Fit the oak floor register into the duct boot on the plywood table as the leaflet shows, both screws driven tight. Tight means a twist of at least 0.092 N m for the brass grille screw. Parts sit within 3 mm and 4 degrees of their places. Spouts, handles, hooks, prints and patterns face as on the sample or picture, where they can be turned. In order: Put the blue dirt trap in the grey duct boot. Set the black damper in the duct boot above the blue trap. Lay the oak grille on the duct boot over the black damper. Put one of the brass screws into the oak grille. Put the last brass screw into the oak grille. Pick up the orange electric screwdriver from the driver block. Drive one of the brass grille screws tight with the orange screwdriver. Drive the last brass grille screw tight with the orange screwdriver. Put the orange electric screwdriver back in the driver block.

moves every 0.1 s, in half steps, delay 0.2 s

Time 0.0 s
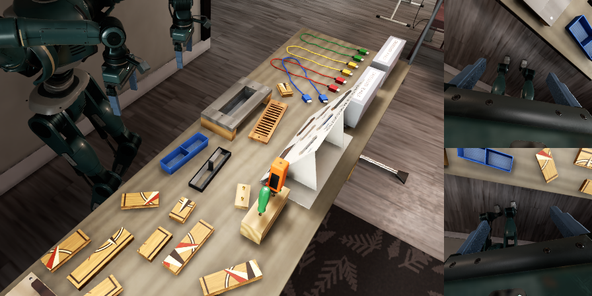C547 R439668445500600499478500402110e367604423 L475683529500600500479500402110e454642600

hold
E510503
E535510
E568519
E595527
E606530
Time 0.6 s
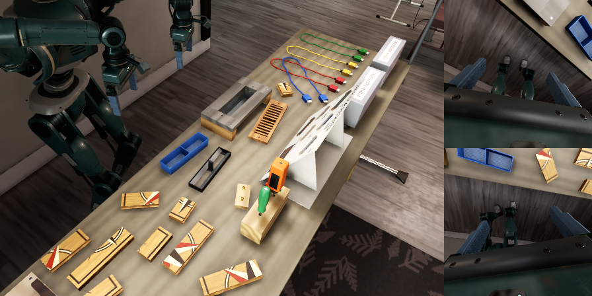C547 R439668445500600500478500402110e367604423 L475683529500600500479500402110e454642600

E598527
E570519
hold
hold
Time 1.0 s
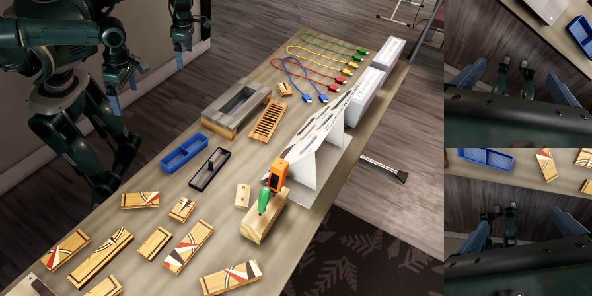C547 R439668445500600499478500402110e367604423 L475683529500600500479500402110e454642600

hold
hold
hold
hold
hold
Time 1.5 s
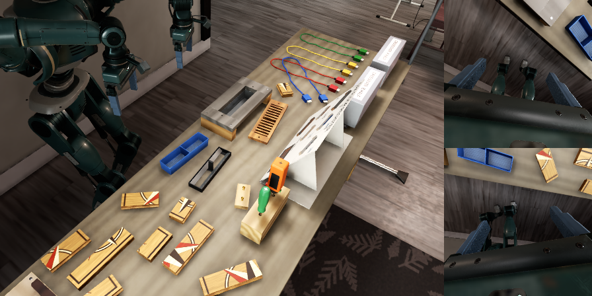C547 R439668445500600499478500402110e367604423 L475683529500600500479500402110e454642600

B503499498
B511496491
B523491482
B534486473
B543482466
B549479461
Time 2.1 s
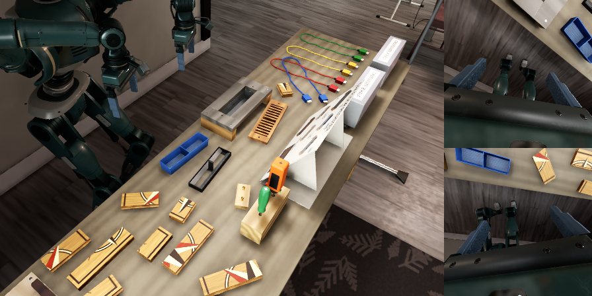C547 R440667441500600499476499403110e369604420 L478683524500600500477500403110e460642594

B555477456
B559475453
B559475453
B559475453
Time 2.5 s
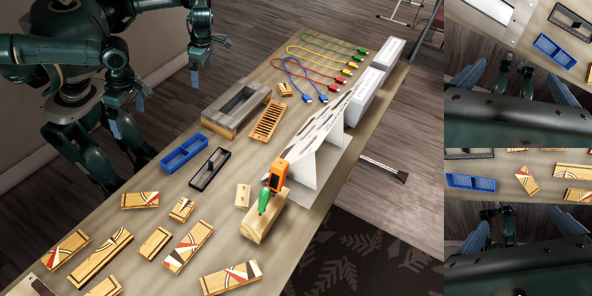C547 R447667418500600499465499406110e373604406 L494683496500600500466500406110e484642568

B555476456
B549479460
B543482465
B534486472
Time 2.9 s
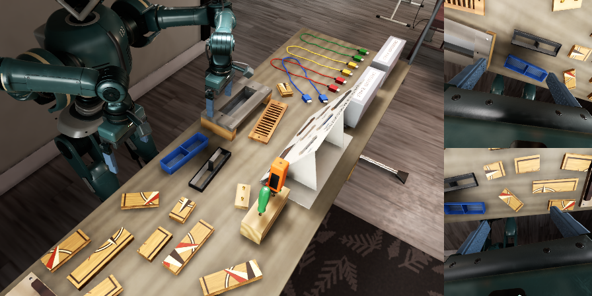C547 R452668389500600500452500412110e376604388 L509683460500600500453500412110e509642533

B523490481
B512495490
hold
hold
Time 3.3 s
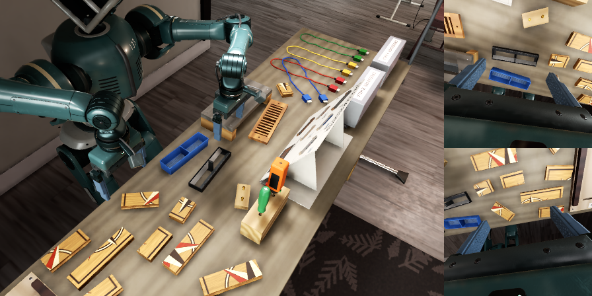C547 R452668371500600500444500417110e377604376 L516683436500600500445500416110e521642510

hold
hold
hold
hold
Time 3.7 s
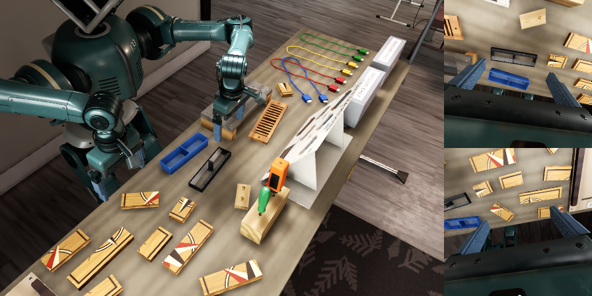C547 R451667371500600499444500417110e377604376 L515683436500600500445500417110e522642509

hold
L493508506500500500460
L486516510500502500460
L474532519500502500460
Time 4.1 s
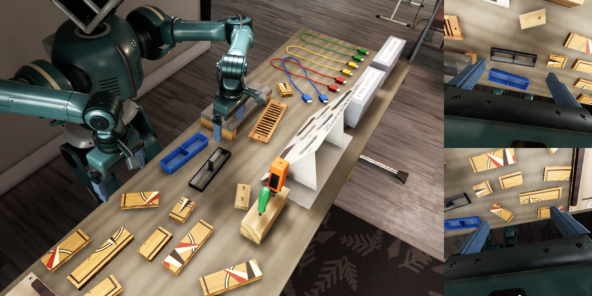C547 R451668371500600499444500417110e377604376 L515683436500600500445500417110e522642509

L462546530500502500460
L452560538500504500460
L444568542500504500460
L442570543500504500463
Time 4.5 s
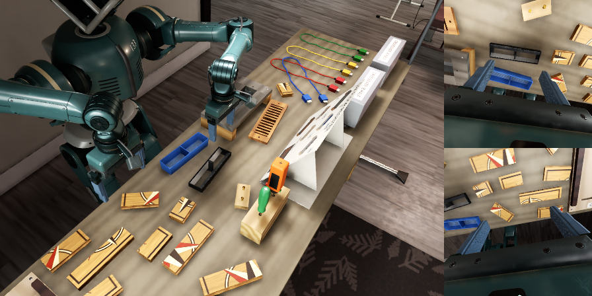C547 R451668370500600499444500417110e377604376 L510690440500600500444500417083e524645512

L439570546500504502500
L441570545500504502500
L442570543500504500500
L440572543500504500500
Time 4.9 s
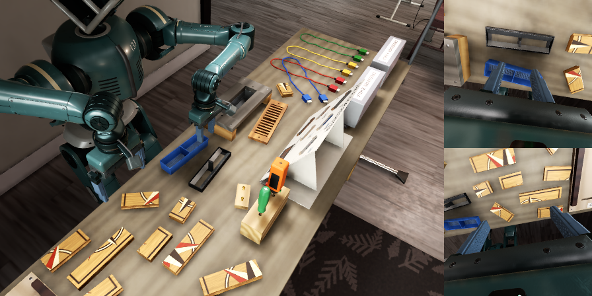C547 R451668371500600500444500417110e377604376 L496706450500600500441500419042e525653519

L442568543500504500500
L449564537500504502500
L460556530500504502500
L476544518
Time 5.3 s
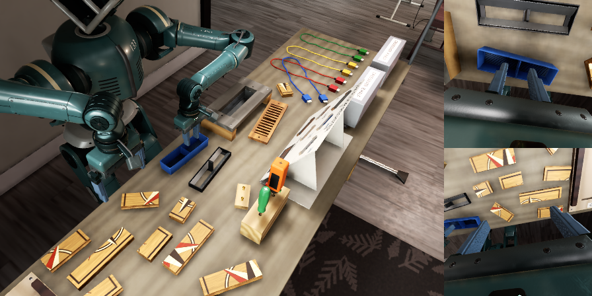C547 R451668371500600500444500417110e377604376 L483722460500600499438500421037e525661521

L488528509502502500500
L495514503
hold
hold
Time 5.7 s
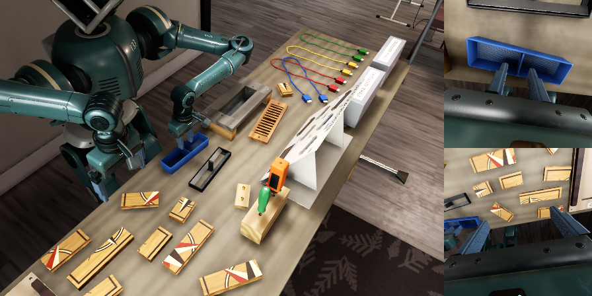C547 R451668371500600499444500417110e377604376 L478730463500600500437500422037e525667521

hold
L509498504
L518496508
L530496513
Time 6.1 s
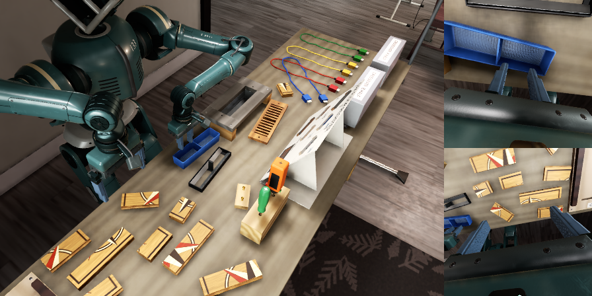C547 R451668371500600499444500417110e377604376 L478730463500600500437500422037e525667521

L539496517e504486540
L535496516e503486536
L522498513e503490528
L512498505498502500500
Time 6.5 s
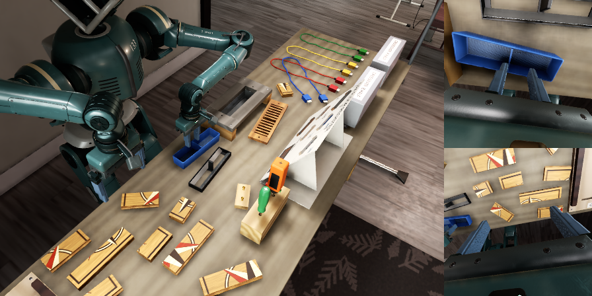C547 R452668371500600499444500417110e377604376 L485729466500600500437500422037e525665528

hold
L500500500
hold
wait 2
L502508501501498498500
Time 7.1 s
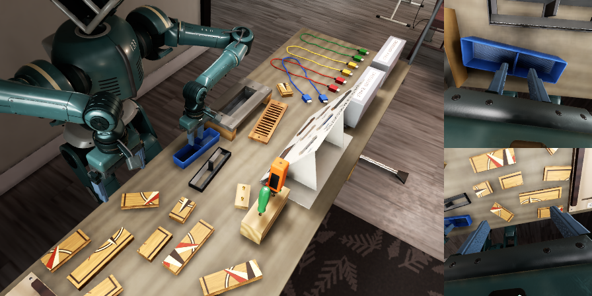C547 R451668371500600499444500417110e377604376 L487729467500600499436499423037e525664532

L505518503
L505534505502500500500
L503544505502500500482
L502538501500500500500
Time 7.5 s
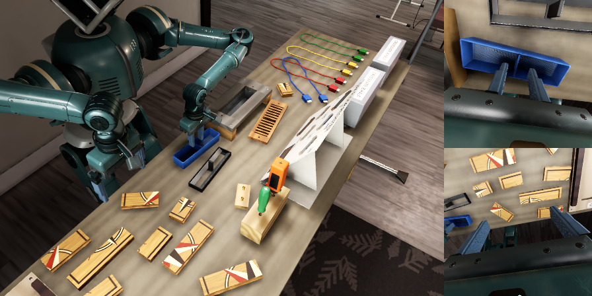C547 R451668370500600499444500417110e377604376 L488732468501600500437500422037e525665531

L502526500
L500514500
hold
hold
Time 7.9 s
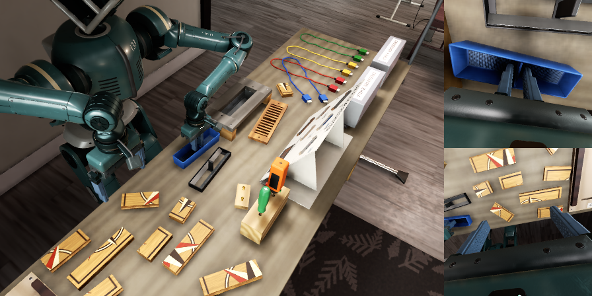C547 R451668371500600499444500417110e377604376 L488739468500600501437501423019e525669532

L500498500500500500482
hold
L500500500
hold
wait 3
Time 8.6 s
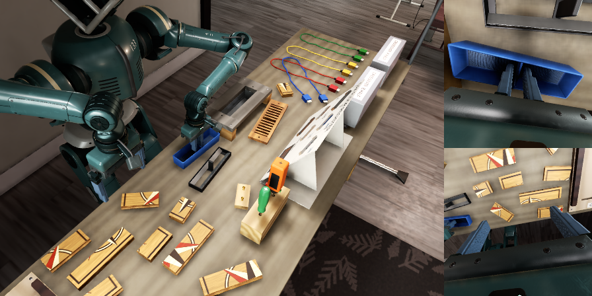C547 R451668371500600499444500417110e377604376 L488739468500600501437501423015e525669532

hold
hold
hold
L500490500
L500474500
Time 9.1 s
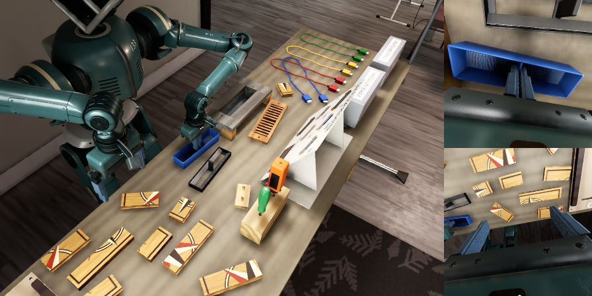C547 R451668371500600499444500417110e377604376 L488739468500600500437500423002e525669532

L500450500
L500432502
L509416502500498500500
L517410504
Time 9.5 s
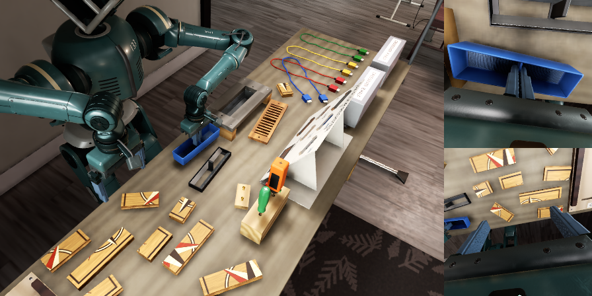C547 R452668371500600499444500417110e377604376 L488732468500600500437500423002e525667532

L533428510502498500500
L550454519502498501500
L562480534500496502500
L568496553
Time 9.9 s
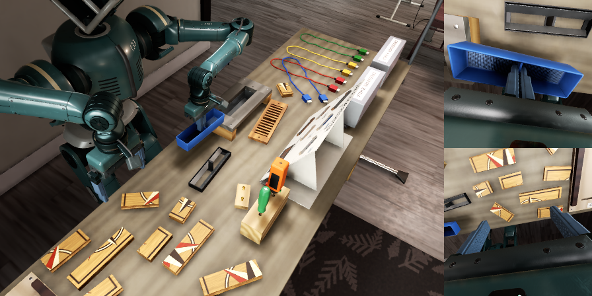C547 R451668370500600499444500417110e377604376 L492716469501600501438501422002e526658536

L564504571500498500500e477494594
L557504581500496500500
L550504589
L545504594502496500500
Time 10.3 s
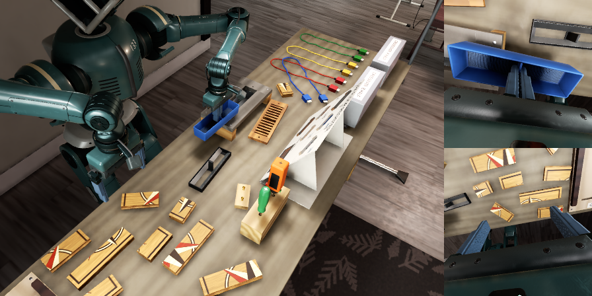C547 R452668371500600500444500417110e377604376 L508714483499600501440500420002e522656553

L541502595
L539502593502498500500
L540504595500496500500
L540506595500496500500
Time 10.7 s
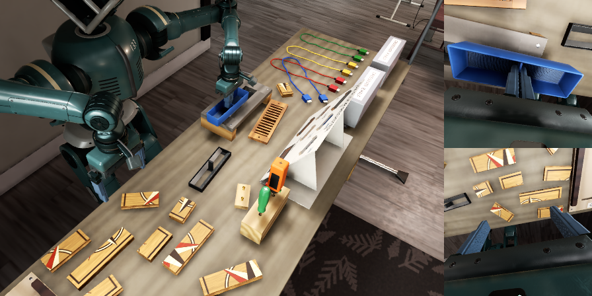C547 R452668371500600500444500417110e377604376 L517715503499600501442500419002e511656574

L535508586502496500500
L529510569
L520514547
L510516524
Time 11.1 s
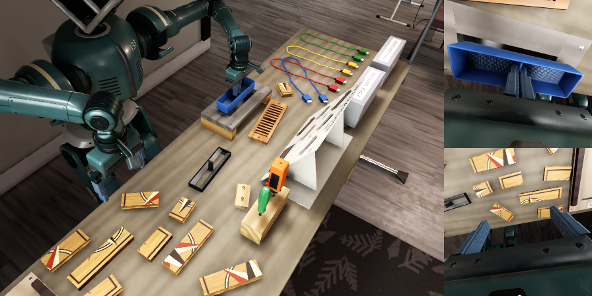C547 R451668371500600500444500417110e377604376 L525716522499600501444501417002e497656589

L504510509
hold
hold
hold
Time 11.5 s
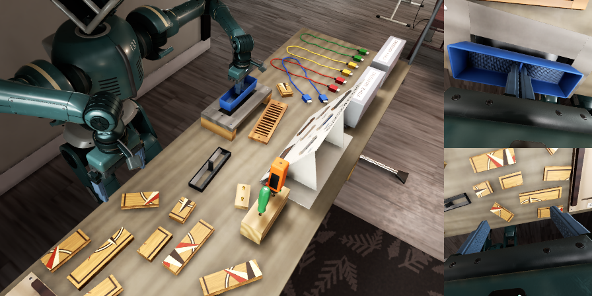C547 R451668371500600499444500417110e377604376 L527719527500600502444501417002e493656592

hold
L500500498
L499504496
L500506492498500500500
L500506492
L500506492500500502500
L501508494
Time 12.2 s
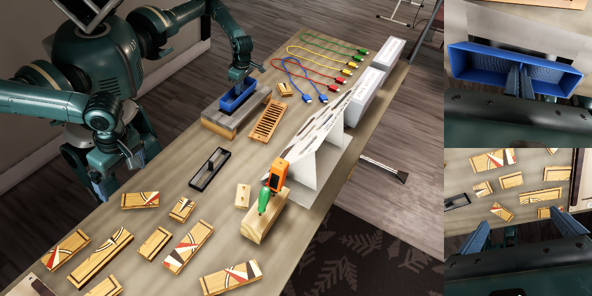C547 R451668371500600499444500417110e377604376 L527719526500600501444501417002e494656592

L501508496
L500508498
L500508500
L500510500
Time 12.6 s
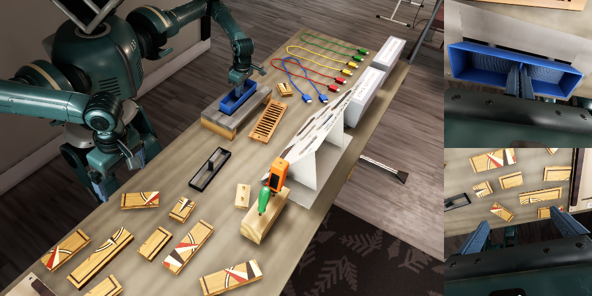C547 R452668371500600499444500417110e377604376 L527721525499600501444500417002e495656591

hold
L500502500
hold
hold
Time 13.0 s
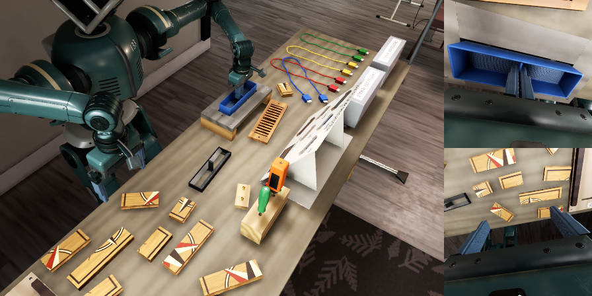C547 R452668371500600499444500417110e377604376 L527723525499600501444500417002e495657591

L500510500
L500524500
L500542500
L500552500
L500550500
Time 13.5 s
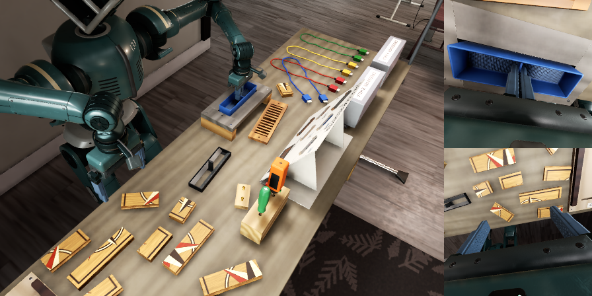C547 R451668371500600499444500417110e377604376 L527725525499600501444500417002e496657590

L500544500
L500530500
L500518500
L500508500
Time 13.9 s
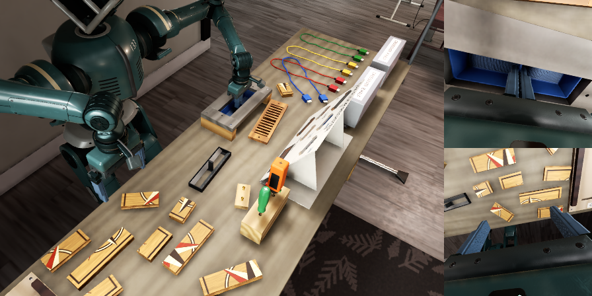C547 R452668371500600499444500417110e377604376 L527735525499600501444500417002e498658589

hold
hold
L500502500500500500512
L500500500
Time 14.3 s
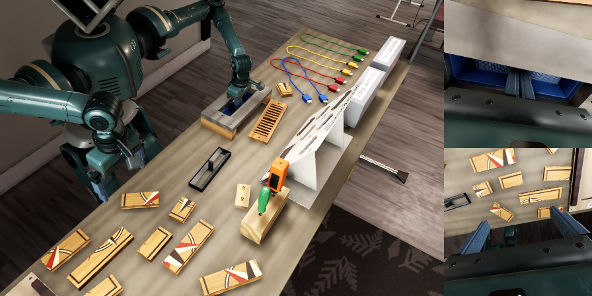C547 R451668371500600499444500417110e377604376 L527738525499600501444500417002e498658588

hold
hold
hold
hold
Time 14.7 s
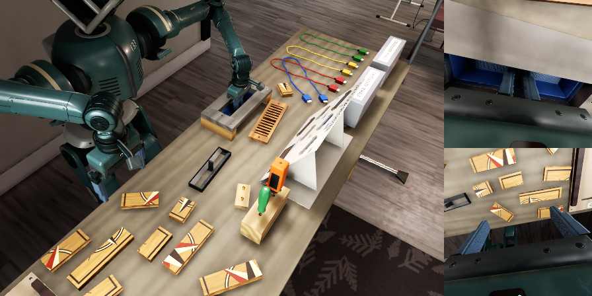C547 R452668371500600499444500417110e377604376 L527738525499600501444500417014e498659589

hold
L500488500
L500472500
L500450500
L498432500
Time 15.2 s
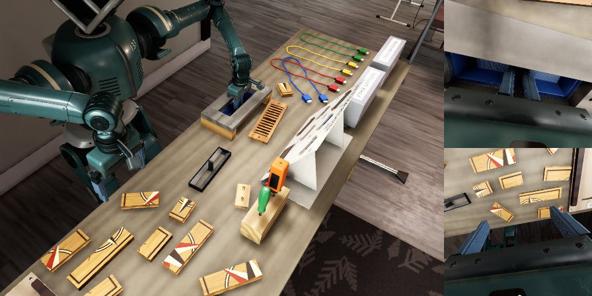C547 R452668371500600499444500417110e377604376 L527736525499600501444500417014e498658589

L496430493
L493442479500500502522
L486462450500498502500
L475480424e553500456
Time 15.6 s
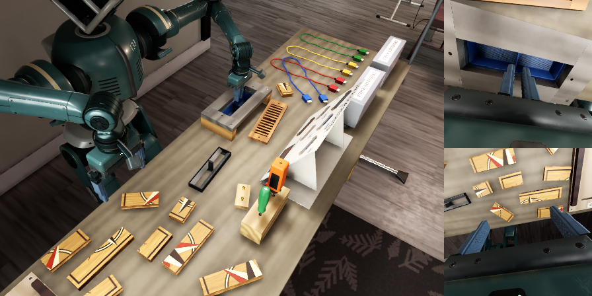C547 R451668371500600499444500417110e377604376 L527723524499600501444500417014e496657591

Re500496500 L469494407500498500500e563498437
L467504397e570502423
L467510397500498500500e568502414
L466508395498496500500e561502405
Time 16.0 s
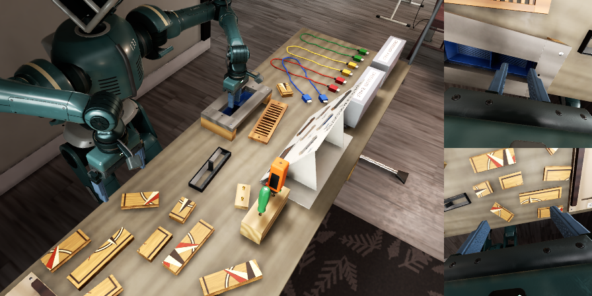C547 R452668371500600499444500417110e377604376 L522719509499600501445500417036e506657581

L467508397498496499500e552508401
L467508397e546508392
L467508397500498500500e538510392
L466508395e529510390
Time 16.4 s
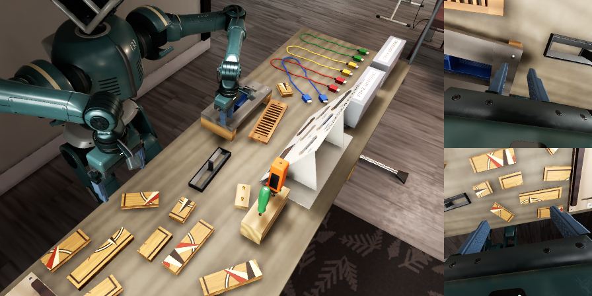C547 R452667371500600499444499417110e377604376 L514721484499600501447500415036e519658561

L466508395498498500500
L467510399498496499500
L470512409
L473514422
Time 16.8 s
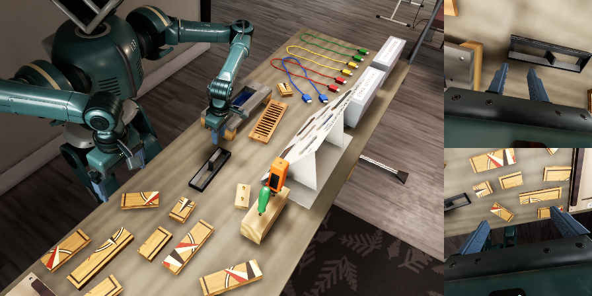C547 R452668371500600499444499417110e377604376 L507723461499600500448500414036e526660536

L483516448498498500500
L491516473
L498510490
hold
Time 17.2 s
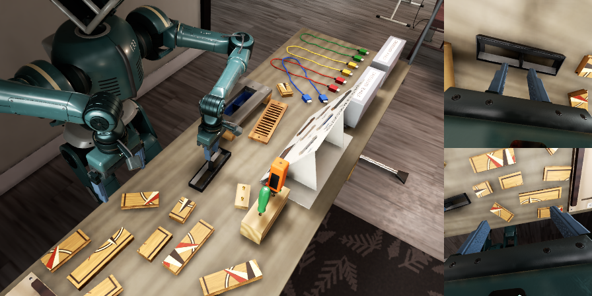C547 R451668370500600499444500417110e377604376 L502726447499600500450500413036e525662518

hold
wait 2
L500510498
L501520498
L501534498502500500500
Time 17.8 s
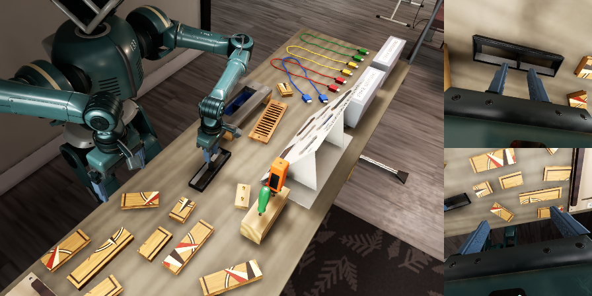C547 R451668371500600499444500417110e377604376 L502727446499600500450499413036e525663517

L500544498501500498486
L500540500
L500526500
L500512500
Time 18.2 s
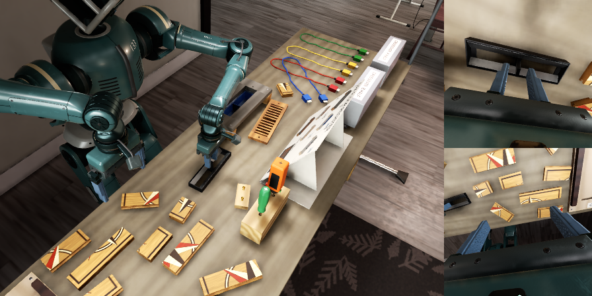C547 R451668371500600499444500417110e377604376 L502734446500600501450500413033e524666516

hold
hold
L500498500500500500478
hold
L500500500
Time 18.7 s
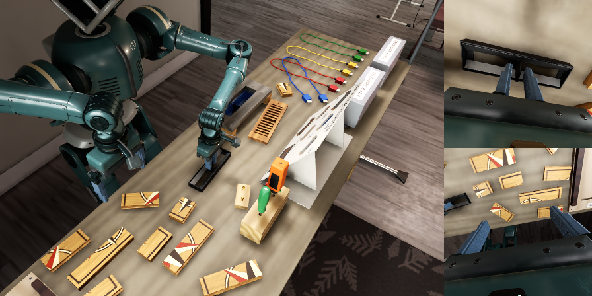C547 R451668371500600499444500417110e377604376 L502737446500600500450500413022e524668516

hold
hold
hold
hold
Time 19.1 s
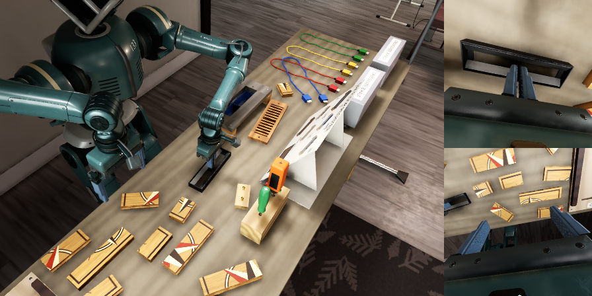C547 R451668371500600499444500417110e377604376 L502737446500600500450500413006e524668516

hold
L500490500
L500474500
L500448500
L500426502
L505412513
L509412531500502500500
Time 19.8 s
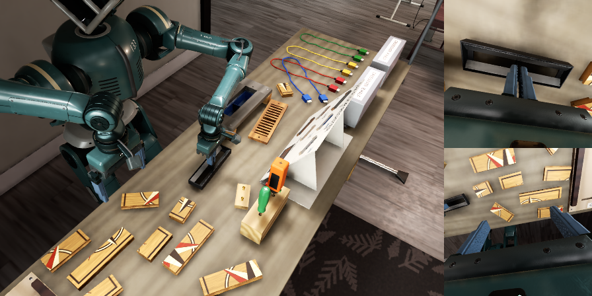C547 R452668370500600499444500417110e377604376 L502731446500600500450500413006e524665516

L518434557
L526454582500502500500e505472589
L531478595500504502500e500484603
L532492599e487494608
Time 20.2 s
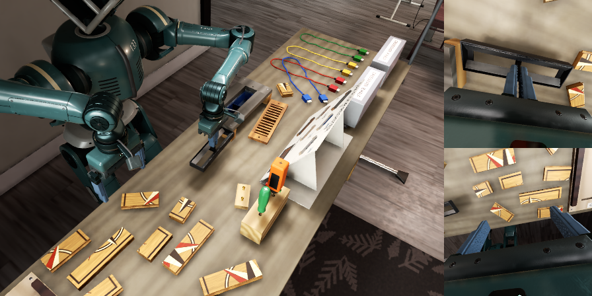C547 R451668370500600500444500417110e377604376 L504714452501600500449500414006e526657524

L533502601500502500500e480500612
L533502601
L533502601502502500500
L533504603502504500500
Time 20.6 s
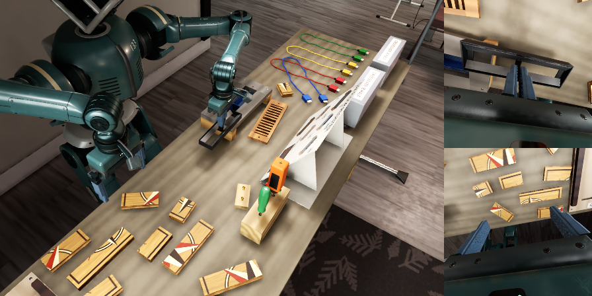C547 R452668371500600500444500417110e377604376 L510711471500600500448500415006e524655548

L533504601
L533502601500502500500
L533502601
L532504597502502500500
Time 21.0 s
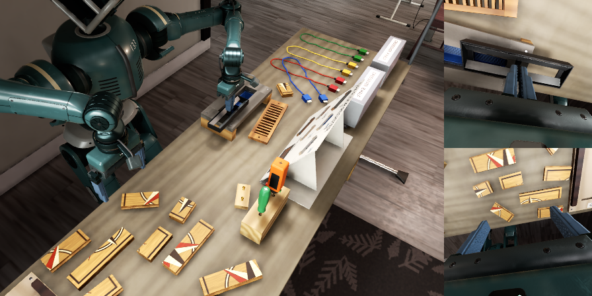C547 R452668371500600500444500417110e377604376 L518712496500600500446500416006e514656571

L529508588502502500500
L525510578500502500500
L517514552500502500500
L509514527
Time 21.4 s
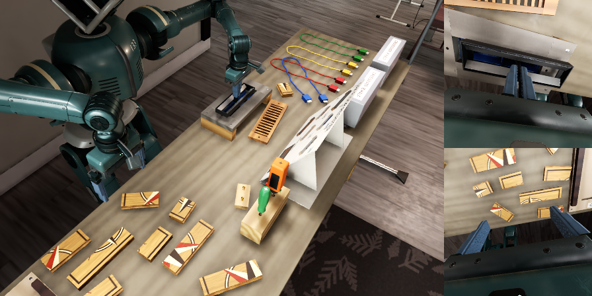C547 R451668371500600500444500417110e377604376 L525713517500600500444500417006e499656588

L504508509
hold
L500500500
hold
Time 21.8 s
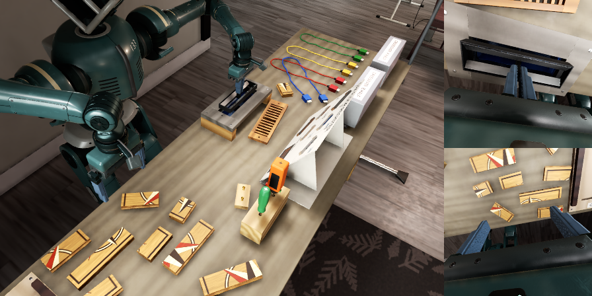C547 R452668370500600500444500417110e377604376 L528716525500600500444500417006e494656592

hold
L500502498
L500506498
L500508500
L500508500
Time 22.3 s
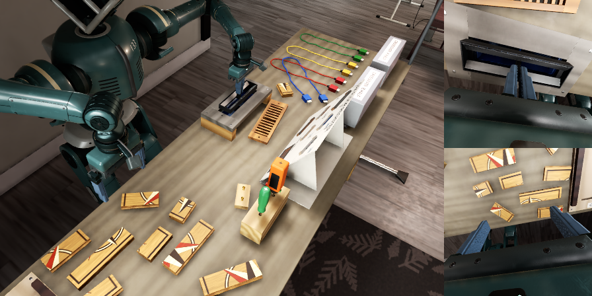C547 R452668371500600499444500417110e377604376 L528716525500600500444500417006e494656592

L498510500
L498510500
L500508500
L500508500
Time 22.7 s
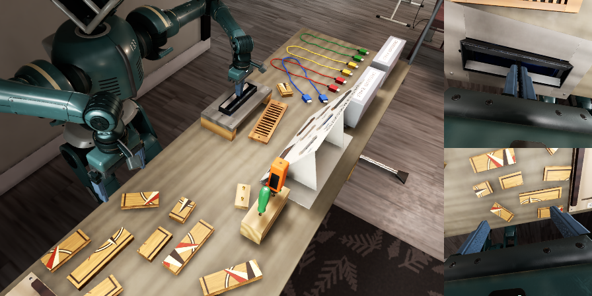C547 R452668371500600499444500417110e377604376 L527719525500600500444500417006e494656592

L500510498
L500510500
L500510500
L500510500
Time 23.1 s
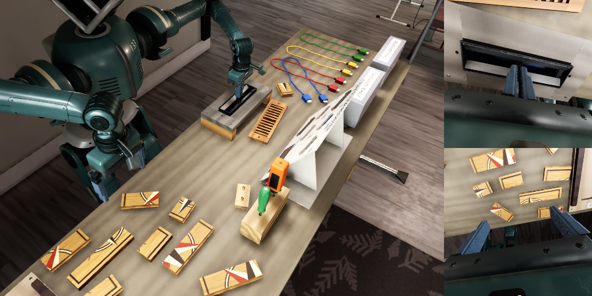C547 R452668371500600499444500417110e377604376 L527721525501600500444500417006e494656591

L500508500
L500508500
L500508500
L500510500
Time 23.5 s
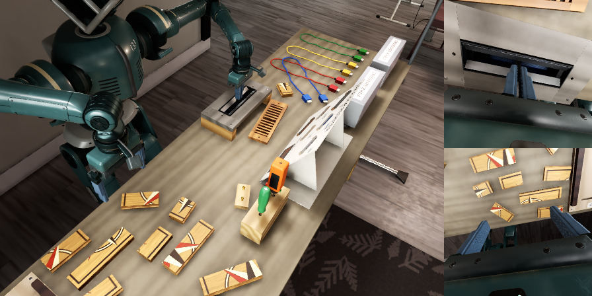C547 R452668371500600499444500417110e377604376 L527723525500600500444500417006e495656591

L500508500
L500508500
hold
L500498500
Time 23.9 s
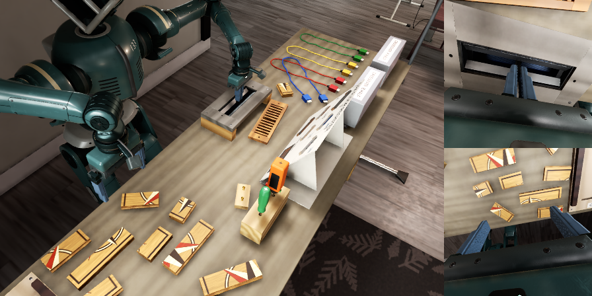C547 R452668371500600499444500417110e377604376 L527725525501600500444500417006e495657591

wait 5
L498500500500500500512
hold
hold
hold
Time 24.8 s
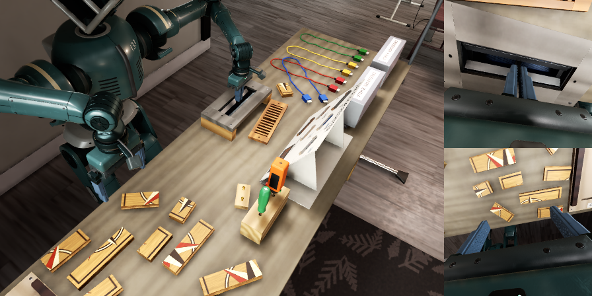C547 R452668371500600499444500417110e377604376 L527726525501600500444500417006e495657591

hold
hold
L500490500
L500476500500498500500
L503462497500488500500
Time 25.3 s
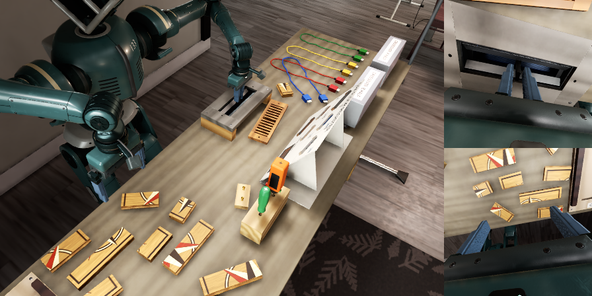C547 R451668371500600499444500417110e377604376 L527726525500600500444500417018e495657591

L509456494500474500540
L523468484500454500540
L537486475500438500540
L546498470500430500540
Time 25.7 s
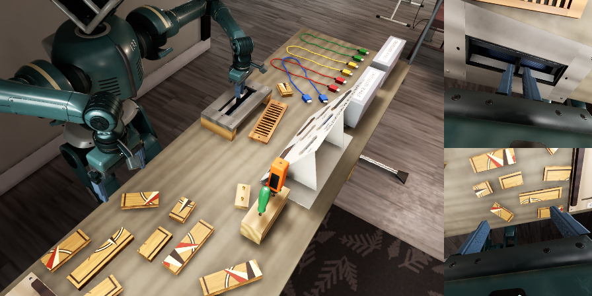C547 R451668371500600499444500417110e377604376 L528718524501600500452500412022e495656591

L546504470500428500540
L546508470500428500540
L546510468500428500500
L544512469500428500500
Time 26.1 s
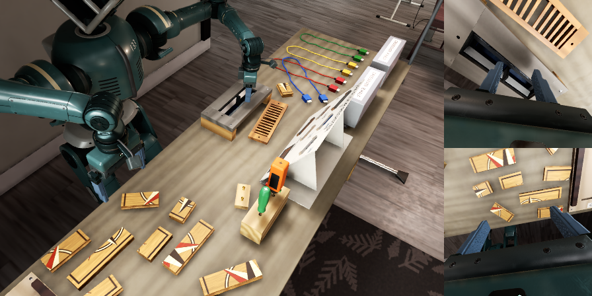C547 R452668371500600499444500417110e377604376 L537717519500600500499500400058e502657585

L544512471500428500500e530502464
L544512471500430500500e530498462
L544514471500430498500
L539516474500436498500
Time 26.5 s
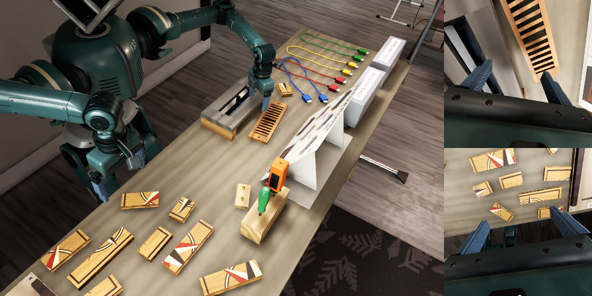C547 R452668371500600499444500417110e377604376 L547720512500600500551501414089e510659576

L530518480500444500500
L520516487500460500500
L509514494500476500500
L503508497500490498500
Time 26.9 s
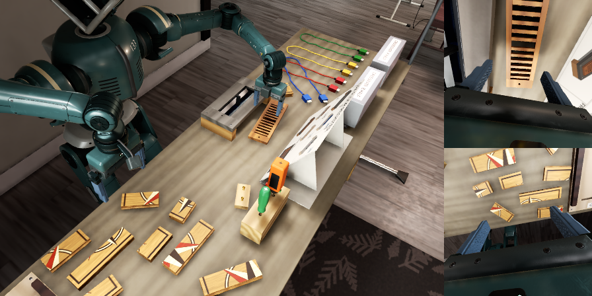C547 R452668370500600499444500417110e377604376 L555723507500600500585501447089e515660569

hold
L500500500500500500500
hold
hold
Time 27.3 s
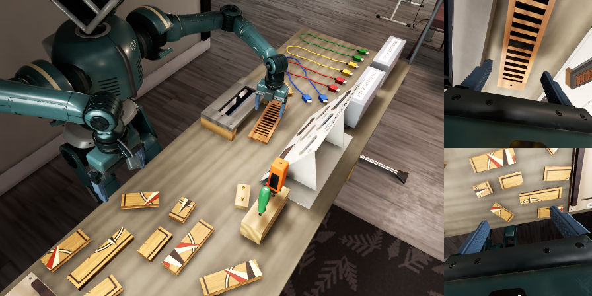C547 R451668371500600499444500417110e377604376 L557725506500600500591500458089e516660567

L500504500
L500512502
L500526502
L500538502
L500548502
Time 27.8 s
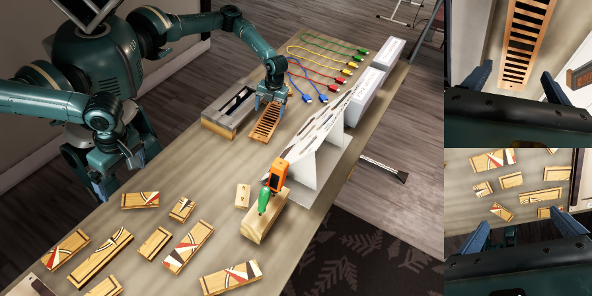C547 R451668371500600499444500417110e377604376 L557727506500600500591500458089e516661567

L500550500
L500548500
L502542500
L500530500
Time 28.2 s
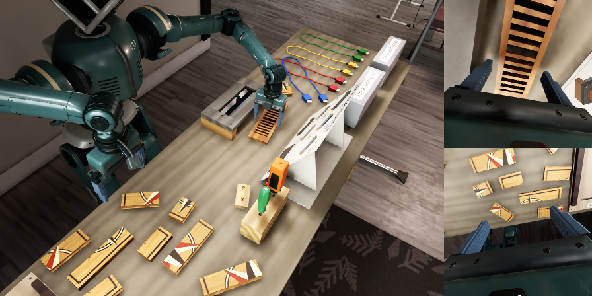C547 R451668371500600499444500417110e377604376 L557737506500600500590500457089e516664566

L500518500
L500508500
L500502500
hold
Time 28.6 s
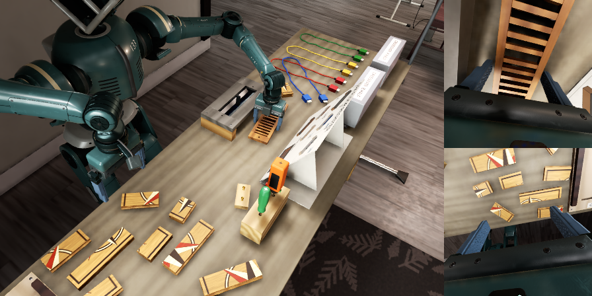C547 R451668371500600499444500417110e377604376 L557743506500600500590500457089e516666565

L500498500498498500460
L500500500498498500460
L500500500500500500460
L500500500502500500490
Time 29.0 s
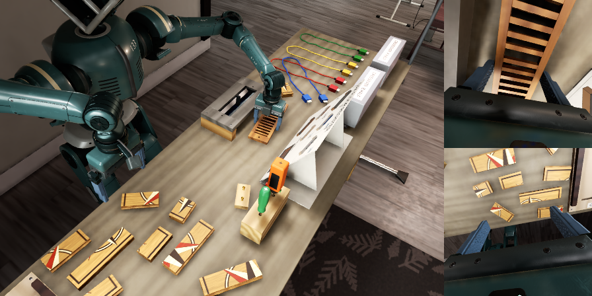C547 R451668371500600499444500417110e377604376 L557743506500600500591500458080e516666565

L500500500500500500490
L500502500500500500490
hold
hold
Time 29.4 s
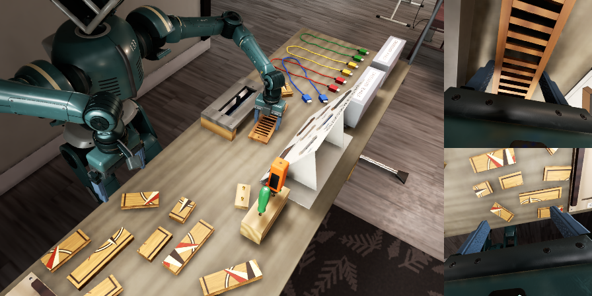C547 R451668371500600499444500417110e377604376 L557743506500600499591500458079e516666565

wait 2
L504492499
L507480496
L509456494500502500500
L507436494500504500500
L501418498500506500500
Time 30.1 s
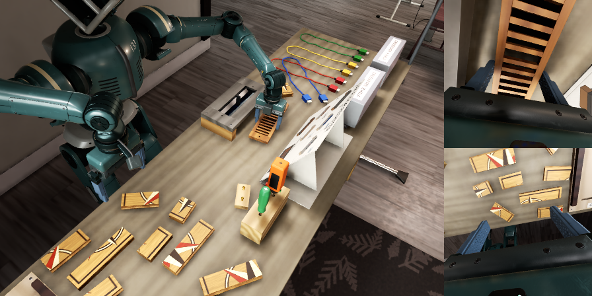C547 R452668371500600499444500417110e377604376 L558741506500600500591500458079e516666565

L494410501500508500500
L476418510500508500500
L455440519500506500500
L432464527500506500500
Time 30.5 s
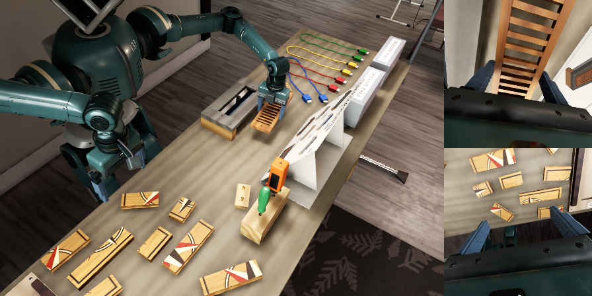C547 R452668371500600499444500417110e377604376 L558724505500600500589500454079e516661567

L415482533500508500500
L410496536500508500500
L408502537500508502500
L417506532500506502500
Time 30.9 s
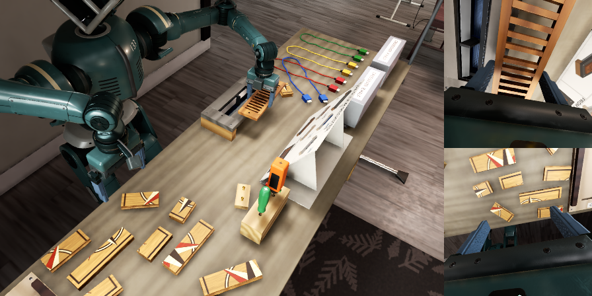C547 R452668371500600499444500417110e377604376 L544715510501600499586499449079e509658577

L430508527500506500500
L453510518
L474510510500502502500
L489506505
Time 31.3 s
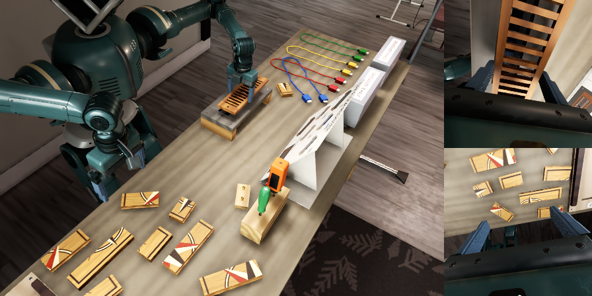C547 R451668371500600500444500417110e377604376 L527716517501600499584499445079e499657587

hold
hold
hold
L501502498
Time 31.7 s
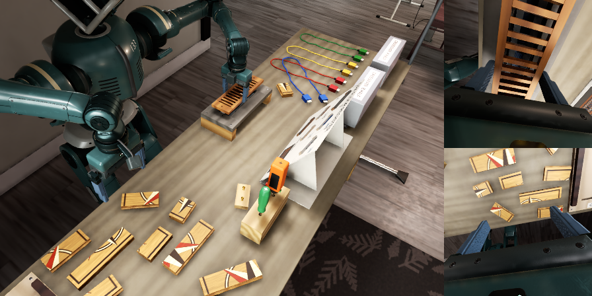C547 R452668371500600499444500417110e377604376 L523718519500600499583500444079e497657589

L501504498
L500508500
L500510500
L500510500
L500508500
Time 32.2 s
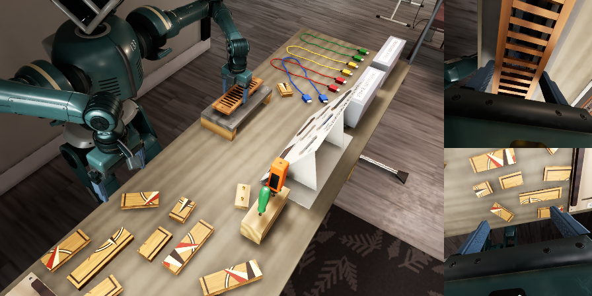C547 R452668371500600499444500417110e377604376 L523718519500600499583500444079e498657589

L500508500
L500510500
L500510500
L500510500
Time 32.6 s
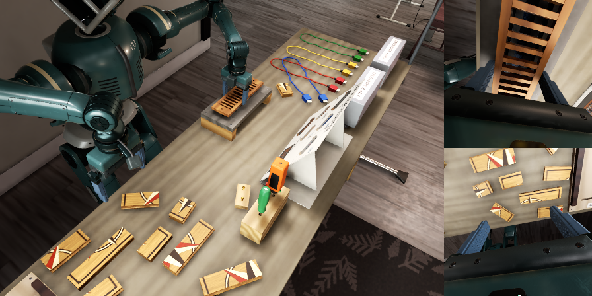C547 R452668371500600499444500417110e377604376 L523721519500600499583500444079e498657589

L500508500
L500508500
L500510500
L500510500
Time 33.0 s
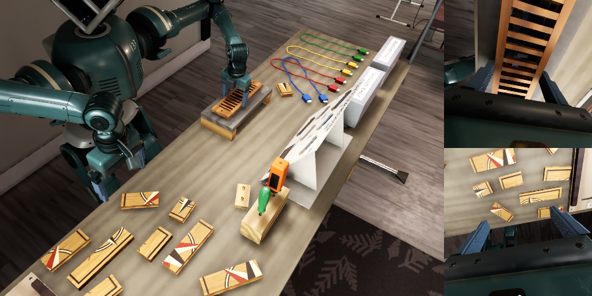C547 R452668371500600499444500417110e377604376 L523723519500600499583500444079e498657589

L500508500
L500508500
L500506500
hold
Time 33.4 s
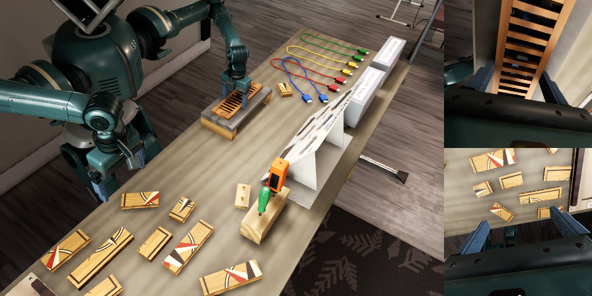C547 R452668371500600499444500417110e377604376 L523725519500600499583500444079e498658588

hold
L500498500
hold
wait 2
L500500500
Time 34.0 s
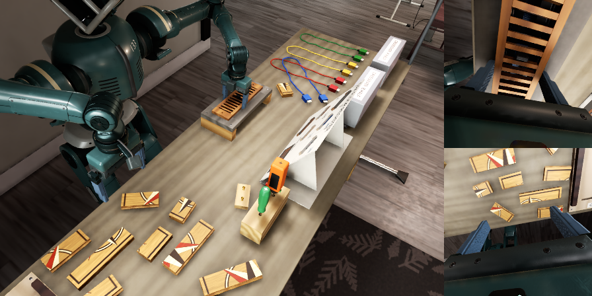C547 R451668371500600499444500417110e377604376 L523726519500600499583500444079e498658588

hold
L500500498500500500513
hold
hold
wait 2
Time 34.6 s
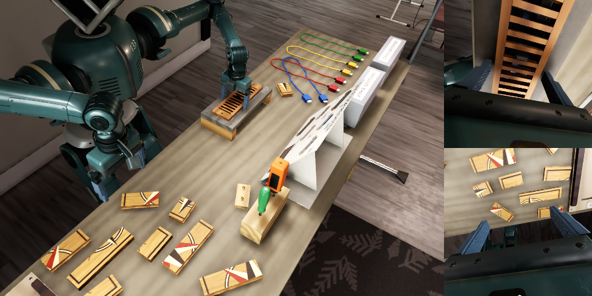C547 R451668371500600499444500417110e377604376 L523726518500600499583500444092e498658588

hold
L498490500
L498478500
L499462496
L498456484500500500460
L494466458500498500460
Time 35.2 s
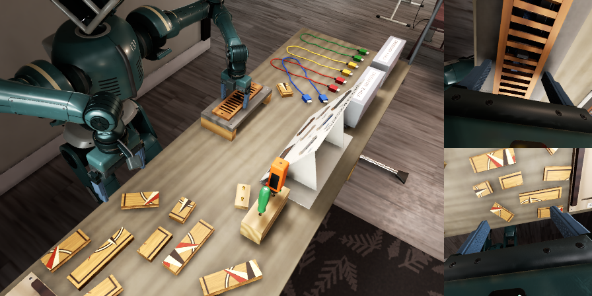C547 R452668371500600499444500417110e377604376 L523724519500600499583500444092e498657589

L489480431500498500460
L487496411500498500460
L484508401500498500460
L486514399500498500466
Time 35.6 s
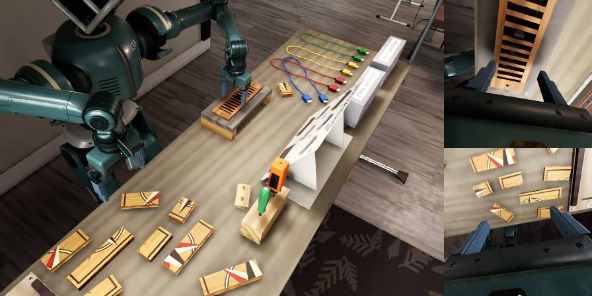C547 R451668371500600499444499417110e377604376 L522716510500600499584499445071e504658583

L488514400e555512402
L490516400500498500500
L495514396
L500514399
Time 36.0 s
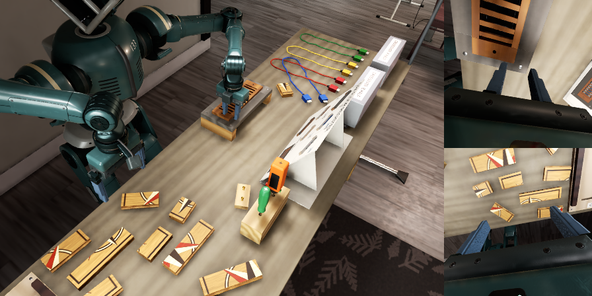C547 R452668371500600499444499417110e377604376 L519718488500600500584500446035e518662563

L506514398498498500500
L513516400
L517516401500498498500
L523514400500498498500
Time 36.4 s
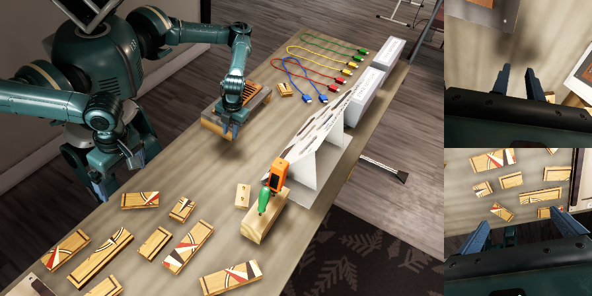C547 R451668371500600499444499417110e377604376 L519722466500600500585500447028e524666540

L528514403
L530514402498498500500
L530514404
L529516415500498498500
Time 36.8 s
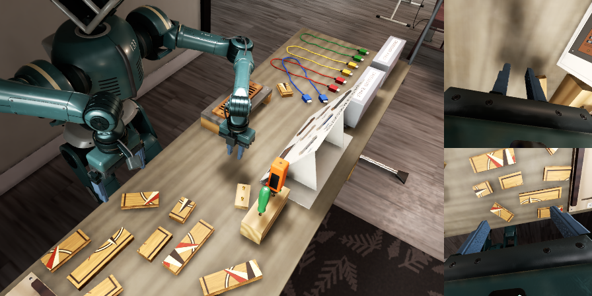C547 R451668370500600499444499417110e377604376 L523725444500600500586500448028e524668519

L524520428500498498500
L516520455
L511518477
L506512492
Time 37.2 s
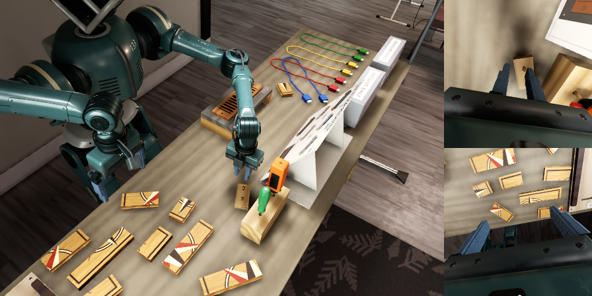C547 R451668370500600499444499417110e377604376 L529729426500600500587500450028e519669499

hold
hold
hold
L502504500
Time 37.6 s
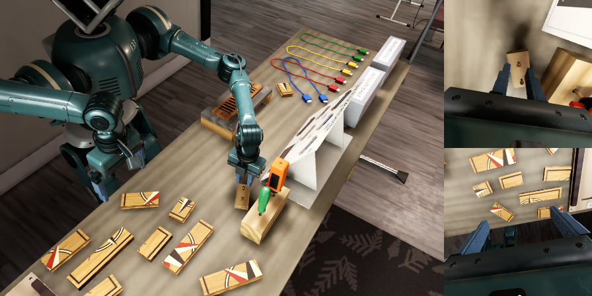C547 R452668371500600499444499417110e377604376 L530731422500600500587500450028e517670496

L504512499
L504524499
L501530498500500500497
L500526498
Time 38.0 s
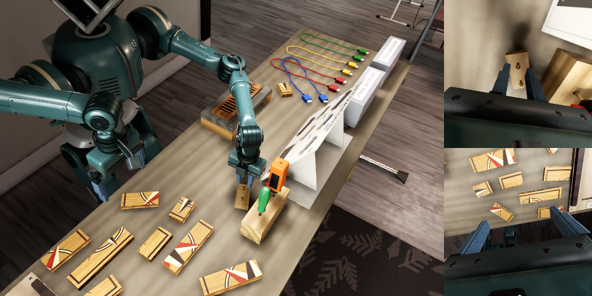C547 R451668371500600499444500417110e377604376 L531733422500600500587500450028e517670496

L500518500
hold
hold
L500500500500500500475
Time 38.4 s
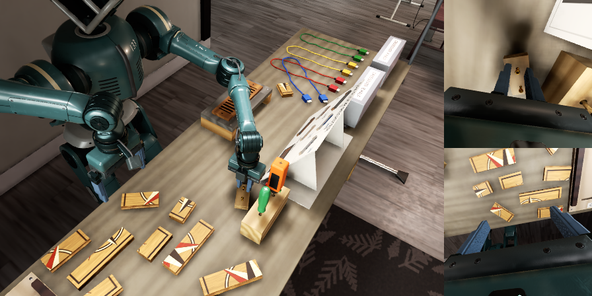C547 R451668371500600499444500417110e377604376 L531738422500600500587500450025e516673495

hold
hold
hold
hold
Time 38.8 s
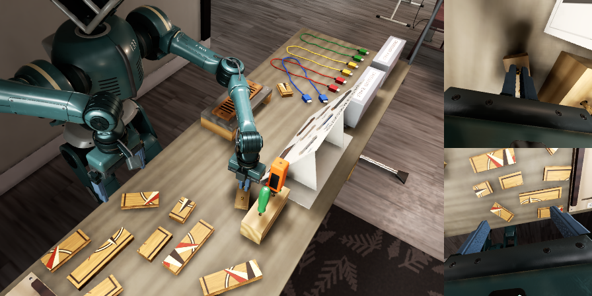C547 R451668371500600499444500417110e377604376 L531738422500600500587500450009e516673495

hold
L500488500
L500474500
L501456504
L502444516
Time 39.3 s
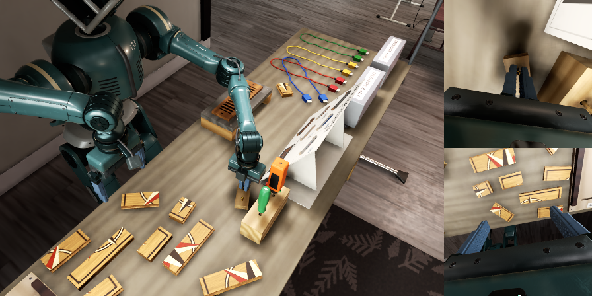C547 R452668371500600499444500417110e377604376 L531737422500600500587500450008e516673495

L505446544
L508460574
L511472596500502502500
L511482604
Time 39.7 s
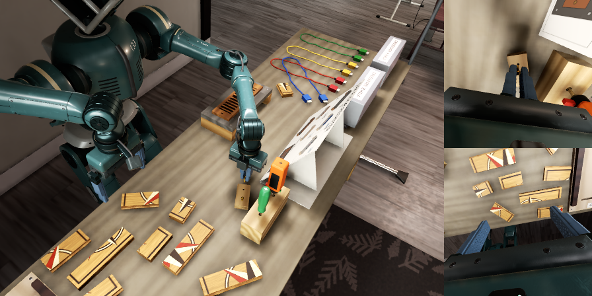C547 R451668370500600500444500417110e377604376 L531727427501600500587499450008e520668501

L512486608500502502500
L510488609
L510488609500502500500
L512488608
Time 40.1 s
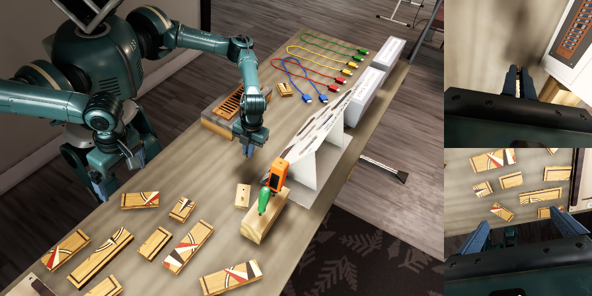C547 R451668371500600500444500417110e377604376 L534722449500600499586499449008e525666523

L512488608502502501500
L512488608502502501500
L512488608
L512486608500502500500
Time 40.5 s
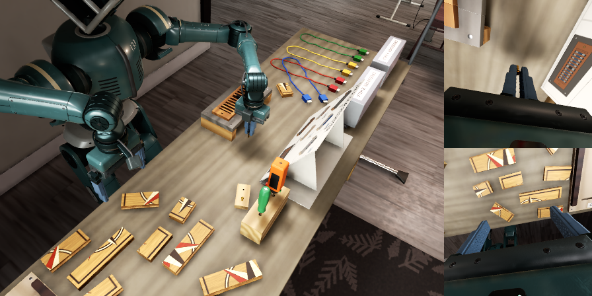C547 R451668371500600500444500417110e377604376 L536719472500600499585499448008e524664546

L511486606
L512488608
L512488610502502501500
L510488609
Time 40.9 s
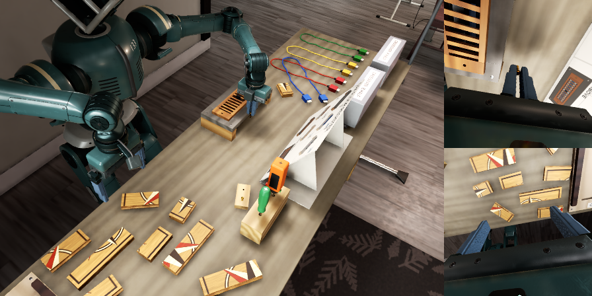C547 R451668371500600500444500417110e377604376 L538716496500600499585499447008e516661567

L511486606500502500500
L511486606
L512488608
L512490608500502500500
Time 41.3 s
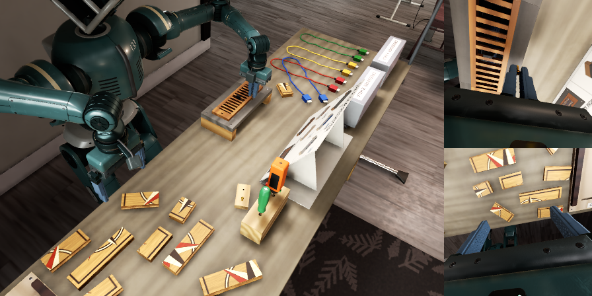C547 R452668371500600500444500417110e377604376 L541713519500600499584500445008e503658584

L511500596
L509512580e460494528
L506520550e477502516
L503522522502500500500
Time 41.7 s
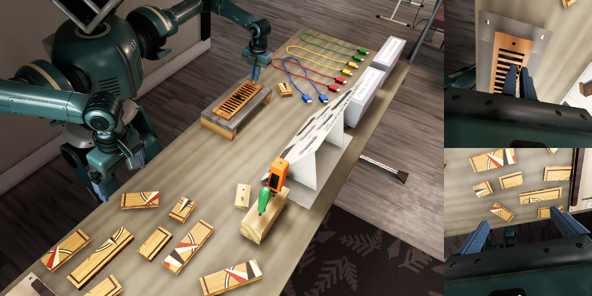C547 R451668371500600500444500417110e377604376 L543711540500600499583499445008e489654595

L499516506
hold
L500500500
hold
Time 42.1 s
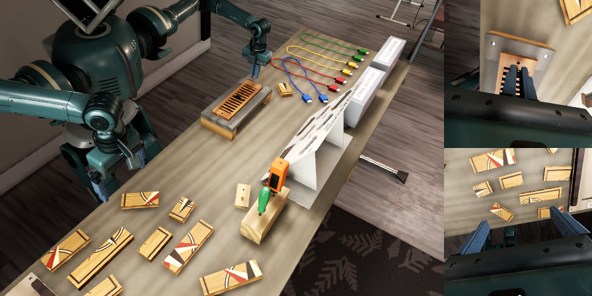C547 R452668371500600499444500417110e377604376 L544715549500600500583500444008e486654597

hold
L502504500
L502508500
L502510500
L502510500
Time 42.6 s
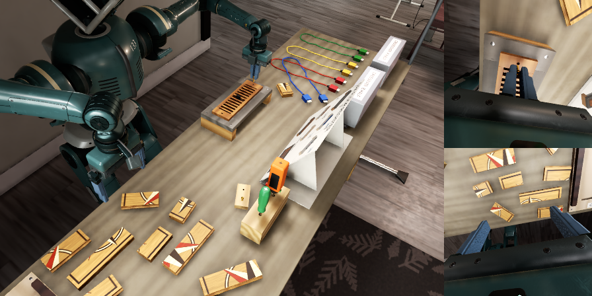C547 R451668371500600499444500417110e377604376 L544716549500600500583500444008e486654597

L502510500
L500510500
L500510500
L500510500
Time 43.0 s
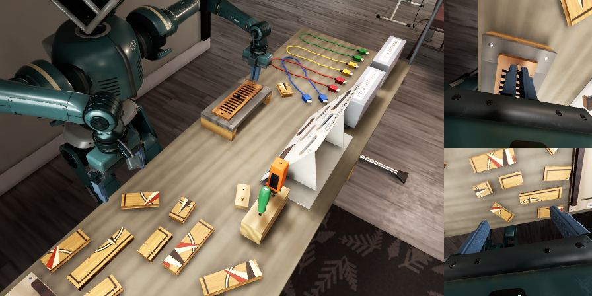C547 R451668371500600499444500417110e377604376 L544718549500600500583500444008e487654596

L500510500
L498510500
L498510500
L500510500
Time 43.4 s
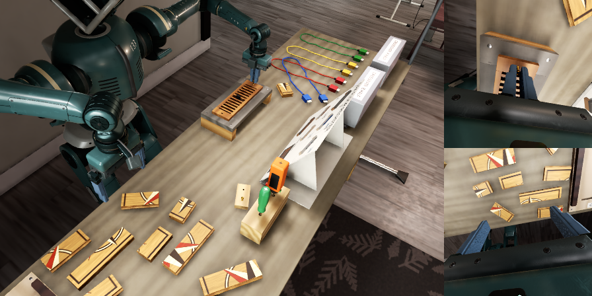C547 R451668371500600499444500417110e377604376 L544720549500600500583500444008e487654596

L500510500
L500508500
L500504500
hold
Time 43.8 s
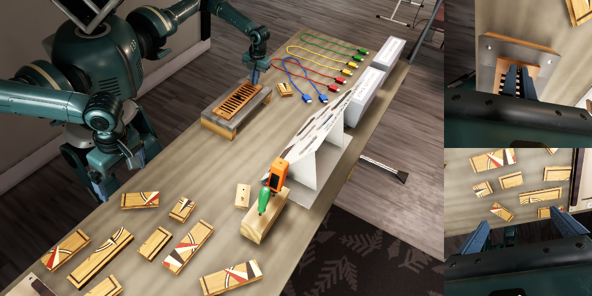C547 R451668371500600499444500417110e377604376 L544722549500600500583500444008e487654596

hold
L500500500500500500512
hold
hold
hold
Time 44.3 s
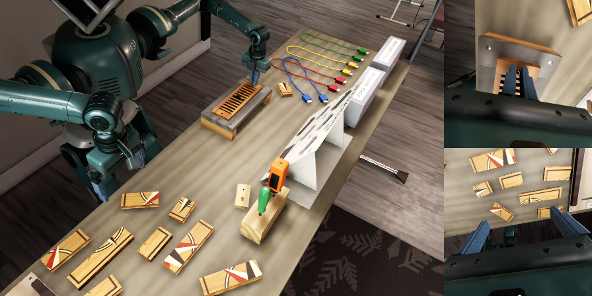C547 R451668371500600499444500417110e377604376 L544723549500600500583500444013e487654596

hold
hold
L500488500
L500474498
L497460488500504500500
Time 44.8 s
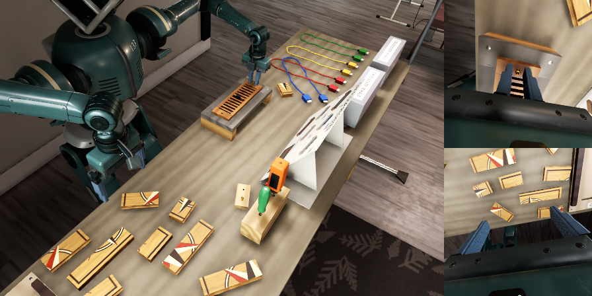C547 R451668371500600499444500417110e377604376 L544723549500600500583500444020e487654596

L492456475500508500508
L482468445500510500500
L474488418500512500500
L468502401500514500500
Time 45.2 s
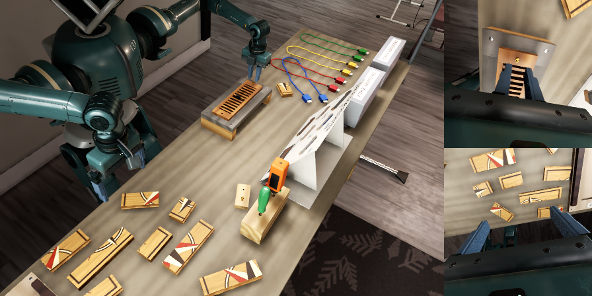C547 R451668371500600499444500417110e377604376 L543714545500600500581500441027e487654596

L467510397500514500500
L466512395500516500500
L466514395499516502500
L466514395499516502500e563514435
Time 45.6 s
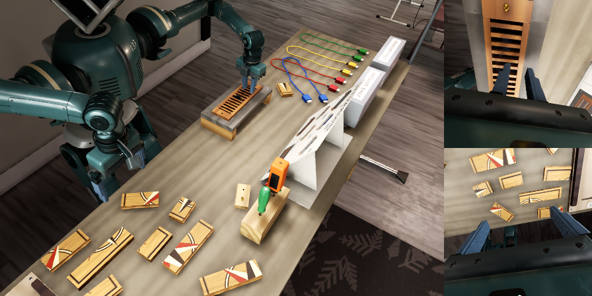C547 R451668371500600499444499417110e377604376 L536715524500600500574500433028e497656590

L467512397500514500500e561510428
L466512395500514498500e559510420
L466514395500516500500e554518415
L466512393500516500500e550516408
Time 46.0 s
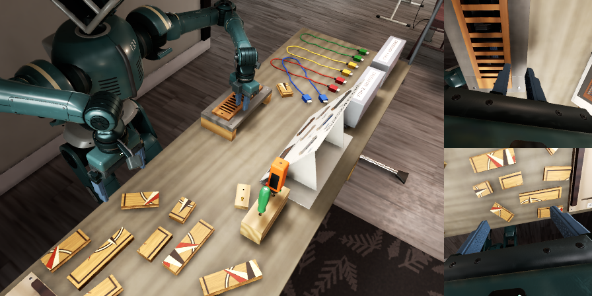C547 R452668371500600499444499417110e377604376 L528718501500600500566500425028e510660576

L466512395498514500500
L466512395498516500500
L468512394500516500500
L472514394500514500500
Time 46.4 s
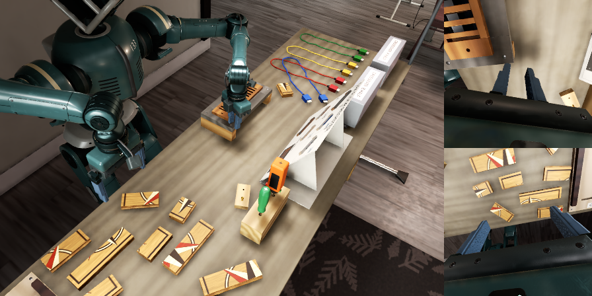C547 R451668371500600499444499417110e377604376 L521720478500600500557500418028e521663555

L474514393498514500500
L482512391498516500500
L492512391500516498500
L505512392500516498500
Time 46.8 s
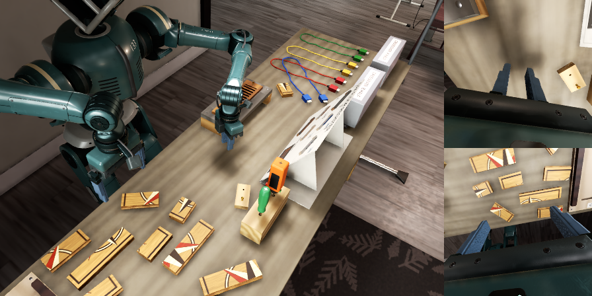C547 R451668371500600499444499417110e377604376 L515723454499600500547500412028e525666531

L517512393498516500500
L537512396498516500500
L551510403498516499500
L554512415498514499500
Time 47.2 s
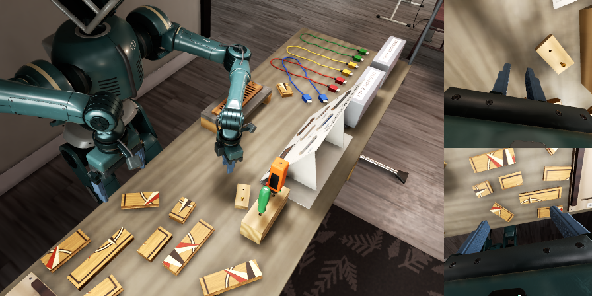C547 R451668370500600499444499417110e377604376 L516726434499600501538501407028e522668508

L549514429498512499500
L536516452498508499500
L523516474
L512512491500502498500
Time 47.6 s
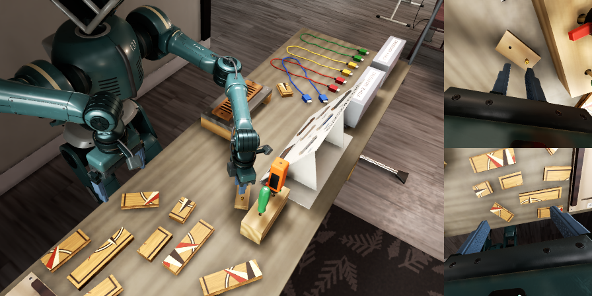C547 R451668370500600499444499417110e377604376 L527729413499600500527500404028e513668488

hold
hold
hold
hold
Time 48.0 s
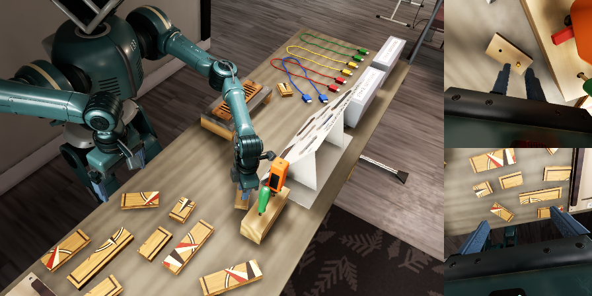C547 R451668371500600499444500417110e377604376 L529731411500600500526500403028e510668483

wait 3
L502506500
L502512500
L500524500
L498530499500500500497
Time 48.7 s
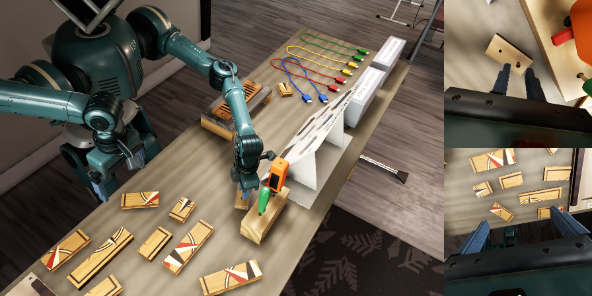C547 R451668371500600499444500417110e377604376 L530732411500600500526500403028e510669483

L498526499
L500516500
L500508500
hold
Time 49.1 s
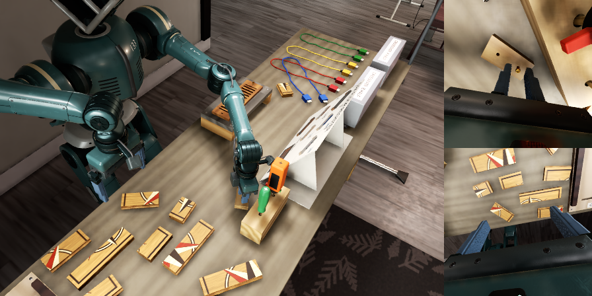C547 R451668371500600499444500417110e377604376 L529737411500600500526500403025e509671483

hold
L500500500500500500475
hold
hold
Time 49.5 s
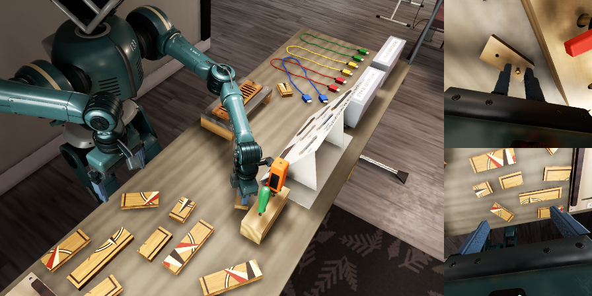C547 R451668371500600499444500417110e377604376 L529738411500600500526500403025e508672482

hold
hold
hold
hold
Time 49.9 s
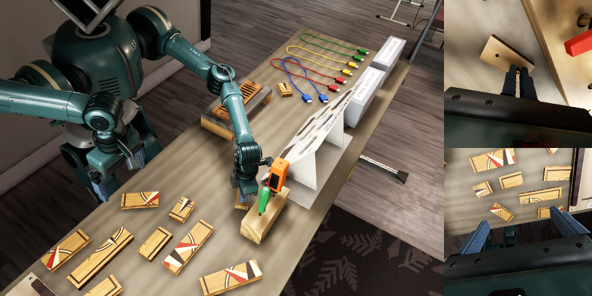C547 R451668371500600499444500417110e377604376 L529738411500600500526500403008e508672482

hold
L500488500
L500474502
L494460508500496500500
L483452516500492502500
L466458539500486502500
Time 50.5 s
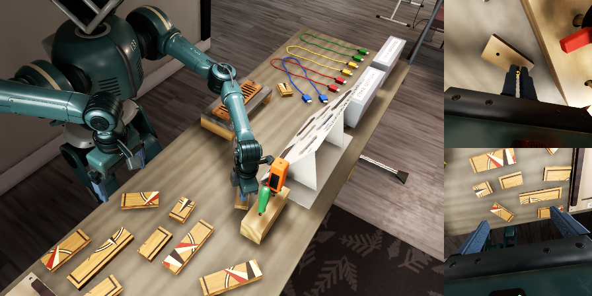C547 R452668370500600499444500417110e377604376 L529736411500600500526500403008e509670483

L449470562500482500500
L448478583500478500500
L455482595500478502500
L467484603500478502500
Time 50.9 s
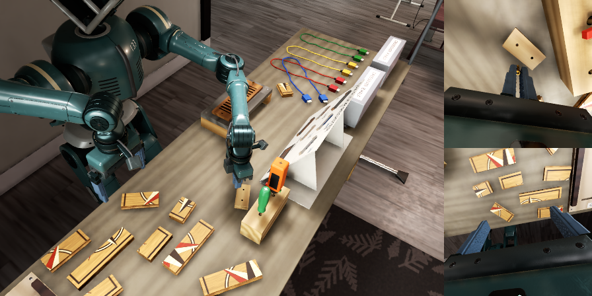C547 R451668370500600500444500417110e377604376 L522727419500600499535499406008e517667494

L478486606502476501500
L485484609502476501500
L489484610500476502500
L494484611500476502500
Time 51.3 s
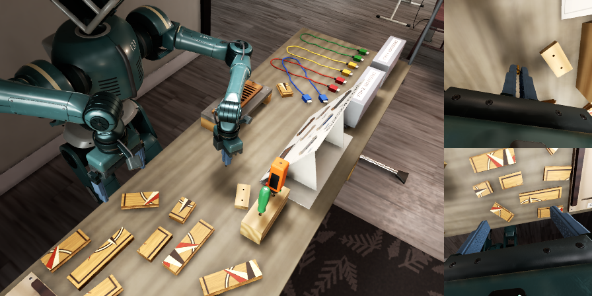C547 R451668370500600500444500417110e377604376 L515723441500600499550499414008e524667515

L495484608502478501500
L495484608502478501500
L496484610502478501500
L495484608500478500500
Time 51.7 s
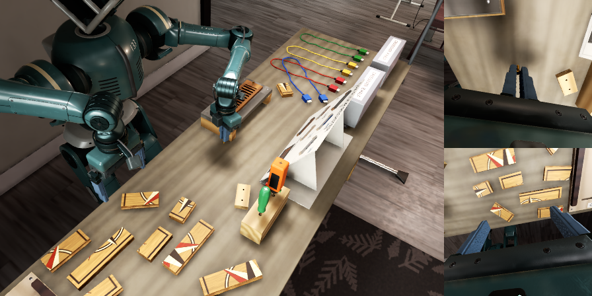C547 R452668371500600500444500417110e377604376 L513719464500600499564499423008e525665538

L495484606500478500500
L495490598502478501500
L496496585502482501500
L500504558500488500500
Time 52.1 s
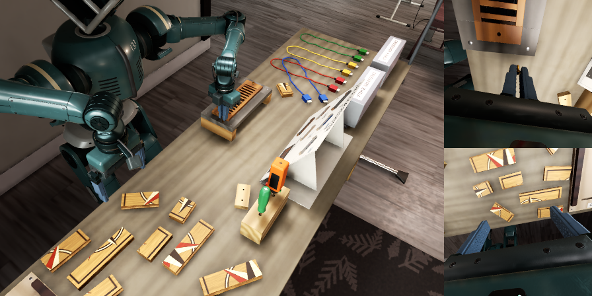C547 R452668371500600500444500417110e377604376 L512715488500600499576499435008e518662563

L499510531500492500500
L499510513
L501504504
hold
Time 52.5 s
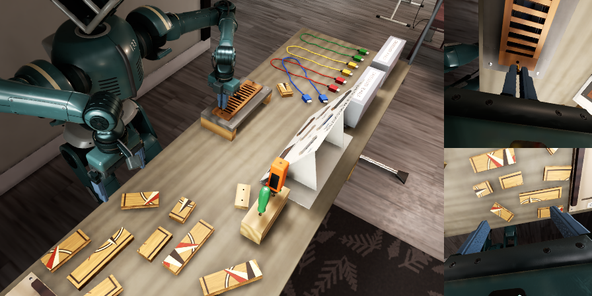C547 R451668371500600500444500417110e377604376 L511716501500600499583500444008e510660576

hold
hold
L501504498
L501508498
L502510500
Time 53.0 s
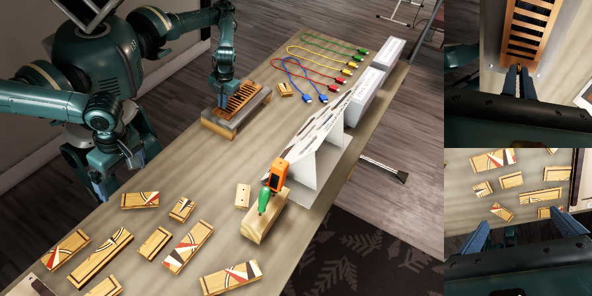C547 R451668371500600499444500417110e377604376 L511716501500600500583500444008e509660577

L502510500
L500510500
L500510500
L500510500
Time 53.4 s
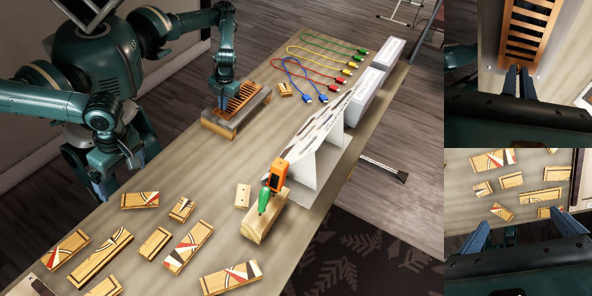C547 R451668371500600499444500417110e377604376 L511718501500600500583500444008e510661576

L500512500
L500512500
L502510500
L502510500
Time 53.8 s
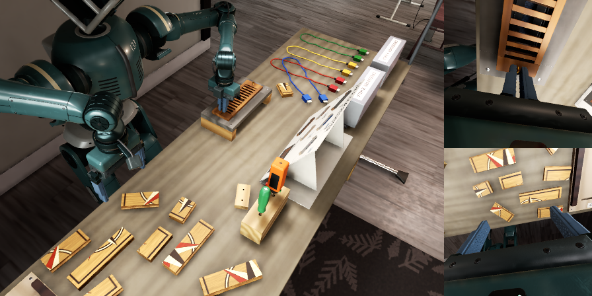C547 R451668371500600499444500417110e377604376 L511721501500600500583500444008e510661576

L500510500
L500500500
hold
hold
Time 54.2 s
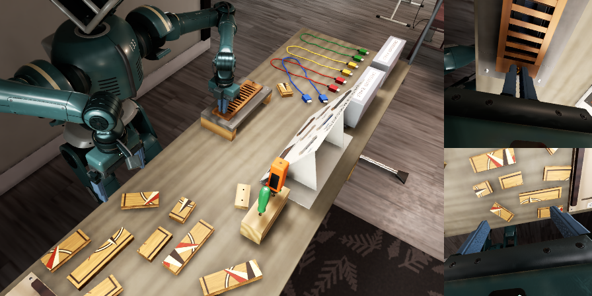C547 R451668371500600499444500417110e377604376 L512722501500600500583499444008e510662576

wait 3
L500502502
L501502504
hold
hold
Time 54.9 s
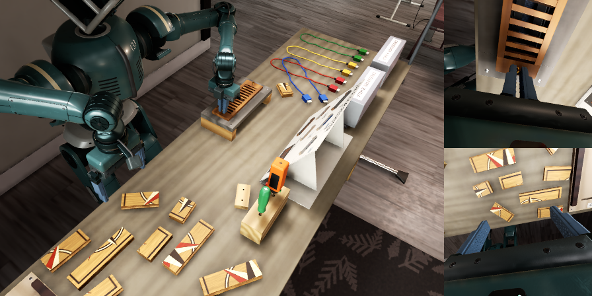C547 R451668371500600499444500417110e377604376 L512722501500600500583500444008e510662576

hold
L499504504
L499504506502498500500
L499504504
hold
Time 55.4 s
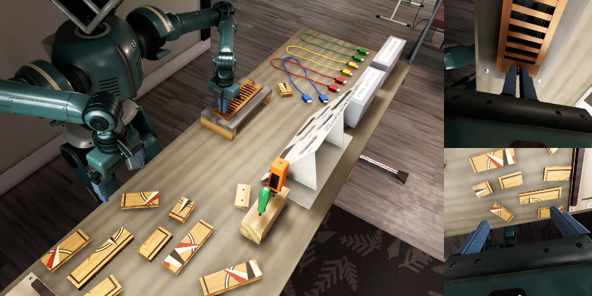C547 R451668370500600499444500417110e377604376 L512722501500600499583499444008e509662577

L500502500
L502500500
L504500499
hold
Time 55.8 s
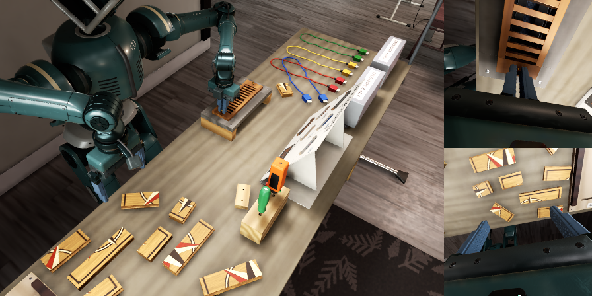C547 R451668371500600499444500417110e377604376 L511722502500600500583500444008e509662577

L504500501
L505500503
hold
hold
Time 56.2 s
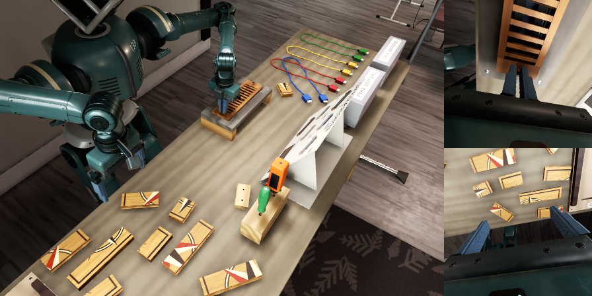C547 R451668371500600499444500417110e377604376 L512722502500600500583500444008e509662576

hold
L502502501
L500506500
L500508500
L500510500
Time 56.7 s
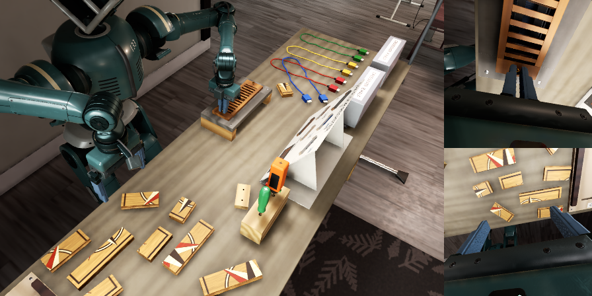C547 R451668370500600499444500417110e377604376 L512722502500600500583500444008e509662577

L500500500
hold
hold
hold
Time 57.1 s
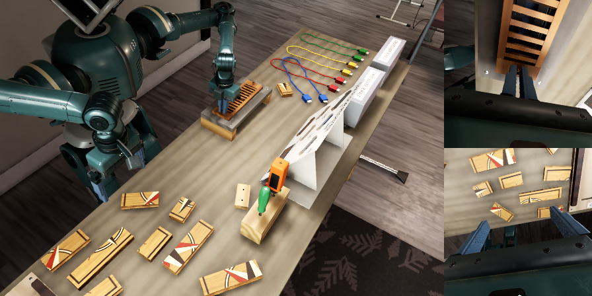C547 R451668371500600499444500417110e377604376 L512722502500600500583500444008e509662576

hold
hold
L500502500
L500502498
hold
L500502498
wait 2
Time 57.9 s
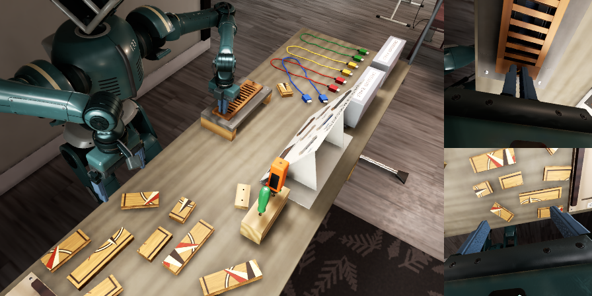C547 R451668371500600499444500417110e377604376 L512723502500600500583500444008e510662576

L500504498
L501504496
hold
L501504498
L502504500
L500504502
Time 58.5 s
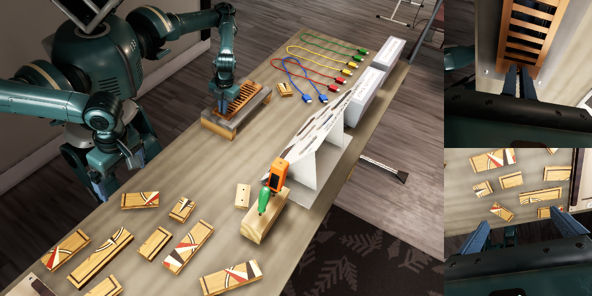C547 R451668371500600499444500417110e377604376 L512723502500600501583500444008e510662576

L498504500500500500500
hold
hold
L496504499
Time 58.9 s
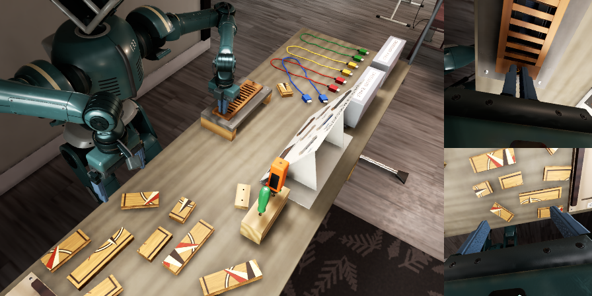C547 R451668371500600499444500417110e377604376 L512723502500600500583500444008e510662576

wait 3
L498502499
hold
L498502500
L498504500
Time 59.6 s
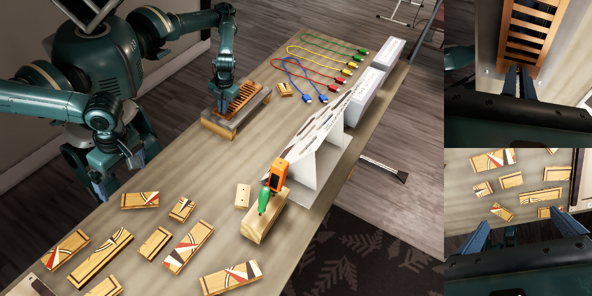C547 R451668371500600499444500417110e377604376 L511723502500600500583500444008e510662576

hold
L498506500
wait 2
L500504500
L500504498
hold
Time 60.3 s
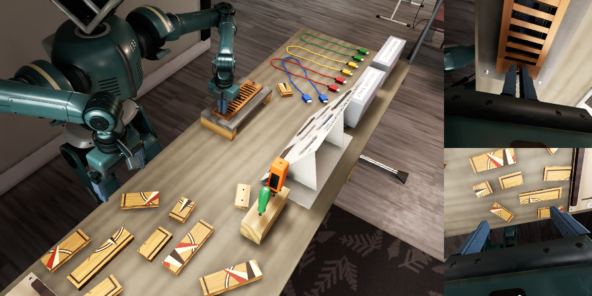C547 R451668371500600499444500417110e377604376 L511723502500600500583500444008e510662576

L497504497
L498504499
hold
L500502500498500500500
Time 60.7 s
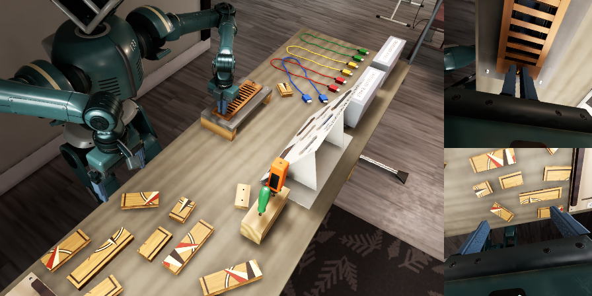C547 R451668371500600499444500417110e377604376 L511723501500600500583500444009e510662576

L500504500
hold
L500506500
hold
L500504500500500502500
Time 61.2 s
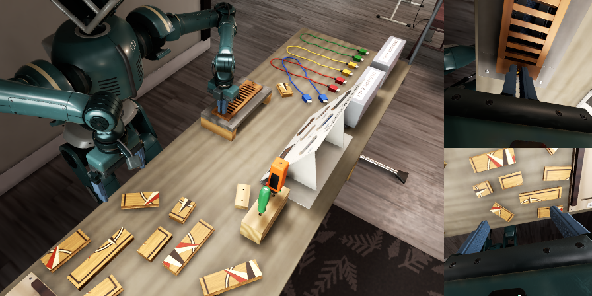C547 R451668371500600499444500417110e377604376 L511723501500600500583500444008e510662576

hold
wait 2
L500504502500502502500
L501504504
L501504506
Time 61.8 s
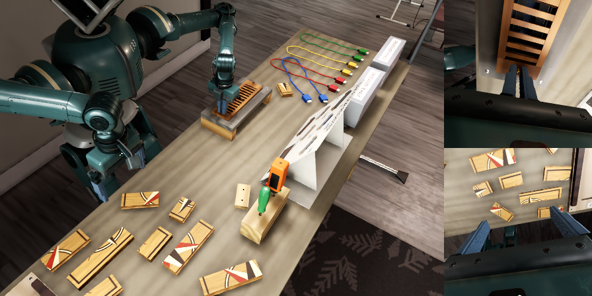C547 R451668371500600499444500417110e377604376 L511723501499600500583501444008e510662576

L503504505
L506504507
L508504508
L508504506502498500500
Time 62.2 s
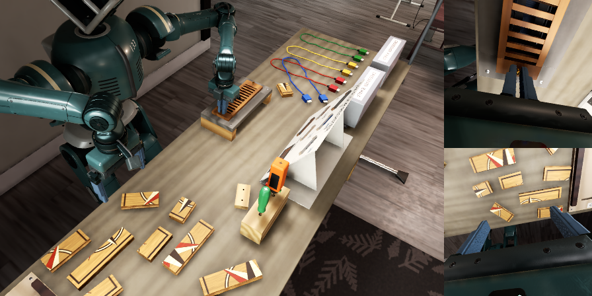C547 R451668370500600500444500417110e377604376 L511723501499600500582501443008e510662576

hold
L507504502
L504504501
L502504500
L500504498
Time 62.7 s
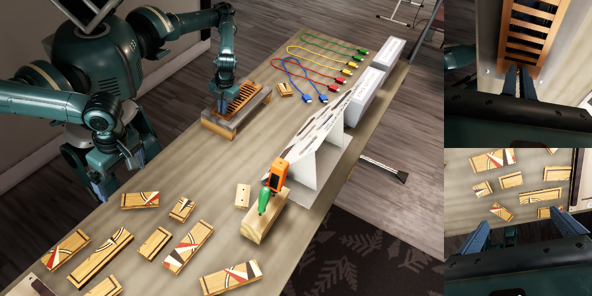C547 R451668370500600500444500417110e377604376 L511723501498600500582501443008e510662576

hold
L498504499
hold
hold
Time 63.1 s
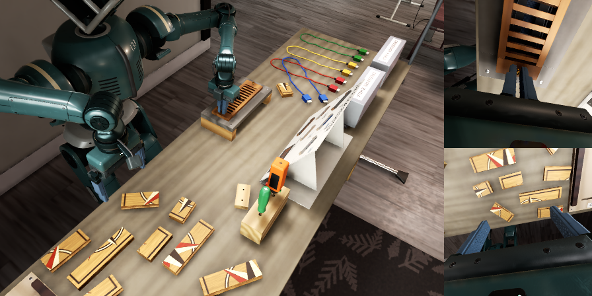C547 R451668371500600499444500417110e377604376 L511723501499600500583501444008e510663576

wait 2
L499502496
L499504494
L496504493
L496504491
L496502493
L497502497
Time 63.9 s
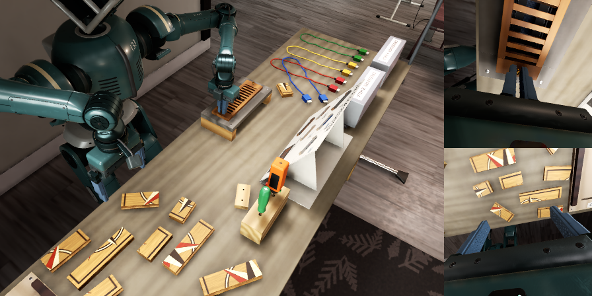C547 R452667371500600499444499417110e377604376 L511723501499600501583501444008e510663575

L498502499499502502500
L498502500
L498500500
L500496502500500500500
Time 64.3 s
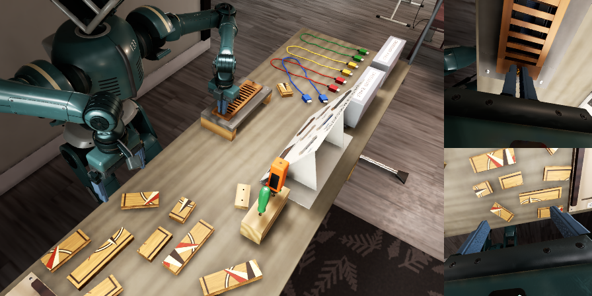C547 R451668371500600499444500417110e377604376 L511723501499600501582502443008e510663575

hold
L500498502
L500500502
L500504502
L500506502
L500508502
hold
L500506502
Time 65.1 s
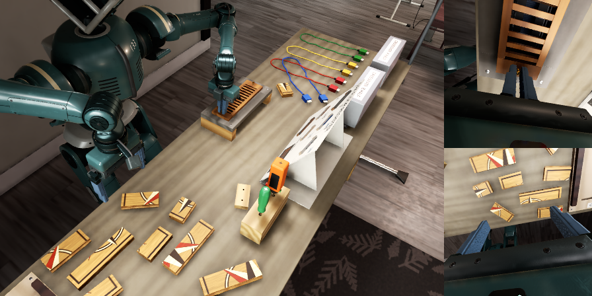C547 R451668370500600499444500417110e377604376 L511723501499600501582501443008e510663576

L500504502
L499504502
L497504503
L495504503
L493504504
L493504506
L492504508
L492502508
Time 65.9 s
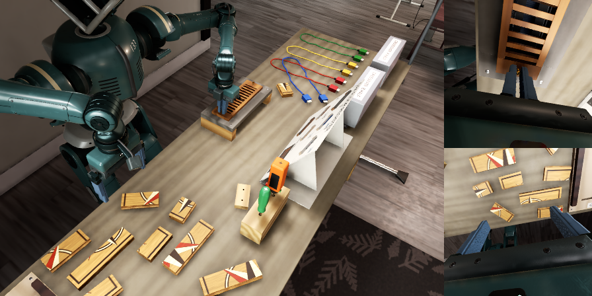C547 R452668370500600500444500417110e377604376 L511723501499600500582501443008e510663576

L493498506
L497496503
L499498502
L499500502
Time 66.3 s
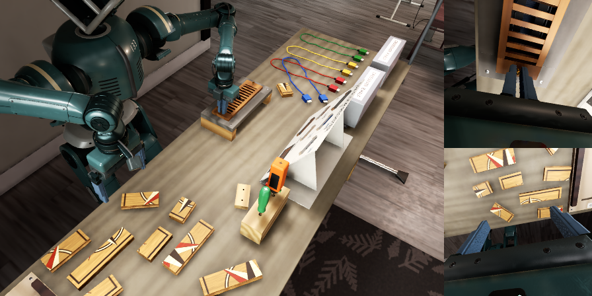C547 R452668370500600500444500417110e377604376 L511723501500600500582500443008e510663576

L497504503
L497506503
L497508503
L498508500
L500506500
L500504500
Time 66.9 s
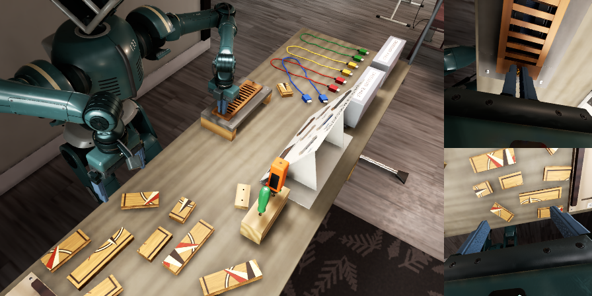C547 R451668370500600499444500417110e377604376 L511723501499600500582501443008e510663576

hold
L502504500
L500504502
hold
L501502504
L503504505
L504504507
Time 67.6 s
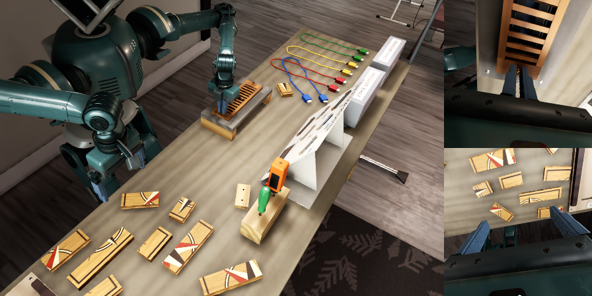C547 R451668370500600500444500417110e377604376 L511723501499600501582501443008e510663576

L506504509
hold
hold
L505504505
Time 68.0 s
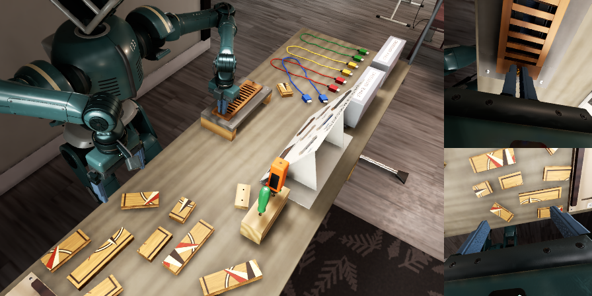C547 R451668370500600500444500417110e377604376 L511723501498600500582501443008e510663576

L505504503
L502504500
hold
L500504498
hold
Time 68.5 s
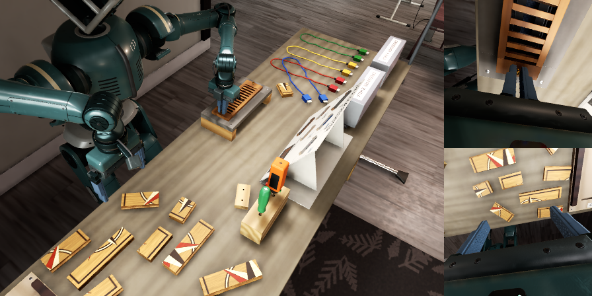C547 R451668371500600499444500417110e377604376 L511723501498600500582502443008e510663576

hold
hold
hold
L501502498
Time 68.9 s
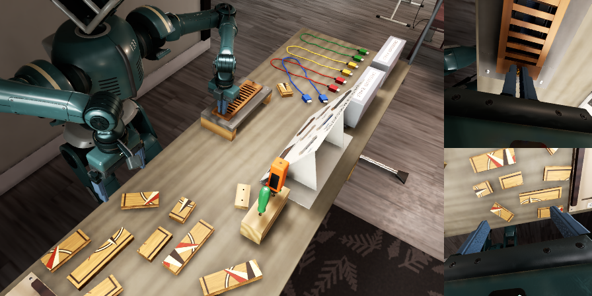C547 R451668371500600499444500417110e377604376 L511723501499600501582502443008e510663575

hold
L503502497
L505504497
L507502494
L509504494
L510502491
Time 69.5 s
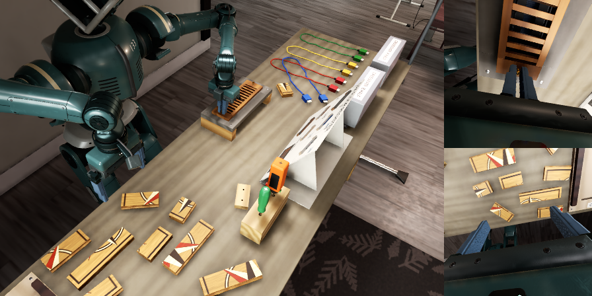C547 R451668371500600499444500417110e377604376 L511723501498600501582502443008e510663575

L509500494
L507498494
L505496497
L502496500
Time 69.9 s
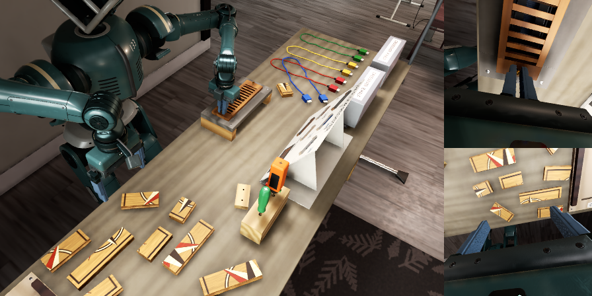C547 R451667371500600499444500417110e377604376 L511723501497600502582503443008e511663575

L502498500
L502502500
L502504500
L502506500
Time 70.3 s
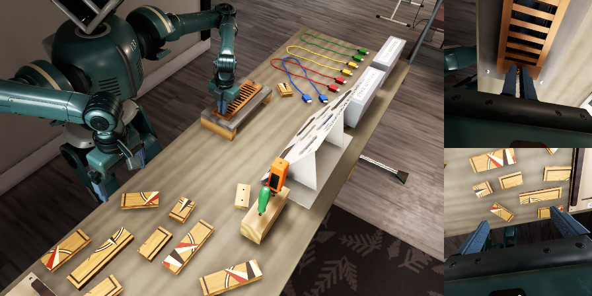C547 R451668370500600499444500417110e377604376 L511723501498600501582502443008e510663575

hold
L500506502
hold
L500504502
L499504502
L500504500
hold
L500504498
L499504496
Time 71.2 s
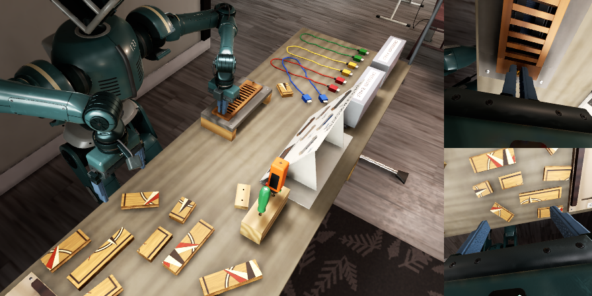C547 R451668371500600499444500417110e377604376 L511723501499600501582502443008e510663576

L499506494
L496504493
L496504491
L496504493499502502500
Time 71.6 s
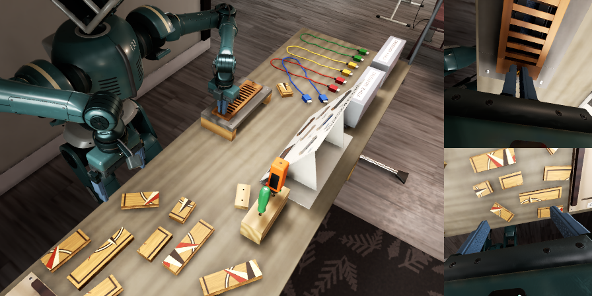C547 R451667371500600499444499417110e377604376 L511723501499600501582502443008e510663575

L497504495
L497502497
L498502500
L499504502
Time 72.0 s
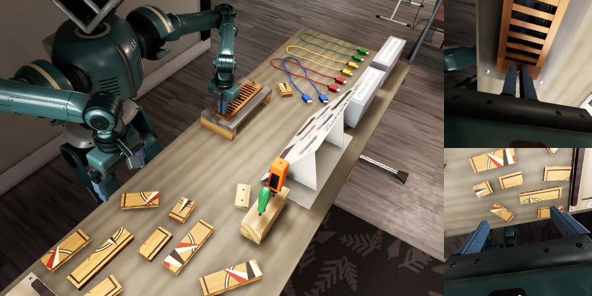C547 R451668371500600499444499417110e377604376 L511723501499600502582502443008e511663575

L499504504
hold
hold
L501504504
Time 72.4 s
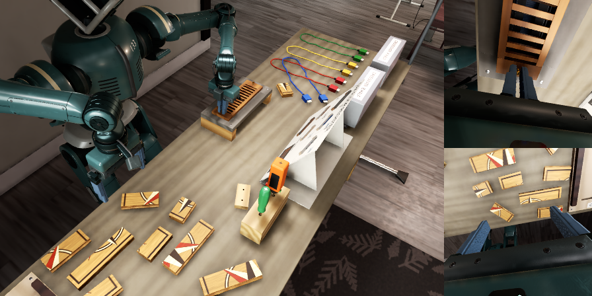C547 R451668370500600500444500417110e377604376 L511723501498600501582502443008e510663576

L501504504502500500500
L499506502
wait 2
L495504503
hold
L491506504
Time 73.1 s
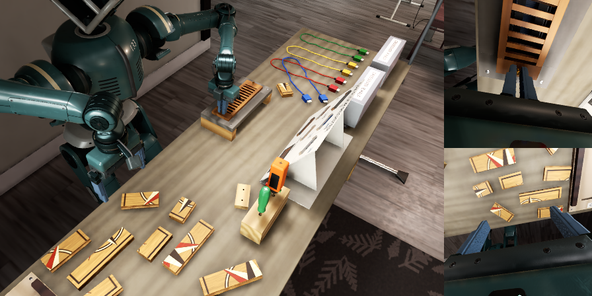C547 R451668370500600499444500417110e377604376 L511723501499600501582501443008e510663576

L488504503
L487504505
hold
L491500504
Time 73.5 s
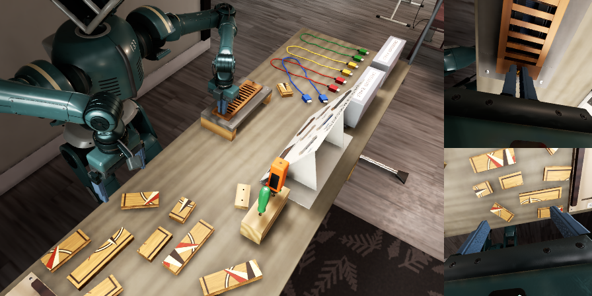C547 R452668370500600499444500417110e377604376 L511723501500600501582500443008e510663576

L495498503
L496498501
L496500501
L496504501
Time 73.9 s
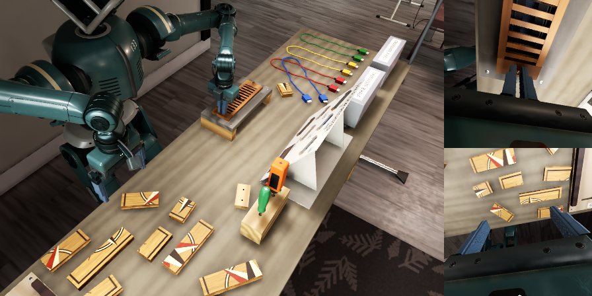C547 R452668370500600500444500417110e377604376 L511723501499600501582501443008e510663576

L498506500
L498508500
hold
L499506502
hold
L500504502
hold
L499504502
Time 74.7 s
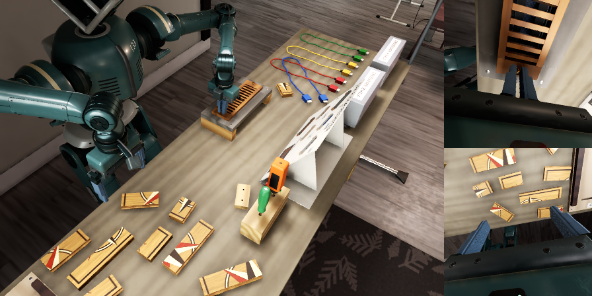C547 R451668370500600499444500417110e377604376 L511723501499600501582502443008e510663576

L497504505
hold
L498506507
L496506507
L495506512
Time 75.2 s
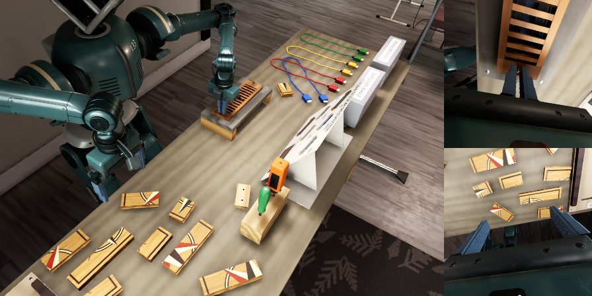C547 R451668370500600500444500417110e377604376 L511723501499600501582501443008e510663576

hold
L497506511
hold
hold
L501506512
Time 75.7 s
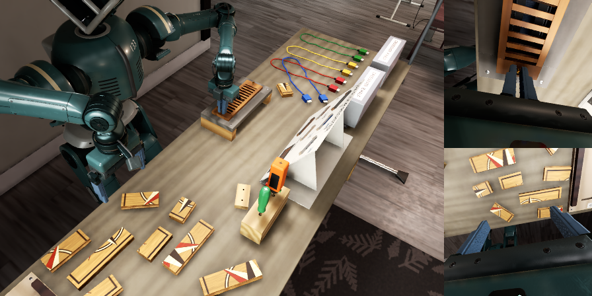C547 R451668370500600500444500417110e377604376 L511723501499600500582500443008e509663576

L503506512
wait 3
L506506515
L508506517
hold
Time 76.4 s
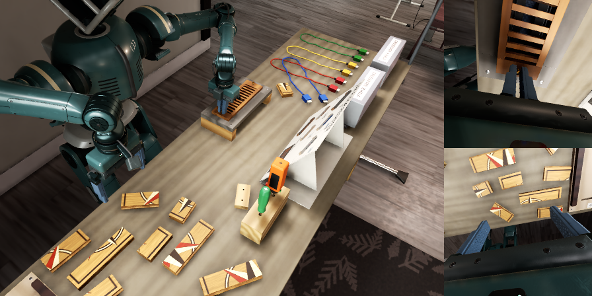C547 R451668370500600500444500417110e377604376 L511723501499600500582501442008e509663577

L506506515
hold
L505506513
L507506511
hold
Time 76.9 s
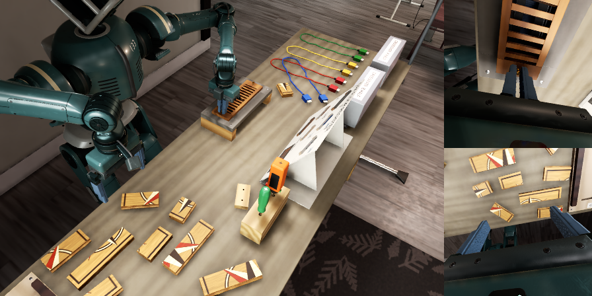C547 R451668370500600500444500417110e377604376 L511723501498600499582501442008e509663577

L509506510
L509506512
L509506512503498497500
hold
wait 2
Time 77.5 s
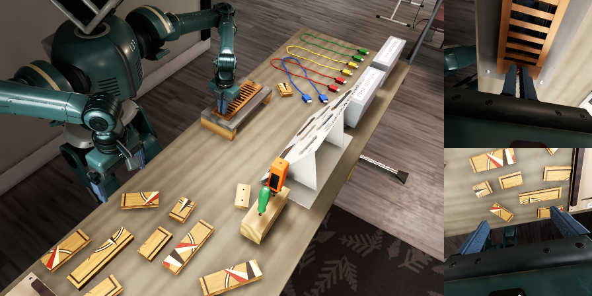C547 R451668370500600500444500417110e377604376 L511723501498600500582502442008e509663577

L509504510
L506504509
L505504505
L503506503
hold
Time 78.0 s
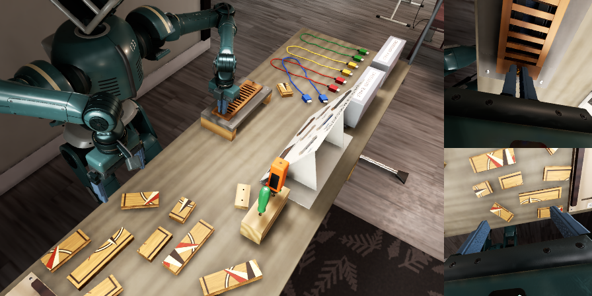C547 R451668370500600500444500417110e377604376 L511723501498600500582501443008e509663576

L502506501
L500506502
L500506500
L498504500
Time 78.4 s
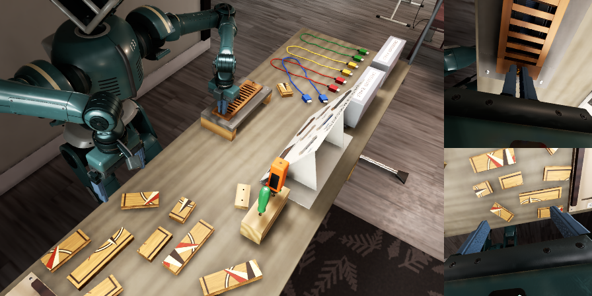C547 R451668371500600499444500417110e377604376 L511723501499600501582501443008e510663576

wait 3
L500504502
hold
L502506500
L500504498
L498504500
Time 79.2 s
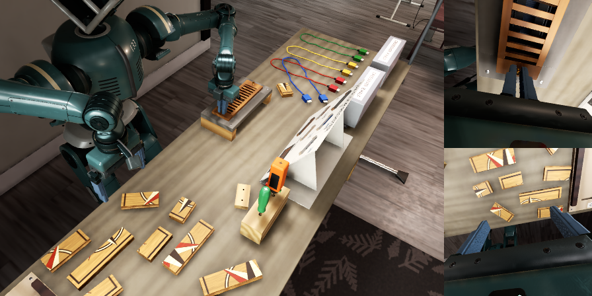C547 R451668370500600499444500417110e377604376 L511723501499600501582501443008e510663576

hold
L497504503
hold
L499504504
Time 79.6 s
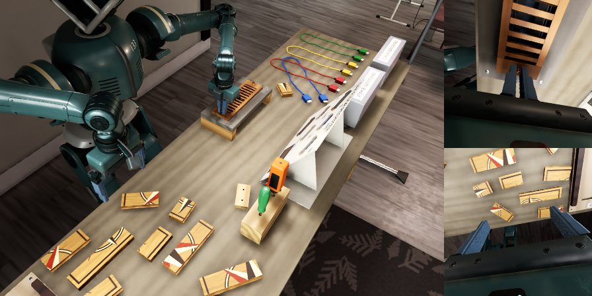C547 R451668371500600499444500417110e377604376 L511723501499600501582501443008e510663575

L501506504
hold
L501504506
L503504505
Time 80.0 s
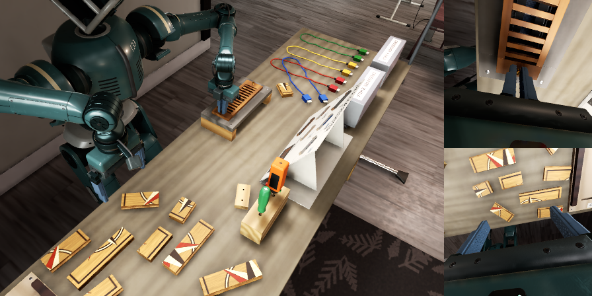C547 R451668370500600499444500417110e377604376 L511723501499600501582501443008e510663576

L505504503
L505506503
L504506501
L506504501
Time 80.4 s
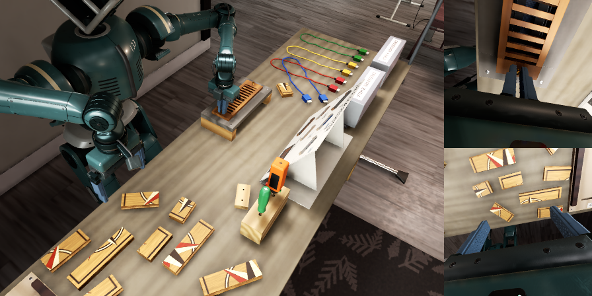C547 R451668370500600500444500417110e377604376 L511723501499600500582501443008e510663576

L506504499
L504504499
L503504497
hold
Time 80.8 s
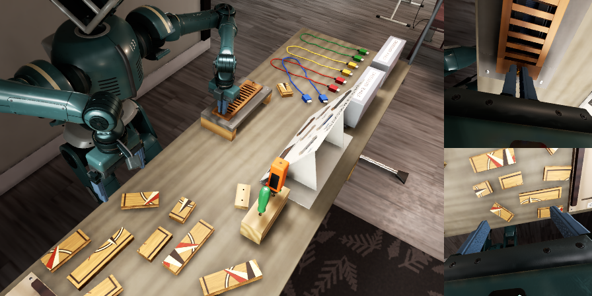C547 R451668371500600499444500417110e377604376 L511723501498600501582502443008e510663575

L501504496
L499504496
hold
L497504497
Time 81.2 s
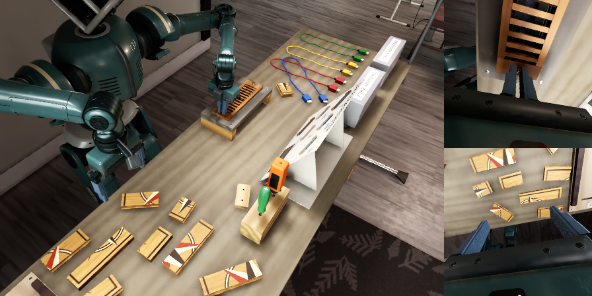C547 R451668371500600499444500417110e377604376 L511723501499600501582502443008e510664575

L496504499
L494504499
hold
L494504501
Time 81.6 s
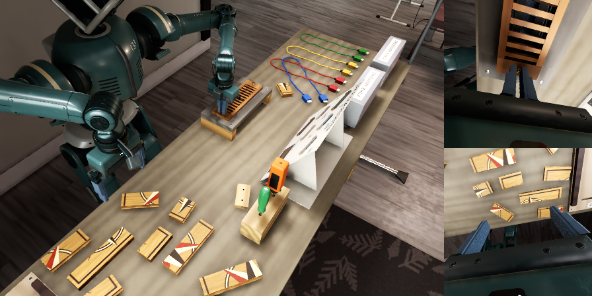C547 R452668371500600499444500417110e377604376 L511723501500600501582501443008e510663575

L495504503
L495504505
hold
L496504507
L498504509
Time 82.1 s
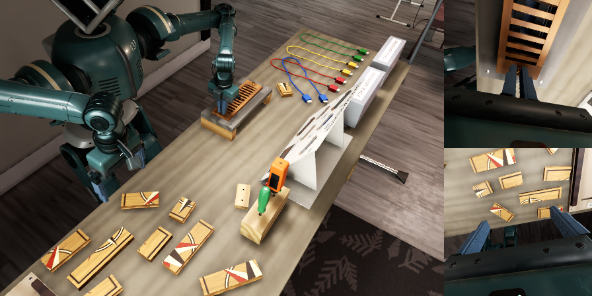C547 R451668370500600500444500417110e377604376 L511723501500600501582500443008e510663576

hold
L500506508
L501506506
L501506504
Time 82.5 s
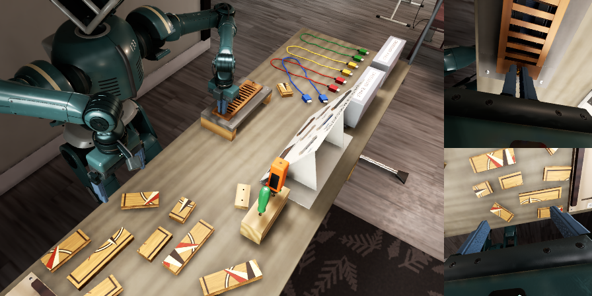C547 R451668370500600500444500417110e377604376 L511723501500600500582500443008e509663576

L502506501
L502506500
L501504498
L500504498
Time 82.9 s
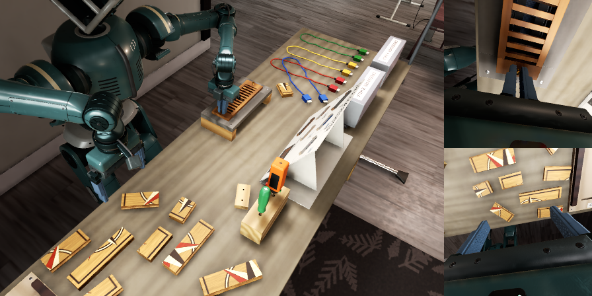C547 R451668371500600499444500417110e377604376 L511723501499600501582501443008e510663576

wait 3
L501504498
L503504497
hold
L505504495
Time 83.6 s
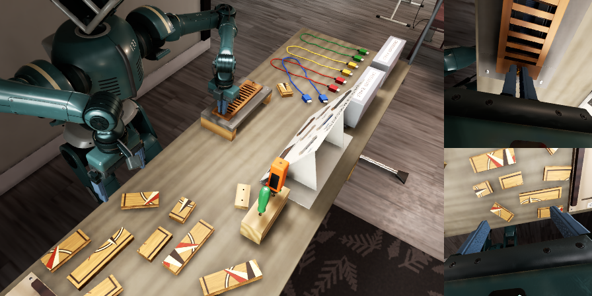C547 R451668371500600499444500417110e377604376 L511723501499600501582501443008e510664575

L506504492
hold
L505502495500500498500
L503502497501500498500
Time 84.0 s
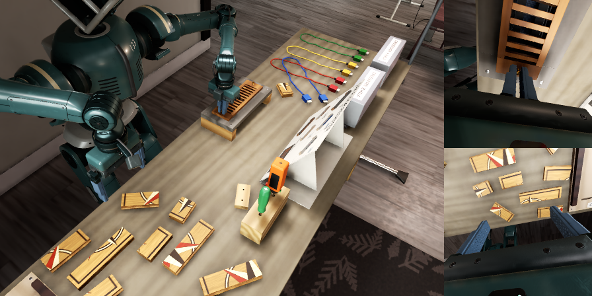C547 R451667371500600499444500417110e377604376 L511723501498600502582502443008e511664575

L502502500
L500500502502500500500
L500498502
L499496502
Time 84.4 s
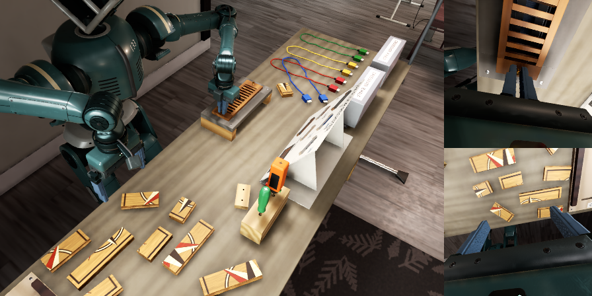C547 R451668371500600499444500417110e377604376 L511723501499600503582502443008e511664574

hold
L500500502
L500504502
L500506502
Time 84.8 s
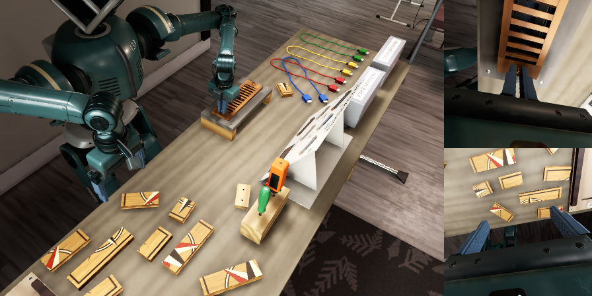C547 R451668370500600499444500417110e377604376 L511722501499600503582503443008e511664574

hold
L499504502
hold
L499506502
L500506500
L500504500
L498504500
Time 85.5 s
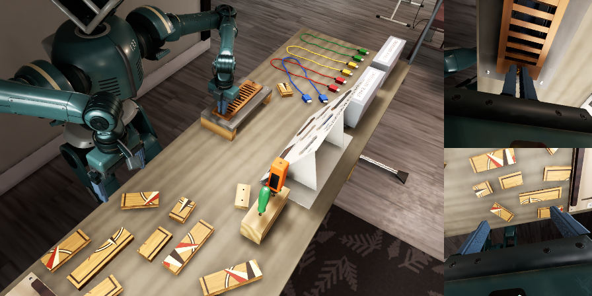C547 R451668370500600499444500417110e377604376 L511723501499600503582502443008e511664574

L498504499
L499504496
L497504497
L497504495
L494504493
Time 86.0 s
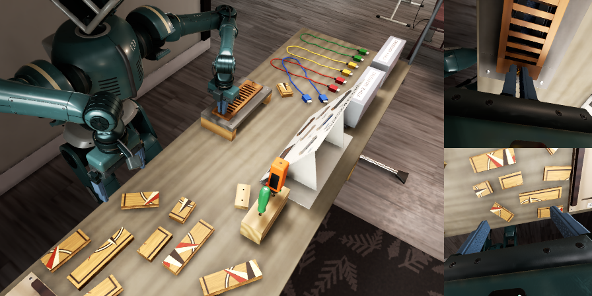C547 R451668371500600499444500417110e377604376 L511723501499600504582503443008e511664574

hold
L492504492498502500500
L494502493
L495502497
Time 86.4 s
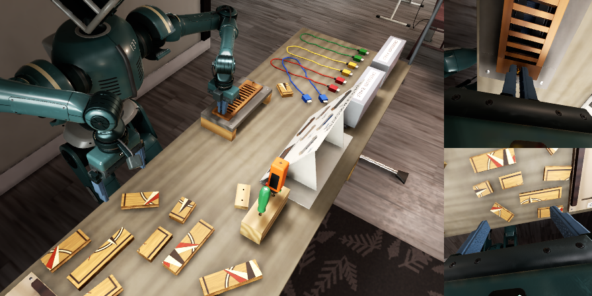C547 R452668371500600499444499417110e377604376 L511723501500600504582503443008e511664573

L498504499
L498504500
L500504502
hold
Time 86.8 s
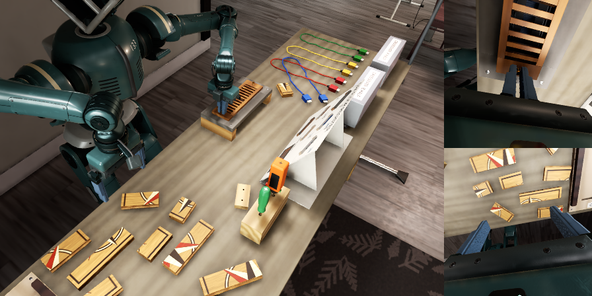C547 R451668371500600499444500417110e377604376 L511723501500600504582502443008e511664574

L501504504
hold
L500504502
hold
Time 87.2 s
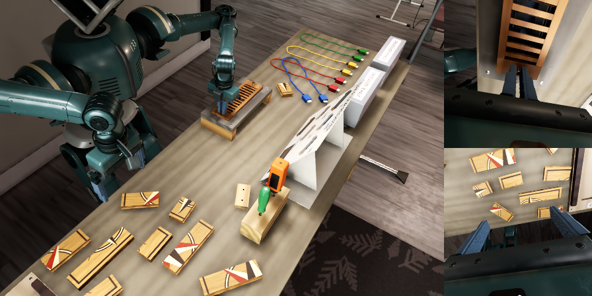C547 R451668370500600499444500417110e377604376 L511723501500600503582502443008e511664574

L499504502
L497504503
L495504503
hold
L493504504
L489506507
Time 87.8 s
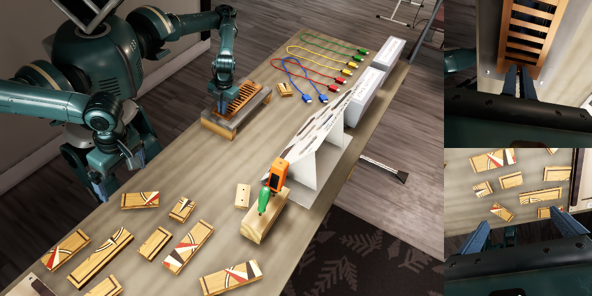C547 R452668370500600499444500417110e377604376 L511723501500600503582502443008e511664575

hold
L491506506502500501500
L495506503504500501500
L497506503504500499500
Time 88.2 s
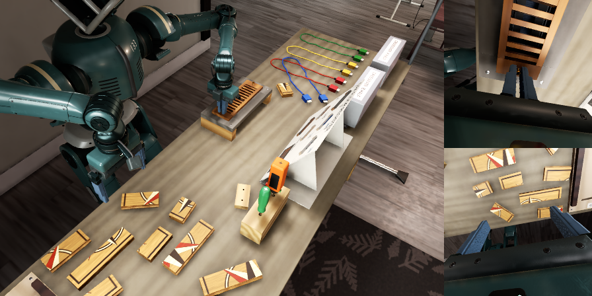C547 R452668370500600500444500417110e377604376 L511723501501600503582501443008e510664575

hold
L497504503
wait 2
L495504505
L494500508
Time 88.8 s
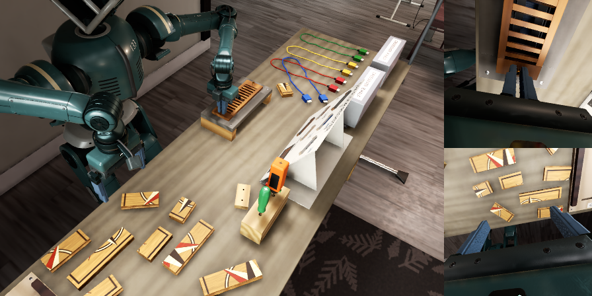C547 R451668370500600500444500417110e377604376 L511723501502600504582500443008e511664574

L492498508
L490498511
L490502511
L492506510
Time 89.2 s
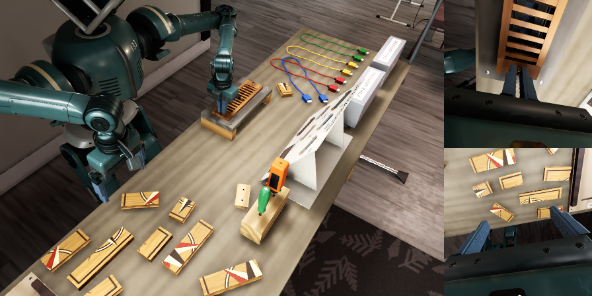C547 R452668370500600500444500417110e377604376 L511723501503600503582500443008e511664575

L492508510
hold
L493506506
L495506503
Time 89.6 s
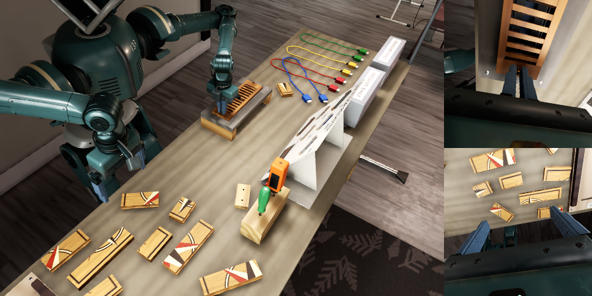C547 R452668370500600500444500417110e377604376 L511723501503600503582499443008e510664575

L498506500
L500506498
L501506498
L501504496
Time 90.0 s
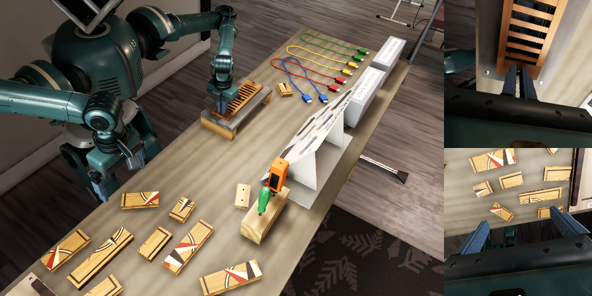C547 R451668371500600499444500417110e377604376 L511723501502600504582501443008e511664574

L501504498
hold
hold
L502504500
hold
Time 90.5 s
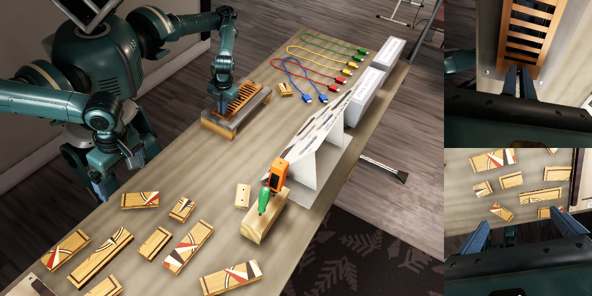C547 R451668371500600499444500417110e377604376 L511723501501600505582501443008e511664573

L500504502
L502504501
L503504503
L503504505
L506504507
hold
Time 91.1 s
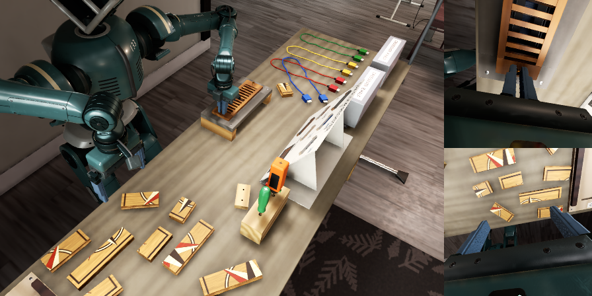C547 R451668370500600499444500417110e377604376 L511723501501600504582501443008e511664574

L508504508
hold
L505504505
L503506503
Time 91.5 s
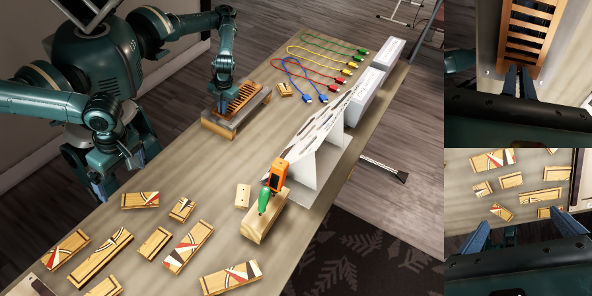C547 R451668370500600500444500417110e377604376 L511723501501600503582501442008e511664575

L502506500
L500506498
L498504499
hold
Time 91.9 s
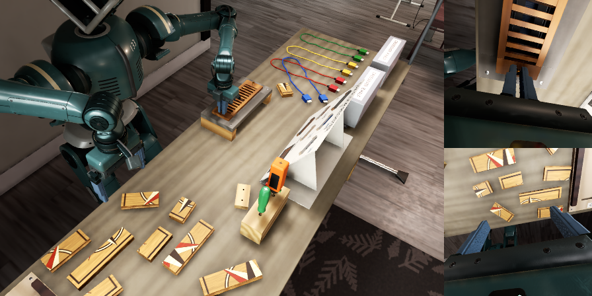C547 R451668371500600499444500417110e377604376 L511723501501600504582501443008e511664574

L498504499
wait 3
L500504500
L502504500
L504504499
L506504499
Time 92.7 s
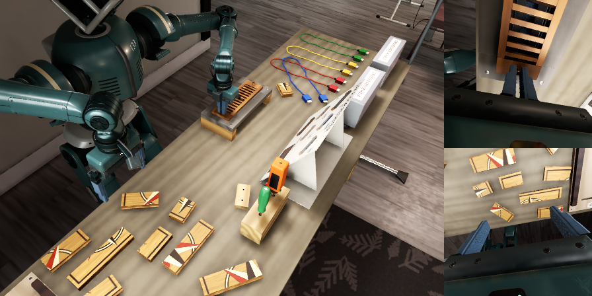C547 R451668371500600499444500417110e377604376 L511723501502600504582501443008e511664574

hold
L508504498
L512504497
L513504495
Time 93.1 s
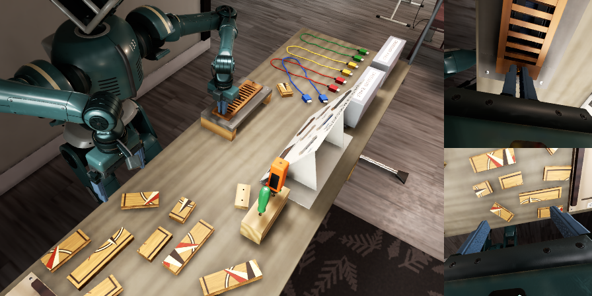C547 R451668371500600499444500417110e377604376 L511723501501600504582502443008e511664574

L511504495
L509504496
L505504497
L502504500
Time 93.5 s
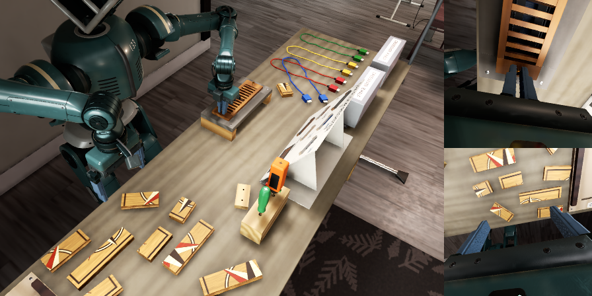C547 R451667371500600499444500417110e377604376 L511723501500600505582503443008e511665573

L498502500
hold
hold
hold
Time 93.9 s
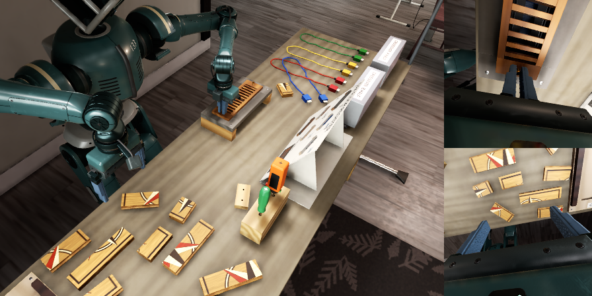C547 R452668370500600499444500417110e377604376 L511723501502600504582501443008e511664574

L498504500
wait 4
L500504502
L500504500
L500504498
L498504499
hold
hold
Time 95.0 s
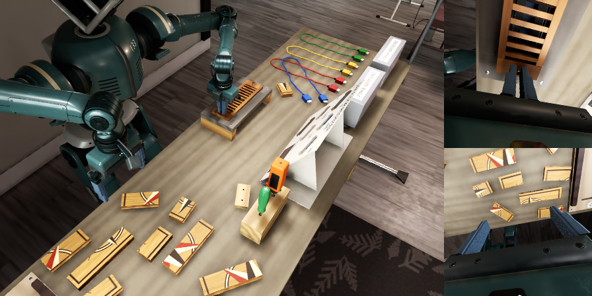C547 R451668371500600499444500417110e377604376 L511723501502600504582501443008e511664574

L496504501
L497504503
hold
L499504502
L499504504
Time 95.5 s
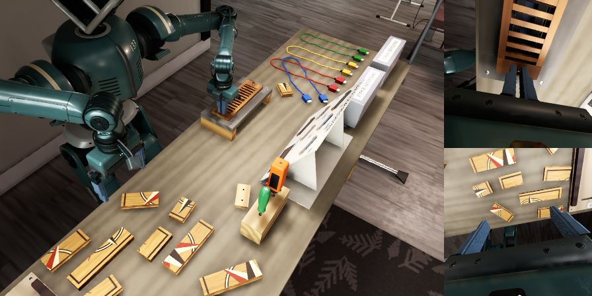C547 R451668370500600499444500417110e377604376 L511723501502600504582501443008e511664574

hold
L500504502
L502504501502500500500
hold
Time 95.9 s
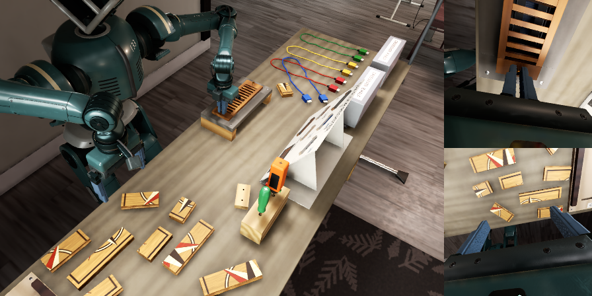C547 R451668370500600500444500417110e377604376 L511723501502600504582501443008e511664574

L504504499
L503504497
L501504498
L501504496
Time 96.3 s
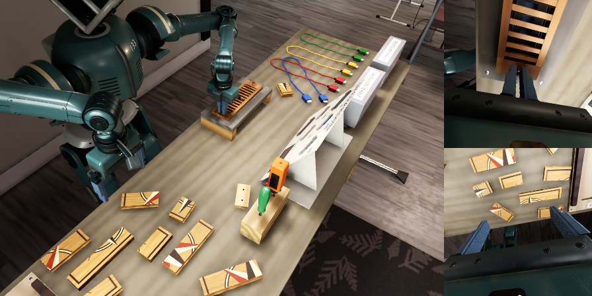C547 R451668371500600499444500417110e377604376 L511723501502600505582501443008e511664574

L499504496
hold
L497504495
hold
L495502495
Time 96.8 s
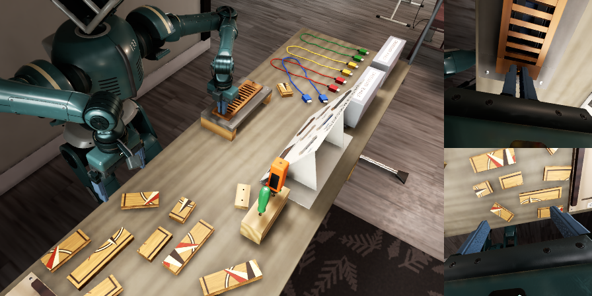C547 R451668371500600499444500417110e377604376 L511723501502600505582501443008e512665573

L493504498
L496502499
L496504501
L499504502
hold
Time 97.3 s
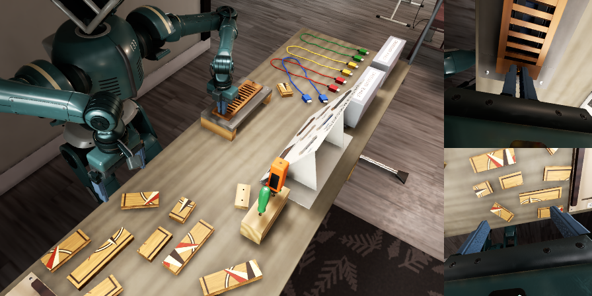C547 R452668371500600499444499417110e377604376 L511723501503600505582501443008e511665573

L500504502
hold
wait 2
L500504502
L501504504
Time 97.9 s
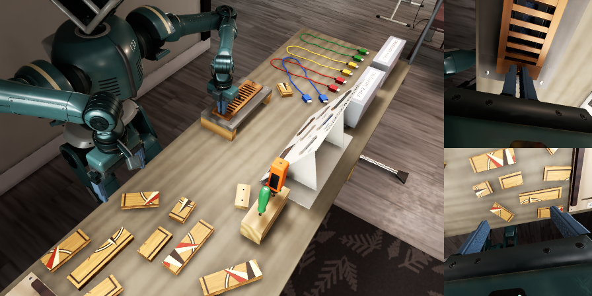C547 R451668370500600499444500417110e377604376 L511723501502600504582501443008e511664574

L499504506
hold
L500504508
L503504512
L500500502500500500500
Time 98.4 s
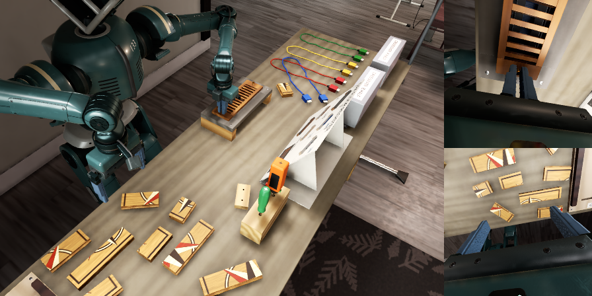C547 R451668370500600500444500417110e377604376 L511723501502600504582500443008e511664574

hold
hold
hold
L500500502
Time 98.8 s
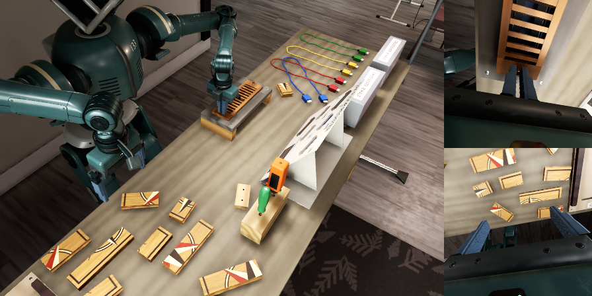C547 R452668370500600500444500417110e377604376 L511723501502600503582500443008e511664574

hold
L500502502
L500504502
hold
L500506502
hold
L500504502
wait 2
L502504501
L500504500
L498504500
hold
L499504502
hold
L497504505
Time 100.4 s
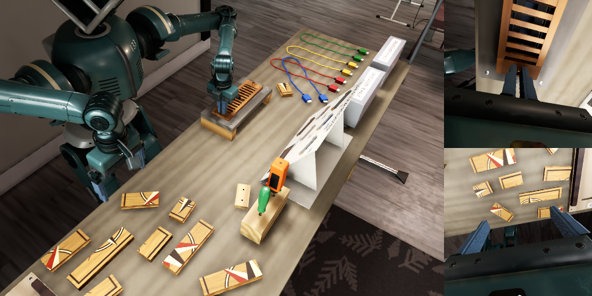C547 R451668371500600499444500417110e377604376 L511723501502600503582500443008e511664574

L499504504
L501504506
hold
hold
L505504503
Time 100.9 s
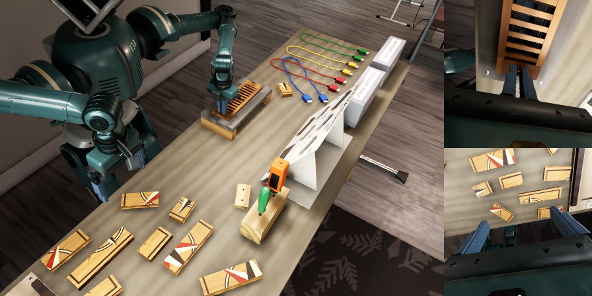C547 R451668370500600500444500417110e377604376 L511723501502600503582500442008e510664575

L505504505
L505504503
L504504501
hold
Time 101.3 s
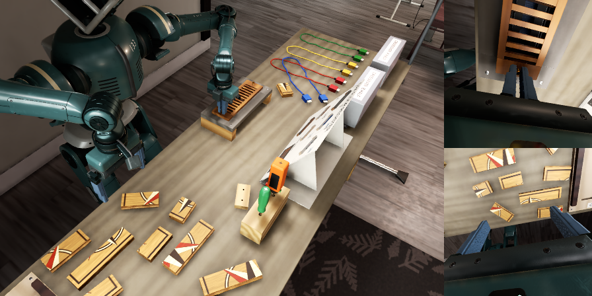C547 R451668370500600500444500417110e377604376 L511723501502600503582500442008e510664575

L502504500
L501504498
L500504498
hold
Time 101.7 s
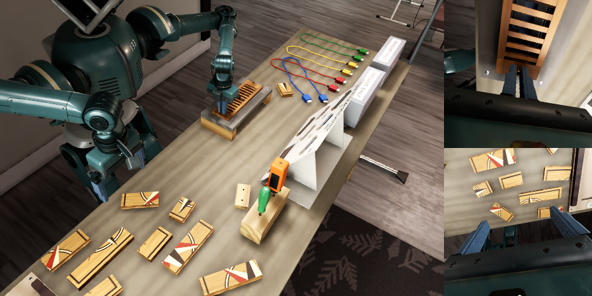C547 R451668371500600499444500417110e377604376 L511723501502600504582500443008e511665574

hold
L498504499
L497504497
hold
L496502499
L493504498
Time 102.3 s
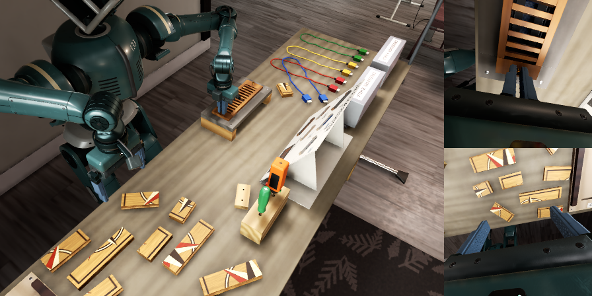C547 R451668371500600499444500417110e377604376 L511723501503600504582500443008e511665574

L491504498
L492504500
hold
L494502501
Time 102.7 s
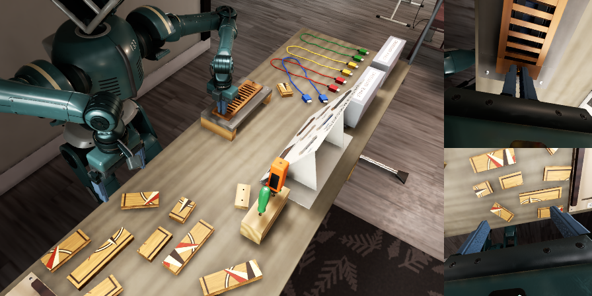C547 R452668371500600499444499417110e377604376 L511723501503600504582500443008e511665574

L496504501
L498504500502500500500
L499500502
L500498500
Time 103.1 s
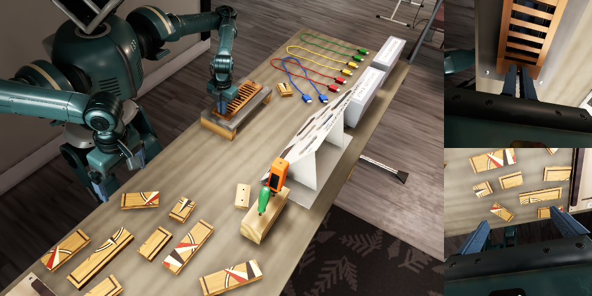C547 R452668370500600499444500417110e377604376 L511723501503600503582500443008e511665574

L500496500
L502498500
L502502500
L500504500
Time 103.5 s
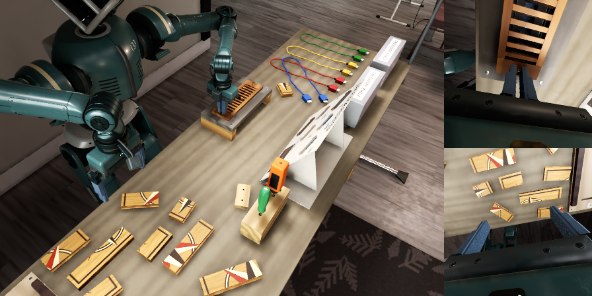C547 R452668370500600499444500417110e377604376 L511723501503600504582500443008e511665574

L500504500
L500504500
L500506500
hold
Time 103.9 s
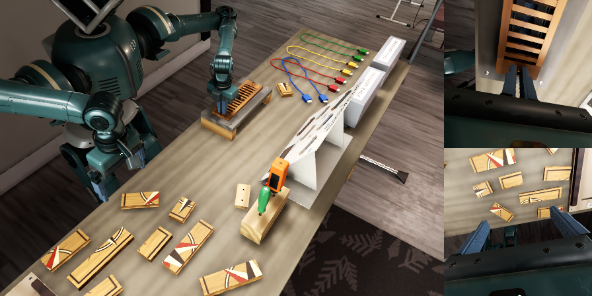C547 R451668371500600499444500417110e377604376 L511723501503600504582500443008e511665574

L503504505
L506504507
L508504506500500500500
L508504508
L507504504
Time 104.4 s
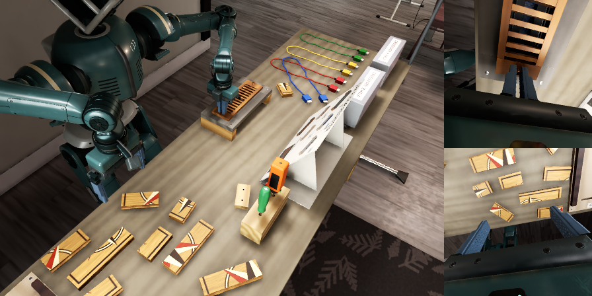C547 R451668370500600500444500417110e377604376 L511723501503600504582500443008e511665574

L505504503502500500500
L502504501
L500502500500498500500
L500500500
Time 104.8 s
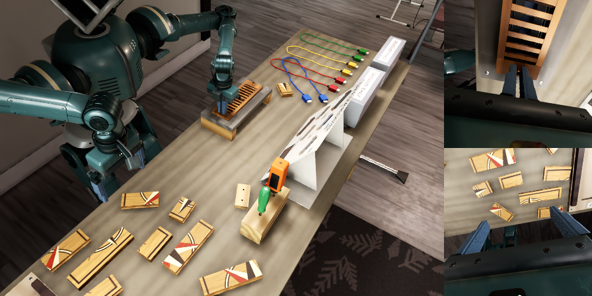C547 R451668370500600500444500417110e377604376 L511723501502600503582500442008e511665574

L498498499
hold
L500500498
L500504498
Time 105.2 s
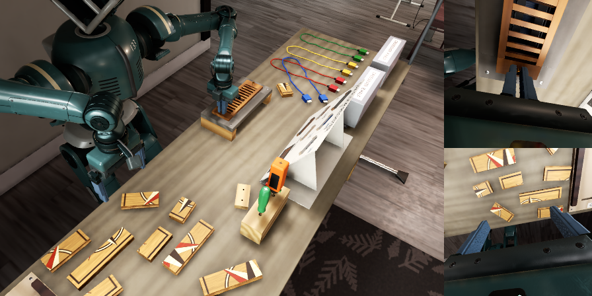C547 R452668371500600499444500417110e377604376 L511723501502600503582500443008e511665574

hold
L498504499
L498506500
L498504500
L500504498
hold
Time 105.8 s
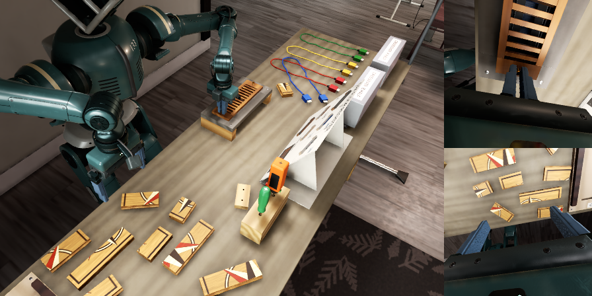C547 R451668371500600499444500417110e377604376 L511723501502600503582500443008e511665574

L501504498
L503504495
L502504493
L502504491
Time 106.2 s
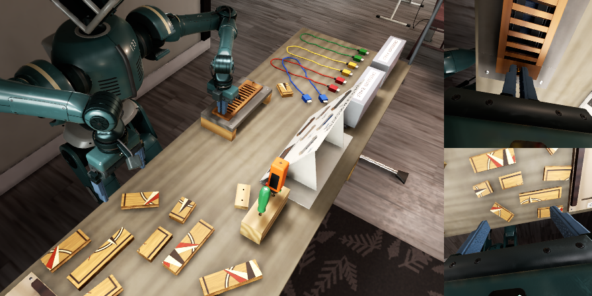C547 R451668371500600499444500417110e377604376 L511723501502600504582500443008e511665574

L504502491
L504500493
L503498495
L503496497
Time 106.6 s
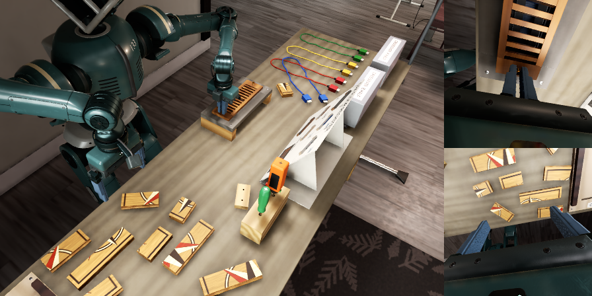C547 R451667371500600499444499417110e377604376 L511723501502600505582501443008e511665573

L502496500
L502500500
L502504500
L502504500
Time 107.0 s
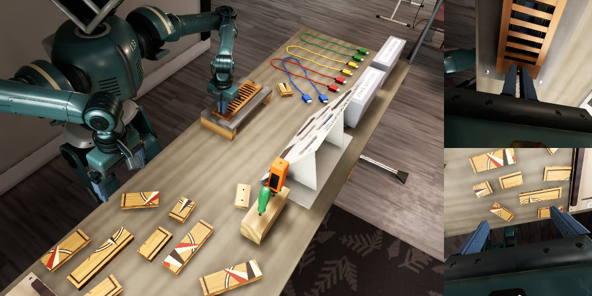C547 R451668370500600499444500417110e377604376 L511722501502600504582501443008e511665574

L502504500
hold
L500506500
L500504500
hold
L499504502
L500504500
L500504498
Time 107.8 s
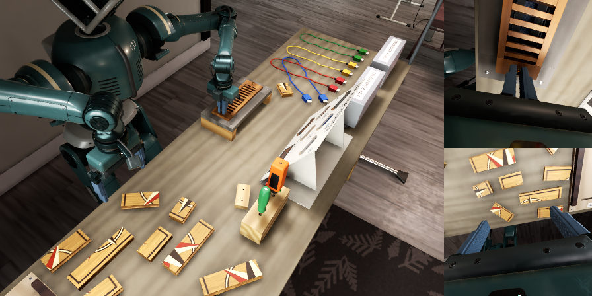C547 R451668371500600499444500417110e377604376 L511723501502600503582500443008e511665574

L497504497
hold
L495504497
L495504495
L492504494
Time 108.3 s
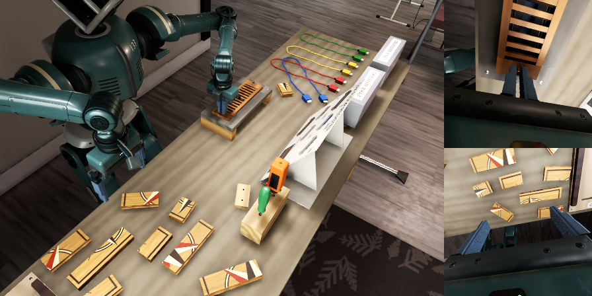C547 R451668371500600499444500417110e377604376 L511723501502600504582500443008e511665574

L490504494
hold
L491504498
L494504499
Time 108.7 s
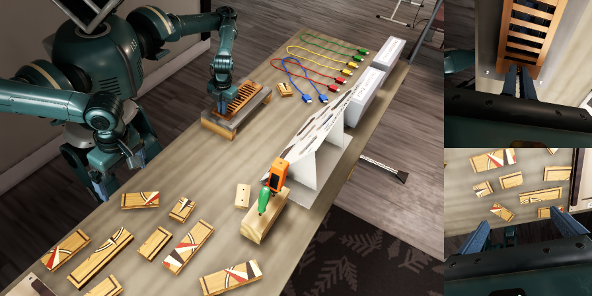C547 R452668371500600499444499417110e377604376 L511723501503600504582500443008e511665574

L496504501
L499504502
L501504504
L503504503
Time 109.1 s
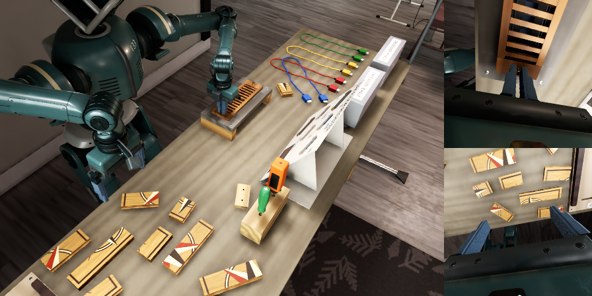C547 R451668370500600499444500417110e377604376 L511723501503600503582500443008e511665574

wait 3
L500504502
L499504504
L499506504
L497506505
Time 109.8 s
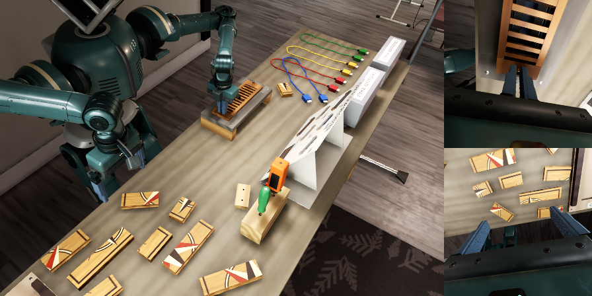C547 R451668370500600499444500417110e377604376 L511723501502600503582500443008e510665575

L496504507
hold
L494506510
L493506512
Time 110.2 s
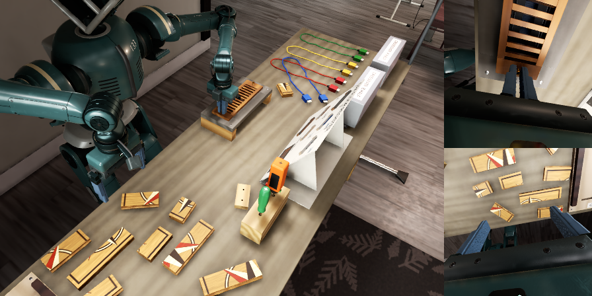C547 R452668370500600500444500417110e377604376 L511723501503600502582499443008e510665575

L493504514
L493502512
L496500509
L498498507
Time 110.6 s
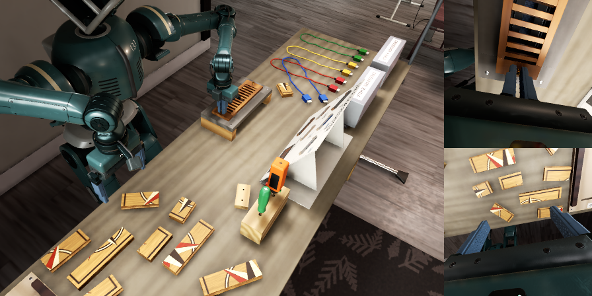C547 R452668370500600500444500417110e377604376 L511723501503600502582498443008e510664576

hold
L498502507
L498506507
hold
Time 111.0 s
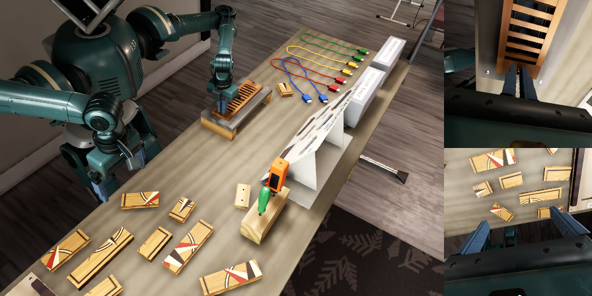C547 R452668370500600500444500417110e377604376 L511722501503600502582499443008e510665575

L498506507
L497506505
hold
L499506502
hold
L498506500
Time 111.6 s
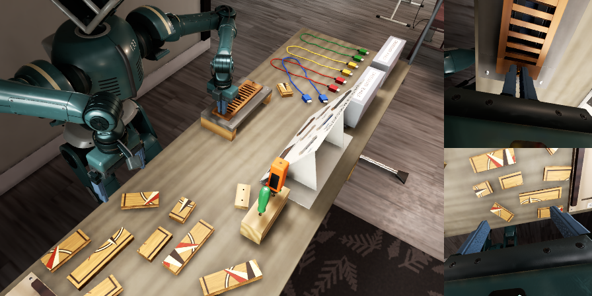C547 R451668370500600499444500417110e377604376 L511723501503600503582500443008e510665575

hold
L499504504
hold
L501504506
L502506508
hold
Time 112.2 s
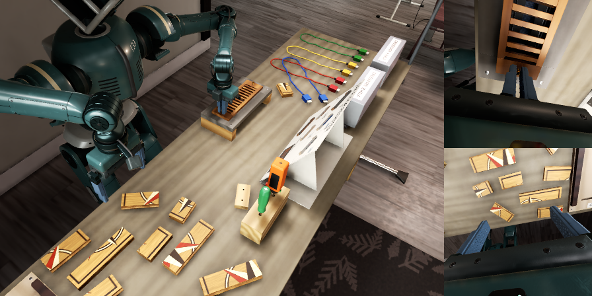C547 R451668370500600500444500417110e377604376 L511723501502600503582500443008e510665575

L505504511
L505506513
L507506513
L506506509
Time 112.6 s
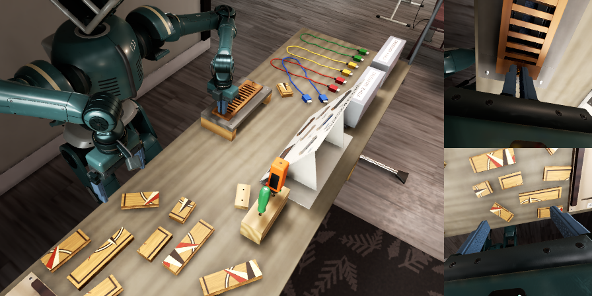C547 R451668370500600500444500417110e377604376 L511723501502600502582500443008e510665575

L504506507
L503506503
L500506500
L498506499
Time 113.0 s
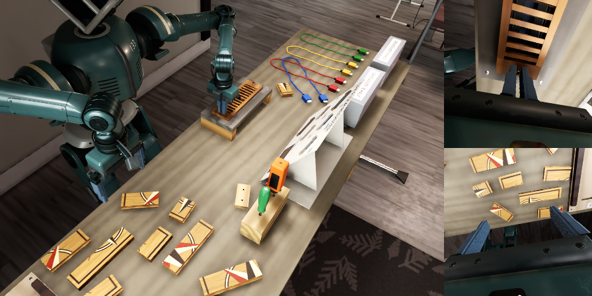C547 R451668370500600500444500417110e377604376 L511723501502600502582500443008e510665575

L498504499
hold
L498504499
hold
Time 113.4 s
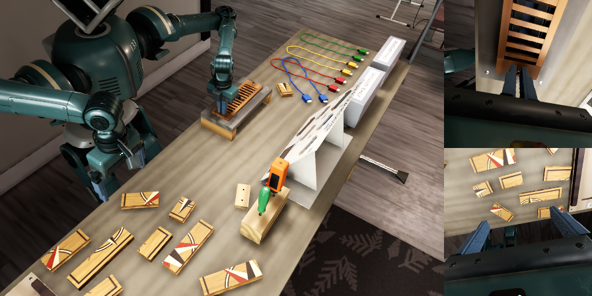C547 R452668371500600499444500417110e377604376 L511723501502600503582500443008e511665574

hold
L498504500
L500504498
L501504498
L503504497
hold
L507504496
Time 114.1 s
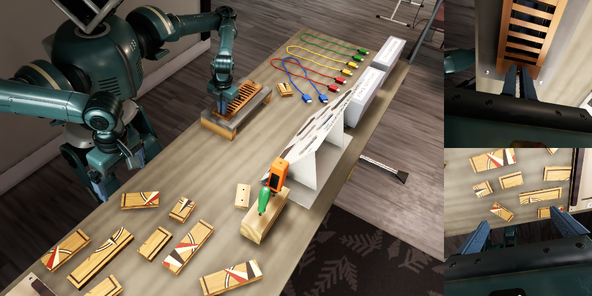C547 R451668371500600499444500417110e377604376 L511723501502600504582500443008e511665574

L509504494
hold
hold
L505504497
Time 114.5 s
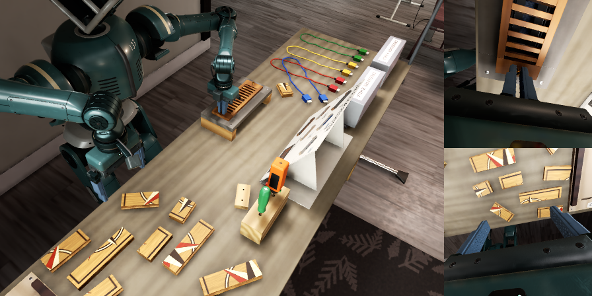C547 R451667371500600499444500417110e377604376 L511723501501600504582501443008e511665574

L504504499
L500504502
L499504504
L497504505
hold
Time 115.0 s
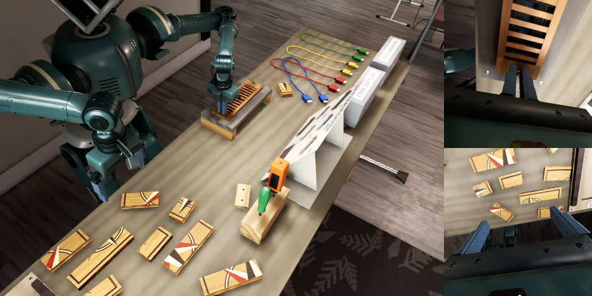C547 R451668370500600499444500417110e377604376 L511723501502600503582500443008e511665574

L497504503
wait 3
L498506500
hold
hold
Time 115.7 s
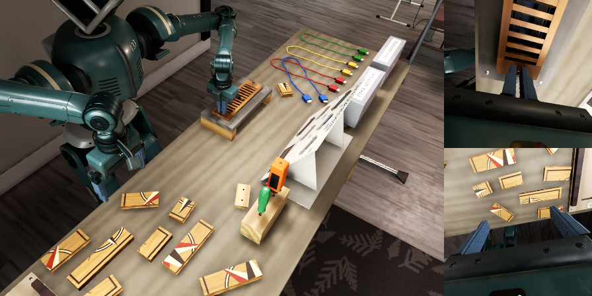C547 R451668370500600499444500417110e377604376 L511723501503600503582499443008e510665575

hold
L498504500500500502512
L498502500
L498500500
hold
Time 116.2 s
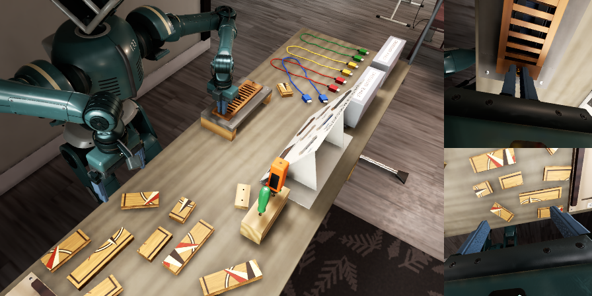C547 R451668371500600499444500417110e377604376 L511723501502600503582500443014e511665574

hold
hold
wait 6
L498490499
L501474498
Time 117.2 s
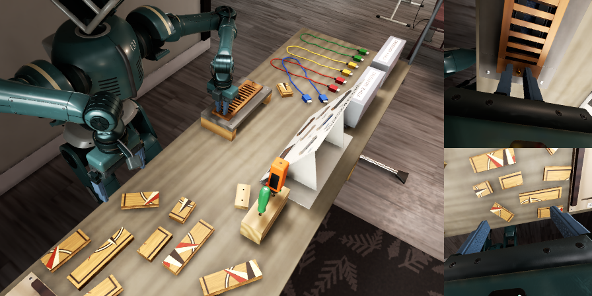C547 R451668371500600499444500417110e377604376 L511723501502600503582501443020e511665574

L512454489500498500500
L526438479500496500540
L543432465498494500540
L557428455498492500540
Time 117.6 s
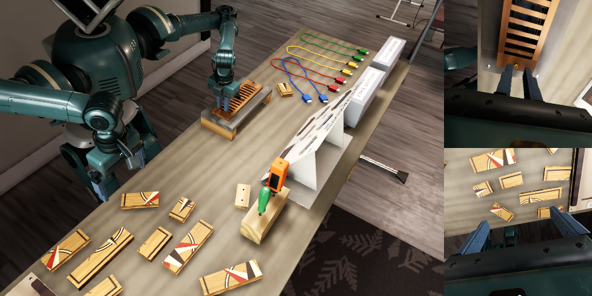C547 R451668371500600499444500417110e377604376 L512716500502600503583500444020e511664573

L564430450500492500534
L565432447500494500500
L565432447498494500500e529466440
Re500500500 L564434450498492500500e522446445
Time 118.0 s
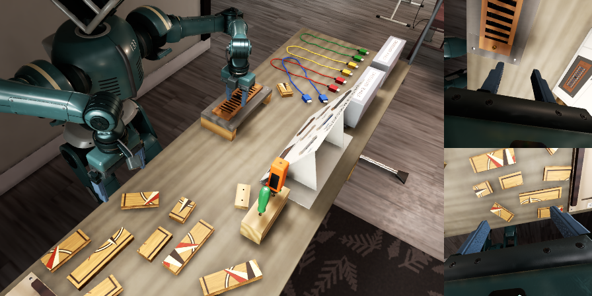C547 R451668371500600499444499417110e377604376 L525700490501600502586500449055e518662563

L564432450498492500500e518440440
L562434450498492500500e513438441
L561440452498492499500e507440445
L550448461498494499500e504450448
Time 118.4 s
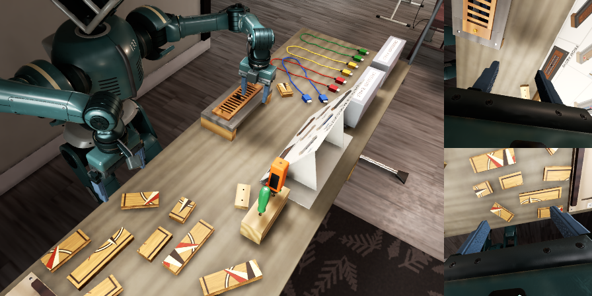C547 R451667371500600499444499417110e377604376 L539685479500600501588501453066e523652550

L534464471500496498500e501466461
L522478482e500478473
L511490493e498488492
L504496499
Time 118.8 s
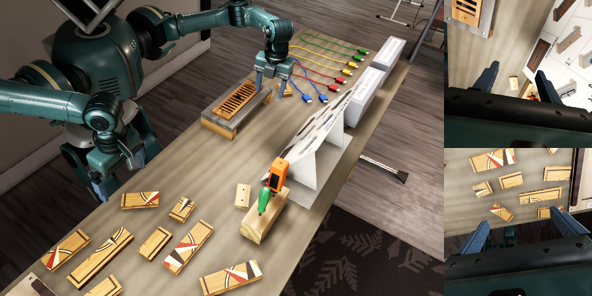C547 R451668370500600499444499417110e377604376 L548675471500600501590500457066e524641539

hold
hold
B500499499
B503495494
B508488485
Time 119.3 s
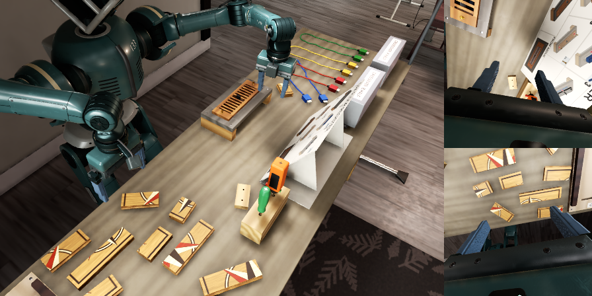C547 R451668371500600499444500417110e377604376 L549675471500600501590500457066e524640538

B513480474
B516473466
L499500496500500500500 B518470462
B518470463
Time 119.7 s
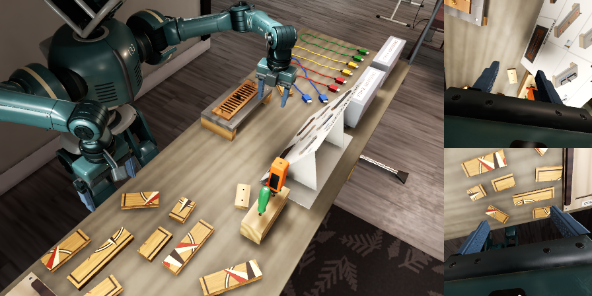C547 R445667361500600499439499420110e372604372 L548675456500600500588500452066e526640527

B517473466
B513478473
B508486482
B503495492
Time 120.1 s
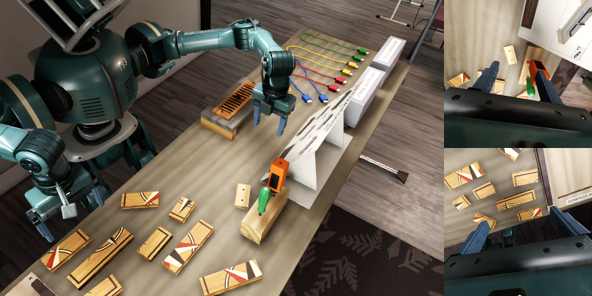C547 R431668344500600500432500427110e358604361 L543675428500600500583500444066e528640499

hold
hold
hold
hold
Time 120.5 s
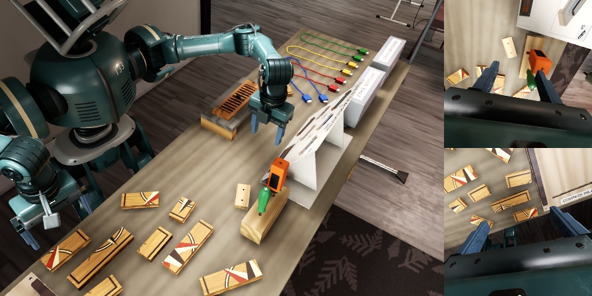C547 R426667340500600499430500429110e354604359 L541675420500600500581500441066e528640490

hold
L500500500
hold
hold
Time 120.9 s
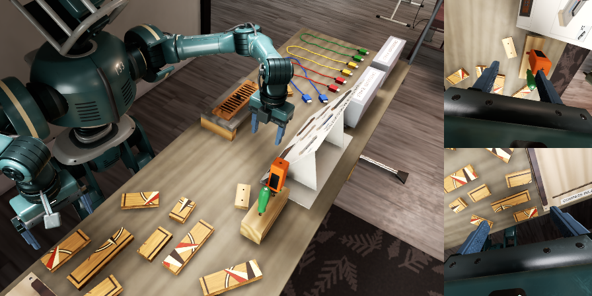C547 R426668340500600499430500429110e354604359 L541675420500600500581500441066e528640491

hold
L506502495
L514506487500498500500
L525514473500496500500
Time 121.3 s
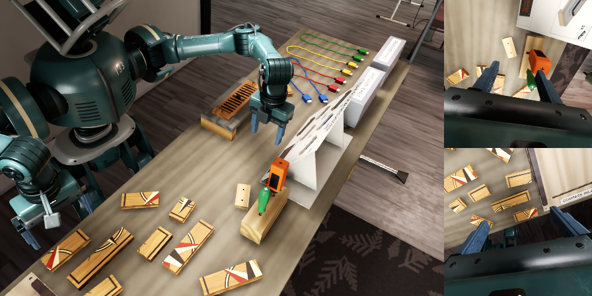C547 R426668340500600499430500429110e354604359 L541675420500600500581500441066e528640491

L535518462500494500500
L540522458500492500500
L536522459500494500500
L527520472500496500500
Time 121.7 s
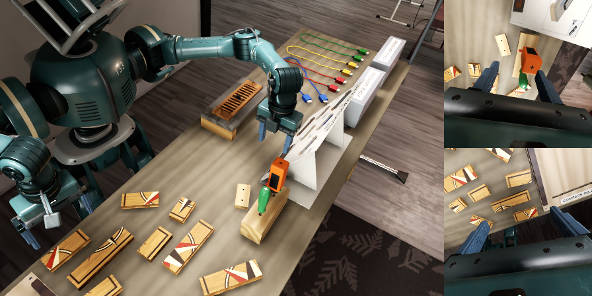C547 R426668340500600499430500429110e354604359 L547678413500600500583500444066e528640484

L513516485
L506508495499498498500
hold
L500500500
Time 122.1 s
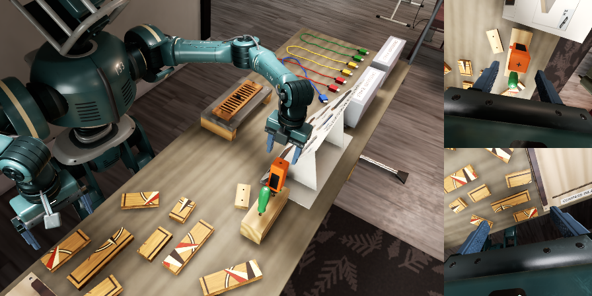C547 R426668340500600499430500429110e354604359 L552682408500600501584501446066e527642476

hold
L500502500
L500506500
L502516499498500501500
L502532499
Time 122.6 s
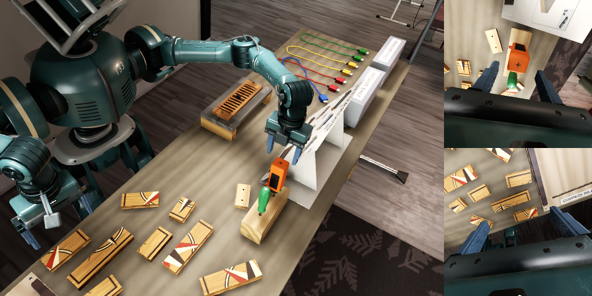C547 R426668340500600499430500429110e354604359 L552682408500600500585500447066e527642477

L502544499501498502493
L502554499
L499560498500500500500
L500558500
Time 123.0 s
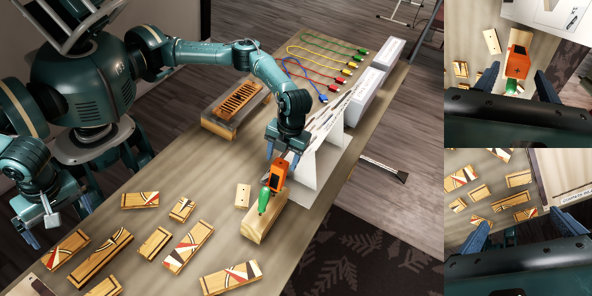C547 R426668340500600499430500429110e354604359 L553689408500600500585500447060e527645477

L500548500
L500536500
L500522500
hold
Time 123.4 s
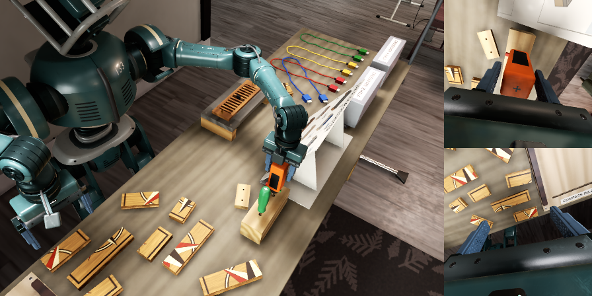C547 R426668340500600499430500429110e354604359 L553701408500600500585500447059e528650478

L500502500
L500500500500500500460
L500500500500500500460
L500500500500500500460
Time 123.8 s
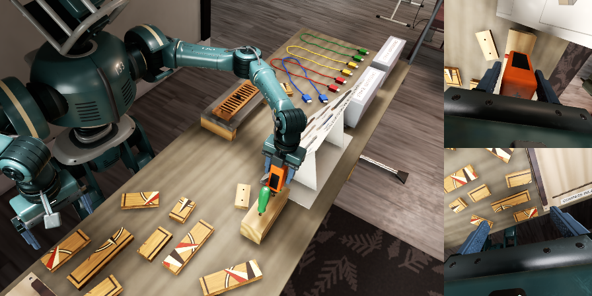C547 R426668340500600499430500429110e354604359 L553703408500600500585500447059e528652478

L500500500500500500460
L500500500500500500490
L500500500500500500490
L500500500500500500490
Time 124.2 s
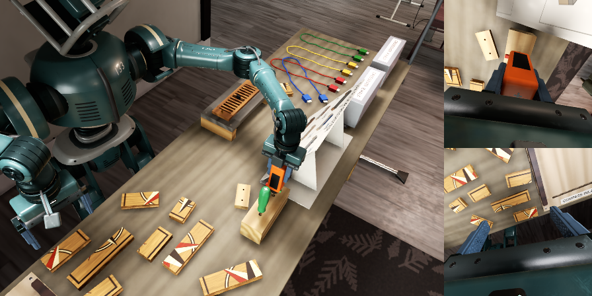C547 R426668340500600499430500429110e354604359 L553703408500600500585500447042e528652478

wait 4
L500490500
L500476500
L499452498
L497434499
L498424501
L500428500
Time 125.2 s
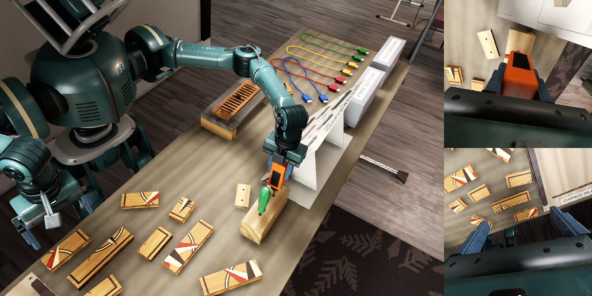C547 R426668340500600500430500429110e354604359 L553700408500600500585500447042e528650478

L500448500
L500466500
L500484500
hold
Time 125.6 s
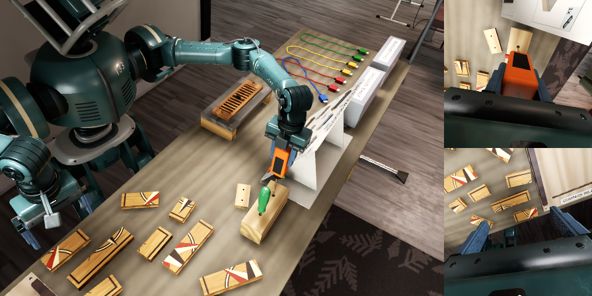C547 R426668340500600499430500429110e354604359 L553685408500600500585500447042e527643477

hold
L493494508500498500500
L483488521500494500500
L473478543500488500500
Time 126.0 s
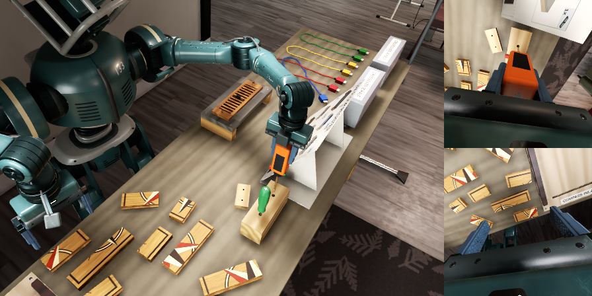C547 R426668340500600499430500429110e354604359 L553683408500600500585500447042e527643476

L467472563500482500500
L471464581500478500500e507484583
L483460593500476500500
L500462592501476502500
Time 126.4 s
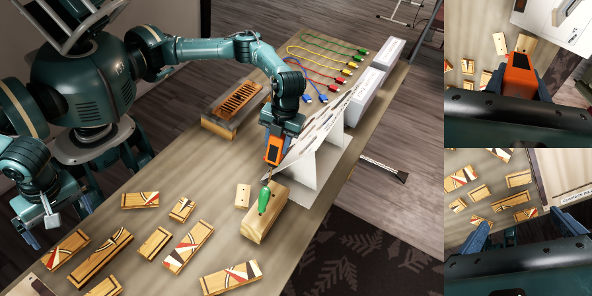C547 R426668340500600500430500429110e354604359 L547679416500600500589500454042e528642486

L515468577501480502500
L518476553500486500500e493486543
L513484534500490500500e493482527
L507492516
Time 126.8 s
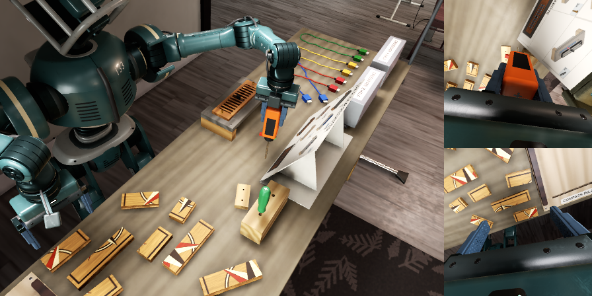C547 R426668340500600500430500429110e354604359 L547671435500600499595500470042e528640503

hold
hold
hold
B499501501
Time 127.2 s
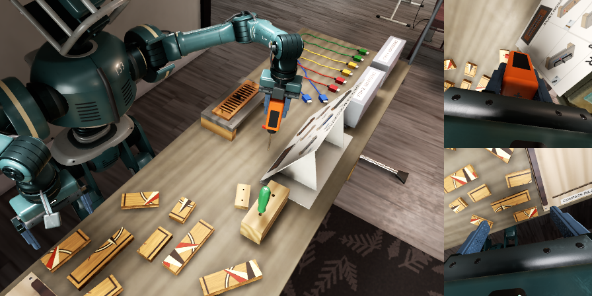C547 R426668340500600499430500429110e354604359 L549670439500600499597500474042e527638507

B493504509
B482510525
B469516542
B458521555
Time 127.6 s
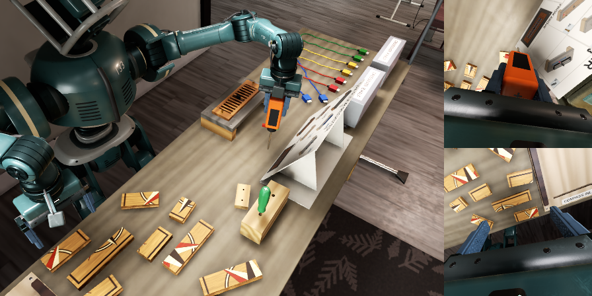C547 R427668340500600500430500428110e355604360 L549670441500600500597500475042e527638509

B452523563
B450524566
L498496499 B452523563
B459520554
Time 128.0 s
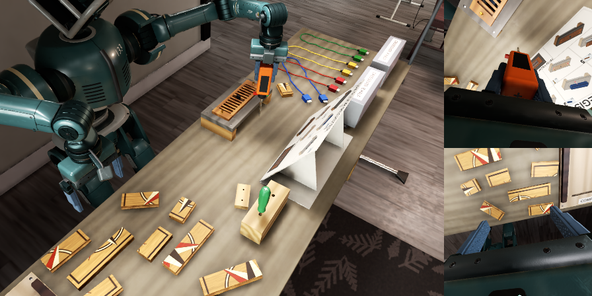C547 R441668367500600499444499417110e365604371 L542670488500600499600500493042e512638545

B468515543
L500498496502500500500 B481509527
hold
hold
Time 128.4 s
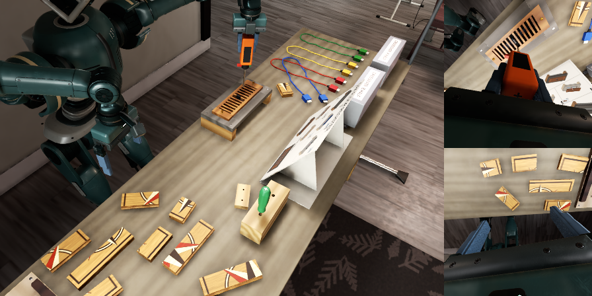C547 R448667392500600499458499409110e373604384 L530670527500600499600500508042e489638581

hold
hold
L498496502
hold
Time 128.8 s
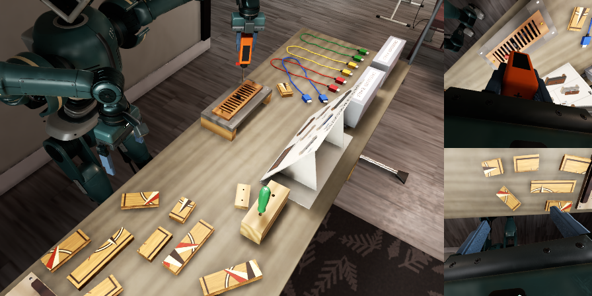C547 R449668391500600500458500409110e374604385 L530670527500600500600500509042e487638584

hold
hold
hold
L505500508
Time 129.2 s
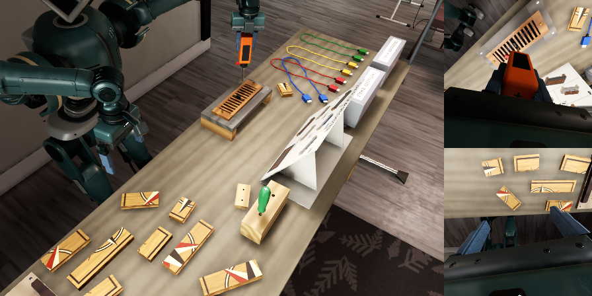C547 R449668392500600499458500409110e374604385 L530670527500600500600500509042e487638583

L509502517500498500500
L519506533500496500500
L528508548500494500500
L537512563500492500500
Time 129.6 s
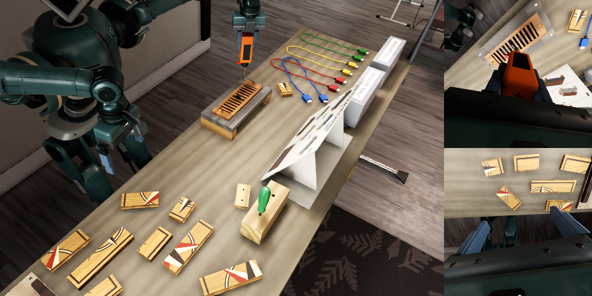C547 R449668392500600499458500409110e374604385 L531670529500600500600500510042e486638584

L544516571500490500500
L539520565500492500500
L530520552500494500500
L521516533
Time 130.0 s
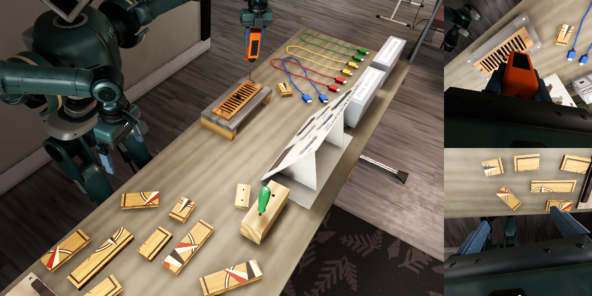C547 R449668392500600499458500409110e374604385 L538673542500600500599500515042e485641588

L509514515500496500500
L502508506
hold
hold
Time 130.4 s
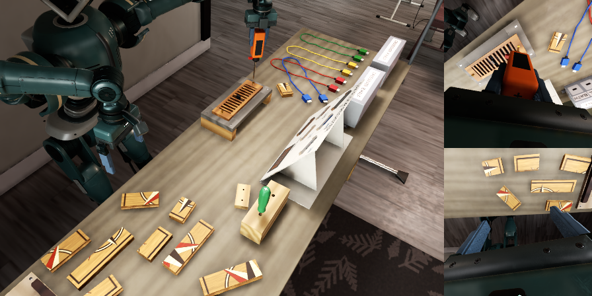C547 R449668392500600499458500409110e374604385 L543678550500600500598500519042e484643590

hold
hold
hold
L500496498
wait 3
L500504498
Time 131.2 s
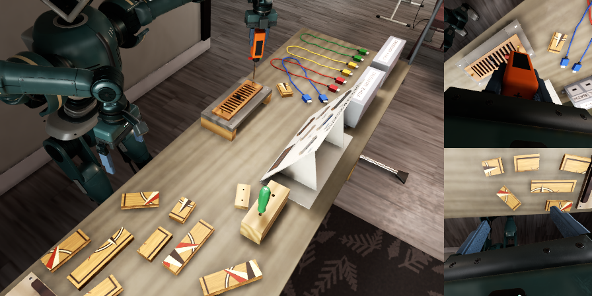C547 R449668392500600499458500409110e374604385 L543678550500600500598500519042e484643590

L500510498
L500514500
L502512500
L500506500
hold
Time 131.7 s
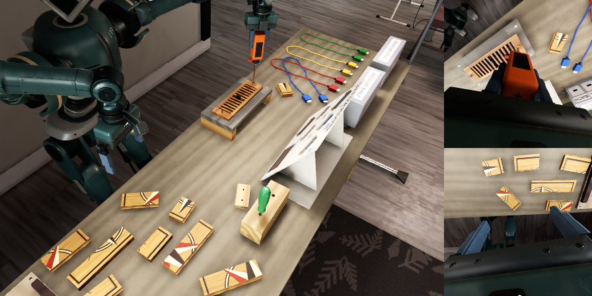C547 R449668392500600499458500409110e374604385 L543680549500600500598500519042e484644590

hold
L500498500
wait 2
L500500500
L500506500
L500510500
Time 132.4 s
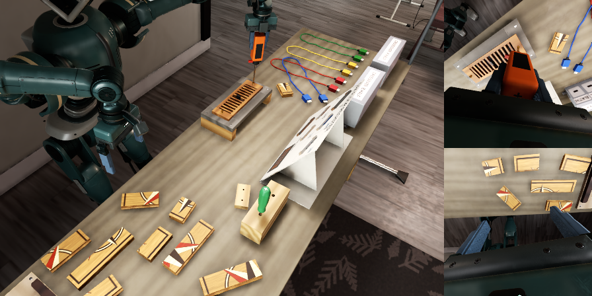C547 R449668392500600499458500409110e374604385 L544681549500600500598500519042e484644590

L498512500
L500516500500500500500
hold
L502518500
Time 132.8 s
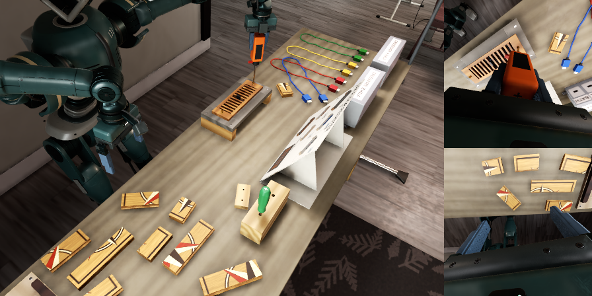C547 R448668392500600499458500409110e374604385 L543682549500600500598500519042e484644591

hold
hold
L502518500
hold
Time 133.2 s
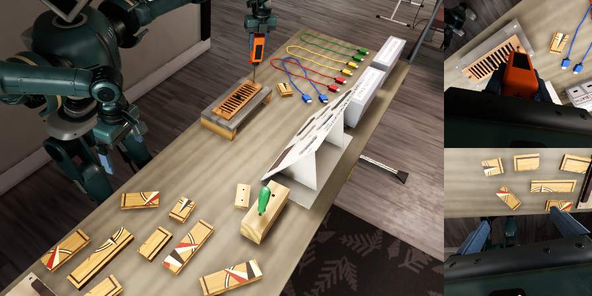C547 R448668392500600499458500409110e374604385 L543682549501600500598499519042e484645591

L502518500
hold
L500518502
hold
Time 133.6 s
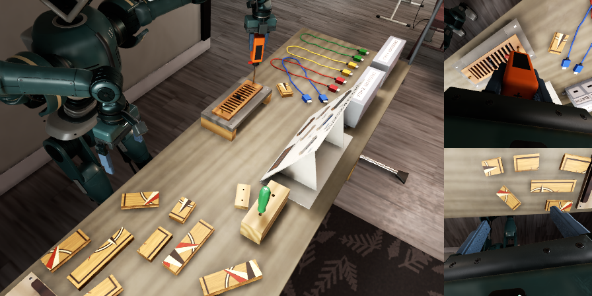C547 R448668392500600500458500409110e374604385 L543682549500600500598499519042e484645591

L502518500
L502518500
hold
hold
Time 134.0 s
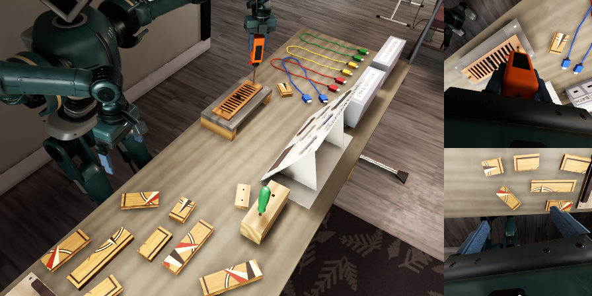C547 R448668392500600499458500409110e374604385 L543683549501600500598499519042e484645591

L500518500
L500518500
L502518500
L502518500
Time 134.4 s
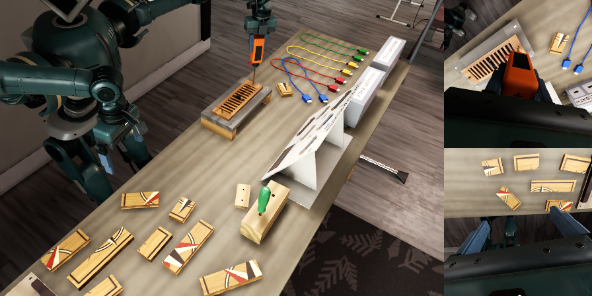C547 R448668392500600499458500409110e374604385 L543683549500600500598500519042e484645591

L502518500
L500518500
L500518500
hold
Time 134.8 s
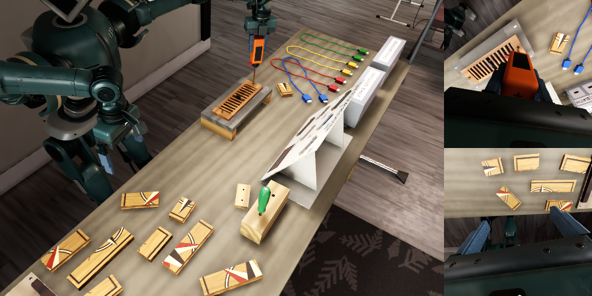C547 R448668392500600499458500409110e374604385 L543684549500600500598500519042e484645591

L502518502
hold
hold
L500520500
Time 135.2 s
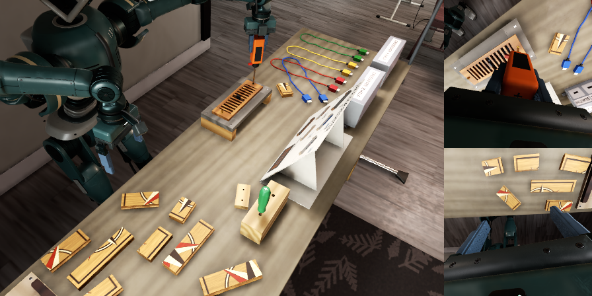C547 R448668392500600499458500409110e374604385 L543684549501600500598499520042e484645591

hold
hold
hold
L502518500500500502500
L502516500500494502500
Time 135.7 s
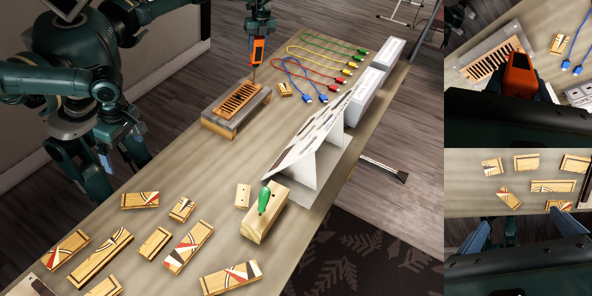C547 R448668392500600499458500409110e374604385 L543684549501600500598499521042e484645591

L500512500
L500508500
L500500502
L500492502
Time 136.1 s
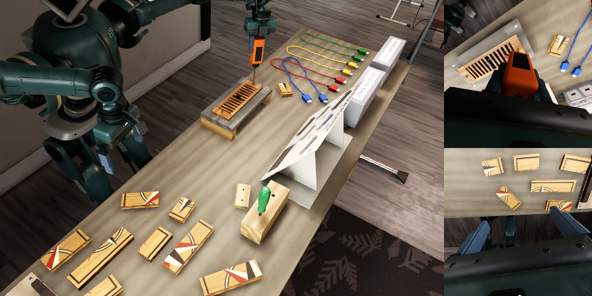C547 R448668392500600500458500409110e374604385 L543684549501600500597499524042e484645591

hold
hold
L500496498
hold
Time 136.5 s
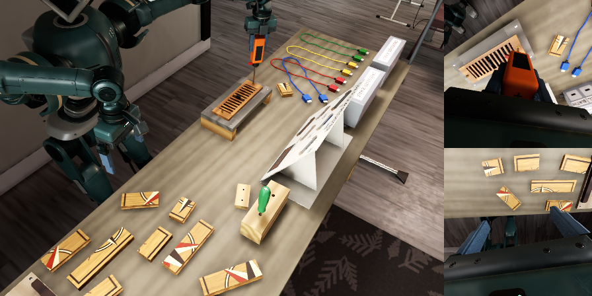C547 R449668392500600499458500409110e374604385 L544683550500600500597500524042e484645591

hold
hold
L498486500
L498474498
L491464487
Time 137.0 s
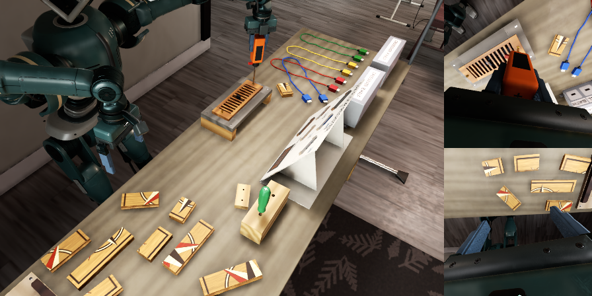C547 R449668392500600499458500409110e374604385 L544683549500600500597500524042e484645591

L480460471
L464468449500502500500
L450482428
L444494418500502500500
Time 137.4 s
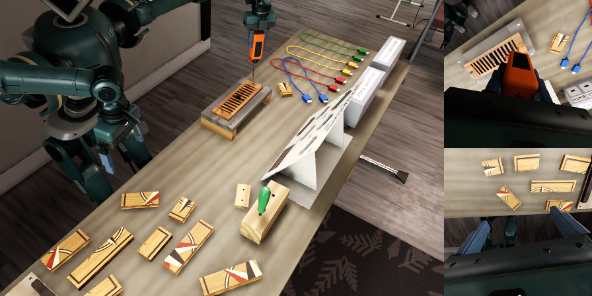C547 R449668392500600499458499409110e374604385 L542677546500600500597500524042e484643590

L441500416500502500500
L441502416e512490475
L443500416500502500500e514486469
L441500414500504500500e517488461
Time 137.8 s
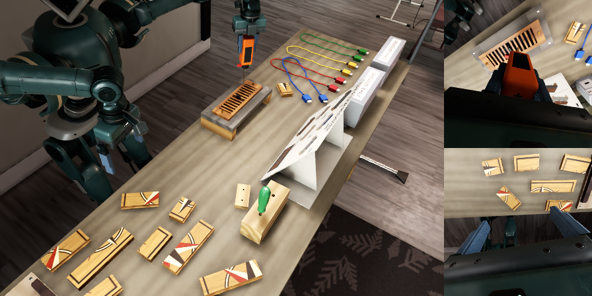C547 R449668392500600499458500409110e374604385 L530675530500600500598500522042e486642586

L441502416e517490459
L450506426e515492461
L459510439498502502500e513496465
L471514460e510500473
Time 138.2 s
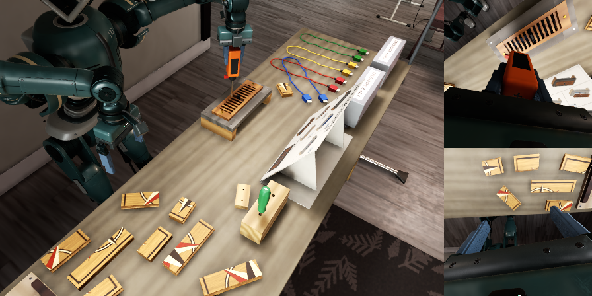C547 R449668392500600499458499409110e374604385 L519675513501600500598499520042e490639578

L484512479
L493508492
hold
hold
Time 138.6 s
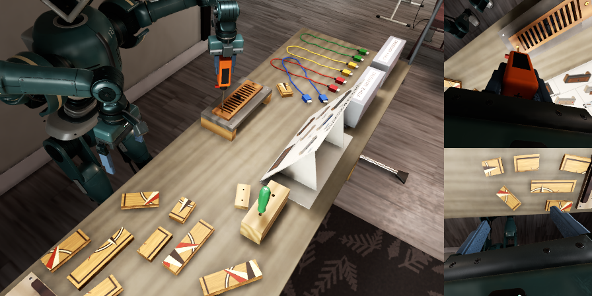C547 R449668392500600499458499409110e374604385 L511678502500600500598500519042e492639572

hold
hold
hold
L502498502
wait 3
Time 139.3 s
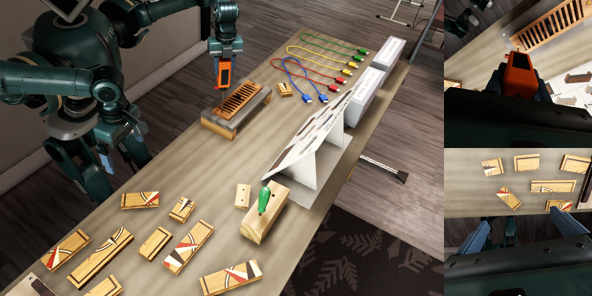C547 R449668392500600499458500409110e374604385 L511679502500600499598500519042e492639572

L498502500
L498506500
L500508500
L500508500
hold
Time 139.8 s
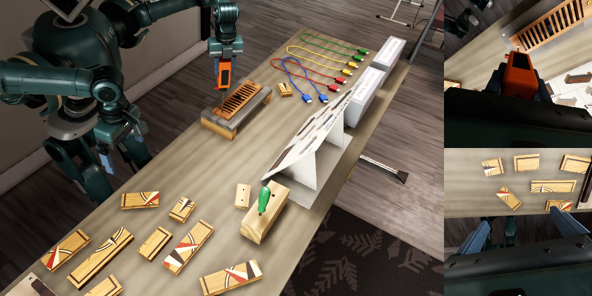C547 R449668392500600499458500409110e374604385 L511680502500600499598500519042e492640573

hold
L500498500
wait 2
L498504500
L498510500
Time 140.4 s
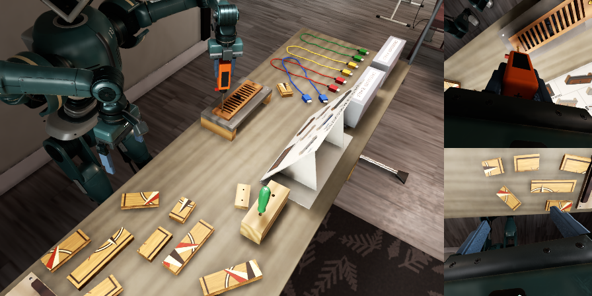C547 R449668392500600499458500409110e374604385 L511681502500600500598500519042e492640573

L500512500
L500514502502500500500
L500516500
hold
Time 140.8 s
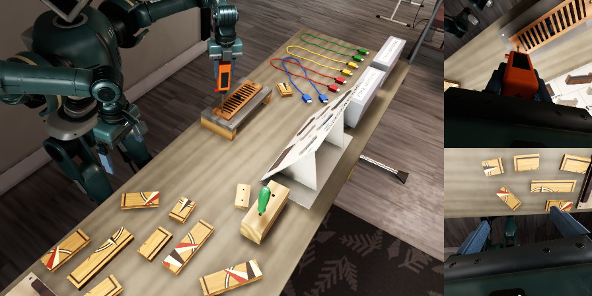C547 R448667392500600499458500409110e374604385 L511682502500600499598500519042e492641573

L502518502
hold
hold
L500518502
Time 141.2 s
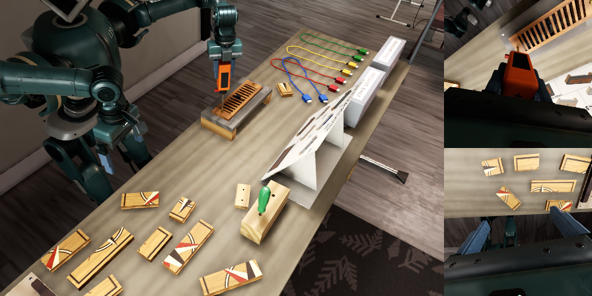C547 R448668392500600499458500409110e374604385 L511682502500600499598500519042e492641573

hold
hold
L502518502
hold
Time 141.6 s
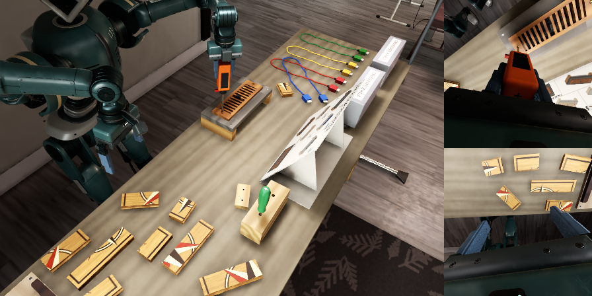C547 R448668392500600499458500409110e374604385 L511682502501600499598500519042e492641573

L500518502
hold
hold
L502518502
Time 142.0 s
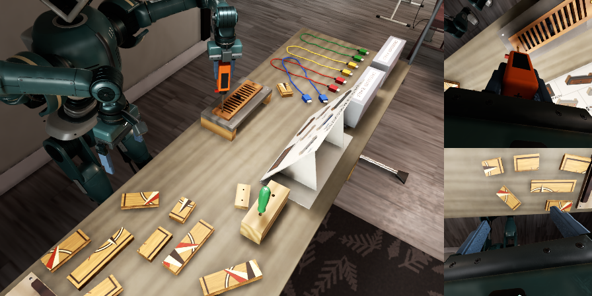C547 R448668392500600499458500409110e374604385 L511683502501600499598500519042e492641573

hold
hold
hold
L500518502
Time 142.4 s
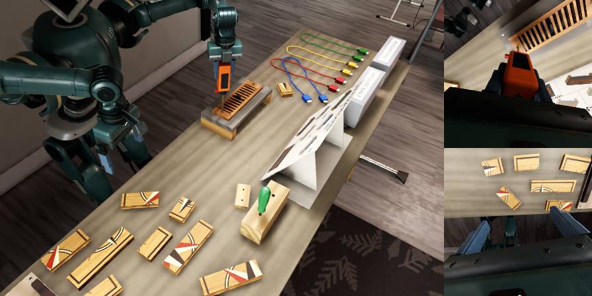C547 R448668392500600499458500409110e374604385 L511683502500600499598500519042e492641573

hold
hold
L502518502
hold
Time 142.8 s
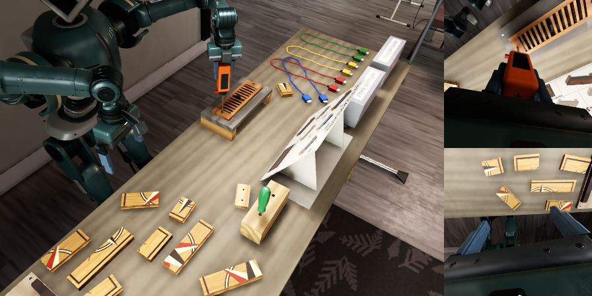C547 R448668392500600499458500409110e374604385 L511683502501600499598500519042e492641573

hold
hold
L500518502
hold
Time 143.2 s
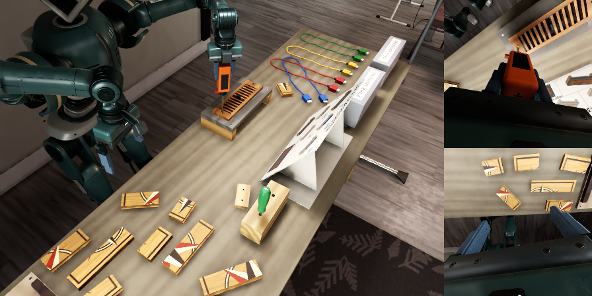C547 R448668392500600499458500409110e374604385 L511684502500600499598500519042e492642573

hold
hold
L502518502
hold
hold
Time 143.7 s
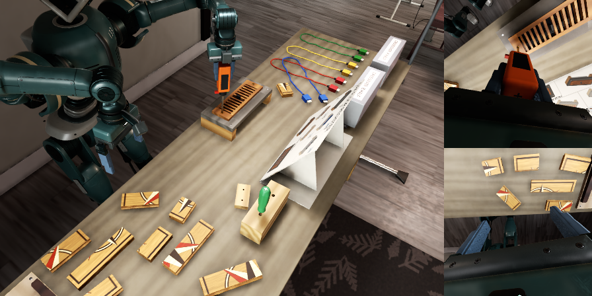C547 R448668392500600499458500409110e374604385 L511684502501600499598500520042e492642573

hold
hold
hold
hold
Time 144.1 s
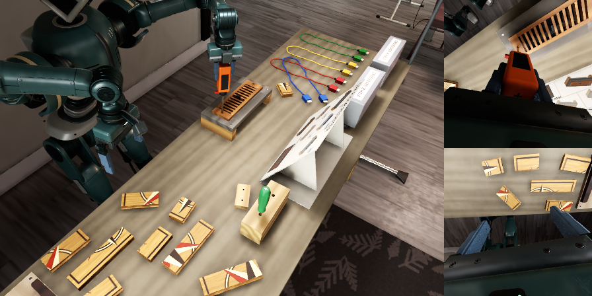C547 R448668392500600499458500409110e374604385 L511684502500600499598500521042e492642573

L500516502502500500500
L500514502502494500500
L500510502
L502506502
L502498502502498502500
L500492502
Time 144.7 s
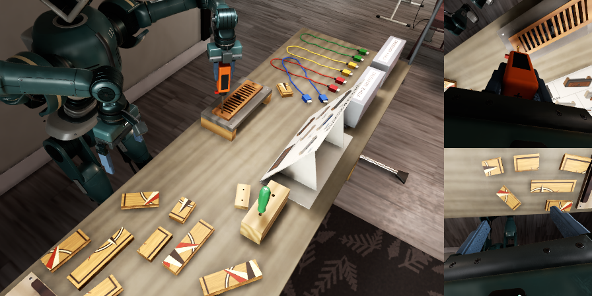C547 R448668392500600499458500409110e374604385 L511684502501600499597500524042e492642573

L498490500
L498492500
hold
hold
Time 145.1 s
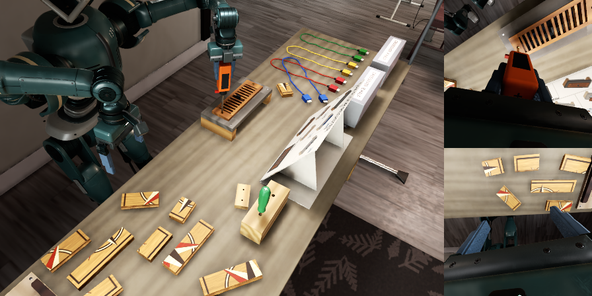C547 R449668392500600499458500409110e374604385 L511683502500600500597500525042e492641573

L502488500500502500500
L506478500500506500500
L526470496500514500500
L548466494500520498500
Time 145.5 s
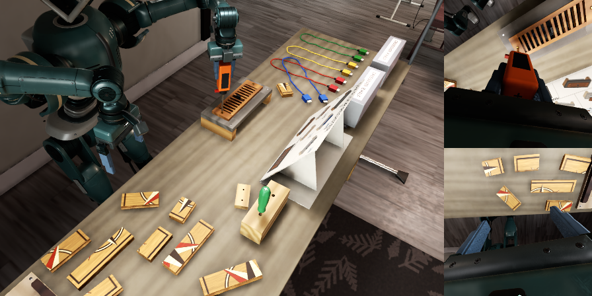C547 R449668392500600499458499409110e374604385 L511682502500600500597500524042e492641573

L562470493500524498500
L562480495500524500500
L548490494500518500500
L530494496500510498500
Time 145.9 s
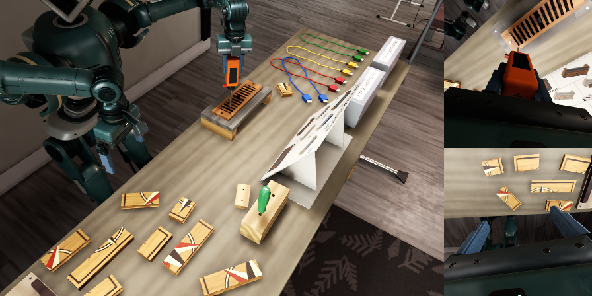C547 R449668392500600499458499409110e374604385 L520676501500600500599500511042e493639568

L514496499
hold
L500498500500500500500
hold
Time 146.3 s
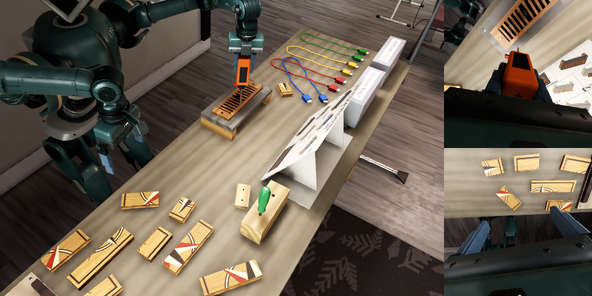C547 R449668392500600499458500409110e374604385 L528675500500600500600500502042e494638564

B501499499
B507496490
B518489475
B531481458
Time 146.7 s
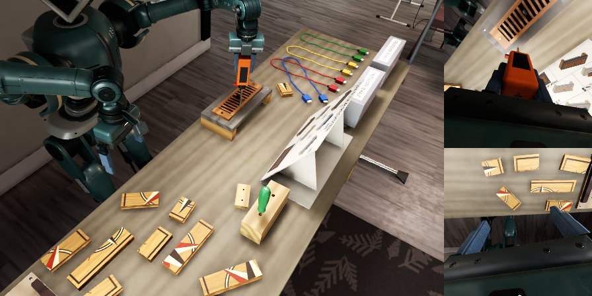C547 R448667391500600499458499409110e374604385 L528674499500600500600500501042e494638564

B540474445
B545470436
B546469434
B544471438
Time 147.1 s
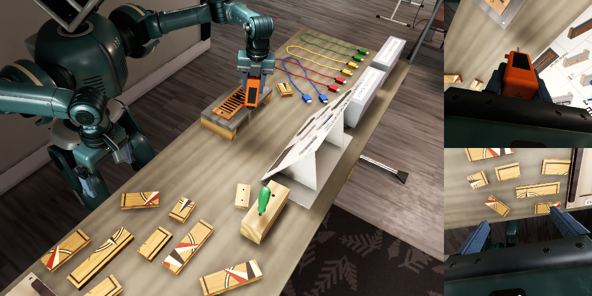C547 R443668374500600499448499415110e368604376 L534675472500600500600500490042e508638540

B538476447
B528482460
B516490477
hold
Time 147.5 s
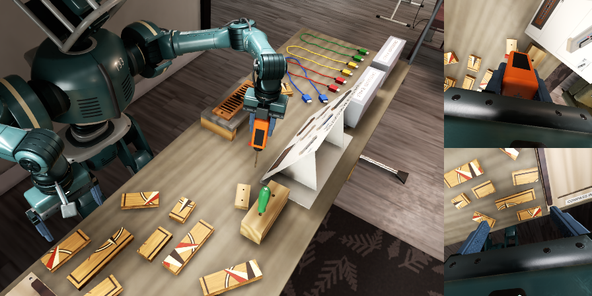C547 R430668345500600500433500426110e357604361 L538675425500600500596500472042e524638497

hold
hold
hold
hold
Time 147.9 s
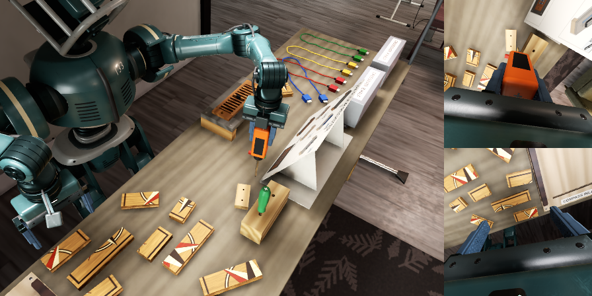C547 R427668340500600500430500428110e354604359 L537675416500600500595500468042e527638487

hold
hold
L507502497500504500500
L517506490500508500500
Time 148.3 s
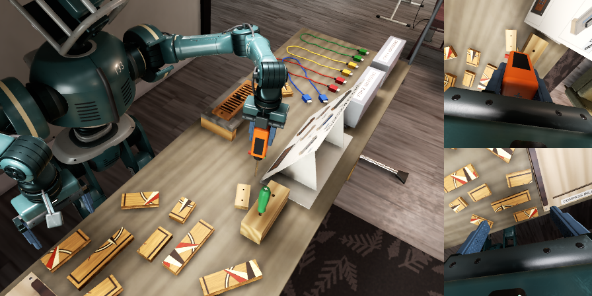C547 R427668340500600499430500428110e354604359 L537675416500600500595500468042e527638487

L534514483500514500500
L549522476500520500500
L553528472500524500500
L550530474500522500500
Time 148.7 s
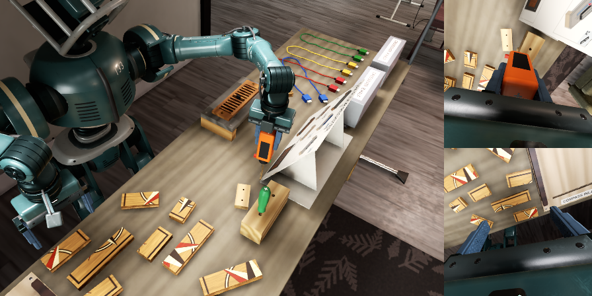C547 R427668340500600499430500428110e354604359 L543677413500600500592500461042e527639485

L534524483500516500500
L520518491499510498500
L507506497499506498500
L502500499
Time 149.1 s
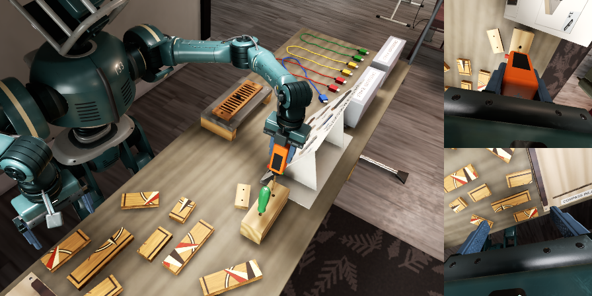C547 R427668340500600499430499428110e354604359 L552683408500600500585501448042e526642477

hold
hold
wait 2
L499498503
hold
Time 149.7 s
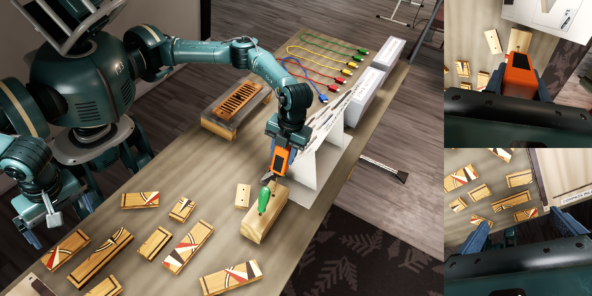C547 R427668340500600499430500428110e354604359 L553684408500600500584500446042e526643476

L498496501
hold
hold
hold
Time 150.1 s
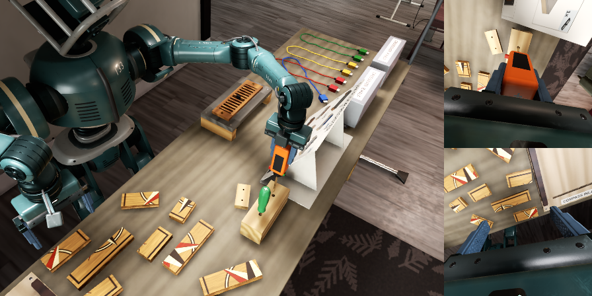C547 R427668340500600499430500428110e354604359 L552684408500600500585500447042e526643477

L500500500
L499504498
L501506497
L500508496
L501508497
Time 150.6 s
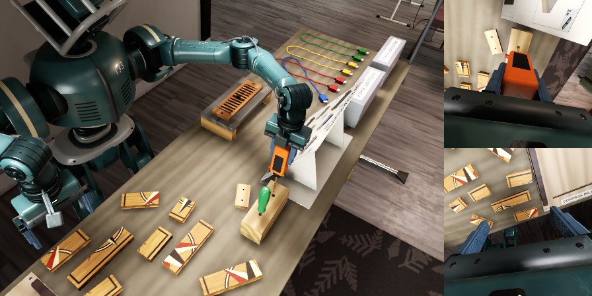C547 R427668340500600499430500428110e354604359 L552685408500600500584500446042e526643477

L500508500
L500506500
L500506500
L500508500
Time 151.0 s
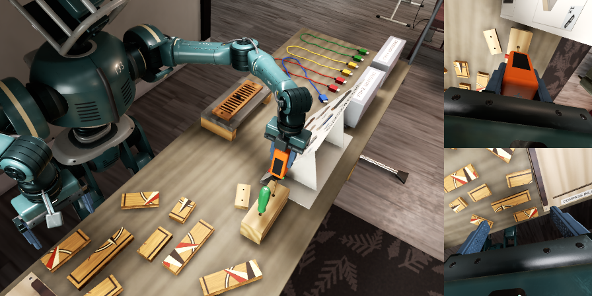C547 R427668340500600499430500428110e354604359 L552687408500600500584500446042e526644476

L500508500
L500504500
hold
L498498501
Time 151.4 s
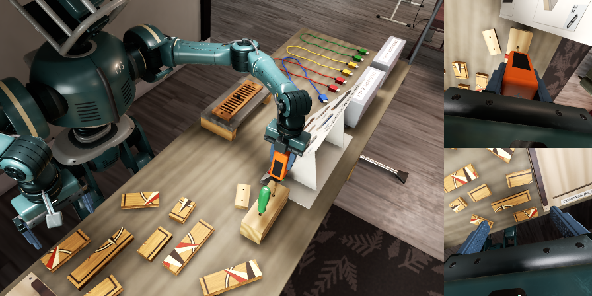C547 R427668340500600499430500428110e354604359 L553689408500600500584500447042e526645477

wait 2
L500508500
L500520500
L500536500
L500546500
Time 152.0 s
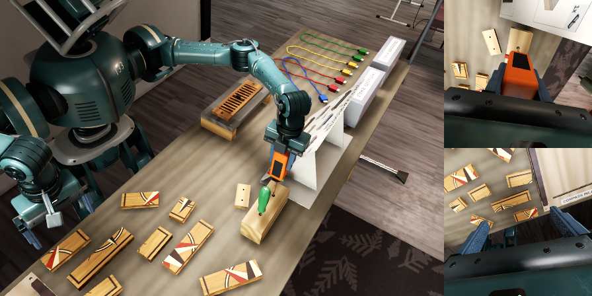C547 R427668340500600499430500428110e354604359 L553690408500600500584500446042e526645477

L500546500
L500538500
L500526500
L501516502
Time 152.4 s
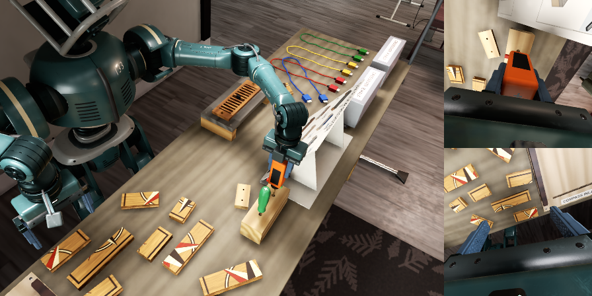C547 R427668340500600499430500428110e354604359 L553698408500600500584500446042e527649477

hold
hold
hold
L500500500500500500514
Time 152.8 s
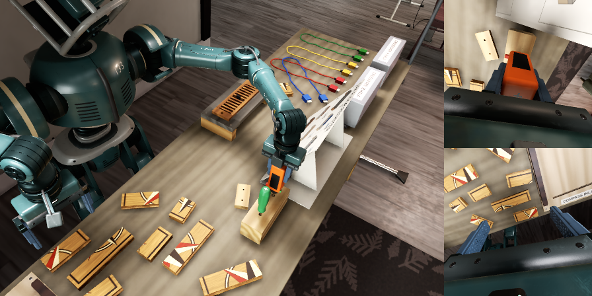C547 R427668340500600499430500428110e354604359 L553703408500600500584500446042e527651478

hold
hold
hold
L498494501
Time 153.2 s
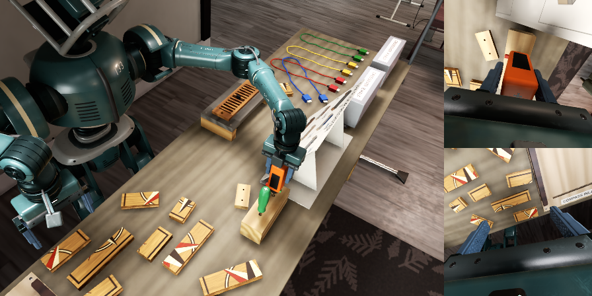C547 R427668340500600499430500428110e354604359 L553703408500600500584500446056e527651478

L498482501
L500458500
L500432500
L498418501
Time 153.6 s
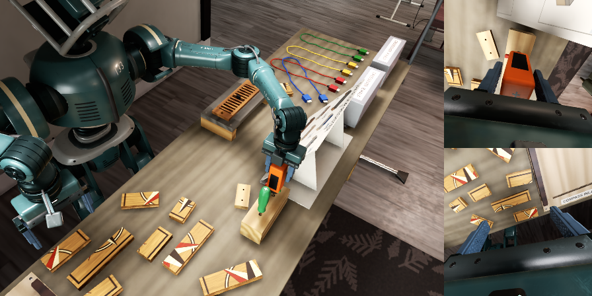C547 R427668340500600499430500428110e354604359 L553701408500600500584500446056e527651478

L495420502
L478432510
L452446525
L434464538
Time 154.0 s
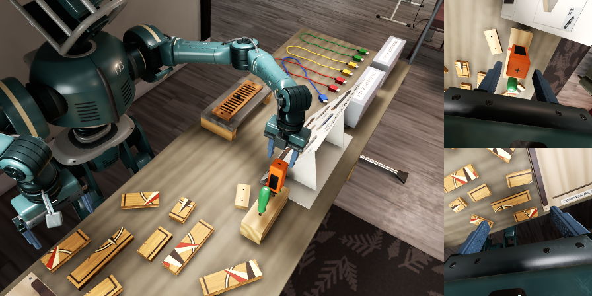C547 R427668340500600499430500428110e354604359 L552684408500600500584500447056e526644477

L425478542e507488556
L435490535
L454496525
L475500513
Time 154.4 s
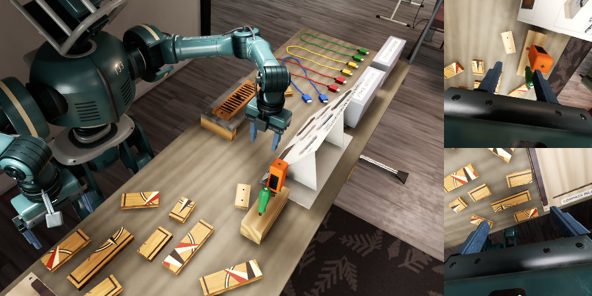C547 R427668340500600499430500428110e354604359 L537676416501600500584499446056e527640486

hold
hold
hold
hold
hold
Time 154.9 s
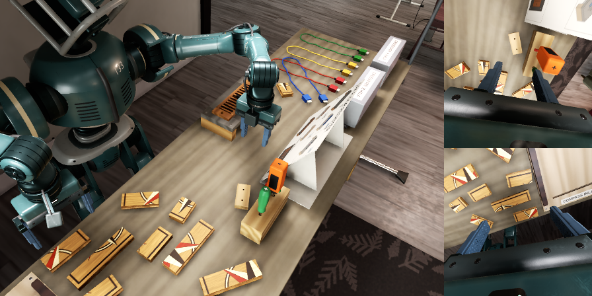C547 R427668340500600499430500428110e354604359 L533676418500600500585500447056e528640491

L500502500
hold
hold
hold
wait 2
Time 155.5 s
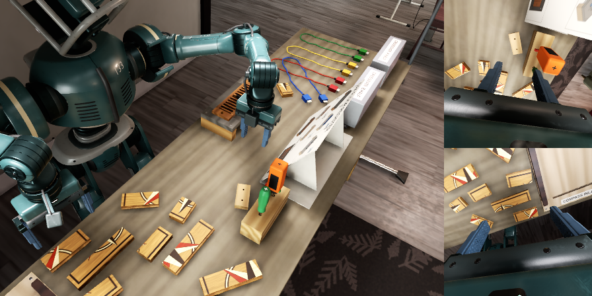C547 R427668340500600499430500428110e354604359 L533676418500600500584500446056e528640491

hold
hold
hold
hold
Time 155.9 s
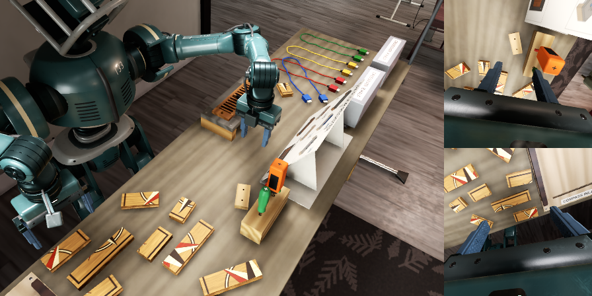C547 R427668340500600499430500428110e354604359 L533676418500600500584500446056e528640491

hold
hold
hold
hold
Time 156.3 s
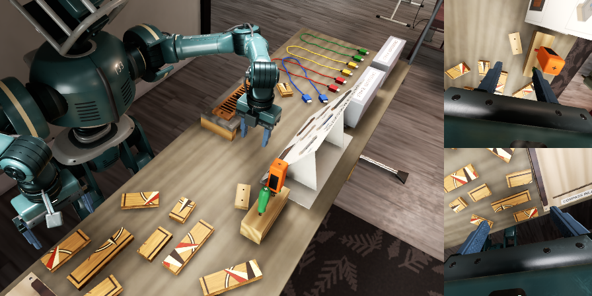C547 R427668340500600499430500428110e354604359 L533676418500600500584500446056e528640491

done
